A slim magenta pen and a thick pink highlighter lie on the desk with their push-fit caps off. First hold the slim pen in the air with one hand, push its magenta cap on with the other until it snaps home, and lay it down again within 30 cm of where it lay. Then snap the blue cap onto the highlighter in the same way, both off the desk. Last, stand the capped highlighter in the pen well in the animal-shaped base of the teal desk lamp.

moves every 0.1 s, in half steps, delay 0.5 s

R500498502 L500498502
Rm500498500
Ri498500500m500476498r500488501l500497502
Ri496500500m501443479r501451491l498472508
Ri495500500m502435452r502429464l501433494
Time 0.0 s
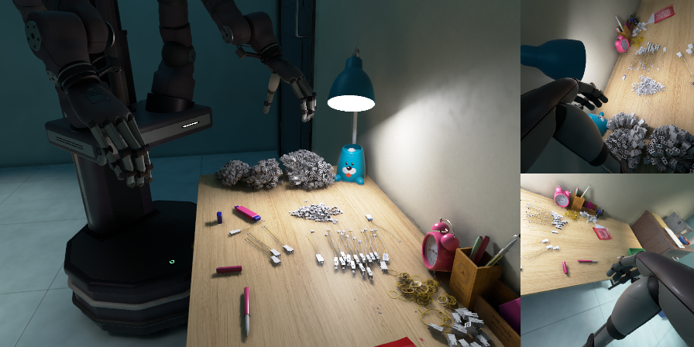C523 R436559413500600500578500438114t515476637i521609641m504609641r487610636l472611618e367451486 L516563516500600500422500562114t515524637i521391641m504391641r487390636l472389618e436448569

Ri496500500m502457447r504442438l505426459
Rm502484465r502473452l506456439
hold
Rm500499495r501499492l501503483
Rr500501494l501502495
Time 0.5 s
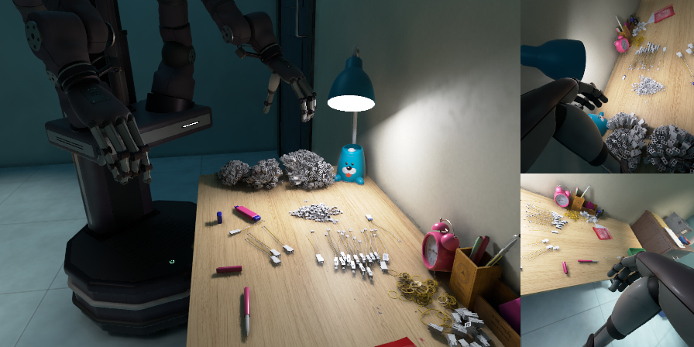C523 R436559413500600500578500438090t515475637i517609641m505551617r489558624l471575626e367451486 L516563516500600500422500562114t515524637i521391641m504391641r487390636l472389618e436448569

Lm500502500
Li498500500m500520499r500512501l500503502
Li496500500m500552482r501549491l498528508
Li495500500m502565459r502571464l501567494
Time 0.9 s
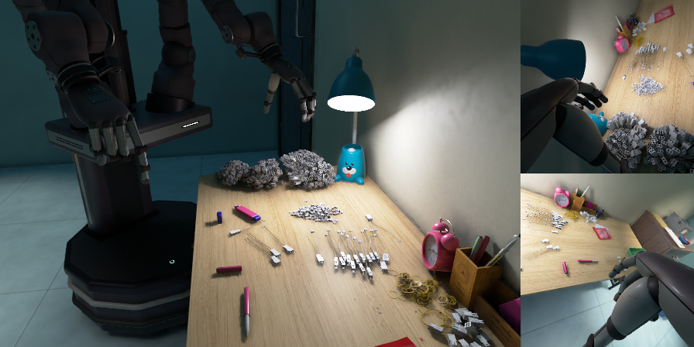C523 R436559413500600500578500438082t515475637i515609641m507535581r491531575l477531565e367451486 L516563516500600500422500562114t515524637i521391641m504391641r487390636l472389618e436448569

Li496500500m503547445r503558438l505574459
Lr502527452l506544439
Lr502505474
Lm500501495r501500491l501497483
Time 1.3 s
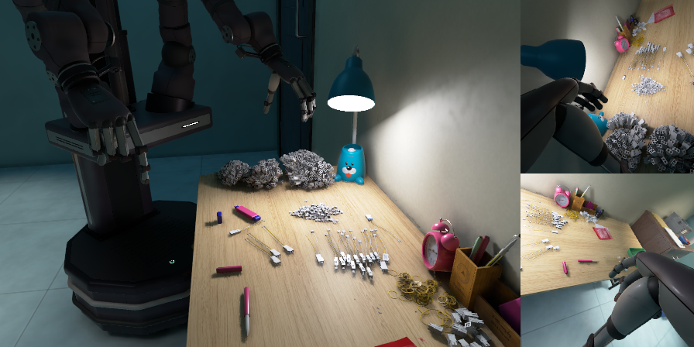C523 R436559413500600500578500438082t515475637i515609641m506535580r491532570l477532563e367451486 L516563516500600500422500562106t515525637i519391641m504418637r488411636l471398622e436448569

Rt500501500i500499500 Lt500499500i500501500r500499495l501498495
R517512494500494500500t500511502i500488500 L490508477500506500500t500489502i500512500
R544534480500484500500t500514502i500488500 L478522438500514500500t500486502i500512500
R569554469500474500500t500515502i500488500 L469536404500520500500t500485502i500512500
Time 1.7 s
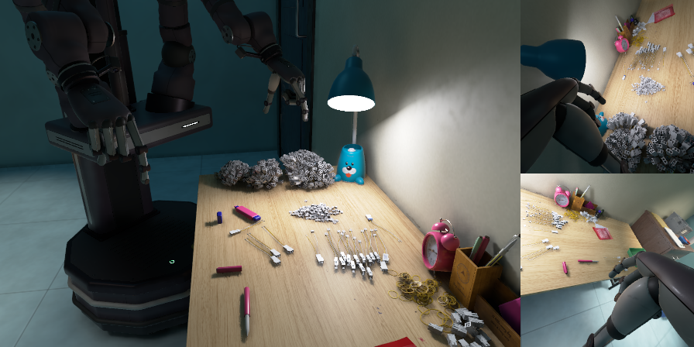C523 R436559413500600500578500438082t515475637i515609641m506535580r491532570l477532563e367451486 L516563516500600500422500562082t515525637i515391641m507464582r491469575l476470568e436448569

R580562466500470500500i500488500 L465542390500522500500i500512500
R580560466500470498500i500488499 L463540390498524500500i500512499
R580560466498470498500i500488493 L461540390498524500500i500512493
R580560464498470498500t500504498i500488486 L463540390498524500500t500496498i500512486
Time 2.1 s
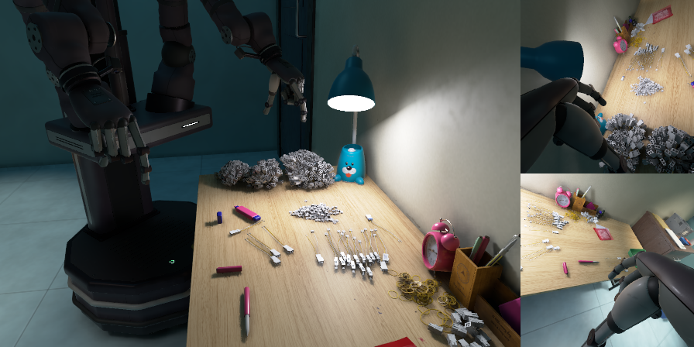C523 R439562411500600500581500441069t515484639i515599641m506535580r491532570l477532563e370453483 L514565512500600500424500565069t515516639i515401641m507465580r491468570l477468563e437449567

R580560466498470498500t500508495i500488484 L463540390498524500500t500492495i500512484
R580560464500470498500t500511490i500489490 L463540390498522500500t500489490i500511490
R580560466500472498500t500511485i501489496 L463540392498522500500t499489485i500511496
R580562464500472500500t500511486i501489499 L463540390498524500500t499489486i500505499
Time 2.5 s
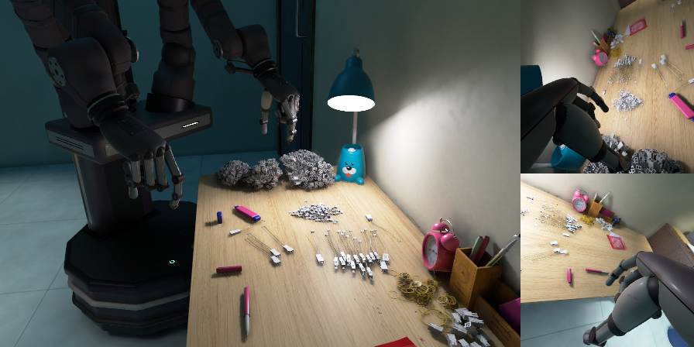C523 R454573404499600500591501458051t515493640i515584638m506535580r491532570l477532563e378465467 L508572492500600501434500575051t515507640i515416638m507465580r491468570l477468563e440456555

R580560466498470500500t499512492i500495500 L465540390498524500500t500488492i501505500
R580560466498470498500t500510497i500496500 L465540390498524502500t501490497i501504500
R580560464498470498500t500504500i500499500 L463540392498524502500t500499499i500503499m500500499
R567568469498476498500t500503499i501493498m500500498r500500498l500500498 L463538392498524500500t500494498i501509496m500500496r500499497l500500497
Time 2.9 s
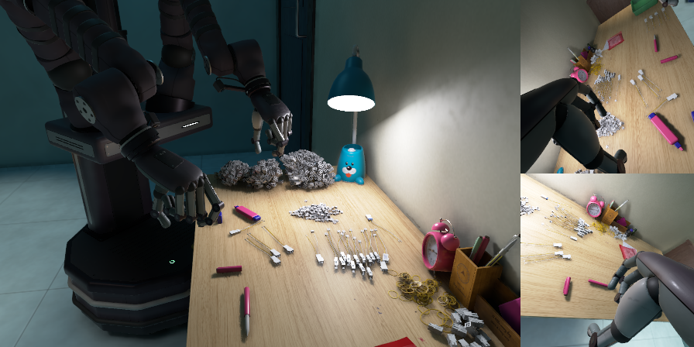C523 R469585397500600500597500476031t516506630i515568623m506535580r491532570l477532563e385482453 L501580471500600501446500584031t515494630i515432623m507465580r491468570l477468563e442464544

R553578477498480500500t500501500i500499500m500500501r501500500l501500500 L463538392498522500500t500499500i500500501m500500499r501500500l501500500
R530566485498488500500t501504500m500500501r500500501 L472530417498518500500t500498500m500500501r500500501l500500501
R515538495t500502500i500499500r500500501l500500501 L484516454t500499501i499497502
Rt501508498i502491496m500501497r500501497l500500498 Li500499500
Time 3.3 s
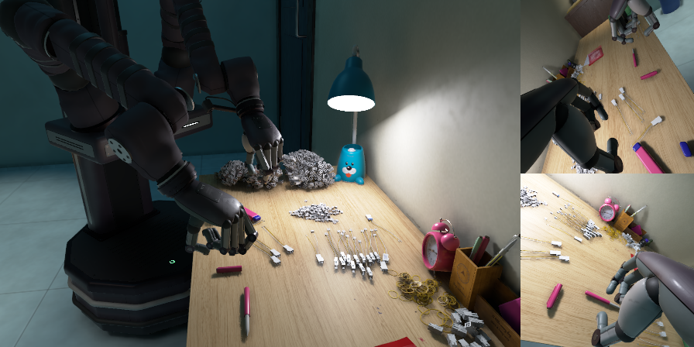C523 R484597391500600500600500495015t515518622i516561623m506535580r491532570l477532563e395504445 L494588450500600500460500592016t515482622i516438622m507465580r491468570l477468563e447475535

Rt500501500i500499500m500501500r500500499l499500500
Rt500501500i499503501m500500501r500500501l500500501
R500498502 Lt501499500
Rr500500501
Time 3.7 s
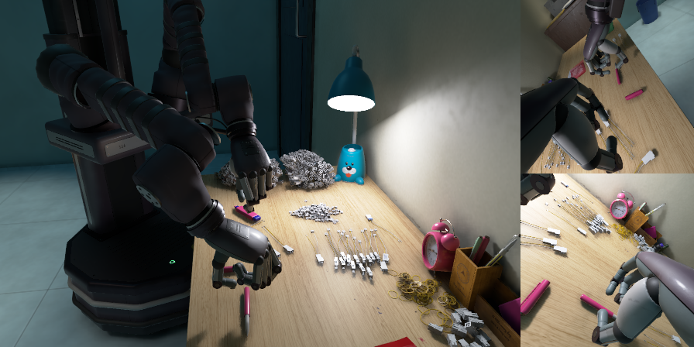C523 R491609387500600500600500504011t516521622i516560623m506535580r491532571l478532563e405522445 L489594434500600501471500596013t515480622i516438623m507465579r491468570l478468563e450487528

hold
L500494504
hold
hold
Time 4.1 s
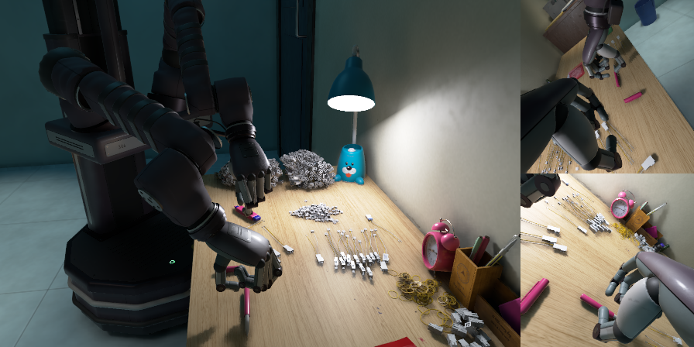C523 R491609387500600500600500504008t516524621i516560622m507535580r491532570l478532563e405522445 L489594434500600500471500596012t515479622i516438623m507465579r491468570l477468563e450487528

L500498502
hold
hold
R498512502
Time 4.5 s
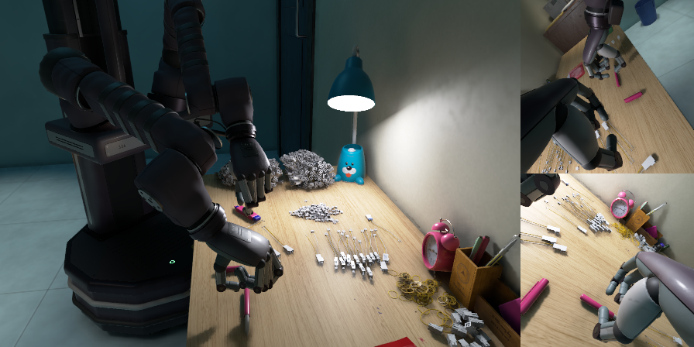C523 R491609387500600500600500504008t516524621i516560623m507535580r491532570l478532563e405522445 L489594434500600500471500596012t516478622i516438623m507465579r491468570l477468563e450486528

R498526502
R498534502
R500530502
R500522504
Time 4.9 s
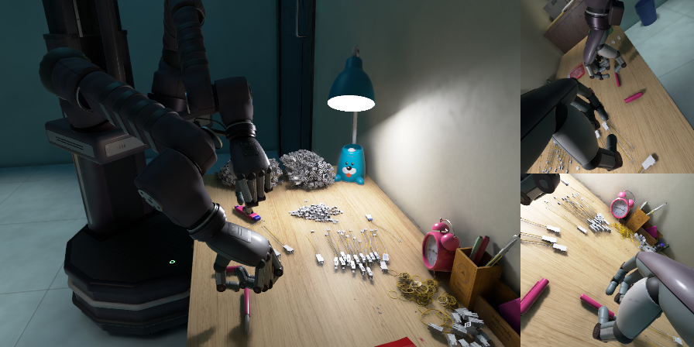C523 R491609387500600500600500504008t516524621i516560623m507535580r491532570l478532563e405522445 L489594434500600500471500596012t516478622i516438623m507465579r491468570l477468563e450486528

R500514502500500500500
R498506502
hold
hold
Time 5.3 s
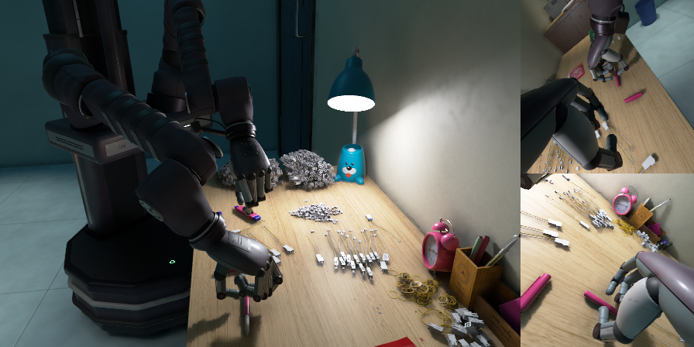C523 R491615387500600500600500504008t516524621i516560623m507535580r491532570l478532563e406526446 L489594434500600500471500596012t516478622i516438623m507465579r491468570l477468563e450486528

hold
hold
R500500502
R500502502
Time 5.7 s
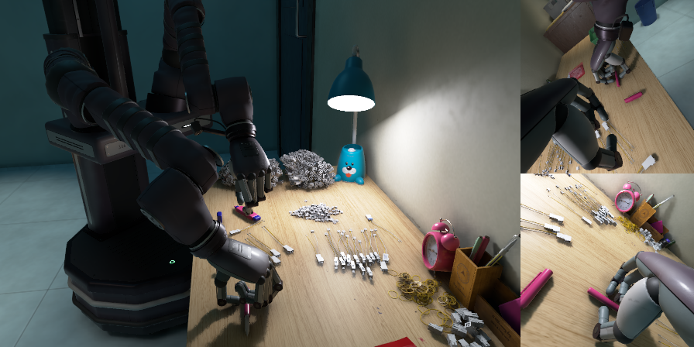C523 R491617387500600500600500504008t516524621i516560622m507535580r491532570l478532563e407528446 L489594434500600500471500596012t516478622i516438623m507465579r491468570l477468563e450486528

Ri500501501
hold
Rt500499501
hold
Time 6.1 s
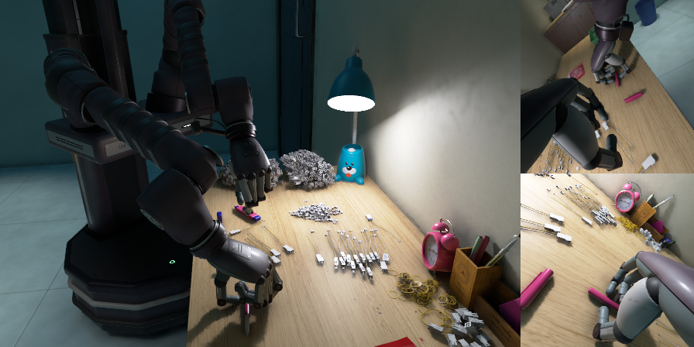C523 R491617387500600500600500504008t516524621i516560622m507535580r491532570l478532563e407528446 L489594434500600500471500596012t516478622i516438623m507465579r491468570l477468563e450486528

Ri499501502
Rt501504500i500496501
hold
Rt501504500i501495500
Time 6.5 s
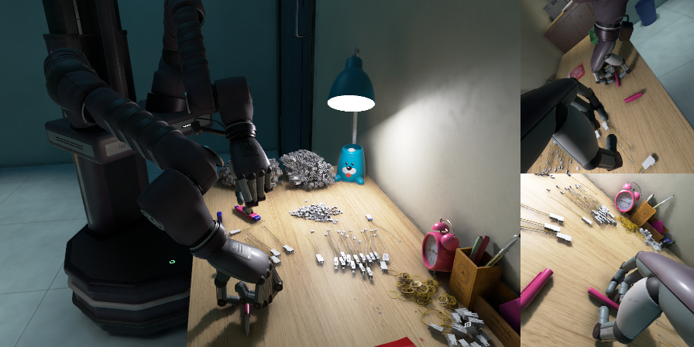C523 R491617387500600500600500504008t516524621i516560622m506535580r491532570l478532563e407528446 L489594434500600500471500596012t516478622i516438623m507465579r491468570l477468563e450486528

Rt500503500i500495500
hold
R498502504i500496501
Rt500502501i500496501
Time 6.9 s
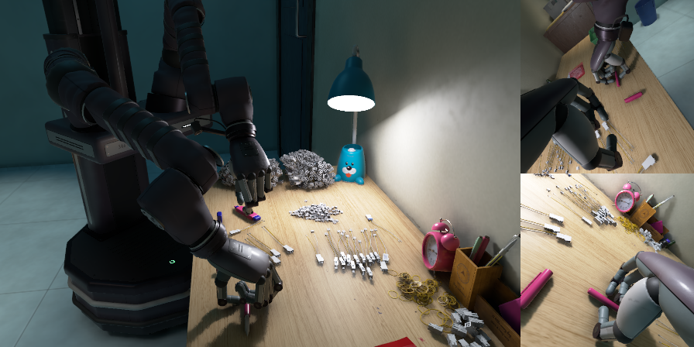C523 R491617387500600500600500504004t516527621i516557622m507535579r491532570l478532563e407528446 L489594434500600500471500596012t516478622i516438623m507465579r491468570l477468563e450486528

Rt500503500i500499500
Rt500500499i500499499r500500499l500500499
Rt500502498i500497498m500500497r500500496l500500497
Rt500501499m500500496
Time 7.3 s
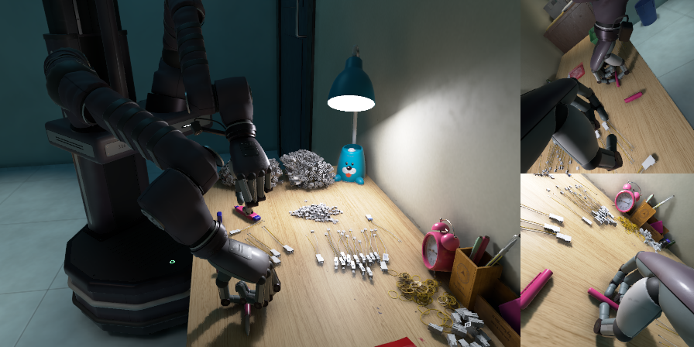C523 R491617387500600500600500504000t517530621i517553622m507535579r491532570l478532563e407528446 L489594434500600500471500596012t516478622i516438623m507465579r491468570l477468563e450486528

Rt500502499m500500496r500500496l500500497
Rt500503500i500497500m500500496r500501496l500501497
Rm500500496l500501497
R498502502m500500496r500501497l500501497
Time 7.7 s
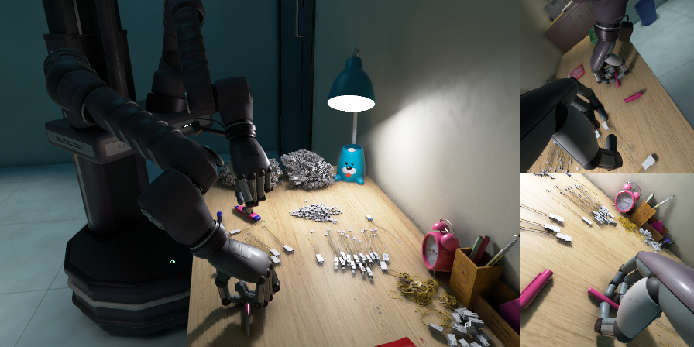C523 R491617387500600500600500504000t516530621i517552622m507535579r491532569l478532562e407528446 L489594434500600500471500596012t516478622i516438623m507465579r491468570l477468563e450486528

Rt501503499i501496499m500500496r500501497l500501497
hold
R498502502m500501498r500501498l499501498
R498494504
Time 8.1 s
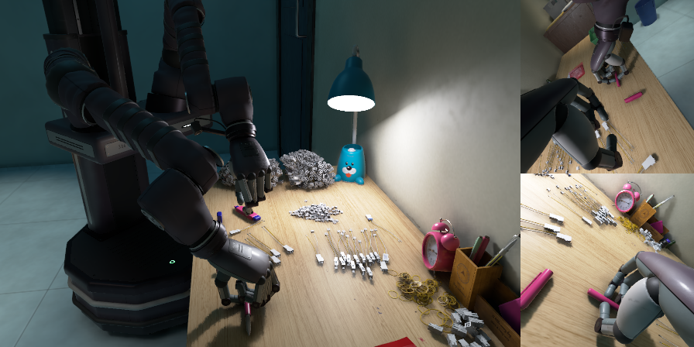C523 R491617387500600500600500504000t516531621i517552622m507535573r491533563l478533558e407528446 L489594434500600500471500596012t516478622i516438623m507465579r491468570l477468563e450486528

R498484504i500497499m500502499r500501499
R498472504
R498460504
R489444509502496496500
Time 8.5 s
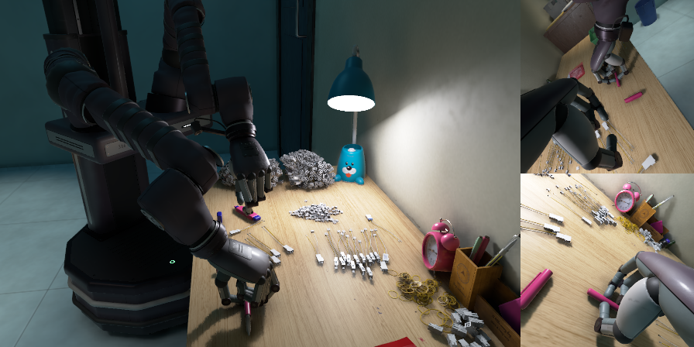C523 R491617387500600500600500504000t517530621i518551622m507535569r491534560l478534554e407528446 L489594434500600500471500596012t516478622i516438623m507465579r491468570l477468563e450486528

R476430516505490492500
R455414526509482487500
R440404536514474485500
R432398541516470481500
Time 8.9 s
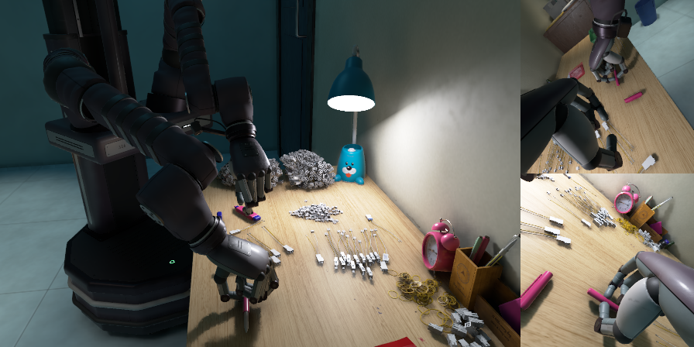C523 R491613387500600500600500504000t517530621i517551622m507537568r491535559l477534554e406525445 L489594434500600500471500596012t516478622i516438623m507465579r491468570l477468563e450486528

R429396543518470482500 L498500496500502500500
R427396543518470480500 L489512465500508500500
R427396545518470480500e418476494 L477526429500514500500
R429398543518468480500e428486497 L467538406500520500500
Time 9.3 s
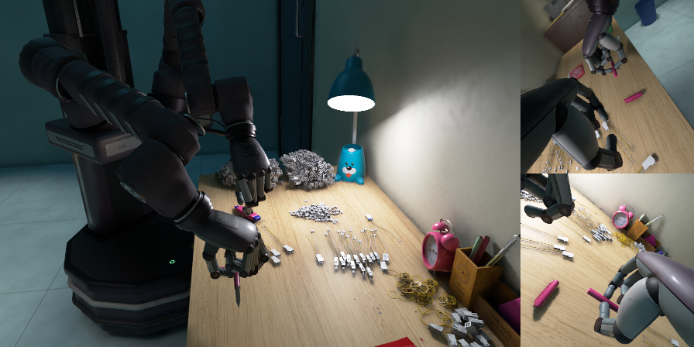C523 R485599391506600505599493514000t517530621i517551622m507537568r491535559l477534554e394514442 L489594434500600500471500596012t516478622i516438623m507465579r491468570l477468563e450486528

R434404542518470482500 L468542402500522500500
R455432530511480487500 L474556417500518500500
R476466516507490495500 L482566440498512500500
L489552467498506500500
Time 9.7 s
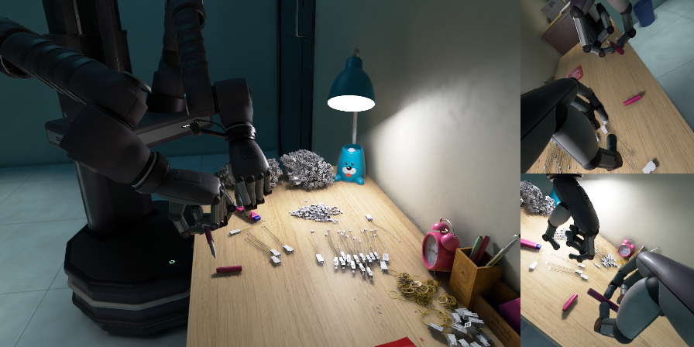C523 R472581400516597517593479530000t517530621i517551622m507537568r491535559l477534554e377506440 L487596428500600500475500597012t516478622i516438623m507465579r491468570l477468563e451492525

R500496502
L498502498
hold
hold
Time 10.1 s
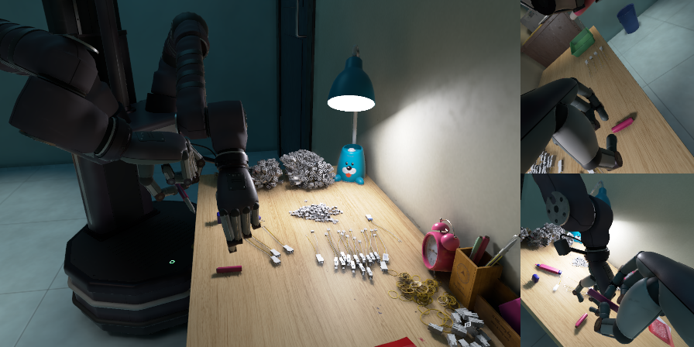C523 R463568405522594526586469541000t517530621i517551622m507537568r491535559l477534554e368503441 L482606412500600501486499599012t516478622i516438623m507465579r491468570l477468563e454514518

hold
hold
R500496504
hold
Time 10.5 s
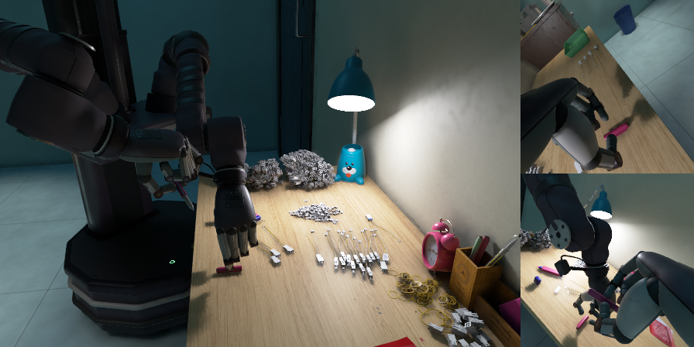C523 R463568405522594527586469541000t517530621i517551622m507537568r491535559l477534554e369504441 L482609410500600501487499599012t516478622i516438623m507465580r491468570l477468563e453519517

R500496504
hold
hold
L498514500500502500500
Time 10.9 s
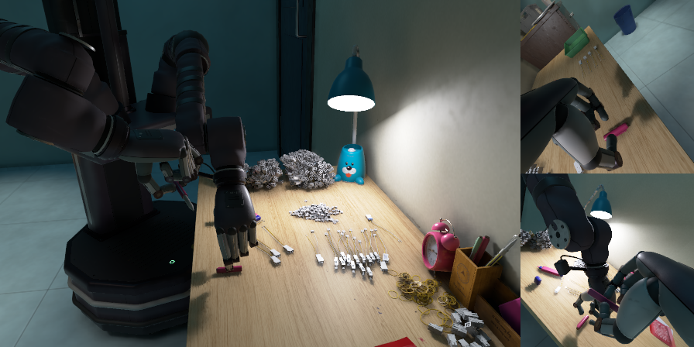C523 R463568405521594527586469541000t517530621i517551622m507537568r491535559l477534554e369504441 L481609410500600500487500599012t516478622i516438623m507465580r491468570l477468563e453519517

L498528500
L498536502
L500530502
L500522502
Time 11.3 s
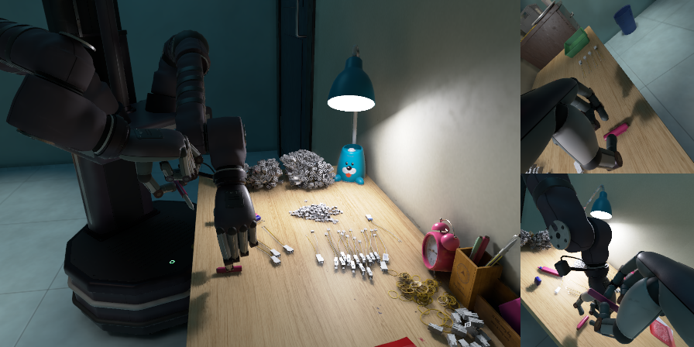C523 R463568406521594527586469541000t517530621i517551622m507537568r491535559l477534554e369504441 L482609410500600500487500599012t516478622i516438623m507465580r491468570l477468563e453519517

L500516502
hold
hold
hold
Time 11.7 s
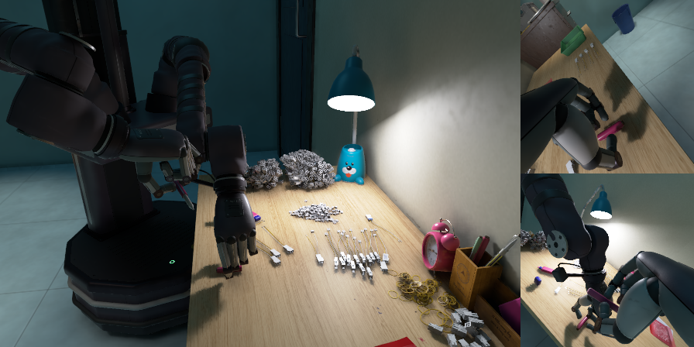C523 R463568405521594527586469541000t517530621i517551622m507537568r491535559l477534554e369504441 L481615410500600501488499599012t516478622i516438623m507465580r491468570l477468563e453524517

Lt500496500i500504501
hold
Lt500496500i500504500
Li500505500
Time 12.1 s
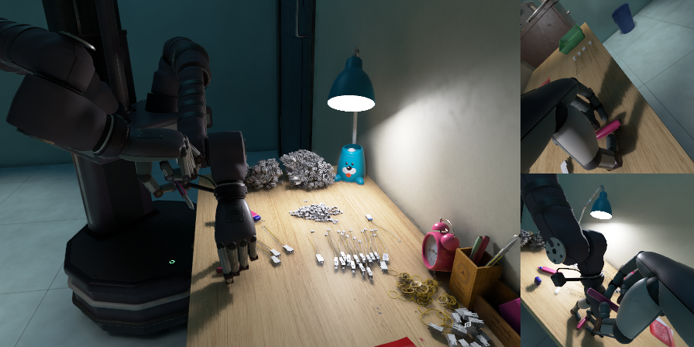C523 R463567406521594527586469541000t517530621i517551622m507537568r491535559l477534554e369504441 L481617409500600500488500599011t516478622i516438622m507465580r491468570l477468563e453526517

Lt500498500
Lt500503500i501504501
Li501504501
Li501505500
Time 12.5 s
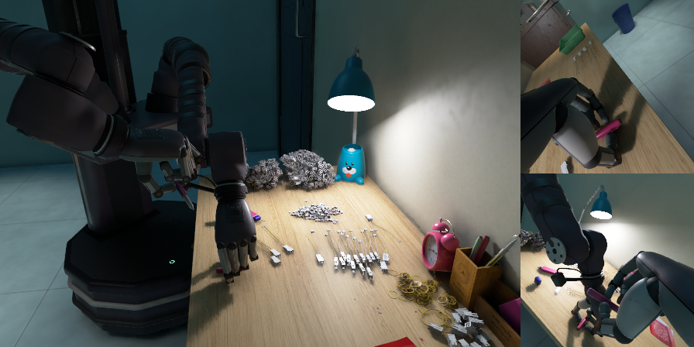C523 R463568406521594527586469541000t517530621i517551622m507537568r491535559l477534554e369504441 L481617409500600500488500599006t516474622i516442622m507465579r491468570l477468563e453526517

L497504506i500505500
Li500505500
Lt500499500i499500500
Lt500496499i500501499m500500498r500500497l500500498
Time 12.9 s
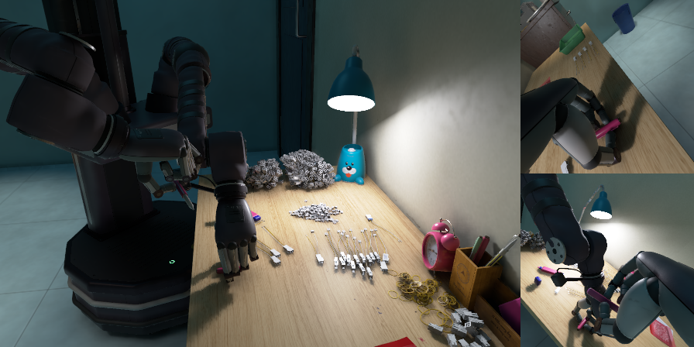C523 R463568406521594527586469541000t517530621i517551622m507537568r491535559l477534554e369504441 L481617409500600500488500599005t516475621i517447623m507465579r491468570l477468563e453526517

Lt500495499i500501499m500500496r500500496l500500497
Li500503499m500500496
Lm500500496r500499496l500499497
Lm500500496l500499497
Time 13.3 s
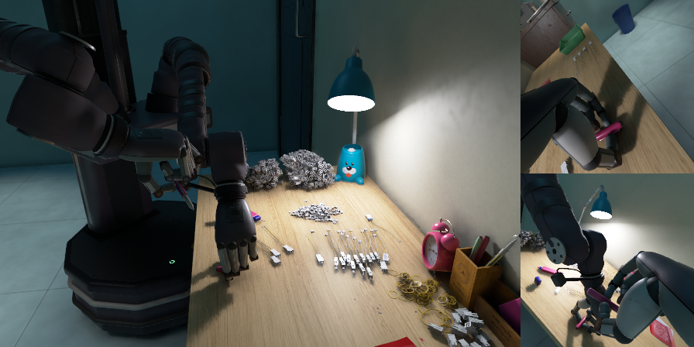C523 R463568406521594527586469541000t517530621i517551622m507537568r491535559l477534554e369504441 L481617409500600500488500599004t516477622i517451622m507465579r491468570l477468563e453526517

Lm500500496r500499497l500499497
Lm500500496r500499497l500499497
L500498504t500498499i500504499m500499497r500499497l500499497
L500488504
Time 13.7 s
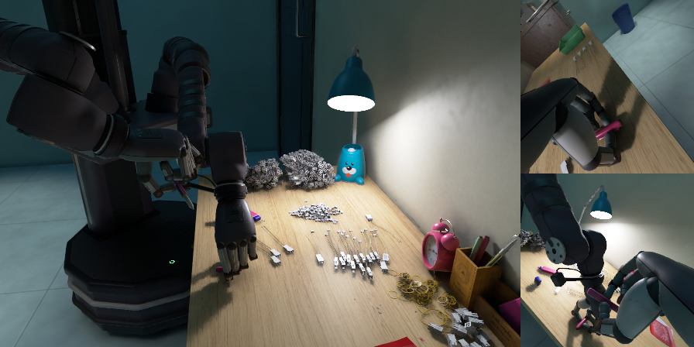C523 R463567406521594527586469541000t517530621i517551622m507537568r491535559l477534554e369504441 L481617409500600500488500599001t516473621i517450622m507465575r491467566l477468559e453526517

L500478504m500499498r500499498l500499498
L498466502
L501454506500496504500
L505444511501490514500
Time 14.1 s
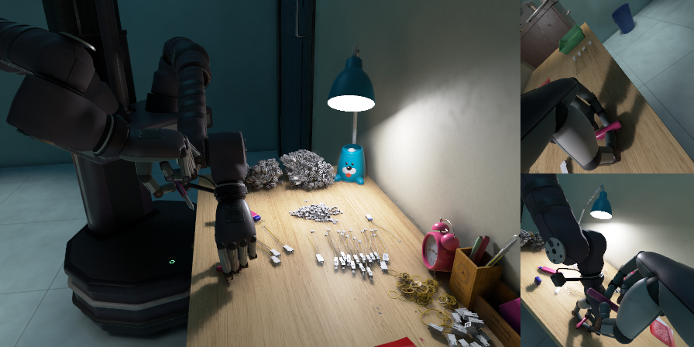C523 R463568406521594527586469541000t517530621i517551622m507537568r491535559l477534554e369504441 L481617409500600500488500599000t516472621i518452621m507465570r491466562l477466555e453526517

L512438517502484524500
L514442521503480530500
L516448526503476534500
L516452526502474536500
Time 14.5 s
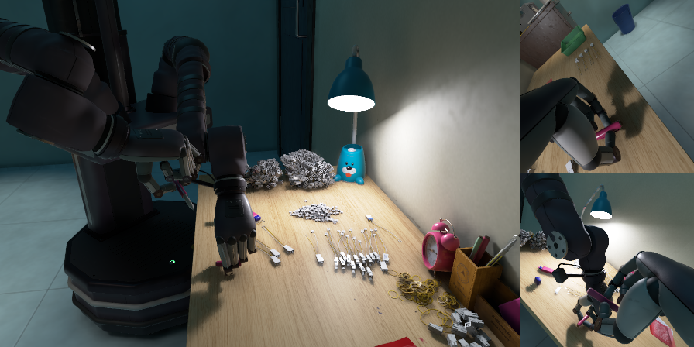C523 R463568406521594527586469541000t517530621i517551622m507537568r491535559l477534554e369504441 L481612410500600501488499599000t516472621i518452622m507464568r491465560l477465553e454522517

L518452526502474538500
L518452526502474538500
L515452528502476536500
L515452528502476536500
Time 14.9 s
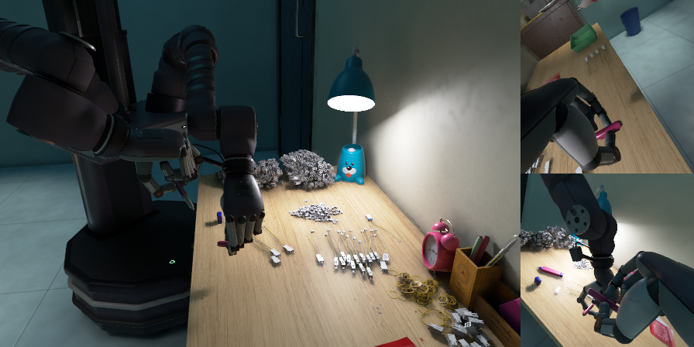C523 R463568406521594527586469541000t517530621i517551622m507537568r491535559l477534554e369504441 L483602413482598501476495597000t516472621i518452622m507464568r491465560l477465553e459514520

L517454528502476536500
L515454528504474537500
R500496516501498492500 L515454528504474537500
R504494537502492478500 L515454528502476536500
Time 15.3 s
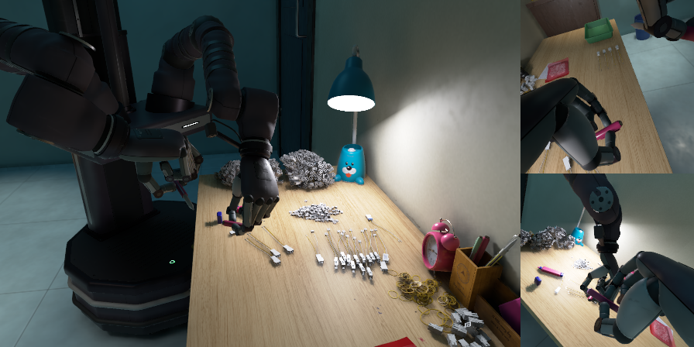C523 R463568406521594527586469541000t517530621i517551622m507537568r491535559l477534554e369504441 L485593417460592497463487592000t516472621i518452622m507464568r491465560l477465553e467509525

R506492557503488466500 L515454528502476536500
R510492565506486462500 L515456530502476536500
R509492567506484460500 L513456527502474538500
R509494567506484460500 L513456529502474538500
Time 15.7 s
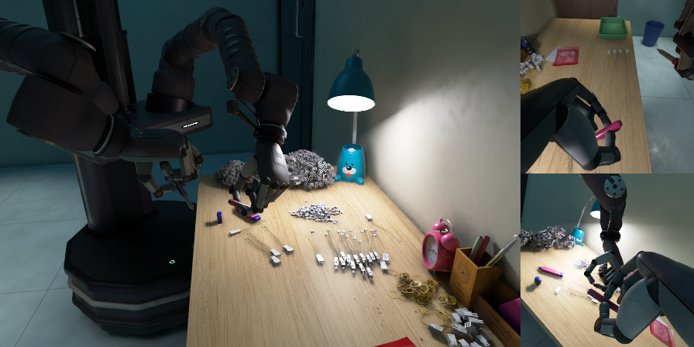C523 R464567406523593527585467541000t517530621i517551622m507537568r491535559l477534554e368504441 L487584421441580490452475584000t516472621i518452622m507464568r491465560l477465553e473505530

R509494567506484460500 L513456529502474536500
R509494567506486460500 L513456529502476536500
R510494565506486460500 L513456529502476536500
R510494565506484460500 L513456529502476536500
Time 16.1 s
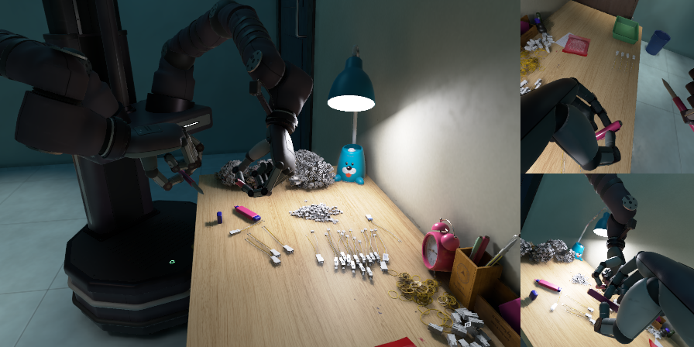C523 R466566417540586532572449547000t517530621i517551622m507537568r491535559l477534554e360508440 L489576426426565481447462576000t516472621i518452622m507464568r491465560l477465553e479500536

R512494565506484460500 L511456529502476536500
R512494565504484460500 L511458529502474536500
R512496565506486460500 L509458529502474536500
R512496565506486460500 L509456529502476536500
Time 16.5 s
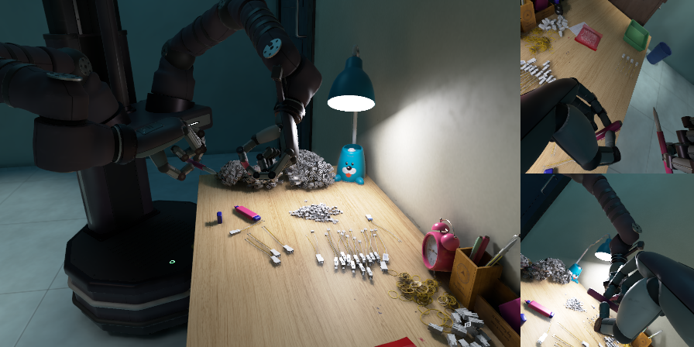C523 R469565429556572540552431551000t517530621i517551622m507537568r491535559l477534554e353517439 L491567430417546469446448566000t516472621i518452622m507464568r491465560l477465553e485496543

R513496568506484460500 L509456529502476536500t500498499i501502500
R513496568504484460500 L509456529502476536500
R513496568504484460500 L509456531502476536500
R515496566506484460500 L507456531502476538500
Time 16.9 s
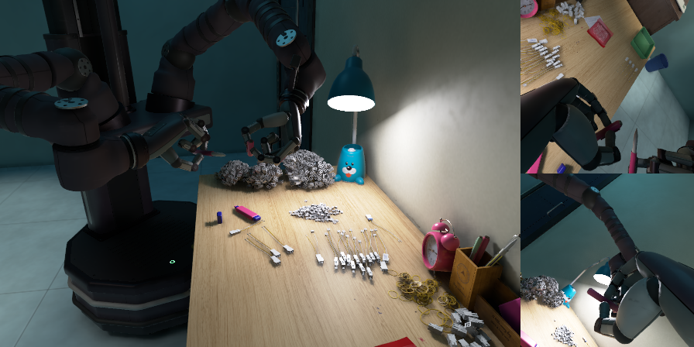C523 R472563441568555548528420552000t517530621i517551622m507537568r491535559l477534554e351529438 L492558434415527455449435556000t516472621i518452622m507464568r491465560l477465553e489491550

R515496566506484460500 L498468536503476534500
R515498566506484460500 L483484545501480528500
R513498554503488468500 L476496544502486520500
R507498531502494482500 L483500528
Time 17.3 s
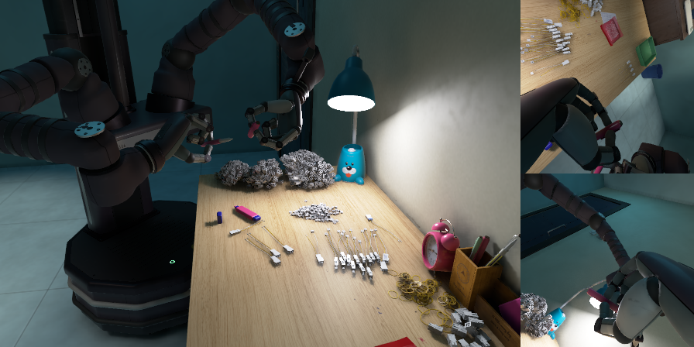C523 R474562454575535556502414551000t517530621i517551622m507537568r491535559l477534554e353543439 L494550438419508442458423548000t516472622i518451623m507464568r491465560l477465553e491486558

hold
R500498504
hold
hold
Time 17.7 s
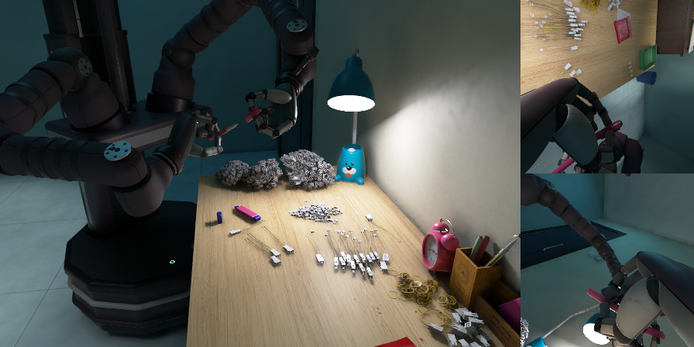C523 R477560466575515564476415547000t517530621i517551622m507537568r491535559l477534554e359555441 L493545445427495432467415542000t516472622i518451623m507464568r491465560l477465553e493481567

L493504507502500504500
L486510515503500506500
L482512518503500506500
L482512520
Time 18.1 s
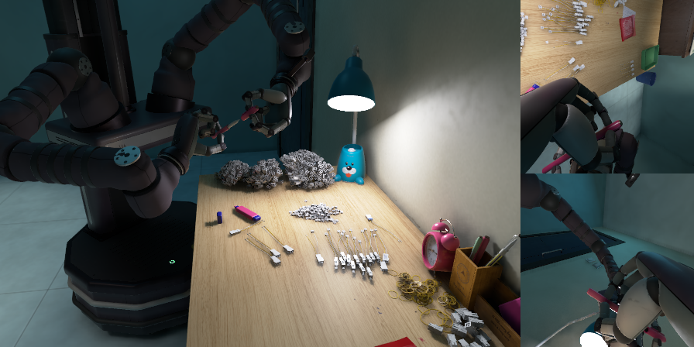C523 R477560467575513565474416547000t517530621i517551622m507537568r491535559l477534554e360557441 L492545446428494431468415541000t516472622i518451623m507464568r491465560l477465553e493480568

L482512518
L482514518
L482512518
L482514520
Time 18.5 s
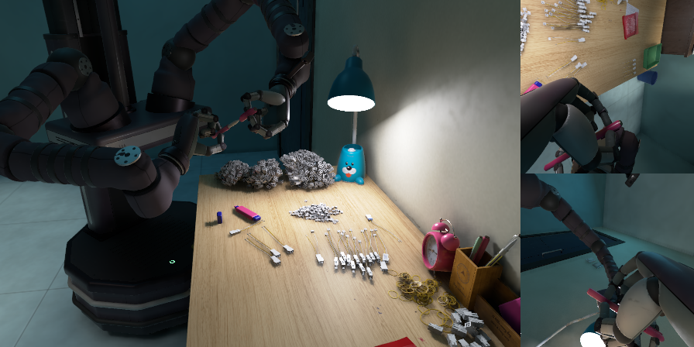C523 R477560467575513565474416547000t517530621i517551622m507537568r491535559l477534554e360557441 L490547448428493431471413540000t516472622i518451623m507464568r491465560l477465553e493480569

L482512520
L484512519
L489508513
hold
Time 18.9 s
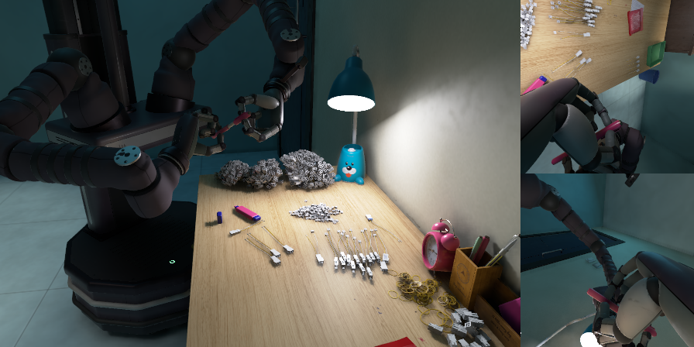C523 R477560467575513565474416547000t517530621i517551622m507537568r491535559l477534554e360557441 L487550450428492431471413539000t516472622i518451623m507464568r491465560l477465553e494480571

hold
hold
hold
hold
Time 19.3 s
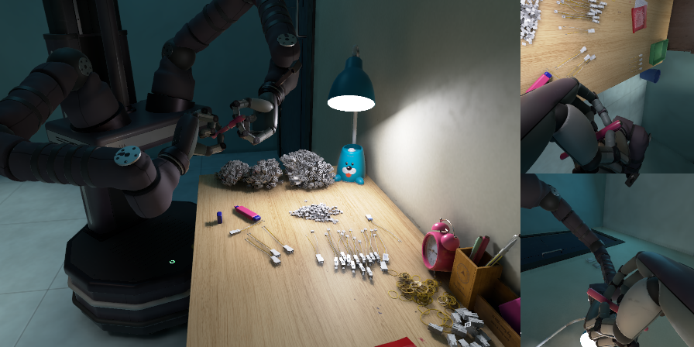C523 R477560467575513565474416547000t517530621i517551622m507537568r491535559l477534554e360557441 L484552453428492431471413540000t516472622i518451623m507464568r491465560l477465553e495479573

hold
Rt500503499i501496498 L498498502
hold
hold
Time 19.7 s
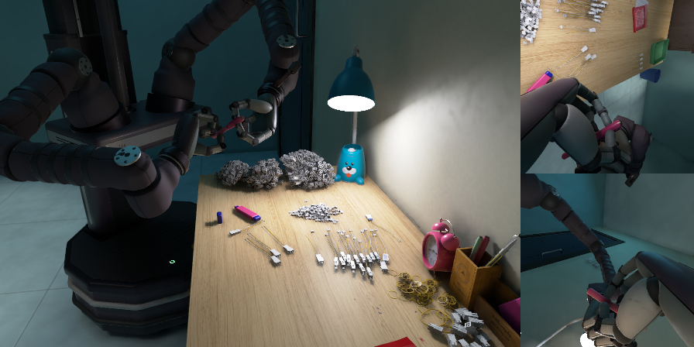C523 R477560467575513565474416547000t517530621i517551622m507537568r491535559l477534554e360557441 L484552454428493431471413540000t516472622i518451623m507464568r491465560l477465553e495480573

Rt500508497i502492495m500500501r500500501l500500501 Li500503498m500500502r500501502l500501502
Rt501515494i503486491 L498500504m500501504r500501503l500502503
Rt501519492i503482488m500500499r499500500l500500499 Lm500501505r500502504l500502504
Rr500501498l500501498 L497502506m500501504r500501503
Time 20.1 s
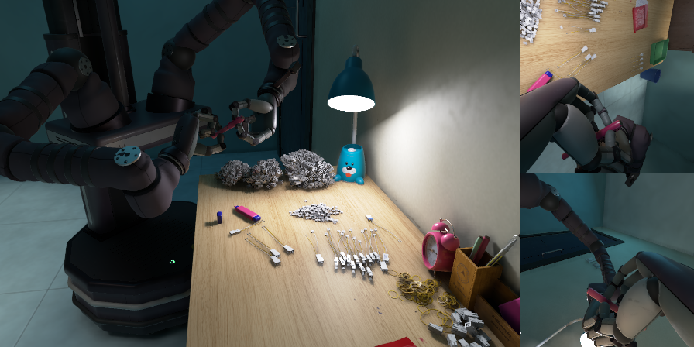C523 R477560467575513565474416547000t517530621i517551622m507537568r491535559l477534554e360557441 L484552453428493431471413539000t516472622i518451623m507464568r491465560l477465553e495480573

Rt502518492i504481487m500500498r500501498 L495502508m500500503r500501503l500500502
L493504509
Rm500501499r500500499 L491506509m500500502l500500501
L491506511
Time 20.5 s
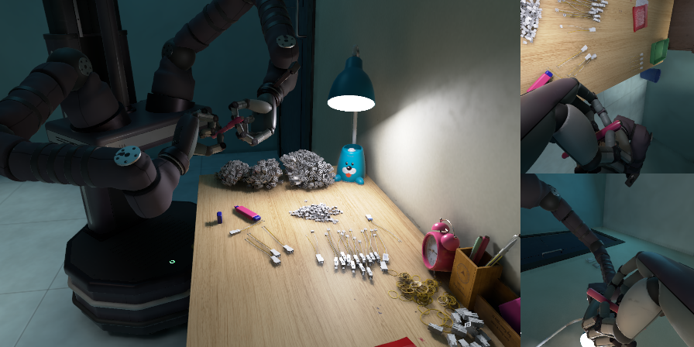C523 R477560467575513565474416547000t517532621i517551622m507537568r491535560l477534554e360557441 L484552454428493431471413540000t516472622i518452622m507465571r491466563l477467556e495480573

L489508511
L487508513
L487508513
L489506511
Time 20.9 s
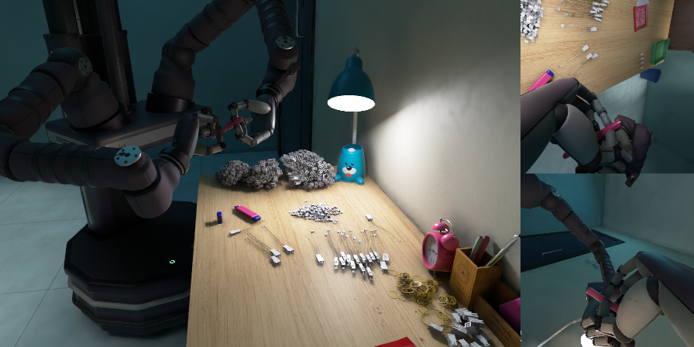C523 R477560467575513565474416547000t518532620i518550622m507537566r491536558l477535553e360557441 L483553454428493431471413539000t518472622i518452622m507465574r491467566l477467558e495480574

L491504509t497496498i500505498m500500499
hold
Lt497495497i501506497m500499498r500500499l500500499
Li501507496
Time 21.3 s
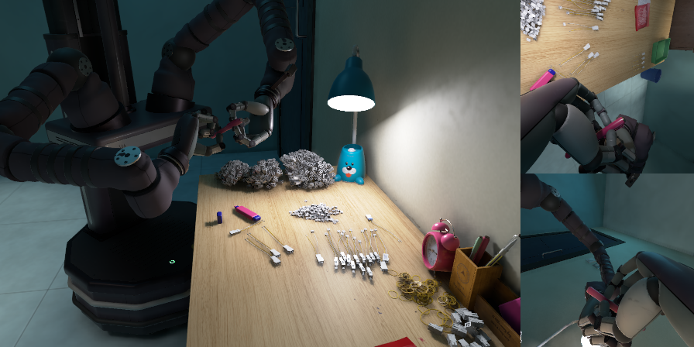C523 R477560467575513565474416547000t518532621i518550622m507538566r491536558l477535553e360557441 L482554456428493431471413539000t518472622i518451622m507465575r491467566l477467559e496480575

Lt497495497i502508496r500499498
Rt500516494i504482488l500500499 Lt497494497m500500499l500499499
Rt499512496i502486491m500500499 L498500502t497494496i502509495m500500498r500499498l500499498
Rt499510497i503488492 L500498500t497493496m500500497r500499498l500499498
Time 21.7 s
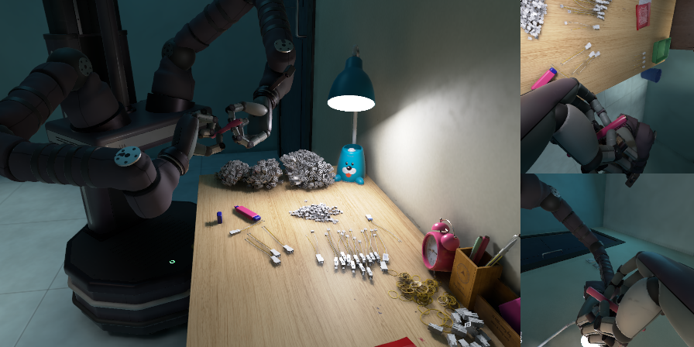C523 R477560468575513565474416547000t518532621i518550622m507538566r491536558l477535553e359557441 L481555456428493431471413539000t518471622i517451623m507465574r491467565l477467559e496480575

Rt499508497i502489493 L502496498i501510495m500500496r500499497l500499497
Rt498507498i497491494 L504494496t498494496i501508496m500500496r500499497
Rt498507498i495492494 L505494494t498495496i500507496m500499497r500499497l500499497
Ri500493495 L502496496t498496497i500507497m500499498
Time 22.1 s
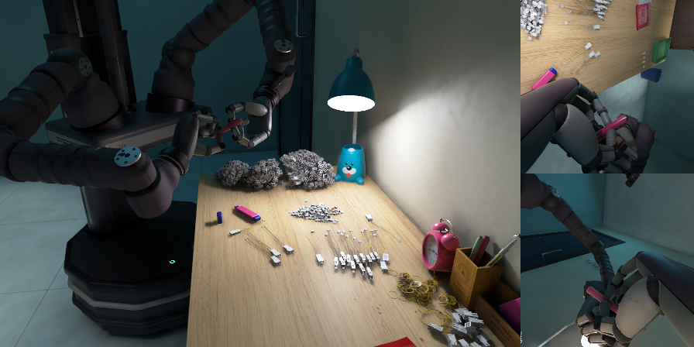C523 R477560467575513565474416547000t518532621i518550623m507538566r491536558l477535552e359557441 L481555456428493431471413539000t518471622i518451623m507464572r491466563l477466557e496480575

Rt500506498 L502496498m500499498r500499498
Ri501493496 L502496498t499497497i501507497
Rt500505499
Ri501494496 Li501506497
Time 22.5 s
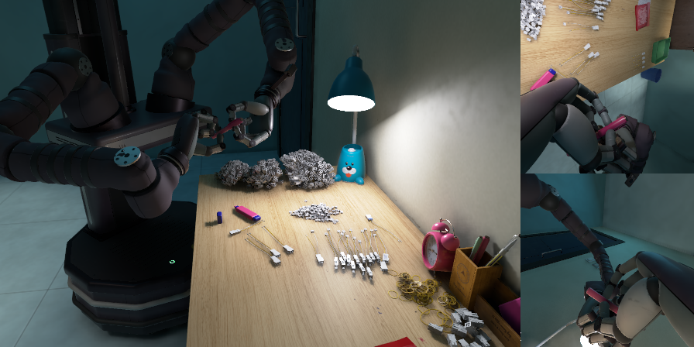C523 R477560467575513565474415547000t517531621i517550623m507538565r491536558l477535552e360557441 L482554455428493431471413539000t517471622i518451623m507464567r491465559l477465554e495480574

Lt499498498
hold
hold
Lt500499499i501503499
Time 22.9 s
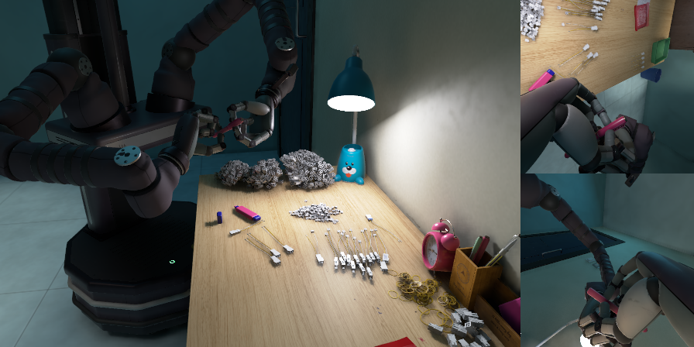C523 R477560467575513565474416547000t517531622i517550623m507538565r491536558l477535552e360557441 L483554454428493431471413539000t516471622i517450623m507463566r491464558l477465552e495480574

Lt500499500i500500501
Lt500502500i500498500
Lt499505501i499496499
Lt499506500i499492499m500501503r500502503l500501502
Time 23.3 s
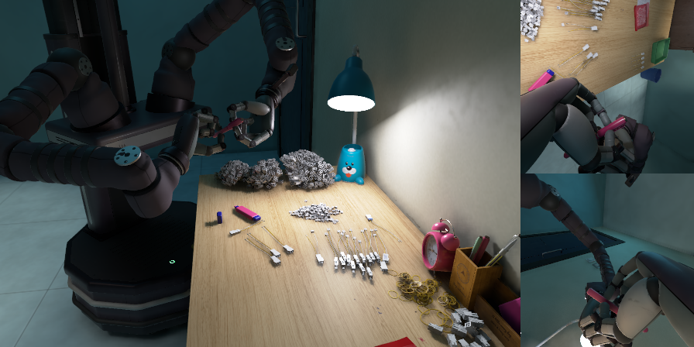C523 R477560467575513565474416547000t517530622i517550623m507538565r491536558l477535552e360557441 L483554454428493431471413539000t516471622i517450623m507463566r491464558l477465552e495480574

Lt500503499m500502508r500503507l500502505
Lt501498499i500496500m500503509r500504508l501503507
Lm499501509r500501507l500502507
Li500501500m499500506r500501505
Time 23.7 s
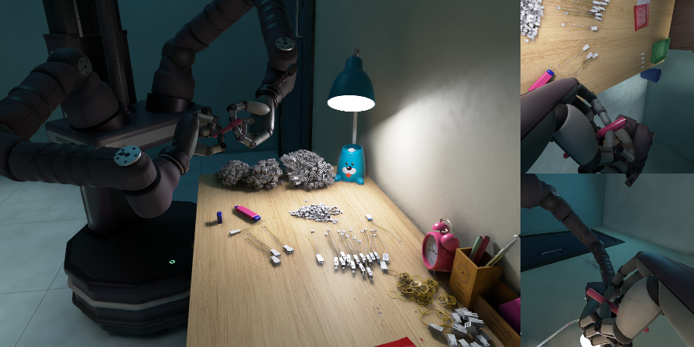C523 R477560467575513565474416547000t517530622i517550623m507538565r491536558l477535552e360557441 L483554454428493431471413539004t516474622i517448623m507463566r491464558l477465552e495480574

Lr500500504l500500503
L502496500m500499502
L504492496
L507490493
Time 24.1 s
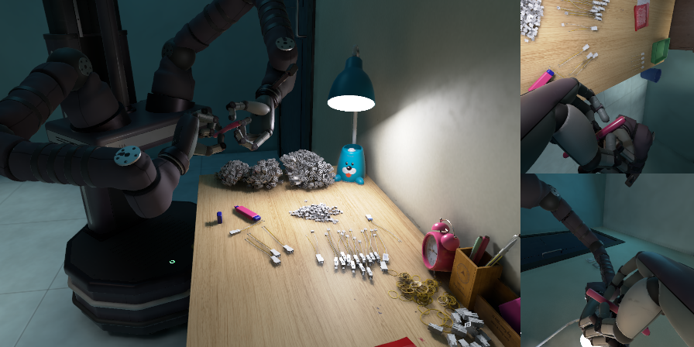C523 R477560467575513565474416547000t517530622i517550623m507538565r491536558l477535552e360557441 L483554454428493431471413540007t516475622i516441623m507466576r491468566l478468560e495480574

L507490489m500500501
L507492491
hold
hold
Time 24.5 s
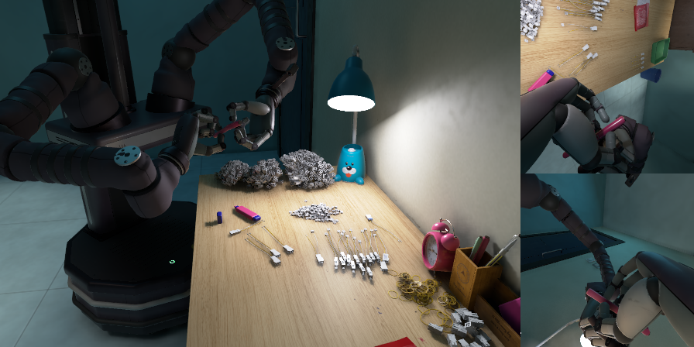C523 R477560467575513565474416547000t517530622i517550623m507538565r491536558l477535552e360557441 L483553454428493431471413540006t516474622i516442623m506465579r491468570l478468563e495480574

hold
Lt501495500i501506500
hold
Li501506500
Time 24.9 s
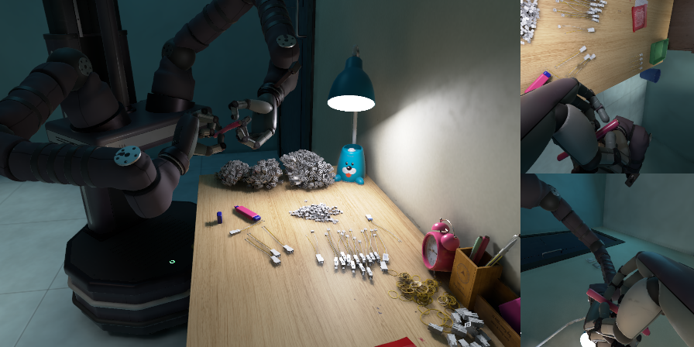C523 R477560467575513565474416547000t517530622i517550623m507538565r491536558l477535552e360557441 L484552452428493431471413539006t516474622i516442623m506465580r491468570l478468563e495480572

Li500506500
Lt500499500i500506500
Lt500502499i500502498
Lt500499498i501503497m500500498r500500498l500500498
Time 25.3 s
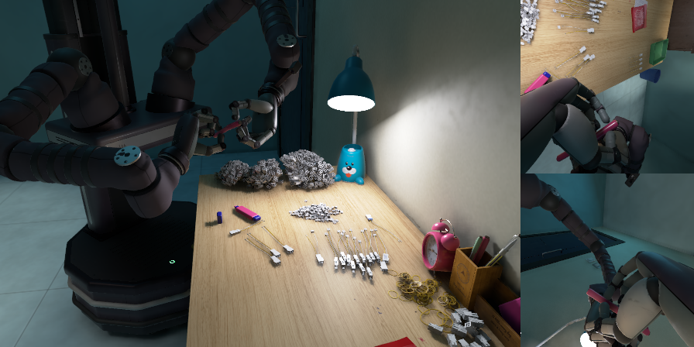C523 R477560467575513565474416547000t517530622i517550623m507538565r491536558l477535552e360557441 L484552452428493431471413539000t517470622i517446624m506465580r491468570l478468563e495480572

Lt500497498i501503497m500500496r500500496l500500497
Lt500496499m500500496l500500497
Lt500496499i500504498m500500496r500499496l500500497
Lm500500496r500499496l500499497
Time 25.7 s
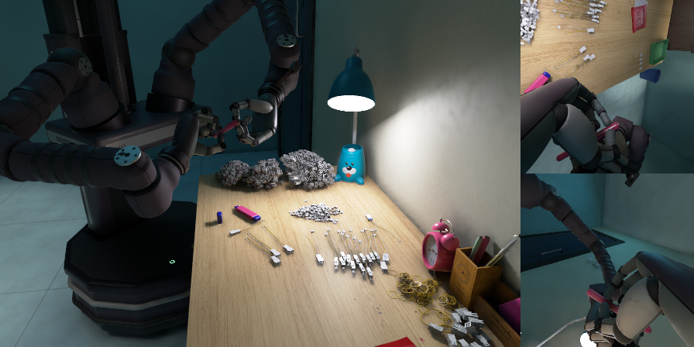C523 R477560467575513565474416547000t517530622i517550623m507538565r491536558l477535552e360557441 L484552452428493431471413540000t517471622i517450624m507465580r491468570l478468563e495480572

Lm500500496l500499497
Lm500500496r500499497l500499497
hold
Lt500497499i500503499m500499498
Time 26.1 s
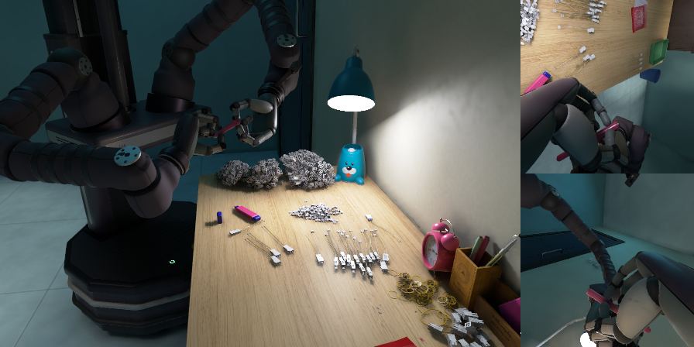C523 R477560467575513565474416547000t516530622i517550623m507538565r491536558l477535552e360557441 L484552452428493431471413540000t517470622i517449623m507465575r491467566l478468559e495480572

Rt501506498i501495497 Lt500499500i500501500m500500501r500500501l500500501
Lt500501500i500499500m500500502r500501501
Lt500504500i500497499r500501501
Lt499505500i499495499
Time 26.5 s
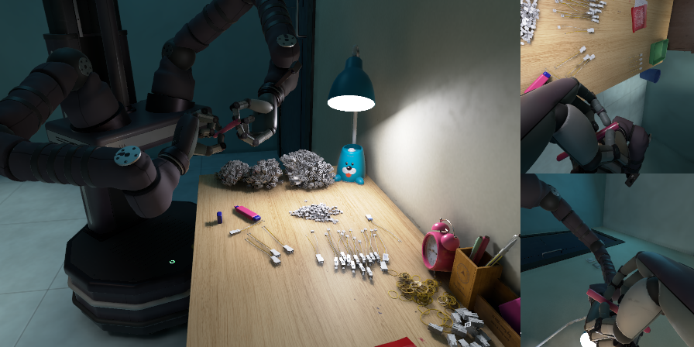C523 R477560467575513565474416547000t516530622i517550623m507538565r491536558l477535552e360557441 L484552452428493431471413540000t517470622i517449623m507465570r491466561l478467555e495480572

Lt500502500i499495500m500500503r500501503l500501502
Lm500500505r500501505l500501504
Lm500500506r500501506l500501505
Lt500499500m500501504
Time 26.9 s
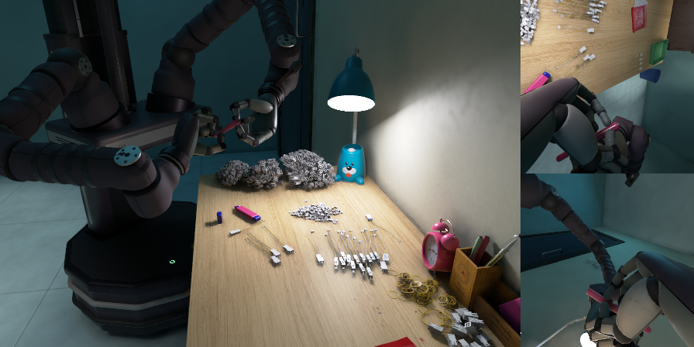C523 R477560467575513565474416547000t517531622i517550623m507538565r491536558l477535552e360557441 L484552452428493431471413540000t516472622i517448623m507465571r491467562l478467556e495480572

Lm500500503r500500503l500500502
Ll500500501
L494500499m500499502l500500501
L490500497
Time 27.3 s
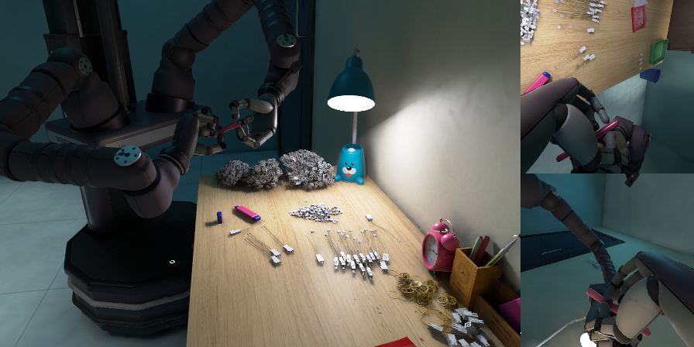C523 R477560467575513565474416547000t517531622i517550623m507538565r491536558l477535552e360557441 L484552452428493431471413540005t516474622i516443623m507465576r491468567l478468560e495480572

L490500497
hold
hold
hold
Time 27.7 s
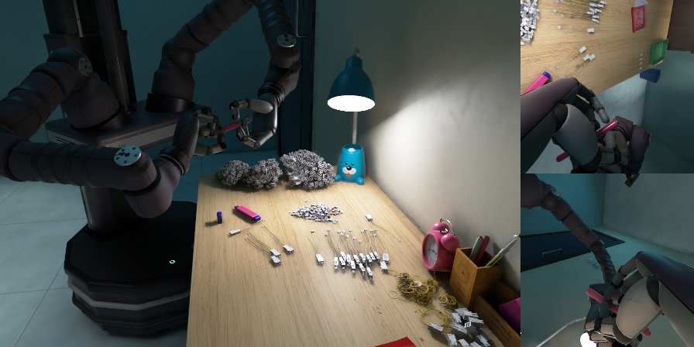C523 R477560467575513565474416547000t517531622i517550623m507538565r491536558l477535552e360557441 L484552452428493431471413539004t516473622i516443623m507465579r491468570l478468562e495480572

Lt501495500i501506500
hold
Lt500496500i501506500
Lt499502500i500501499
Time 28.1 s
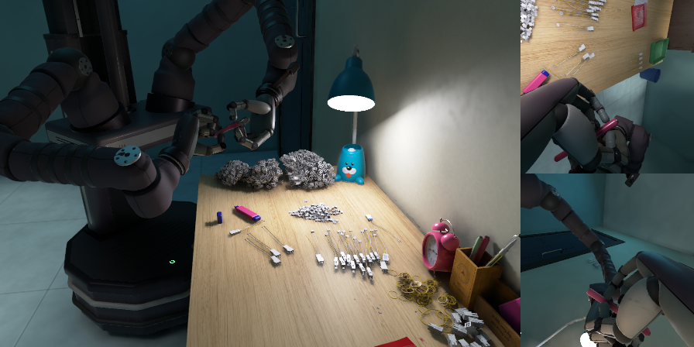C523 R477560467575513565474416547000t517531622i517550623m507538565r491536558l477535552e360557441 L483552451428493431471413540005t516473622i516443623m507465580r491468570l478468562e494480572

Lt499500498i500503497m500500498r500500498l500500499
Lt500498498i501504497m500500496r500500496l500500497
Lt501496498m500500496
Lm500500496r500499496l500500497
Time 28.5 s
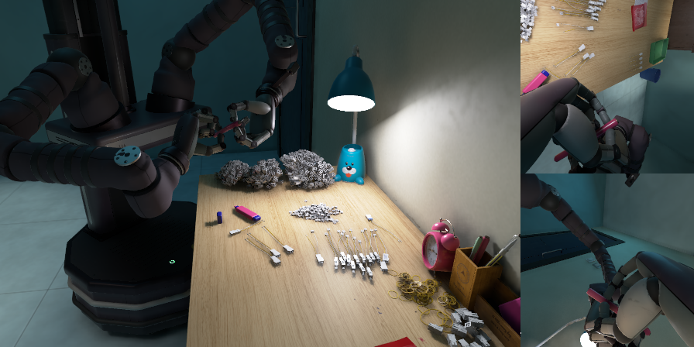C523 R477560467575513565474416547000t517531622i517550623m507538565r491536558l477535552e360557441 L483552451428493431471413540000t517470622i517447624m507465580r491468570l478468562e494480572

Li500503499m500500496r500499496l500499497
Lm500500496l500499497
Li500504499m500500496r500499497l500499497
hold
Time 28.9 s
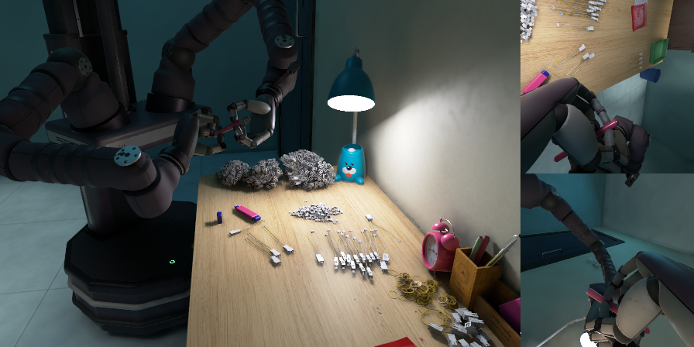C523 R477560467575513565474416547000t517531622i517550623m507538565r491536558l477535552e360557441 L483552451428493431471413540000t517470621i517449622m507465576r491468567l478468560e494480572

Rt501510496i502490495m500499502r500500501l500500501 Lt501493498i502508496m500499498r500499498l499499498
Rt502517492i504484490 L500500504t501486494i503514491r500499499
Rt502520490i504482487 L498500504t502481492i504518488m500499498r500499498l500499499
Rt502520491i504481487 L497500506m500499498r500499498l500499498
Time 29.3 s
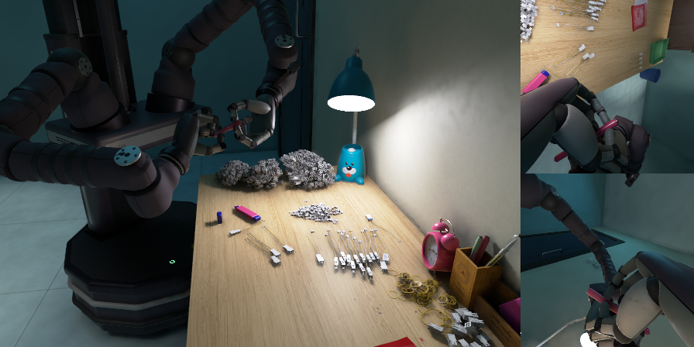C523 R477560467575513565474416547000t517531622i517550623m507538565r491536558l477535552e360557441 L483552451428493431471413539000t517470621i517448623m507465571r491467562l478467556e494480572

Rm500501499r500500499 L495500508t502481492i504519488m500499498r500499498l500499498
L495502510m500499498
Rl500500499 L493504511r500499499
L491506513
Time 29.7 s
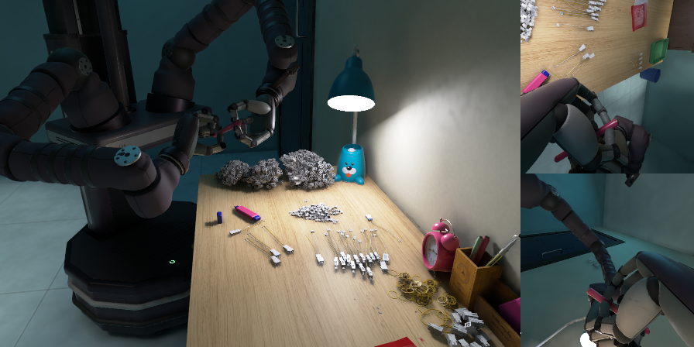C523 R477560467575513565474416547000t517532621i517550623m507537567r491536558l477535553e360557441 L483552451428493431471413539000t517469620i518450622m507464569r491465560l477466554e494480572

L489508513
L488508515
L488508515
L486508515
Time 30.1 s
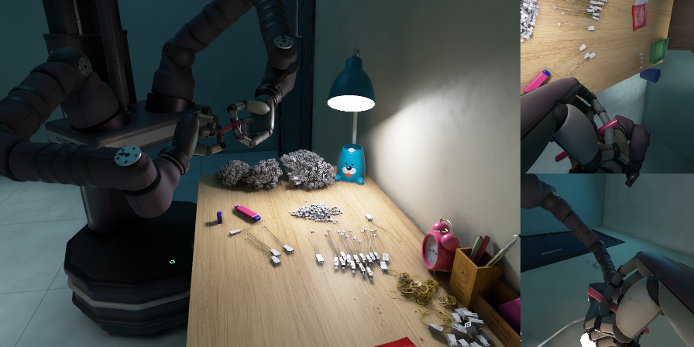C523 R477560467575513565474416547000t518532621i518550623m507538566r491536558l477535552e360557441 L483553452428493431471413540000t518468621i517450623m507462566r491464558l477465552e495480572

L487506513
L489506511
hold
hold
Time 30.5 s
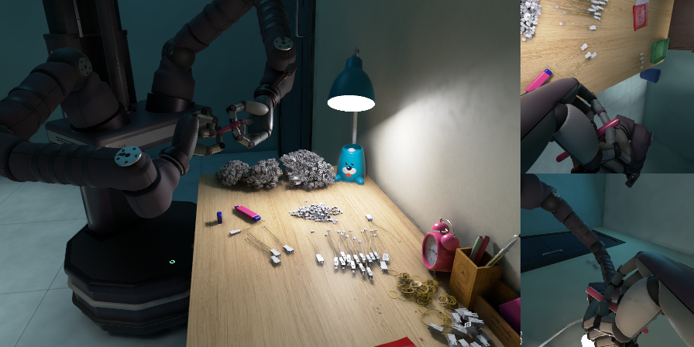C523 R477560468575513565474416547000t519533621i518550623m507538566r491536558l477535552e359557441 L482554454428493431471413540000t520468621i517450623m507462566r491463558l477465552e495480573

hold
hold
Rt497515494i503483489 L498498502t498486494i504516489l500499499
Rt497512495i503486491 L500498500t498489496i503513492
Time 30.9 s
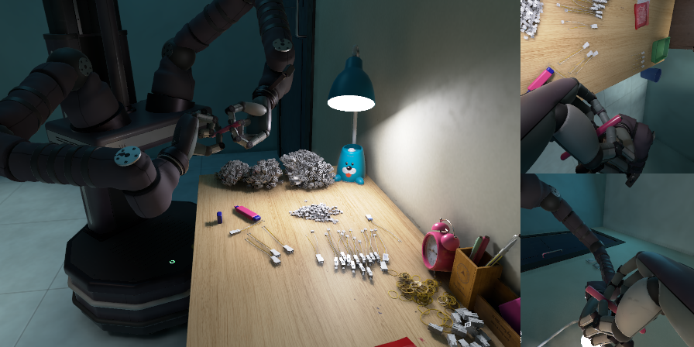C523 R477560467575513565474416547000t520533621i518550623m507538566r491536558l477535552e359557441 L481554455428493431471413540000t520468621i517450623m507462566r491463558l477465552e495480574

Rt497510496i502488492 L502496500t497491497i502512493
Rt498508496i503489493 L502498500t498494498i502509495m500499498r500499499
Rt498507497i502490494 L504496496t498496499i501506497
Rt498507497i501491494 L505494494m500500499r500500499
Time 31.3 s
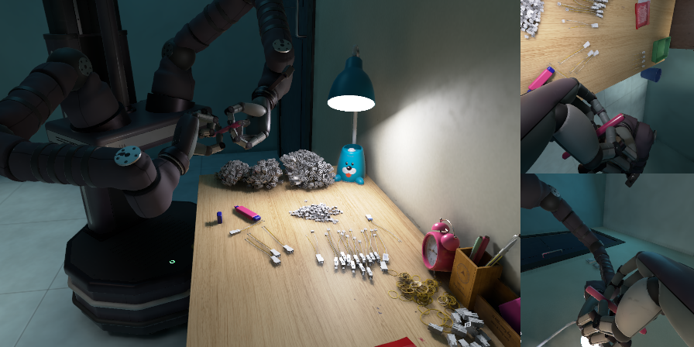C523 R477560467575513565474416547000t519533622i518550623m507538566r491536558l477535552e360557441 L481554455428493431471413540000t519468621i517449623m507462566r491463558l477465552e495480574

Rt498507498i500492495 L505494494t499495498m500501501
Rt499506498 L504494496
Rt499506498i502493495
hold
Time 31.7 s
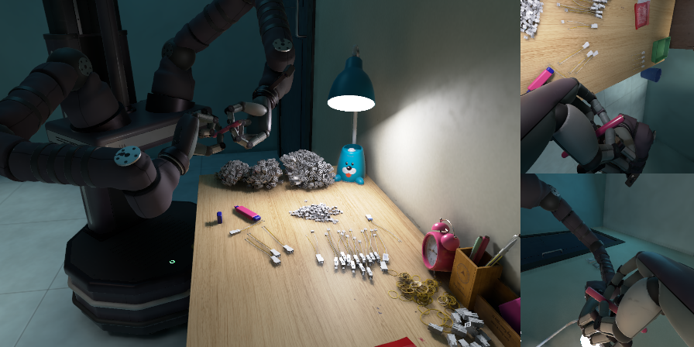C523 R477560467575513565474415547000t518531622i519550623m507538566r491536558l477535552e360557441 L481554454428493431471413540000t517470622i517450623m507462564r491463557l477464551e495480574

L502496500
Ri501493496
hold
Rt500506498i500494496 Lt501496499i501504497r500500501
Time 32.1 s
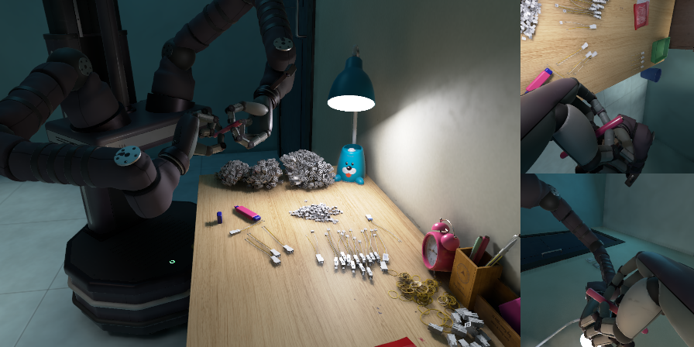C523 R478560467575513565474415547000t517531622i518550623m507538566r491536558l477535552e360557441 L482554453428493431471413539000t516470622i517450624m507463565r491463556l477464551e495480573

Lt500499500i500502499r500500501
Lt500501500i500499500r500500499
Lt499503500i499497500r500500499
Lt499505500i499495499
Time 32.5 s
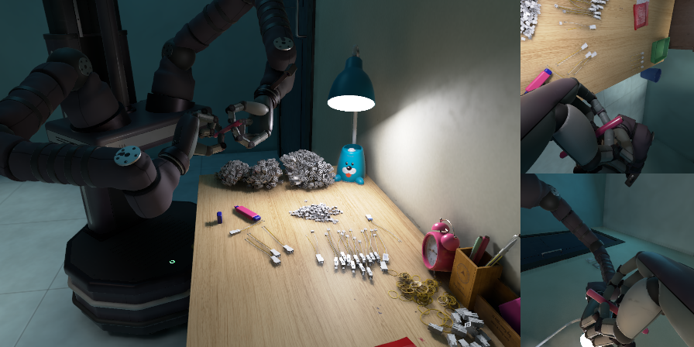C523 R478560467575513565474415547000t516531622i518550623m507538566r491536558l477535552e360557441 L482553453428493431471413539000t516470621i517450624m507463565r491463556l477464551e495480573

Lt499512500i498486498m500502506r500502506l500502505
Lt500509501i499489499m500503509r500501508l501504507
Lt500504500m500502511r500501508l500503508
Li500499500m499500508r500502506l500501505
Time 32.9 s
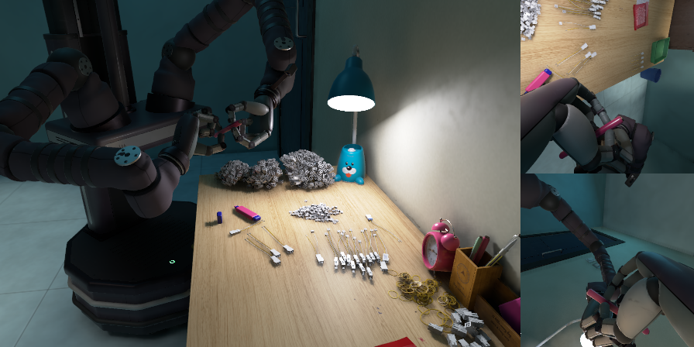C523 R477560467575513565474416547000t516531622i517550623m507538566r491536558l477535552e360557441 L482553453428493431471413539002t516471622i517447624m507463565r491463556l477464551e495480573

Lr500502505l500501504
Lm500500502r500502504
Lm500500501
L502498504t501500500m500500501
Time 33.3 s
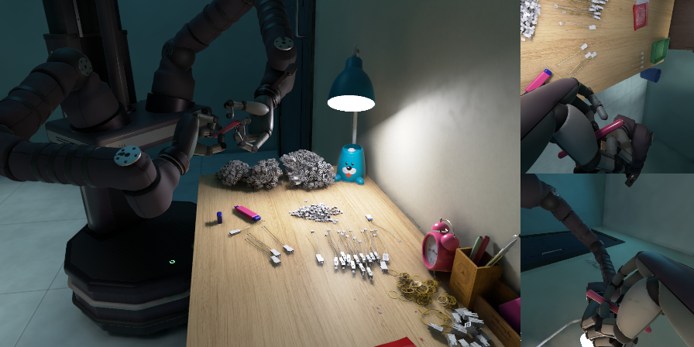C523 R477560467575513565474416547000t516531622i517550623m507538566r491536558l477535552e360557441 L482553453428493431471413540017t515482622i515435622m507466574r491465564l478468558e495480573

L515500516
R500500500500500502500 L529500529502500498500
R501512486495504514500 L537506536504498496500
R505524472489508527500 L531510533509496493500
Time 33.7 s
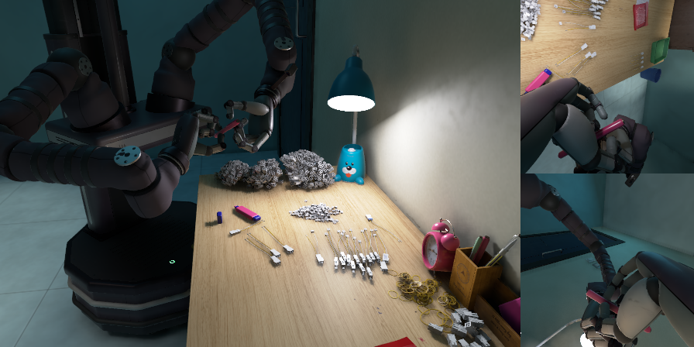C523 R477560467575513565474416547000t516531622i517550623m507538566r491536558l477535552e360557441 L482553453428493431471413540016t515481622i516435622m507465579r491467569l478469562e495480573

R506532460484510535500 L518514524513496491500
R506536458482510536500 L507516515515496489500
R506538458482510538500 L499518510515494487500
R506536458484512539500 L499516508515494487500
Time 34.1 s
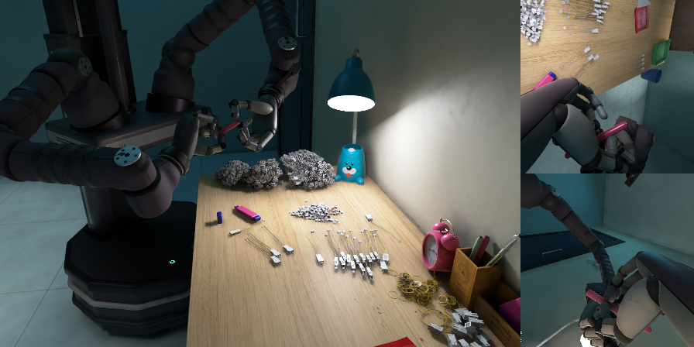C523 R478561466575515564476415547000t516531622i517550623m507538566r491536558l477535552e360556441 L486554457428494430470413538016t516481622i516435622m506465580r491467570l478469562e495479575

R508536459484512539500 L499516510515494487500
R508536459482512538500 L497516508515494487500
R510538459482512538500 L499516508515494487500
R508536459482512538500 L497516508515494487500
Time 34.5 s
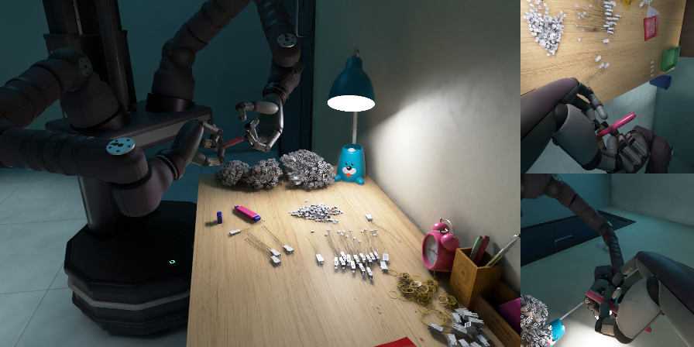C523 R479569458573538557499418557000t516531622i517550623m507538566r491536558l477535552e359545438 L489558460430505428464412530016t516481622i516435622m506465580r491467570l478469562e492475574

R510538459484512539500 L497518508515494487500
R510538459482510536500 L497516508515494487500
R510538461482510536500 L499516508515494487500
R510538459482512538500t501506498 L499516508515494487500
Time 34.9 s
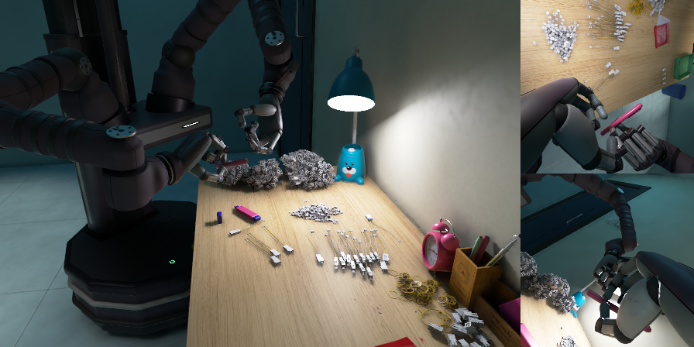C523 R480577450564560547522426564000t516531622i517550623m507538566r491536558l477535552e361534437 L489562461434517427456412520016t516481622i516435622m506465580r491467570l478469562e486470571

R512538459482512538500 L497518508515494487500
R512538459482512538500 L497518508515494487500
R512540459482512538500 L497518508515494487500
R512540461484512539500 L499516508515494487500
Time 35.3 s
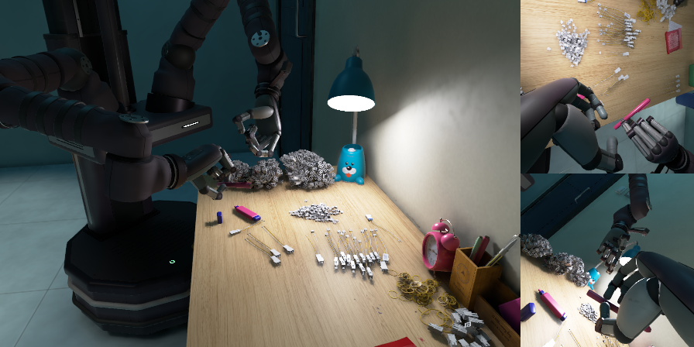C523 R481586441551578536543441569000t516531622i517550623m507538566r491536558l477535552e368525437 L489566462439529427449415509016t516481622i516435622m506465580r491467570l478469562e479467567

R512540459482512536500 L497516508515494487500
R512540459482510536500 L497518508515494487500
R512542459482510538500 L497518508515494487500
R514544461482510536500 L497518506515494487500
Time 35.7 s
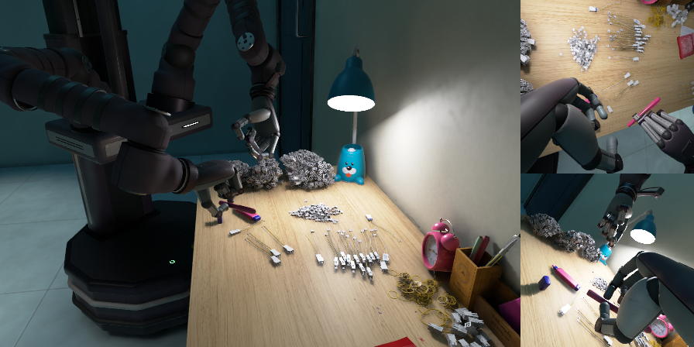C523 R482594433532592524560461570000t516531622i517550623m507538566r491536558l477535552e378518438 L489570463444541428442419499016t516481622i516435622m506465580r491467570l478469562e471464562

R511550471485510529500 L497518506515494487500
R506556480490506519500 L497518506515494487500
R503548490 L497518508515494487500
R500536498498500504500 L497516508515494487500
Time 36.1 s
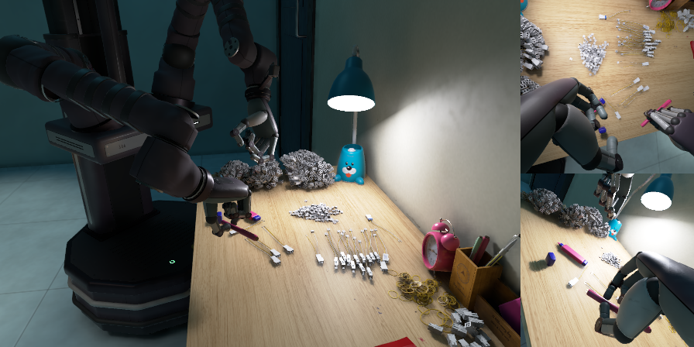C523 R483603424510599513571484568000t516531622i517550623m507538566r491536558l477535552e391516441 L489574464450552431436424489016t516481622i516435622m506465580r491467570l478469562e461462556

R500522502 L497518508515494487500
R500516502 L497516506515494489500
R500508500 L500510504511496493500
R500502502
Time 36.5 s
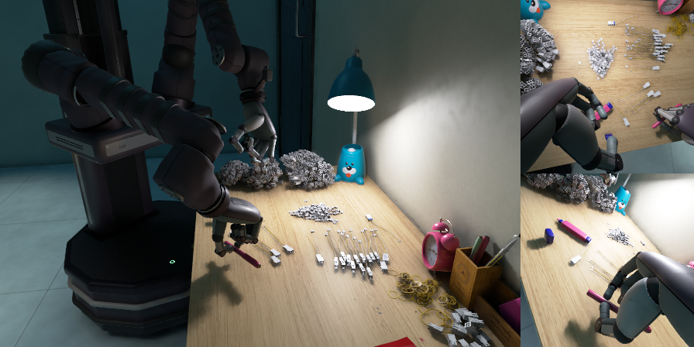C523 R484613419496600507576499566000t516531622i517550623m507538566r491536558l477535552e400520444 L489578465457562434431431479016t516481622i516435622m506465580r491467570l478469562e451463549

hold
hold
hold
Rt501503499i501497498
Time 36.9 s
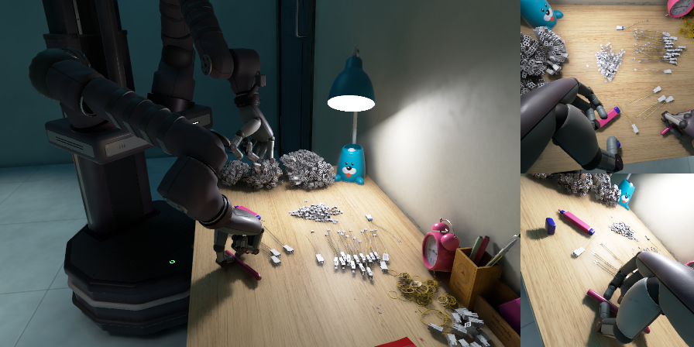C523 R484616419496600506575499566000t516531622i517550623m507538566r491536558l477535552e402523444 L489582466463570439428437471016t516481622i516435622m506465580r491467570l478469562e442465543

Rt500500501i500499500
Rt500498500i500502500
Rt499496500i499504500
Rt499491500i499511500m500499503r500499503l500499503
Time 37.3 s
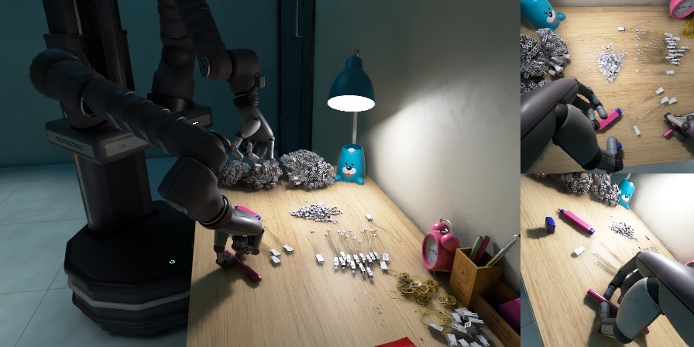C523 R484616419496600506575499566000t516531622i517550623m507538566r491536558l477535552e401522444 L489582467464571440427438470016t516481622i516435622m506465580r491467570l478469562e441466543

Rt499491500i499510500m500498508r500498506l501497506
Rt500497500i499506500m500497509r500498506l501497507
Rm500499509r500499507l501498506
Rr500498506l500499505
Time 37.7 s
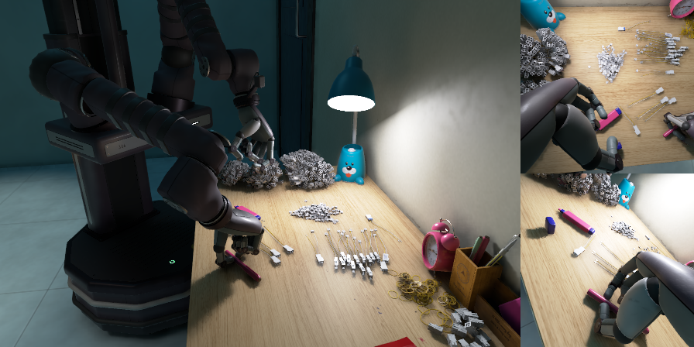C523 R484616419496600506575499566002t516528622i517552623m507538566r491536558l477535552e401523444 L489582467464571440427438470016t516481622i516435622m506465580r491467570l478469562e441466543

Rm500500504r500499505
hold
Rr500500501
R500492502
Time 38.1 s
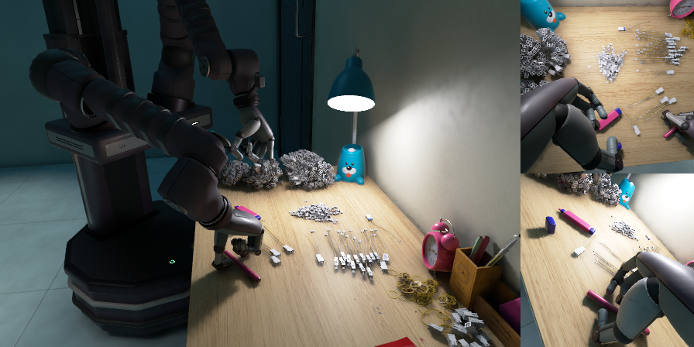C523 R484617419496600506575499566011t516522622i516562623m507535576r491534565l478532559e401523444 L489582467464571440427438470016t516481622i516435622m506465580r491467570l478469562e441466543

R500484502
R500470502
R500454502
R500440502
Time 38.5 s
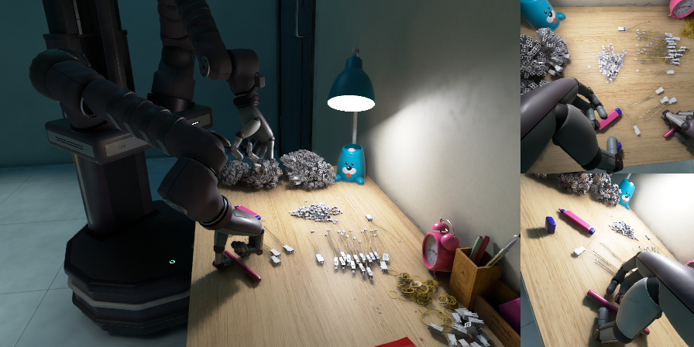C523 R484617419496600506575499566011t516522622i516562623m507535580r491533570l478531562e401523444 L489582467464571440427438470016t516481622i516435622m506465580r491467570l478469562e441466543

R500430502
R500438502e488472501
R500460502
hold
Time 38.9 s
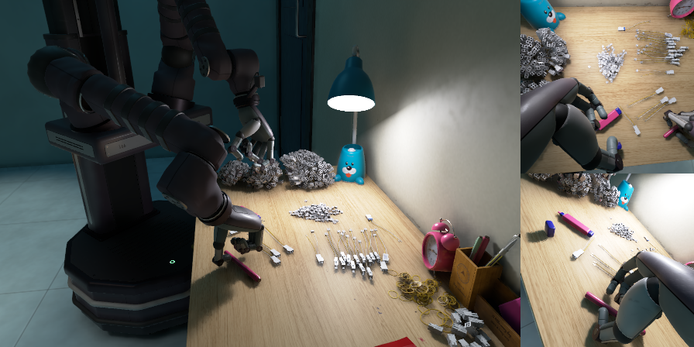C523 R484612419496600506576499566011t516522622i516562623m507535580r491532570l478531562e401520444 L489582467464571440427438470016t516481622i516435622m506465580r491467570l478469562e441466543

hold
R500498502
hold
Lt500500501i500499502
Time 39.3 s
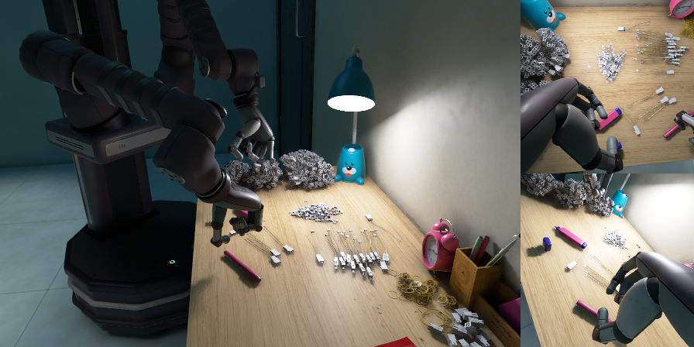C523 R484602419496600506575499566011t516522622i516562623m507535580r491532570l478531562e398514444 L489582467464571440427438470016t516481622i516435622m506465580r491467570l478469562e441465543

Lt500507509i498490510
Lt501522517i498474516
Lt501536514i500465514
Lt500534505i502469507
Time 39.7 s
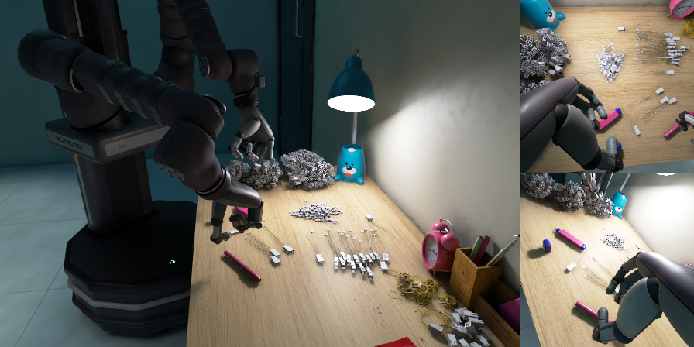C523 R484602419496600506575499566011t516522622i516562623m507535580r491532570l478531562e398514444 L489582467464571440427438470016t516481622i516435622m506465580r491467570l478469562e441465543

Lt499520498i502482501
Lt499508498
Lt499503499i500498500
hold
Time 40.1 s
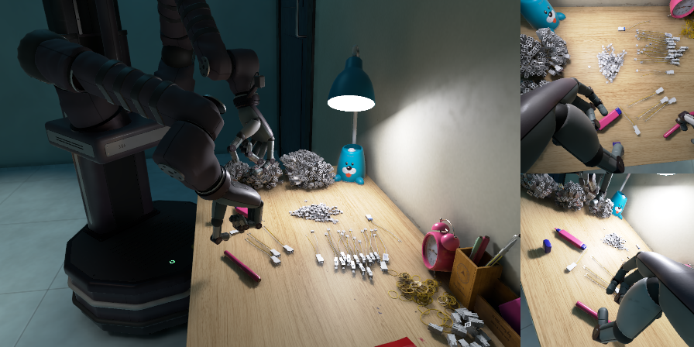C523 R484602419496600506575499566011t516522622i516562623m507535580r491532570l478531562e398514444 L489582467464571440427438470052t516504639i513408639m506465580r491467570l478469562e441465543

hold
Rt500498503i500504504m500500503
Rt501488512i499512509m499504520
Rt501470518i502530516m498523545
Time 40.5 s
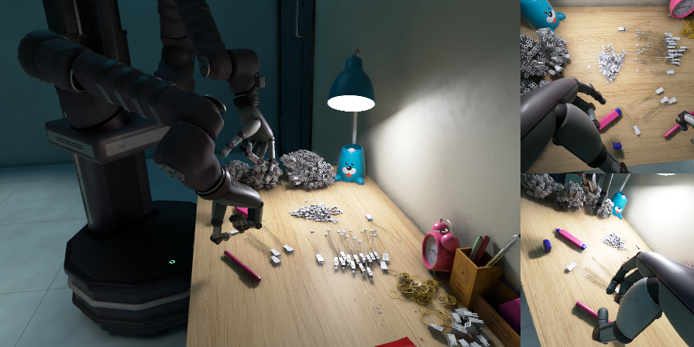C523 R484602419496600506575499566011t516522622i516562623m507535580r491532570l478531562e398514444 L489582467464571440427438470082t515524637i515390640m506465580r491467570l478469562e441465543

Rt501461512i506539513m499558553
Rt500469502i508531506m501566536
Rt499485498i506516501m502548513
Rt498493498m501522501
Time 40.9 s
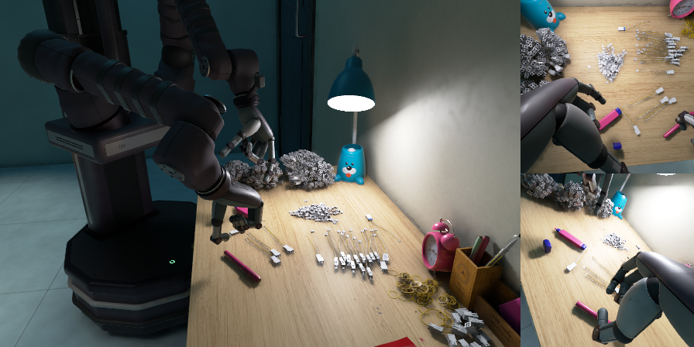C523 R484602419496600506575499566017t516518627i515567628m507535587r491532570l478531562e398514444 L489582467464571440427438470082t515525637i515390641m506465580r491467570l478469562e441465543

Ri501502500
hold
hold
hold
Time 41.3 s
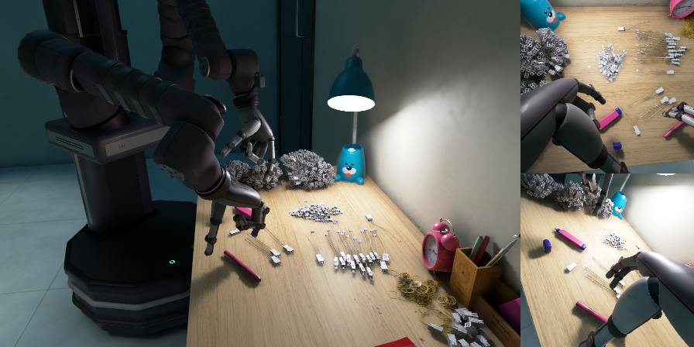C523 R484602419496600506575499566111t517478638i523608641m506602641r491532570l478531562e398514444 L489582467464571440427438470082t515525637i515390641m506465580r491467570l478469562e441465543

hold
hold
hold
hold
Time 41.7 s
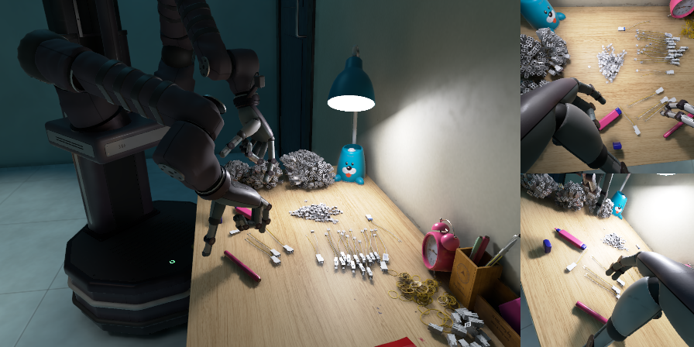C523 R484602419496600506575499566114t515475637i524609641m506609641r491532570l478531562e398514444 L489582467464571440427438470082t515525637i515390641m506465580r491467570l478469562e441465543

hold
hold
hold
hold
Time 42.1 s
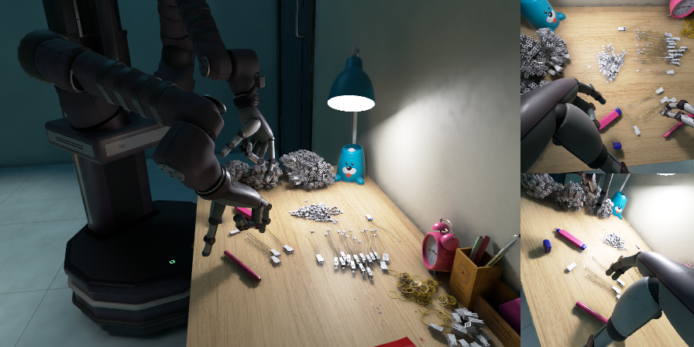C523 R484602419496600506575499566114t515475637i524609641m506609641r491532570l478531562e398514444 L489582467464571440427438470082t515525637i515390641m506465580r491467570l478469562e441465543

hold
hold
hold
hold
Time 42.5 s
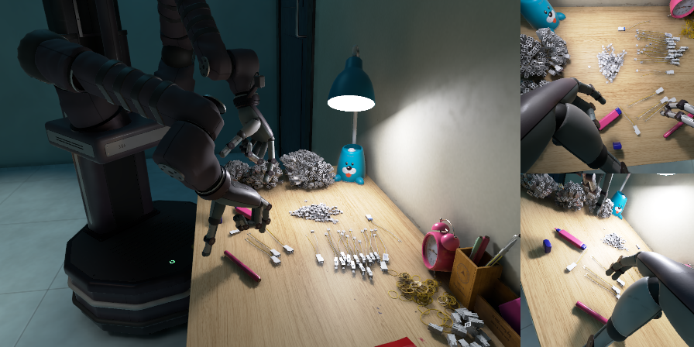C523 R484602419496600506575499566114t515475637i524609641m506609641r491532570l478531562e398514444 L489582467464571440427438470082t515525637i515390641m506465580r491467570l478469562e441465543

hold
hold
hold
hold
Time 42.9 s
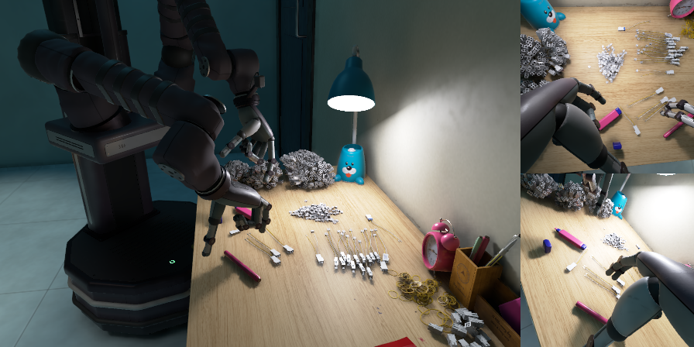C523 R484602419496600506575499566114t515475637i524609641m506609641r491532570l478531562e398514444 L489582467464571440427438470082t515525637i515390641m506465580r491467570l478469562e441465543

hold
hold
R491484505507502489500t500511502i500493500m500493500 L496508502509496491500t500489503i500508500
R485468507515506475500t500518502i500488500m500488500 L492516503518494484500t500481503i500512500
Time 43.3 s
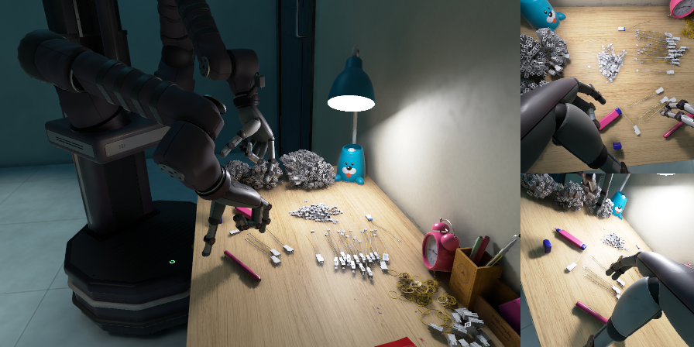C523 R484602419496600506575499566114t515475637i524609641m506609641r491532570l478531562e398514444 L489582467464571440427438470082t515525637i515390641m506465580r491467570l478469562e441465543

R478458504520508466500t500517502i500488500m500488500 L488520501524492478500i500511500
R477458506520506464500t500514500i500488500m500488500 L492520503526490479500t500489500i500511500
R479460508520506466500t500513500i500488500m500488500 L492522501526490479500t500492499i500511500
R481460508522506466500t500511500i500488500m500488500 L492522501526490479500t500492500i500511500
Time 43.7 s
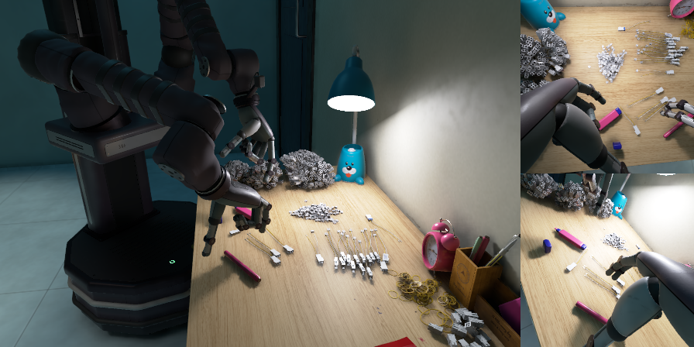C523 R484601419497600507576497565114t515478638i524608641m506608641r491532570l478531562e397514443 L489583467465572440427439469079t515522638i515392641m506465580r491467570l478469562e440466542

R479460508522506466500t500510500i500488500m500488500 L490522501526490479500t500488500i500511500
R479460506522506464500t500509500i500488500m500488500 L490522503526490479500t500489500i500512500
R479460508522508464500i500488500m500488500 L490524501526490479500i500512500
R479462508522508464500i500495500m500495500 L492524501526490479500t500495500i500512500
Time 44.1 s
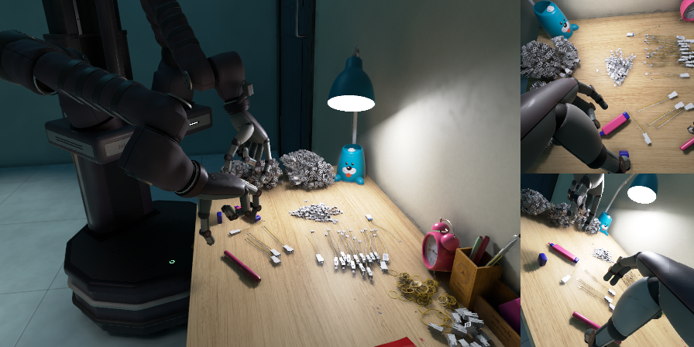C523 R481594421519596519575473560075t515500640i524590641m506591641r491532570l478531562e383514439 L488587467478585452422455456051t515503640i515409641m506465580r491467570l478469562e423474533

R481462508522506464500t500503500i500495500m500495500 L490526501526490479500t500497500i500505500
R481462508520506464500t500496500i500498500m500498500 L490528501526490479500t500496500i500505500
R481464508520506466500t500498500i500497500m500497500 L492546501522492482500t500502500i500502500
R481466508519506468500t500501500 L494560501517494488500t500502500i500507499m500500499r500500499l500499499
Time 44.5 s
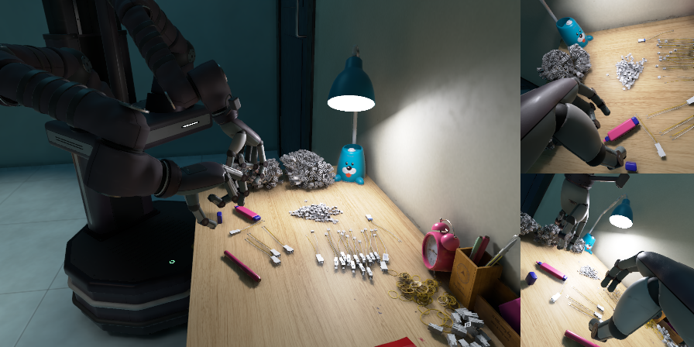C523 R479586422541586530569449552048t515512640i524575641m506575641r491532570l478531562e370519437 L487592468493594466420474445031t515490640i515424641m506465580r491467570l478469562e410486527

R487476507514504477500t500501500 L496548504509496493500t500499500i500501500m500500501r500500501l500500501
Rt500506499i500497499m500497499r500500498l500501499 Lt500495500m500500501l500500501
Rt500502500i500499500m500499500r500499500l500500501 Lt500499500i500499500
Ri500501500m500501500r500500501l500500501 Lt500496499i500505498m500500498r500500499l500500499
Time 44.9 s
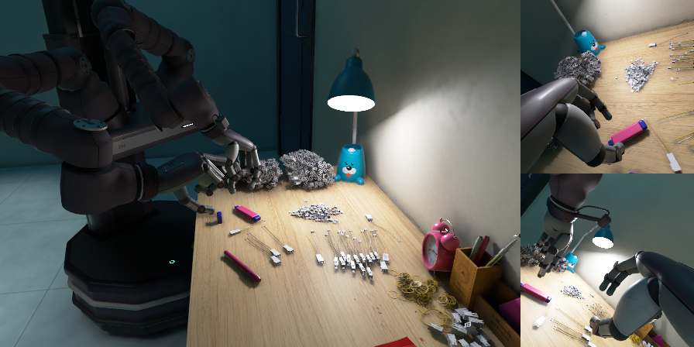C523 R476579424560570538557429541045t515511640i524570641m506570641r491532570l478531562e360527437 L486598469507598482422494438023t515487640i515432641m506465580r491467570l478469562e403500522

Lt500498500i499500500m500500499r500501500l500500499
Rm500501500 L500502502l500499500
L500514502502498500500i500497501m500500501l500500501
L502528502
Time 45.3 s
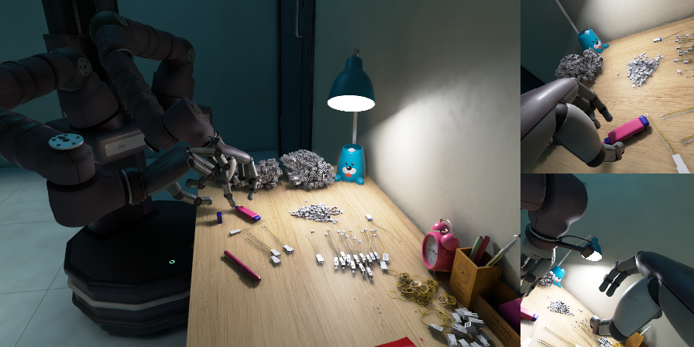C523 R475575425567562541550421536037t515515639i524568640m506568640r491532569l478532562e356532437 L486605469511598486423499436021t515485640i515433641m506465580r491467570l478468563e402507520

L502532502
L502528502500498500500
L500520502
L500514502
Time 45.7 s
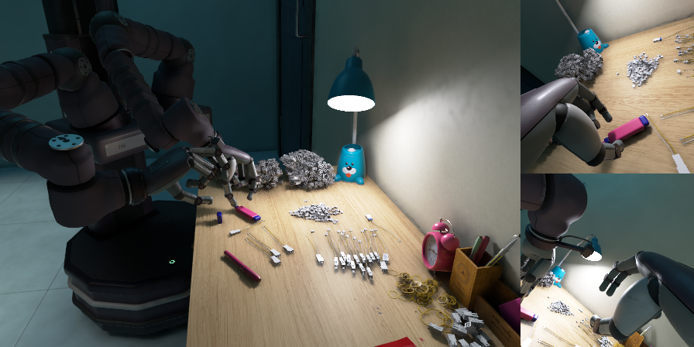C523 R475575424567562541550421536040t515514640i524570640m506570640r491532570l478532563e356532437 L486606469511598486423500436019t515483640i515434641m506465579r491468570l478468563e402507520

hold
hold
L500502502
hold
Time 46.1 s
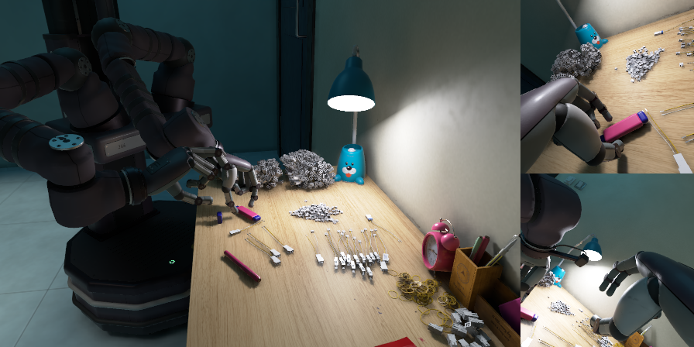C523 R475575424567562541550421536040t515514640i524570640m506570640r491532570l478532563e356532437 L486611469511599487424500435019t515483640i515433641m506465580r491468570l478468563e403511518

hold
Lt500494500i500505500
hold
Li500505500
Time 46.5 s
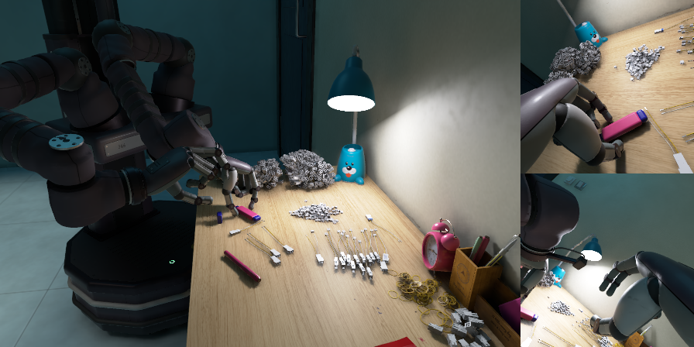C523 R475575424567562541550421536040t515514640i524570640m506570640r491532570l478532563e356532437 L486612469511599487424500435019t515483640i515433641m506465580r491468570l478468563e404512518

Lt500495500i500505500
Lt500495500i500505500
L500502504t500495500i500505500
Lt500498500i500503500
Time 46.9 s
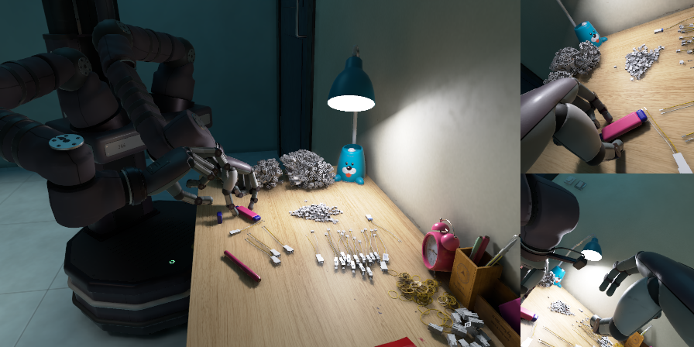C523 R475575424567562541550421536040t515514640i524570640m506570640r491532570l478532563e356532437 L486612469511599487424500435014t515480640i515437641m506465580r491468570l478468563e404512518

Lt500494499i500506498m500500499r500499499l500500499
Lt500489497i501511495m500500496r500500496l500500497
Lt501484496i502515494r500500496
Li502513495m500500496r500500496l500500497
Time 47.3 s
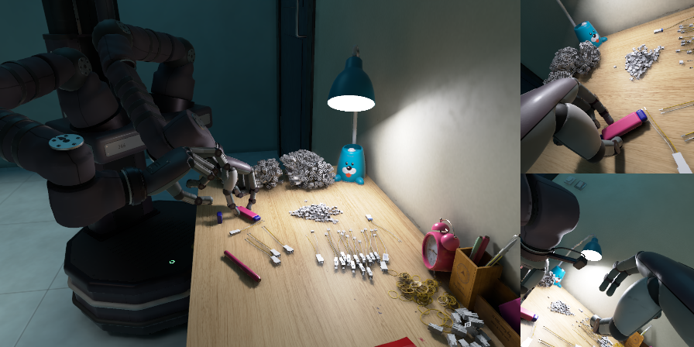C523 R475575424567562541550421536040t515514640i524570640m506570640r491532570l478532563e356532437 L486612469511599487424500435010t515478640i515441641m506465580r491468570l478468563e404512518

Li502513495m500500496r500499496l500499497
Lm500500496l500499497
Lm500500496r500499497l500499497
Lm500500496r500499497l500499497
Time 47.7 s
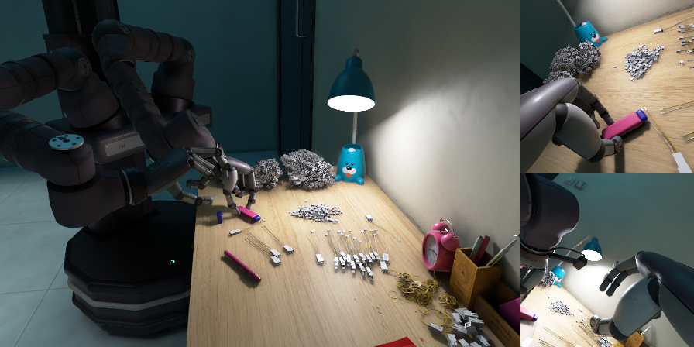C523 R475575424567562541550421536040t515514640i524570640m506570640r491532570l478532563e356532437 L486612469511599487424500435008t515477640i515443640m507465577r491468567l478468561e404512518

hold
R500502498502500500500 L500498504m500499497r500499497l500499497
R499510492506502499500 L500488504
R497518488510504497500 L500478502
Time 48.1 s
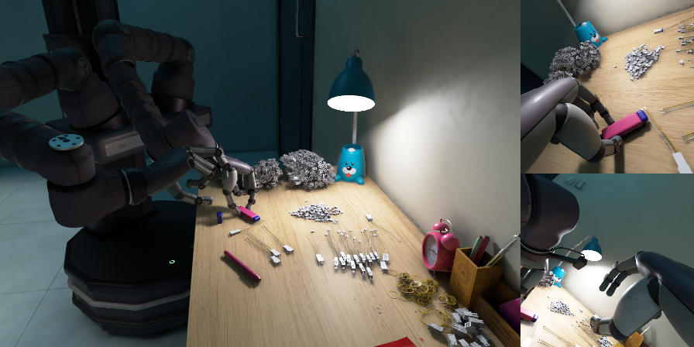C523 R475575424567562541550421536040t515514640i524570640m506570640r491532570l478532563e356532437 L486612469511599487424500435008t515476640i516443640m507465572r491467563l478467557e404512518

R497522486512504497500 L500468500t500489498i500509497m500498498r500498498l499499499
R498522484512504497500 L499460490498504504500t501493498i500506498
R500522484510504499500 L501454470495510512500m500499500r500499500
R500522484510504499500 L501454448490516519500l500500501
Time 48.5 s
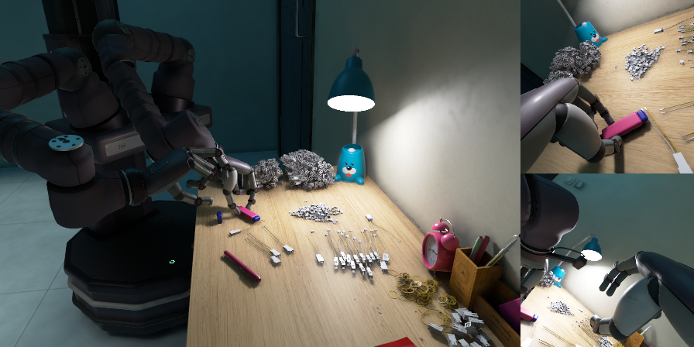C523 R475576424567561542550421534040t515514640i524570640m506570640r491532570l478532563e356533437 L486612469511599487424500435008t515476640i516443640m507464568r491466559l478466553e404511518

R499522486510504499500 L503464430487520527500t500493499m500501501
R498522484512506497500 L502472420485522531500
R498522484512506497500 L503474414483524532500
R499524486512504499500 L501474412482526534500t501491498i501508497
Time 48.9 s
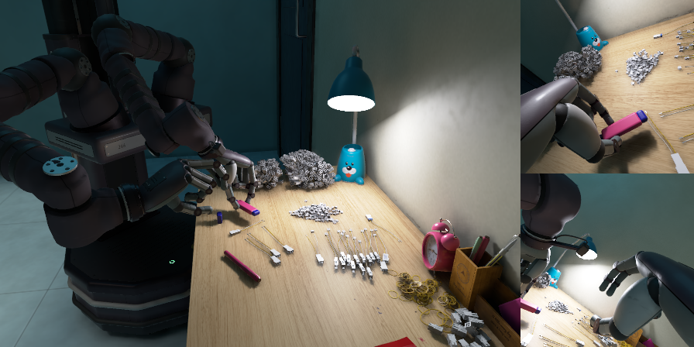C523 R475580421570557544550418527040t515514640i524570640m506570640r491532570l478532563e358539437 L486605467508599486422497437009t515476639i515442641m507462566r491464558l477465552e405506519

R505526490510504499500 L503476414482526534500t501489498i501510497l500499499
R512526499508502499500 L503478414482526534500t501488497i501511496m500499499
R519522508504502498500 L503476412483524532500t501487497i501512495r500500499
R519514512 L501480430487520527500t501486497i502514495
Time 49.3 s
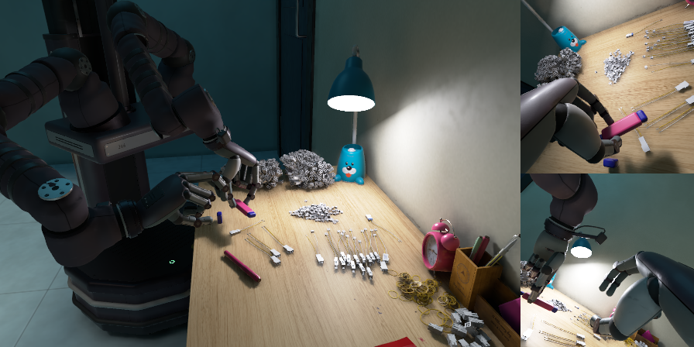C523 R475585417572552546550415519040t515514640i524570640m506570640r491532570l478532563e360544438 L485599452488597478417478449009t515477640i515442641m507463567r491464558l477465553e418500519

R511506509 L502488462492512517500i502515494
R503500506 L499494488495504508500t501485497
Lt501488497i502512495
Lt500492498i501508497m500500499
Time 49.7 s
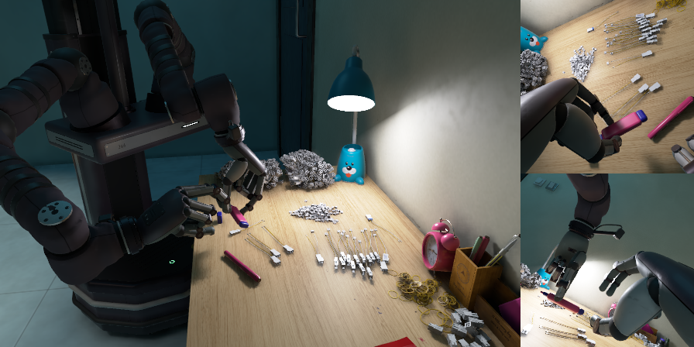C523 R477589416573549548549414513040t515514640i524570640m506570640r491532570l478532563e363549439 L484595435464589472417456466009t515476639i515442641m507462566r491464558l477464552e437502518

Lt500494499i501507498m500501500
R504502504500500502500t500505500i500495500m500495500 Lm500501501r500500501l500501500
R513508509502498504500 Ll500501501
R520514516t500505500i500495500m500495500 Lm500500501
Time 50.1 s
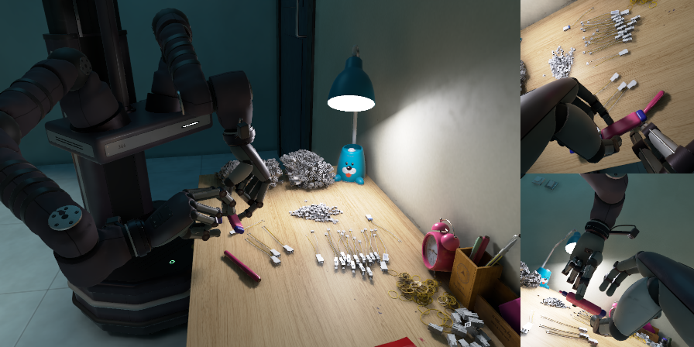C523 R478591417573549548549414513040t515514640i524570640m506570640r491532570l478532563e364550439 L484593430456585471419449472009t515476640i515443640m507462566r491464557l477464552e443506518

R524516519502498502500i500499500m500499500l500500499
R522516518502500502500t500506499i500497499m500497499r500500497l500500497
R519512516t500502500i500499500m500499500r500500499l500500499
R513508511t500505499i500497499m500497499r500500498l500500499
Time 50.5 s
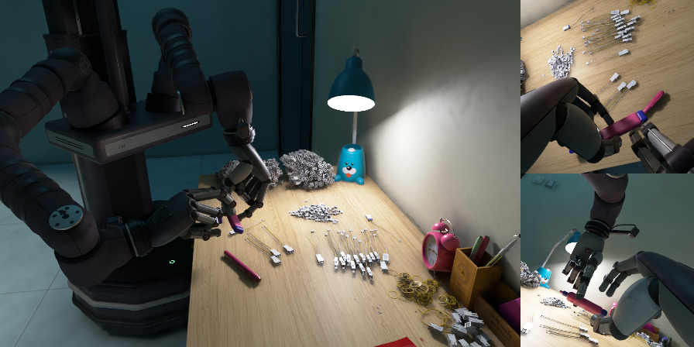C523 R479591418572550548550414513033t515518640i524566640m506566640r491532570l478532563e365550439 L484593430456585471419449472009t515477640i515442641m507463567r491464558l477465553e443505518

Rt500498501i500500501m500500501r500500502l500500502
Rt500498500
hold
hold
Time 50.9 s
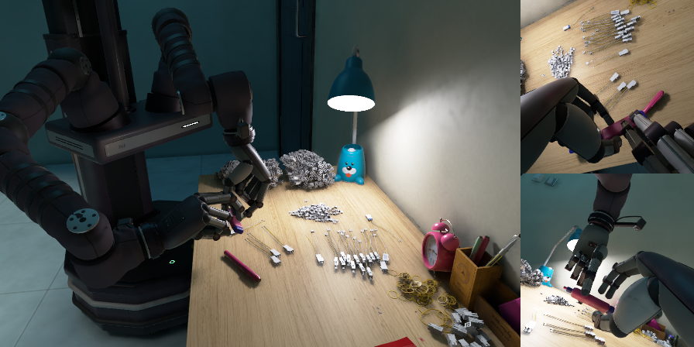C523 R483595421571550549551415512025t515523639i524563640m506563640r491532568l478532561e368551439 L484593430456585471419449472009t515477640i515442641m507463567r491464558l477465553e443505518

Rt500505500i500494500m500494500
Rt500505500
Ri500494499m500494499
Rt500504500i500494499m500494499
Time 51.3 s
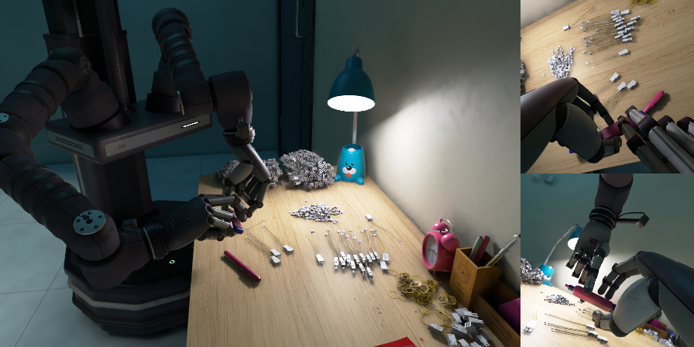C523 R484595421571550549551415512026t515522640i524563641m506563641r491532570l478532563e369552439 L484593430456585471419449472009t515477640i515442641m507463567r491464558l477465553e443505518

Ri500495500m500495500
Rt500504500i500496500m500496500
Rt500499500i500501500m500495500
Rt500505499i499498499m500498499r500500499l500500499
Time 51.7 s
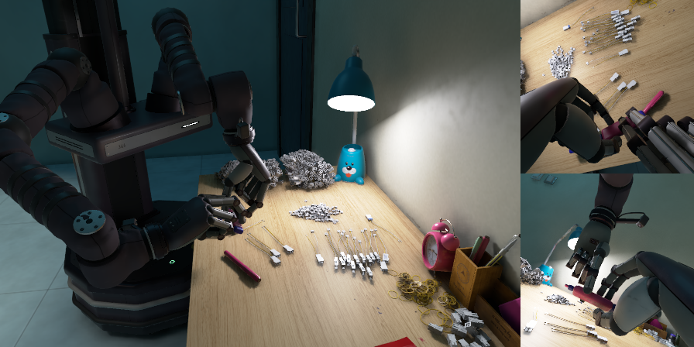C523 R484595421571550549551415512016t515526639i524557641m506557641r491532570l478532563e369552439 L484593430456585471419449472009t515477640i515442641m507463567r491464558l477465553e443505518

Rt501511497i499495498m500497498r500500496l500500497
Rt501516495i499493497m500495496
Rt501514496r500500496l500500497
Rt501514496i498492497m499493496r500501496l500501497
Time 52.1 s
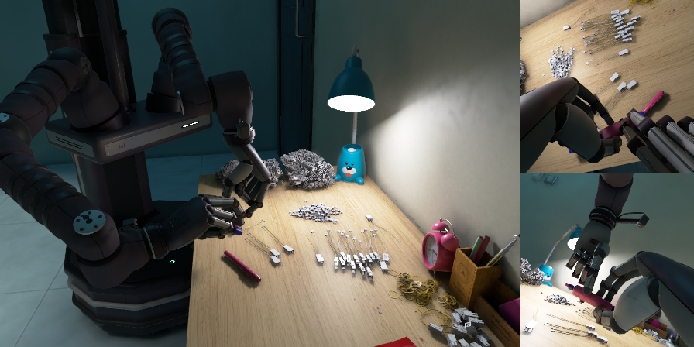C523 R484595421571550549551415512010t515527640i524553641m506552641r491532570l478532563e369552439 L484593430456585471419449472009t515477640i515442641m507463567r491464558l477465553e443506518

Rm499493497l500501497
Rr500501497l500501497
Rr500501497l500501497
hold
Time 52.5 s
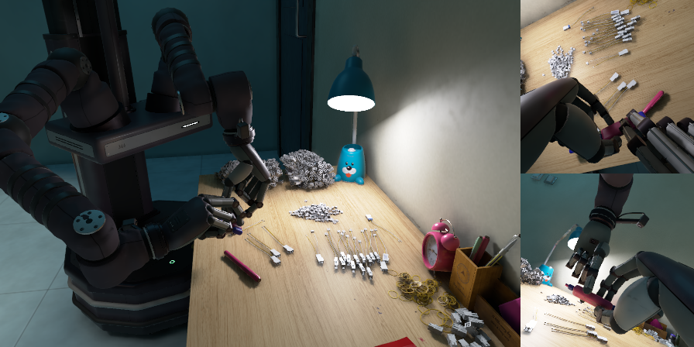C523 R484595421571550549551415512008t515530639i524553640m507552640r491532566l478532560e369552439 L484593430456585471419449472009t515477640i515442641m507463567r491464558l477465553e443506518

Rr500501497l500501497 Lt501496499i500503499
Lt499500500i500501500
Rr500501498l499501498 Lt500502500i500498500
Lt500504500i500496500
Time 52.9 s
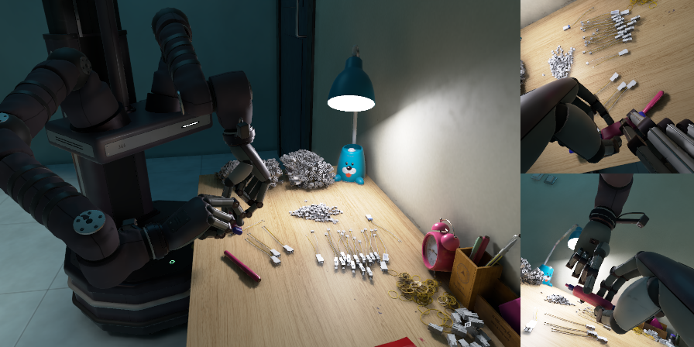C523 R484595421571550549551415512008t515530639i523552640m506552640r491534562l478533555e369552439 L484593430456585471419449472009t515477640i515442641m507463567r491464558l477465553e443506518

Lt500507500i500492500m500501503r500501503l500501502
Lt500504500i500493500m500501507r500502506l500502505
Lm500501507r500502506l501502507
Li500499500m500500507r500502506
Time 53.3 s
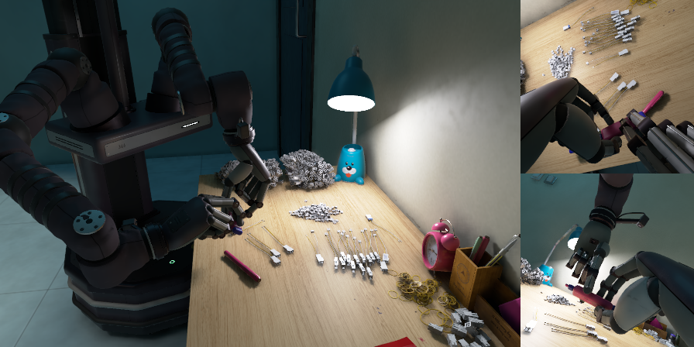C523 R484595421571550549551415512008t515530639i523552640m506552640r491535559l478534552e369552439 L484593430456585471419449472011t515478640i515441641m507463567r491464558l477465553e443506518

Lm500501506r500502506l500501504
Ll500501502
hold
Lm500500501l500500501
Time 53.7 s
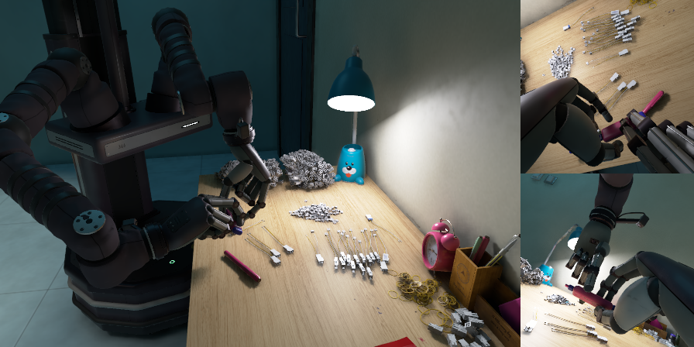C523 R484595421571550549551415512008t515530639i523552640m506552640r491535558l477535552e369552439 L484593430456585471419449472019t515483640i515433641m507464573r491466564l477467558e443505518

L507480509502502498500
L522448518504502496500
L523434526511506493500
L505450533521510488500
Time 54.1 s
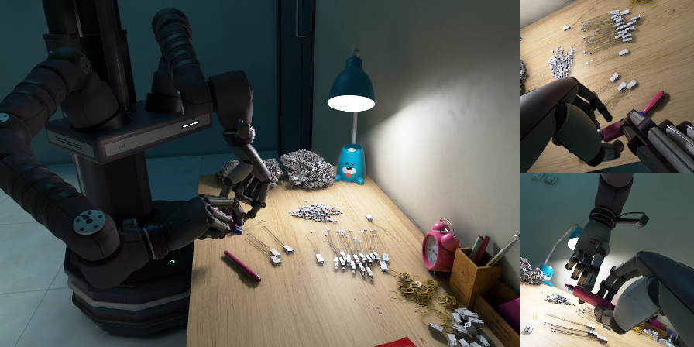C523 R484595421571550549551415512008t515530639i523552640m506552640r491535558l477535552e369552439 L484593430456585471419449472019t515483640i515433641m507465579r491468570l478468562e443505518

L484476537528516485500
L472488537532516483500
L472494539532516483500
L470502537532516483500
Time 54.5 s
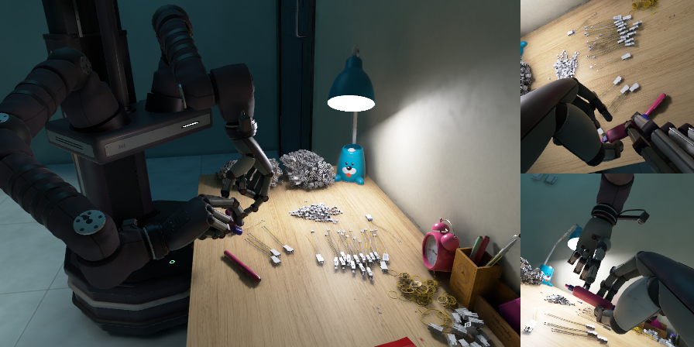C523 R484595421571550549551415512008t515530639i523552640m506552640r491535558l477535552e369552439 L487587433457587474418451471019t515483640i515433641m507465580r491468570l478468563e443502519

R508478501504498500500 L470510537532518483500
R524440496514496503500 L470516537532518483500
R537406494521494506500 L470524539532516483500
R543392492525494509500 L470530539532516483500
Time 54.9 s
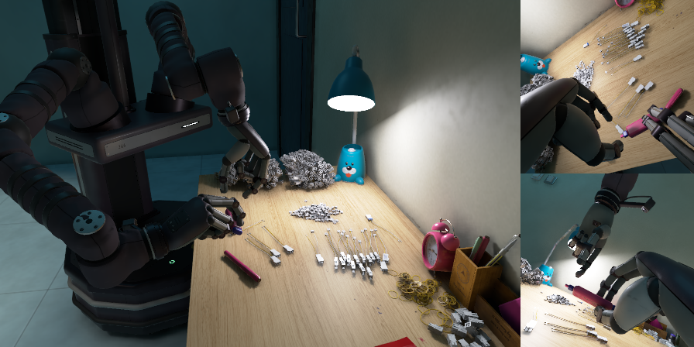C523 R484595421571550549551415512008t515530639i523552640m506552640r491535558l477535552e369552439 L484584440465594495411465472019t515483640i515433641m507465580r491468570l478468563e437502518

R545388492527494507500 L470536539532516483500
R545388492527494507500 L470540539532516483500
R545390492527492507500 L472550535530514485500
R545390492527492507500 L477568530525512486500
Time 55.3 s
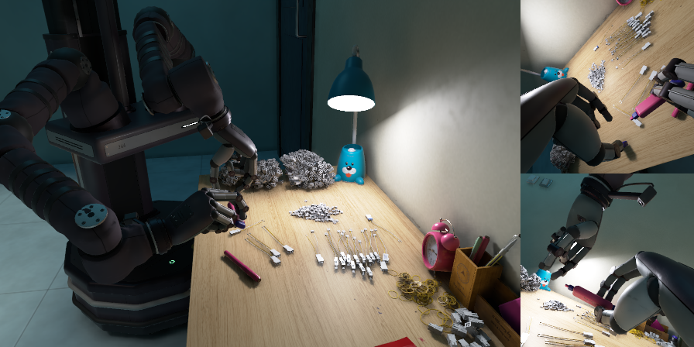C523 R488587421569548554553415507008t515529639i523552640m506552640r491535558l477535552e372548438 L479587448476596517405481476019t515483640i515433641m507465580r491468570l478468563e430506516

R537412496521494506500 L484566520517510492500
R520448498514498503500 L491542513
L497512506
R500494502
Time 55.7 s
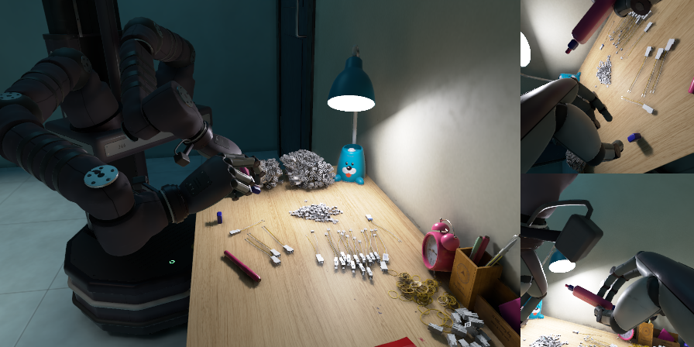C523 R495566419564541565557418495008t515530639i523552640m506552640r491535558l477535552e381539438 L474594455489592538402495483019t515483640i515433641m507465580r491468570l478468563e423513515

hold
hold
L500512504500496500500t500497500i500504499
L498526504500492500500t501493499i501508498m500500498r500499498l500500498
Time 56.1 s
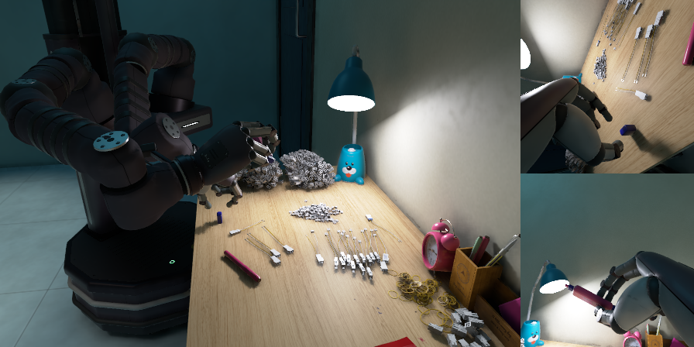C523 R500555419561535571560421488008t515530639i523552640m506552640r491535558l477535552e387535439 L472603458494589546401500487019t515483640i515433641m507465580r491468570l478468563e420520514

L498534504t500497499i500503499m500499500r501500500l500500499
L500528502t500501500i500498501m500500501r500500501l500500501
L500520502l500500501
L500514502
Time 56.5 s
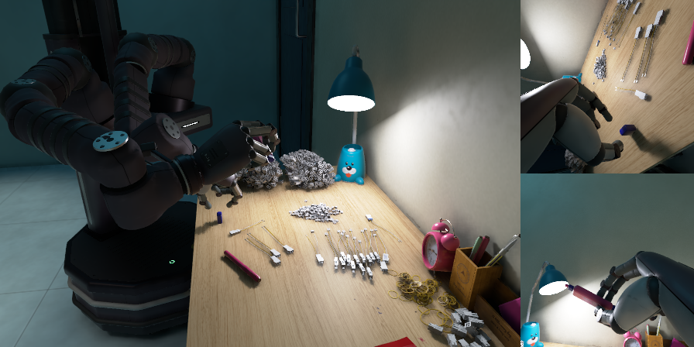C523 R500555419562535571559420488008t515530639i523552640m506552640r491535558l477535552e387535439 L472603458494589545401500487018t515482640i515434641m507465580r491468570l478468563e421520514

hold
hold
hold
Lt500494500i499506500
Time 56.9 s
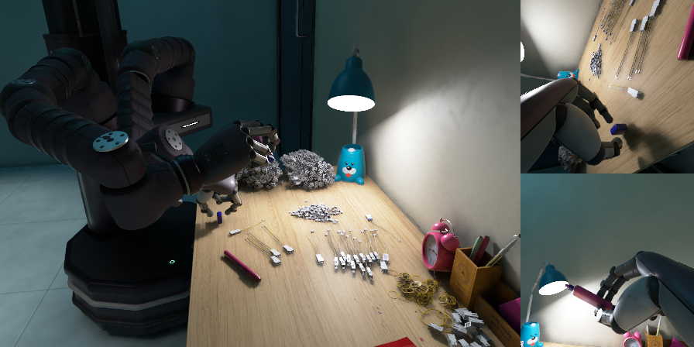C523 R500555419562535570559420488008t515530639i523552640m506552640r491535558l477535552e386535439 L472609458492589545401500484015t515480639i515436641m507465580r491468570l478468563e422525513

hold
Lt500495500i500506499
Lt500496500i500507499
Lt500496500
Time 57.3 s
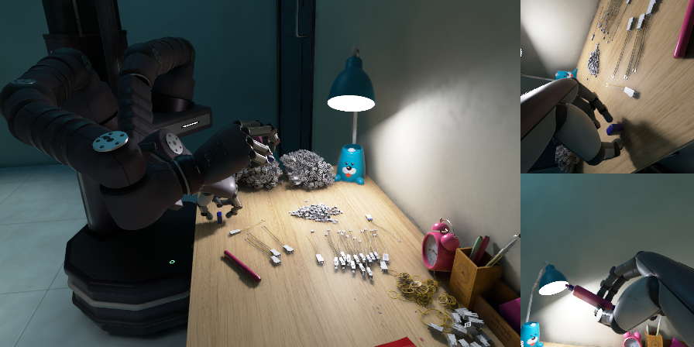C523 R500555419562535570559420488008t515530639i523552640m506552640r491535558l477535552e386535439 L472610458492589545401500484016t515481640i515435641m507465580r491468570l478468563e422526513

Lt500496500i500505500
Lt500496500i500505500
Lt500496500i500505500
Lt500497499i501503498m500500499
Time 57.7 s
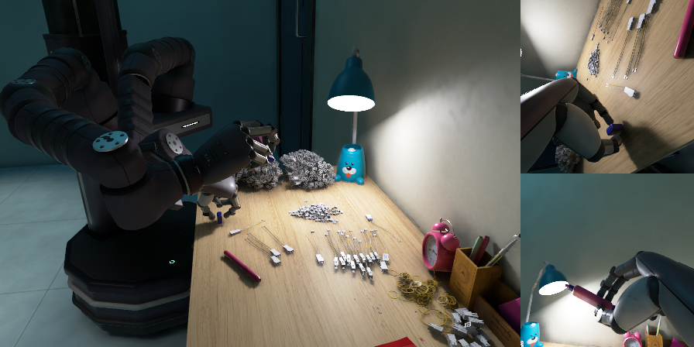C523 R500555419562535570559420488008t515530639i523552640m506552640r491535558l477535552e386535439 L472610458492589545401500484006t515474640i515443641m507465580r491468570l478468563e422526513

Lt501492497i502508496m500500497r500500497l500500498
Lt501486496i502513494m500500496r500500496l500500497
Lm500500496
Li502513494m500500496r500499496l500499497
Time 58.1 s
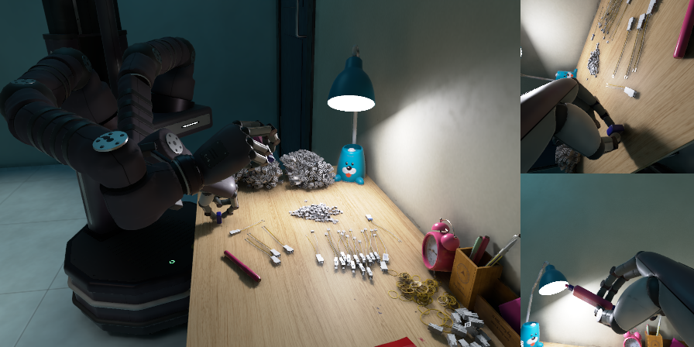C523 R500555419562535570559420488008t515530639i523552640m506552640r491535558l477535552e386535439 L472610458492589545401500484000t515471640i515447641m507465580r491468570l478468563e422526513

Lt501487496i502514494m500500496l500499497
Lm500500496r500499497l500499497
Lm500500496r500499497l500499497
hold
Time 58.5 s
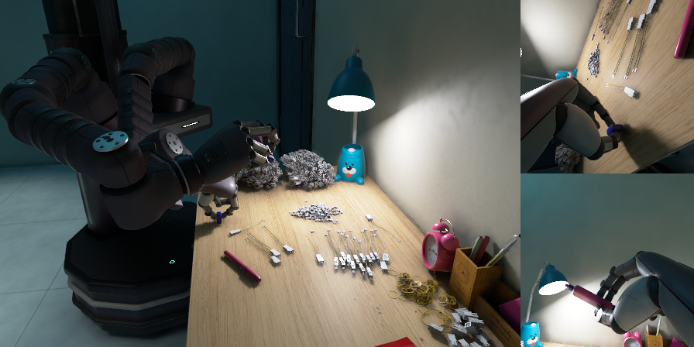C523 R500555419562535570559420488008t515530639i523552640m506552640r491535558l477535552e386535439 L472610458492589545401500484000t515470639i515448640m507465576r491468566l478468560e422526513

Lm500500496r500499497l500499497
hold
Lm500499498r500499497l500499498
Le514494499
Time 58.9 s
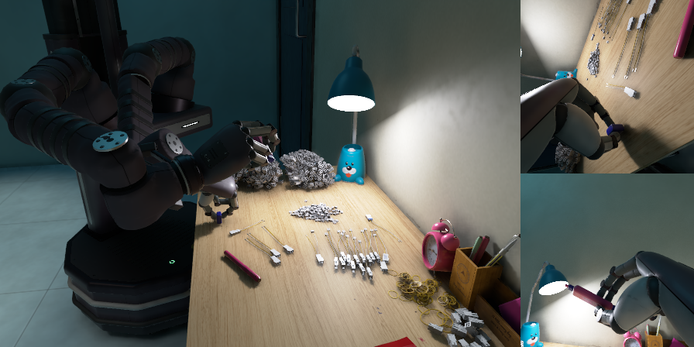C523 R500555419562535570559420488008t515530639i523552640m506552640r491535558l477535552e386535439 L472610458492589545401500484000t515469639i515448640m507465571r491466562l478467556e422526513

Lm500498499r500498498l499499499
L500492502e518486500
L500484502
L502474502
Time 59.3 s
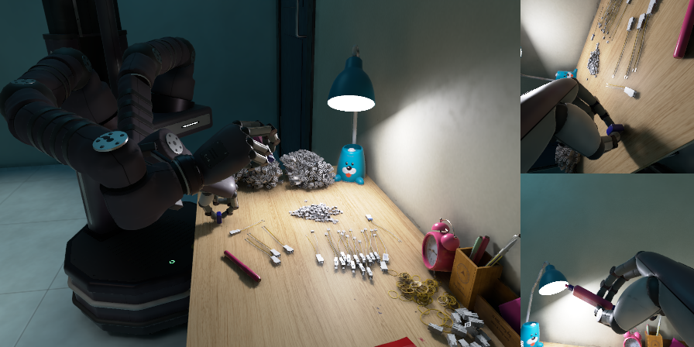C523 R500555419562535570559420488008t515530639i523552640m506552640r491535558l477535552e386535439 L472610458492589545401500484000t515469639i515448640m507465567r491465559l478466553e422526513

L500468504
L501452506498502498500
L507436513499508494500
Rt501513497r500501499l500501500 L514416521495518489500
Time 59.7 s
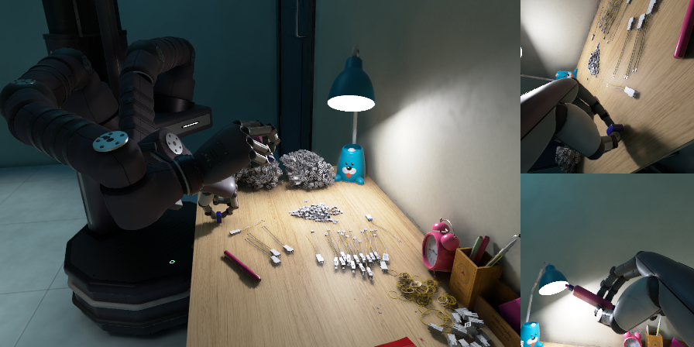C523 R500554419562535570559420488008t515530639i523552640m506552640r491535558l477535552e386535439 L472609458492589545401500484000t515469639i515448640m507463566r491463557l477465552e425523513

R500498504 L519400534493526485500
R501506528510498503500 L524390545494532481500
R502516560521494506500 L527386551494536479500
R503524587533492507500 L529386551492536477500
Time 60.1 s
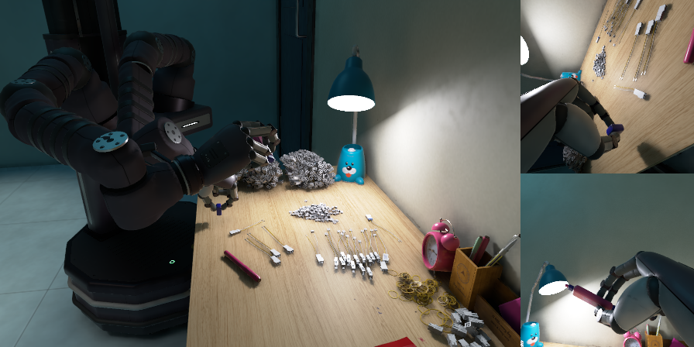C523 R500555419562535571559420488008t515530639i523552640m506552640r491535558l477535552e387535439 L473602459494589545401501485000t515469639i515448640m507463566r491463557l477465552e423515514

R504526599537492508500e456540498 L529386551492536477500
R502528601539492508500e460546500 L529388551492536477500
R502528601539492510500e470544501 L529388551494536479500
R502528601539492510500e476544504 L529388553494536479500
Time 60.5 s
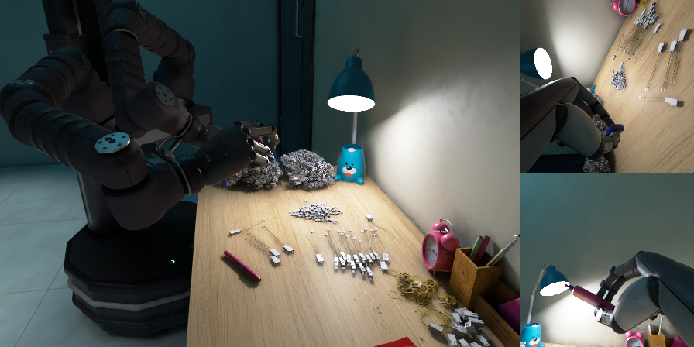C523 R500556423560532573561422484008t515529639i523552640m506552640r491536557l477536552e384536438 L478583466512591541401511504000t515469639i515448640m507463566r491463557l477465552e410494523

R504530603539492510500e481546506 L529388551492536479500
R504528603539492508500e487548509 L532414543492534479500
R504530603539490508500e493552511 L535450530494528481500
R504530601539490508500 L528482517497518488500
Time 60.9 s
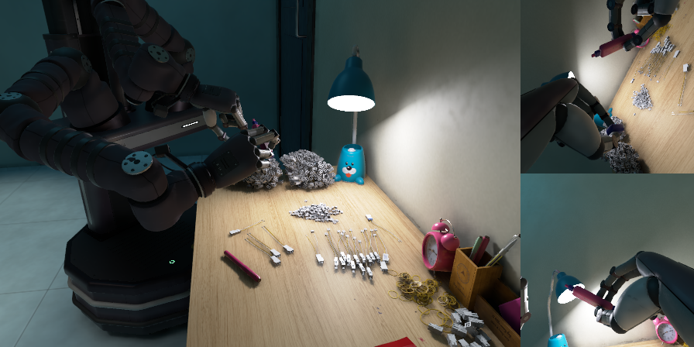C523 R501560441554516582566431469008t515529640i523552640m506552640r491536557l477536552e377543438 L484562474533589531407525526000t515469639i515448640m507463566r491463557l477465552e397478537

R504530601539490510500 L515494508
R500522578529494507500
R500510542
hold
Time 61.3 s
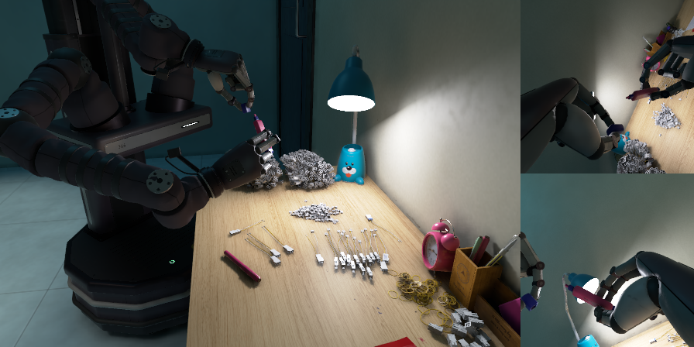C523 R501565460549497587572445457008t515529640i523552640m506552640r491536557l477536552e374552439 L491546481549585518418537543000t515469639i515448640m507463566r491463557l477465552e386473549

R500498504
hold
hold
Le508488503
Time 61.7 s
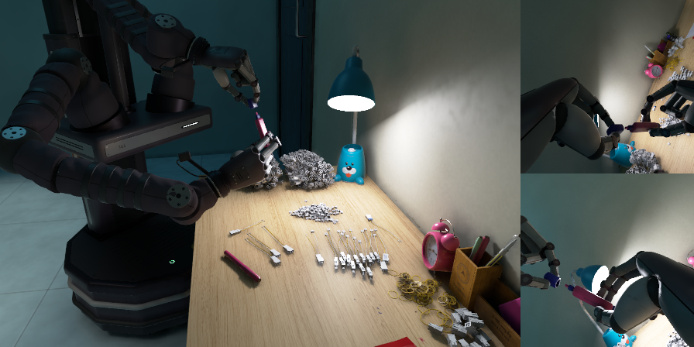C523 R501569474546482587576457451008t515529640i523552640m506552640r491536557l477536552e373561442 L493545481551584516421540546000t515469639i515448640m507463566r491463557l477465552e383475549

L500498504e525472509
Le541456516
Le552450519
Le560448520
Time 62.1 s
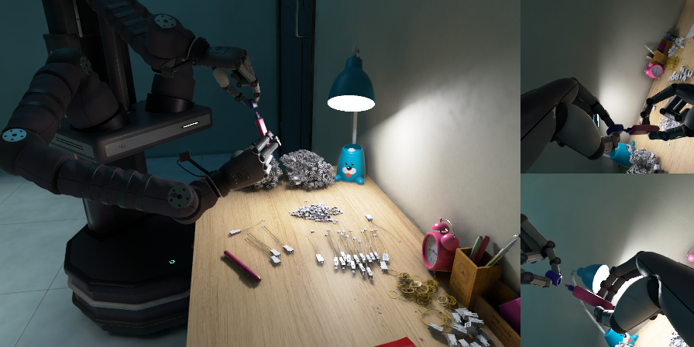C523 R501569475546482587576457451008t515529640i523552640m506552640r491536557l477536552e373561442 L493545481551584516421540546000t515469639i515448640m507463566r491463557l477465552e383475549

L500500502e566448519
Le570452519
L500502502495504493500e535476512
L498506504489506485500
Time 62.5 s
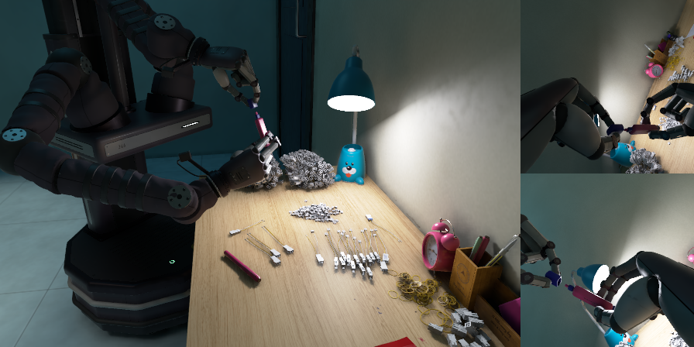C523 R501569475546482587576457451008t515529640i523552640m506552640r491536557l477536552e373561442 L493545482552584516421540546000t515469639i515448640m507463566r491463557l477465552e389469551

L495510508484508476500
L495512508482506474500
L497514506488506479500
L502512502493502489500
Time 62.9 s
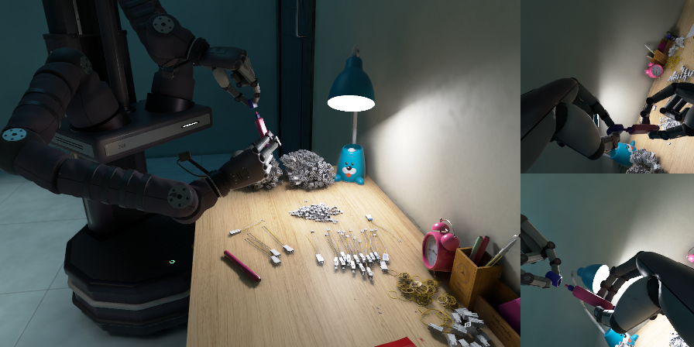C523 R501569475546482587576457451008t515529640i523552640m506552640r491536557l477536552e373561442 L493546481553584515421541546000t515469639i515448640m507463566r491463557l477465552e400461554

L504510500
L502508500
L500508502
L500506502
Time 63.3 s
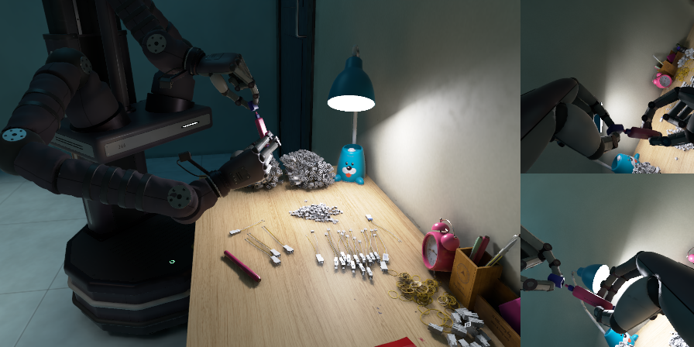C523 R501569475546482587576457451008t515529640i523552640m506552640r491536557l477536552e373561442 L493548482565576506430556545000t515469639i515448640m507463566r491463557l477465552e389468552

L502504502
L504500500
L504498498
L504498498
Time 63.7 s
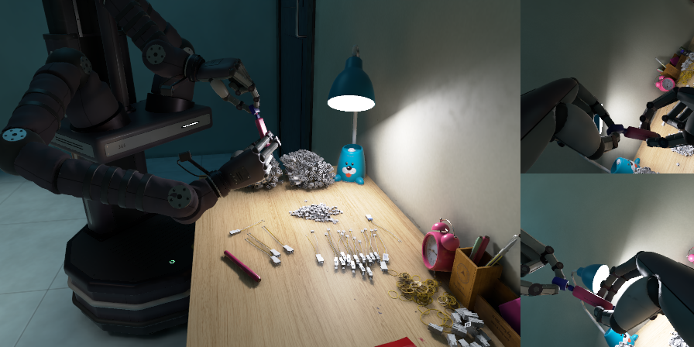C523 R501569475546482587576457451008t515529640i523552640m506552640r491536557l477536552e373561442 L494550481566575505431558544000t515469639i515448640m507463566r491463557l477465552e388470550

L504498496503502506500
R500498502 L506498497511502515500
L508500497516502522500
L508502497519502526500
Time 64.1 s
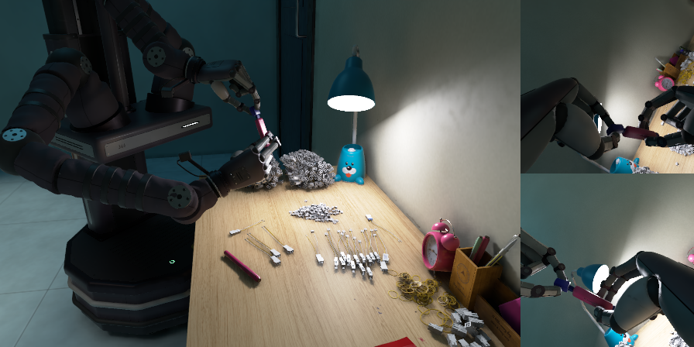C523 R501569475546482587576457451008t515529640i523552640m506552640r491536557l477536552e373561442 L494550481566575505431557544000t515469639i515448640m507463566r491463557l477465552e388470550

L506500499514502520500
L502498500507500511500
L500498502502500504500
hold
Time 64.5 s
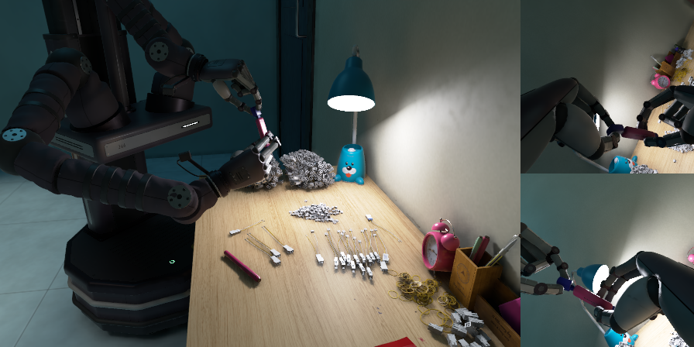C523 R501569475546482587576457451008t515529640i523552640m506551640r491536557l477536552e373561442 L495551480560580509428549548000t515469639i515448640m507463566r491463557l477465552e393467550

hold
Rt502518495i499492497m499492497r500500501 L500500502t502483495i503516493r500501501
Rt503528490i497487494m499488494 L502502502t503473490i504526487m500500501
Rt503532487i497484493m499485492 L502504502t504469487i505530483
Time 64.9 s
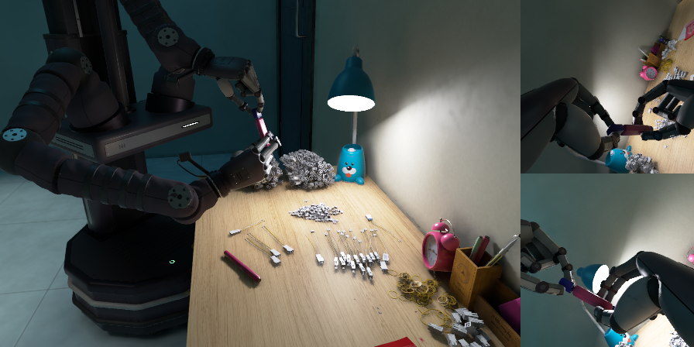C523 R501569475546482587576457451008t515529640i523552640m506551640r491536557l477536552e373561442 L495551480553584514424540551000t515469639i515448640m507463566r491463557l477465552e400463551

Rt504533487i496483493m499484492 L502506500t503469487i504531482m499500500
Ri496483492 L502510500m500500499
Rr500500499 L504512498
L504512498500500500500
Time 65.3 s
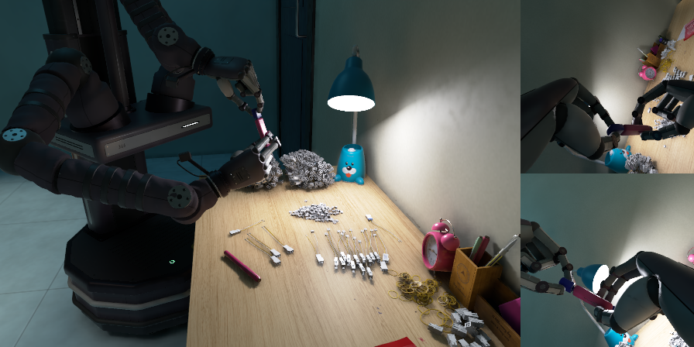C523 R501569475546482587576457451007t515530640i524552640m506551640r491536558l477536552e373561442 L495551480552584513424539551000t516469639i516448640m507463566r491464558l477465552e400463551

L504512498
L504512500
hold
hold
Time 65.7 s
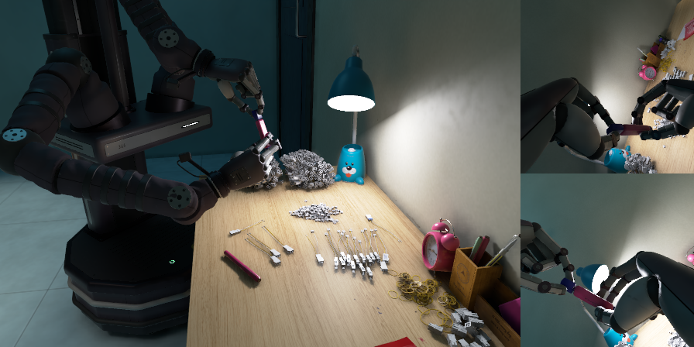C523 R501569474546483587576457451006t514530640i523551640m503550640r491536558l477536552e373561442 L496552480553584513424540551000t515468639i516448640m507463566r491464558l477465552e400464550

hold
L502512502
L502518500
L502520500
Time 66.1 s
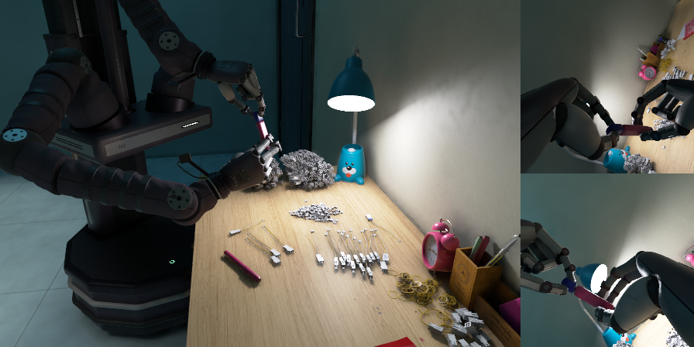C523 R501570474547483587576457451006t513529640i523551640m503550640r491536557l477536552e373561442 L496553479553584513424540551000t514468639i516448640m507463566r491464558l477465552e400465549

L502522498
L502522500
L502520500
hold
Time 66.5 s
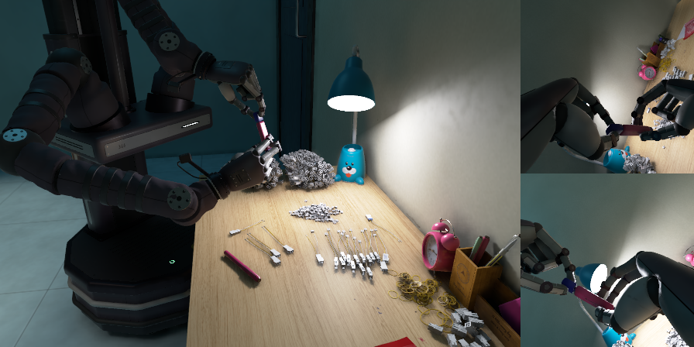C523 R501570474547483587576457451006t513529640i522551640m503550640r491536557l477536552e373561442 L496554479553584513424540551000t514468639i515448640m507463566r491464558l477465552e400465549

hold
L504520500
L506524501
L506526501
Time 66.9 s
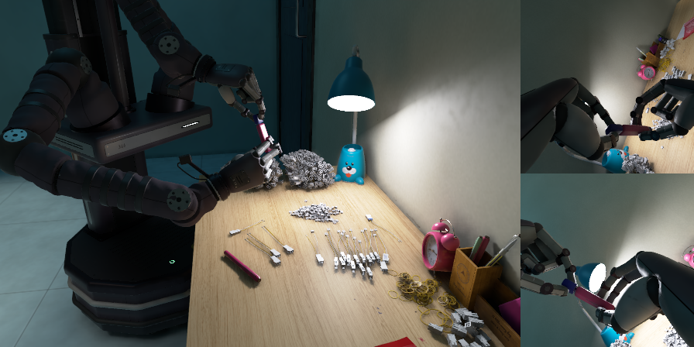C523 R502571474547484587576458450006t512529640i522551640m503550640r491536557l477536552e373561442 L496555479553584513424540551000t514468639i515448640m507463566r491464558l477465552e399466548

L506524501
L504522500
Rt511534487m502485491 L504520500
hold
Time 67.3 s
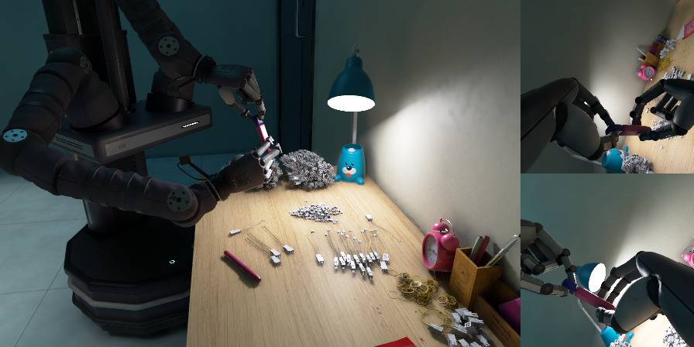C523 R502571473547484586576458450006t511529640i522551640m503550640r491536557l477536552e373561442 L496556478553584513424540551000t513468639i515448640m507463566r491464558l477465552e399467547

hold
Rt507534486i497485493
hold
hold
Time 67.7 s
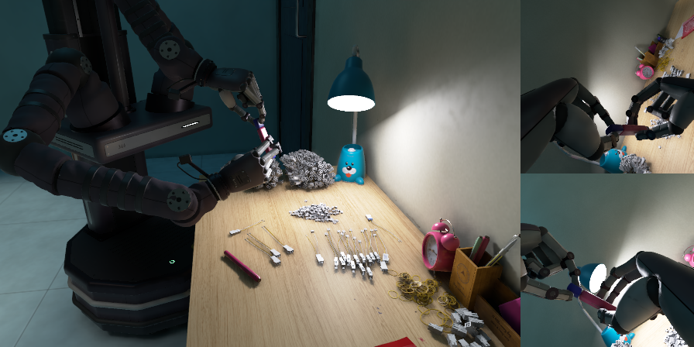C523 R501570474547483587576457451006t510529640i523550640m503551640r491536557l477536552e373561442 L497558478553584513424540551000t514469639i515448639m507463566r491464558l477465552e399468546

Rt507528490i499488495m501487494 L500502504t503474491i504526487r500499499
R499490506500498498500t507524492i499490496m501489495 L497496506502500500500t502478493i503522490
Rt506521493i499491496m500490495 L496492504506498497500t502481494i503519492
Rt505519494i498492497m499491496 L494492501511494493500t501482495i501517493
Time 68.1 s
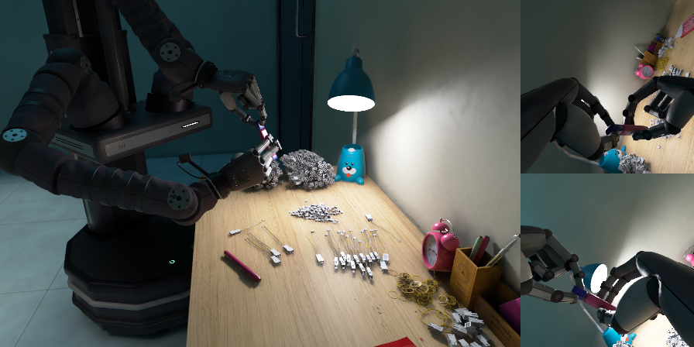C523 R501570474547483587576457451006t509529639i522550640m505551640r491536557l477536552e373561442 L497558478553584513424540551000t514469639i515449639m507463566r491464558l477465552e399468545

Rt504518495i499494498m500492496 L492494499515492491500t499483495i498515494
Rt504517495m500493497 L492494499517490490500t499484495i499514494
Ri499494498 L494494499517492490500t500485495i501514494
Rt503516496 L494494501515492491500t500486496i502513494
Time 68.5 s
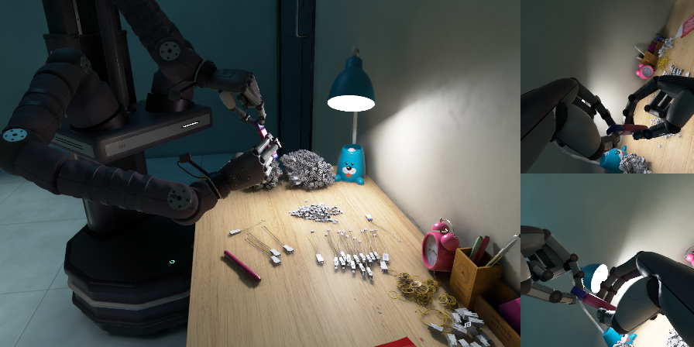C523 R501569474546482587576457451007t510529640i523550640m506551640r491536557l477536552e374561442 L497557478554583515424540551000t516470639i520449640m507463566r491463557l477465552e399468546

Rt502515496i499494498
L496494502504498496500t499487496
hold
hold
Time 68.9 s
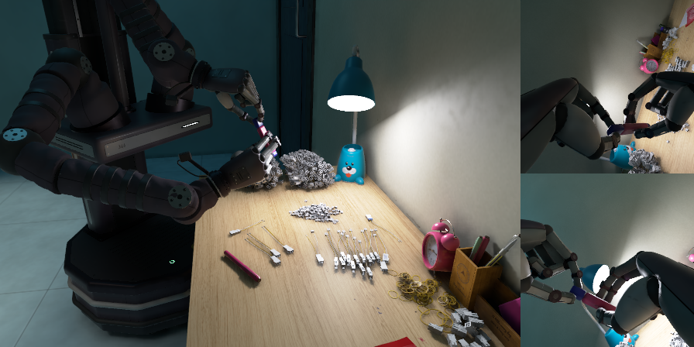C523 R501568475546482587576457451007t511529639i524551640m506551641r491536557l477536552e374561442 L496556478558578526424540551000t515470639i515448640m507463566r491463557l477465552e400470543

R500502500t501511497i499496498m500495497 Lt498487496
Rt500504499i499499499m500498499
Rt500499500i500501500m500501500
Rt500497500i500503500m500503500
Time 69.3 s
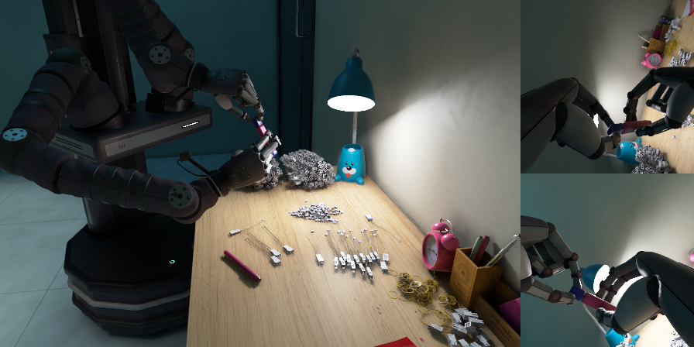C523 R501568475546482587576457451007t511529639i524551641m506551641r491536557l477536552e374561442 L495556479559575530424540551000t516470640i515448640m507463566r491463557l477465552e401471542

Rt500495500i500505500m500505500
Rt501486500i500515500m500515500r500498505l501498504
Rt503486499m500513499r500498506l500498505
Rt503492499m500508499r500498506l500498505
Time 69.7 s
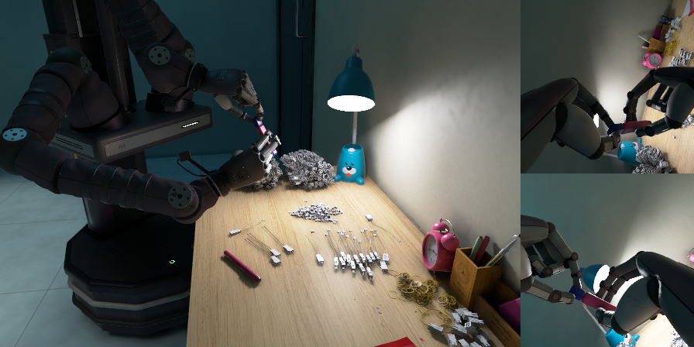C523 R501568475546482587576457451010t512527640i524552641m506552641r491536557l477536552e374561442 L495556479559575530424540551000t515470640i515448640m507463566r491463557l477465552e401471542

Rt502501500i499502500r500499507l500499506
Rt501504501r500498506l501499505
Rr500499505l501499504
Rt500502500r500499502
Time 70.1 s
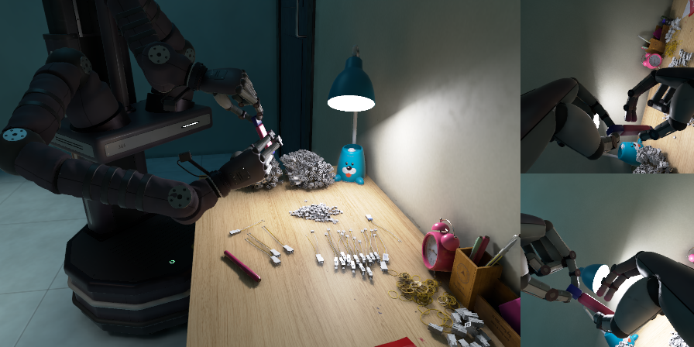C523 R501569475546482587576457451035t513515640i524565641m506565641r491535561l477534555e374561442 L495555479559575530424540551000t513470639i515448640m507463566r491463557l477465552e401471542

hold
hold
hold
hold
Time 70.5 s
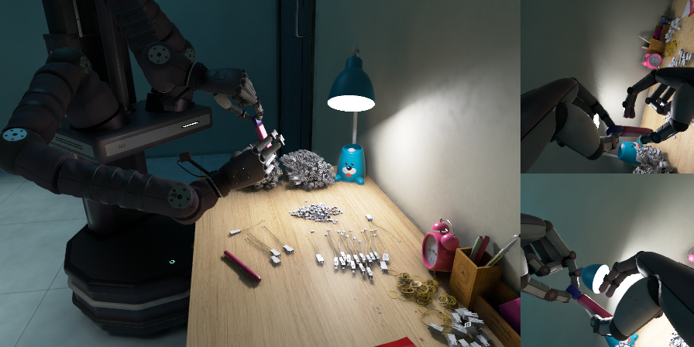C523 R501569475546482587576457451036t515516640i524567641m506567640r491532569l478532562e374561442 L495555479559575530424540551000t513470639i515448640m507463566r491463557l477465552e401470542

hold
R498500498
R495500493
R493500489
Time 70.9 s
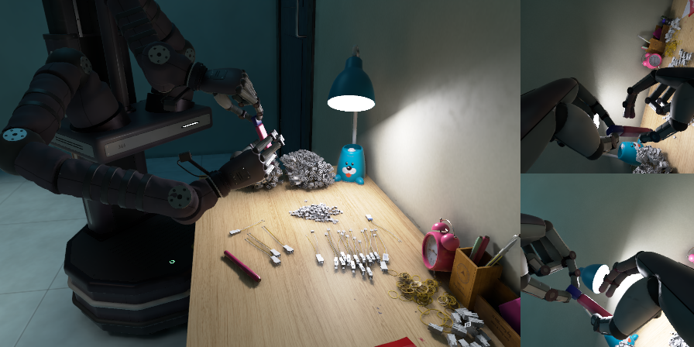C523 R501569475546482587576457451035t515517640i523567641m506567640r491532570l478532563e374561442 L495555479559575530424540551000t513470639i515448640m507463566r491463557l477465552e401470542

R491500487 L503500508500502500500
R491502487 L524500537508514505500
R493502489 L543502569513526507500
R493500491 L554504584515530510500e490472535
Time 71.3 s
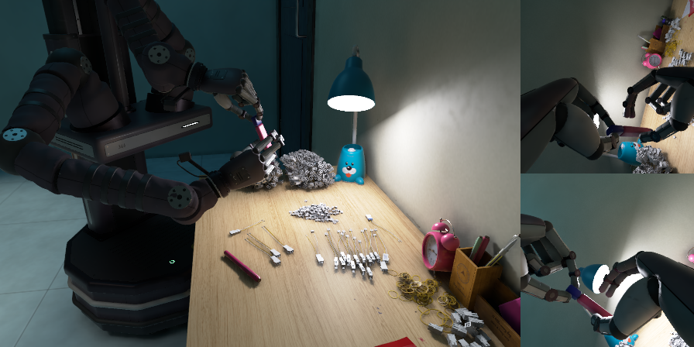C523 R501569474546482587576457451035t515517640i523567641m506567640r491532570l478532563e373561442 L495555479559575530424540551000t513470639i515448640m507463566r491463557l477465552e401471542

R495500491 L548506583515528512500e501472532
R493500489 L546506581517526512500e554446544
R495500491 L548506583517528512500e612418566
R495500491 L552508588517532512500e652410588
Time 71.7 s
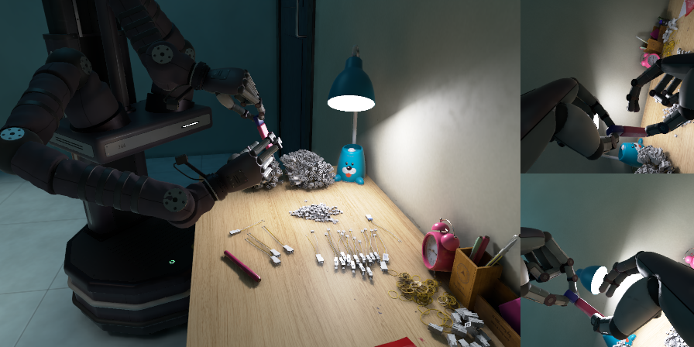C523 R499569471546482587576457451035t515517640i523567641m506567640r491532570l478532563e372560442 L499555484560575529427536558000t513470639i515448640m507463566r491463557l477465552e400468545

R493502489 L555506592517536512500e664422607
R491502489 L559506596519538512500
R491500489 L562506601521538512500e665460641
R493500489 L560506599519538514500e652478650
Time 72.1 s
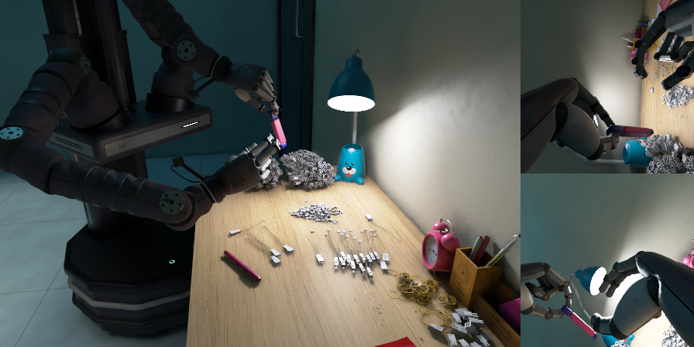C523 R498570469546482587576457451035t515517640i523567641m506567640r491532570l478532563e372560442 L508557498560576526437524574000t513470639i515448640m507463566r491463557l477465552e408459553

R495500491 L551504577515530512500e614494628
R497500494 L537500554509520507500e577504594
R496500496 L527500535508514505500e555510570
L523500530508512505500e548512561
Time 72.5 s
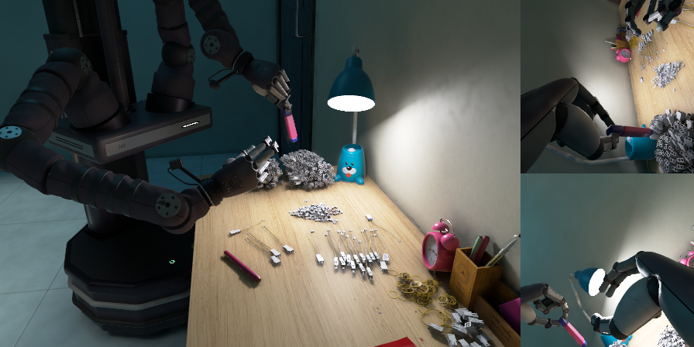C523 R497570467546482587576457451035t515517640i523567641m506567640r491532570l478532563e371559441 L519559515560577522454510588000t513470639i515448640m507463566r491463557l477465552e438447575

R496498498 L523502530506512505500e544514559
R496498498 L523502530506512505500e539514556
R496500496 L527500527506510505500e535516548
L536500520506510503500e536518538
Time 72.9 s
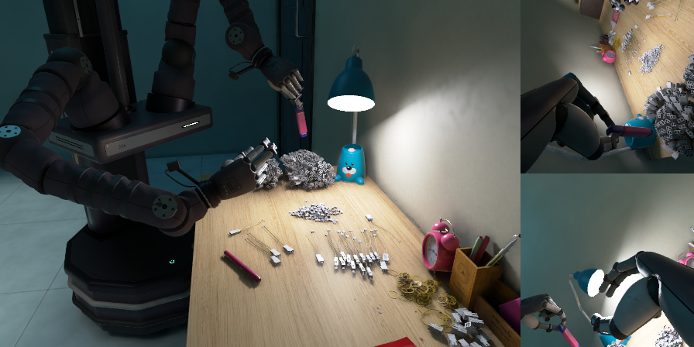C523 R496571465546482587576457451035t515517640i523567641m506567640r491532570l478532563e371559441 L526560527559579519468501595000t513470639i515448640m507463566r491463557l477465552e455446595

R498500498 L541502514504508502500e537520528
R496498498 L543504512504508502500e538520522
R496498496 L543504512504508502500e534520520
R496498496 L545504511504508502500e535520516
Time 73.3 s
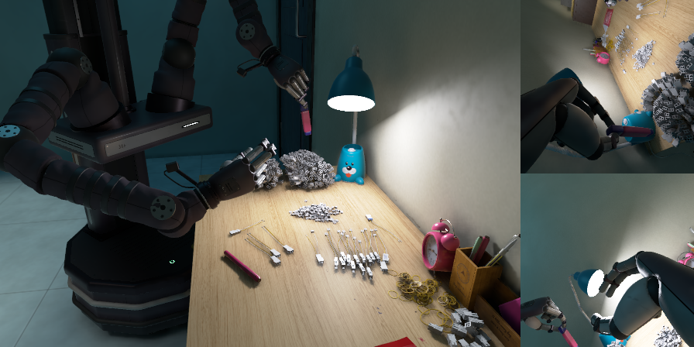C523 R496571465546482587576457451035t515517640i523567641m506567640r491532570l478532563e370559441 L531560532558580518475496597000t513470639i515448640m507463566r491463557l477465552e462449605

R495500493 L563508494502506502500e548528501
R493500491 L585510478500504502500e564538486
R493502487 L588512469e564540480
R493502487 L573508471e554536479
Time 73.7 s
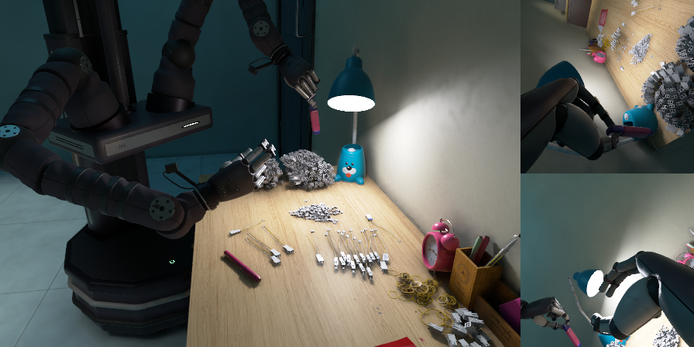C523 R496571464546482587576457451035t515517640i523567641m506567640r491532570l478532563e370559441 L539561534558580518481493598000t513470639i515448640m507463566r491463557l477465552e469452610

R491500487 L555506475e542528484
R491500489 L542502482e531524487
R493500491 L525502488e521516492
Le510508497
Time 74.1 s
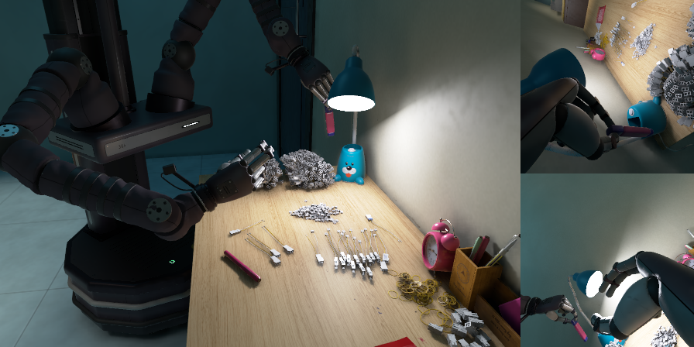C523 R495571462546482587576457451035t515517640i523567641m506567640r491532570l478532563e370558441 L553563531557580517484491598000t513470639i515448640m507463566r491463557l477465552e478458609

hold
hold
hold
L502502498498502502500
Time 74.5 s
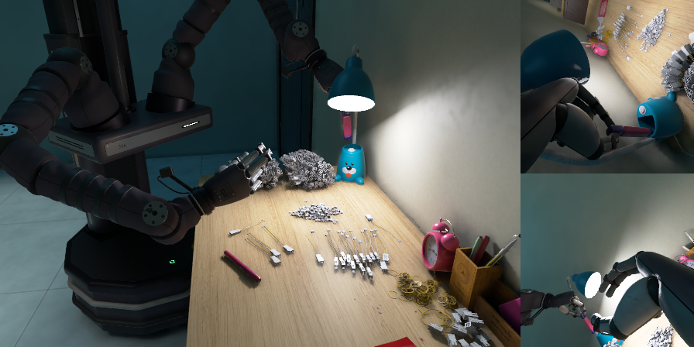C523 R493572460546482587576457451035t515517640i523567641m506567640r491532570l478532563e369558441 L561564527557581516484491598000t513470639i515448640m507463566r491463557l477465552e484462606

L509506493496502502500
L513516487492502503500e534534518
L515526487489502505500e546548527
L513538495489502505500e549556533
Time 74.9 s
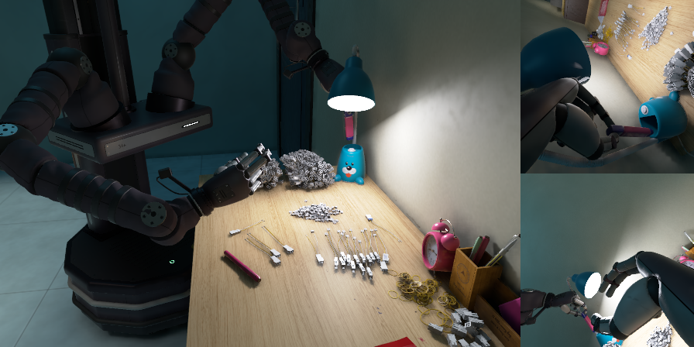C523 R493572459546482587576457451035t515517640i523567641m506567640r491532570l478532563e369558441 L561564527557580516484492598000t513470639i515448640m507463566r491463557l477465552e485463606

L510544503e547558533
L507550507496500502500e547560533
L505550509496500502500e543562532
L505548507e539560532
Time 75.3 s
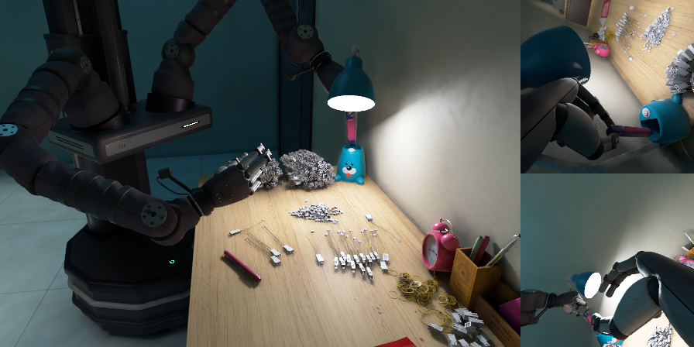C523 R493572459546482587576457451035t515517640i523567641m506567640r491532570l478532563e369558441 L563567525556582512485495599000t513470639i515448640m507463566r491463557l477465552e490467609

L505544507496502502500e535560530
L504534504e528550525
L501526506e520540518
Le511522509
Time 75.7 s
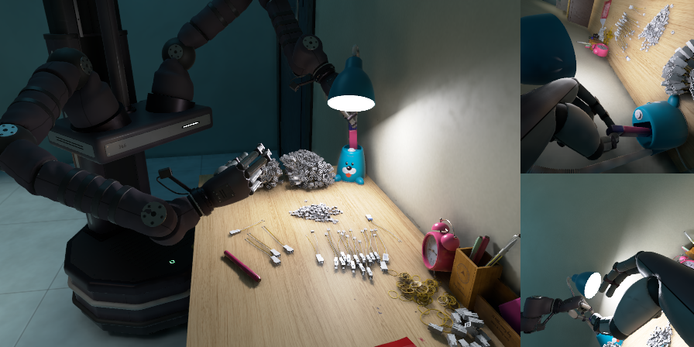C523 R493572459546482587576457451035t515517640i523567641m506567640r491532570l478532563e369558441 L565576525554584509485498599000t513470639i515448640m507463566r491463557l477465552e498478615

hold
hold
hold
Lt501491497i502509496
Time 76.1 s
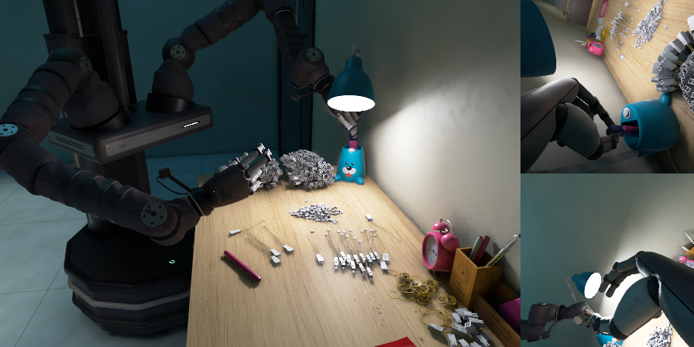C523 R493572460546482587576457451035t515517640i523567641m506567640r491532570l478532563e369558441 L566583526553584508486500599000t513470639i515448640m507463566r491463557l477465552e503487620

Lt500497499i500503499
Lt500501500i500499500
Lt500503500i500497500
Lt500505500i500495500
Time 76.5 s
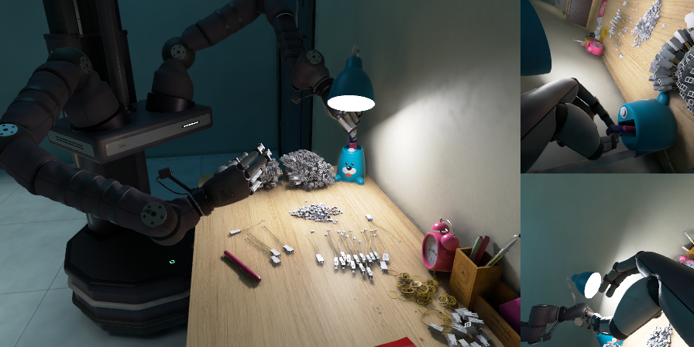C523 R493572460546482587576457451035t515517640i523567641m506567640r491532570l478532563e369558441 L566584526553584508486500599000t513470639i515448640m507463566r491463557l477465552e503488620

Lt501506500i500493500m500502506r500502505l501502504
Lt502504500m500501507r500502506l501502505
Lt502501500m500501507r500502506l501502506
Lm500500508r500501506l500501506
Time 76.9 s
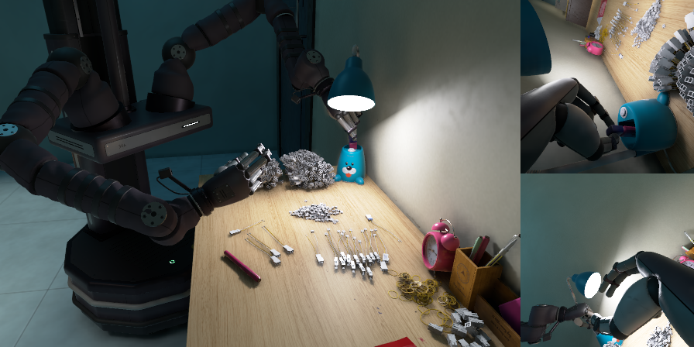C523 R493572460546482587576457451035t515517640i523567641m506567640r491532570l478532563e370558441 L566584526553584508486500599003t513472639i515446640m507463566r491463557l477465552e503488620

Lr500502506l500501505
Lm499500505r500502505l500501503
hold
L498498500
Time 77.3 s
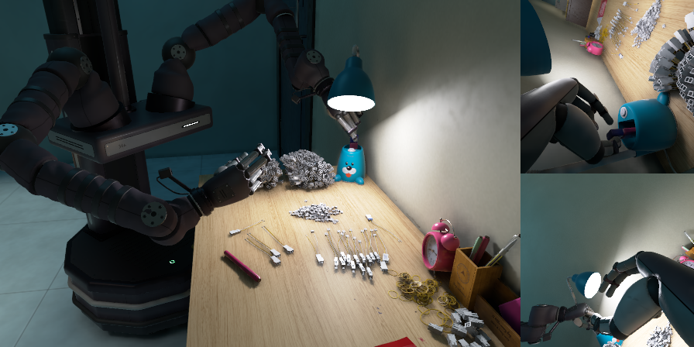C523 R493572459546482587576457451035t515517640i523567641m506567640r491532570l478532563e369558441 L566584526553584508486500599010t514477639i515439640m507464573r491465563l478467557e503488620

L492494499
L484490498i500501500e498500504
L476486498e497500510
L468484499e493494509
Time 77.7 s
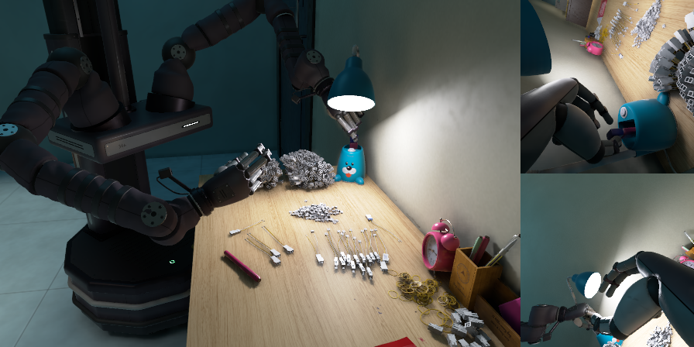C523 R493572459546482587576457451035t515517640i523567641m506567640r491532570l478532563e369558441 L566584526553584508486500599010t515477639i515439641m506465579r491468569l478468562e503488620

L452480495
L435480491
L417480490
L407480489
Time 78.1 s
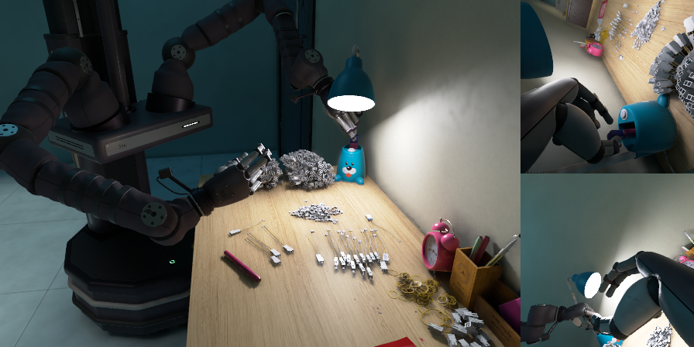C523 R493572459546482587576457451035t515517640i523567641m506567640r491532570l478532563e369558441 L564583526553584508486500599010t515477639i515439641m506465580r491468570l478468562e503487621

L403478488
L409480489
L438486494
L470494497
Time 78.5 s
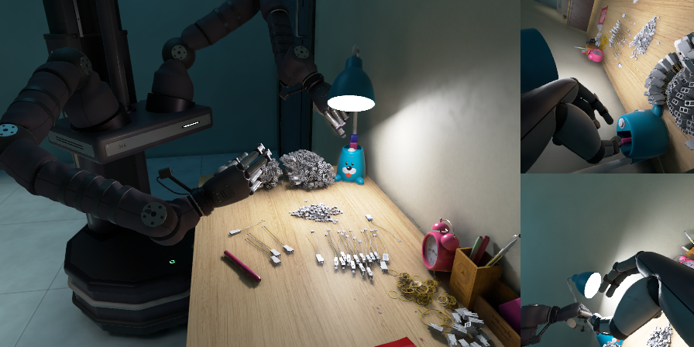C523 R493572459546482587576457451035t515517640i523567641m506567640r491532570l478532563e369558441 L553580524554584507486500599010t515477639i515439641m506465580r491468570l478468562e500484623

R500498502
hold
hold
hold
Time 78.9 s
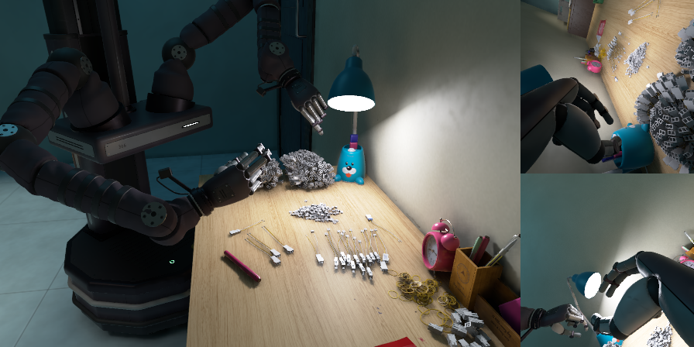C523 R493572459546482587576457451035t515517640i523567641m506567640r491532570l478532563e369558441 L537576522554584507486500599010t515477639i515439641m506465580r491468570l478468562e497479622

hold
hold
hold
hold
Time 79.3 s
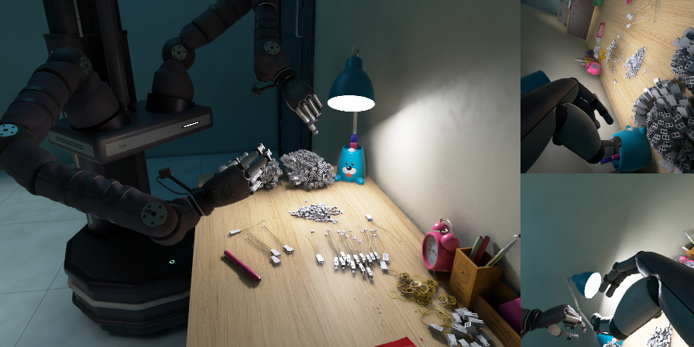C523 R493572460546482587576457451035t515517640i523567641m506567640r491532570l478532563e370558441 L536576522553584508486500599010t515477639i515439641m506465580r491468570l478468562e497479622

hold
hold
hold
hold
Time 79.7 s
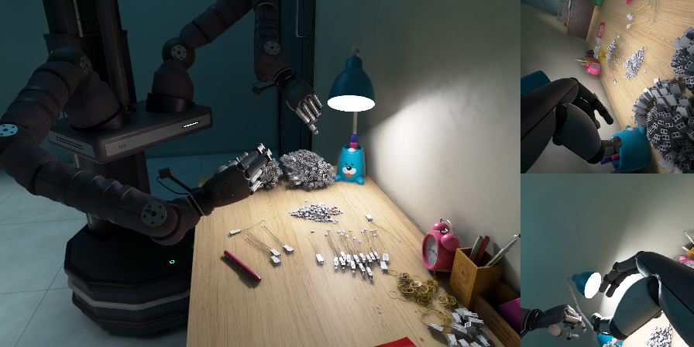C523 R493572460546482587576457451035t515517640i523567641m506567640r491532570l478532563e369558441 L536576522553584508486500599010t515477639i515439641m506465580r491468570l478468562e497479622

hold
hold
hold
hold
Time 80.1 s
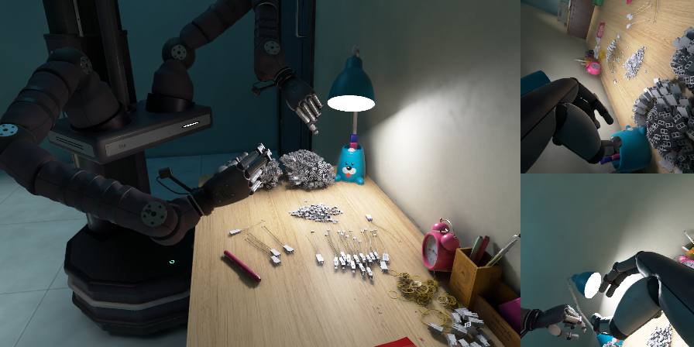C523 R493572460546482587576457451035t515517640i523567641m506567640r491532570l478532563e369558441 L536576522553584508486500599010t515477639i515439641m506465580r491468570l478468562e497479622

hold
hold
hold
hold
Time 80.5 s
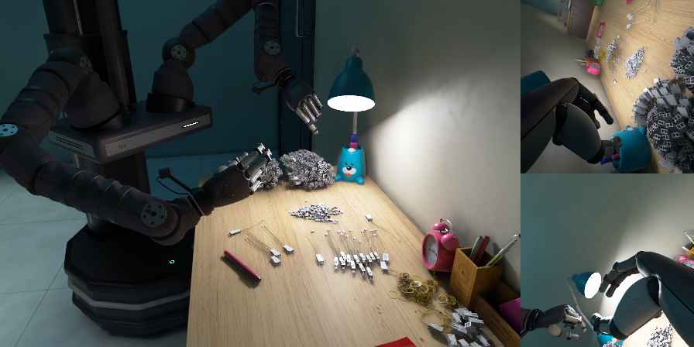C523 R493572460546482587576457451035t515517640i523567641m506567640r491532570l478532563e369558441 L536576522553584508486500599010t515477639i515439641m506465580r491468570l478468562e497479622

done
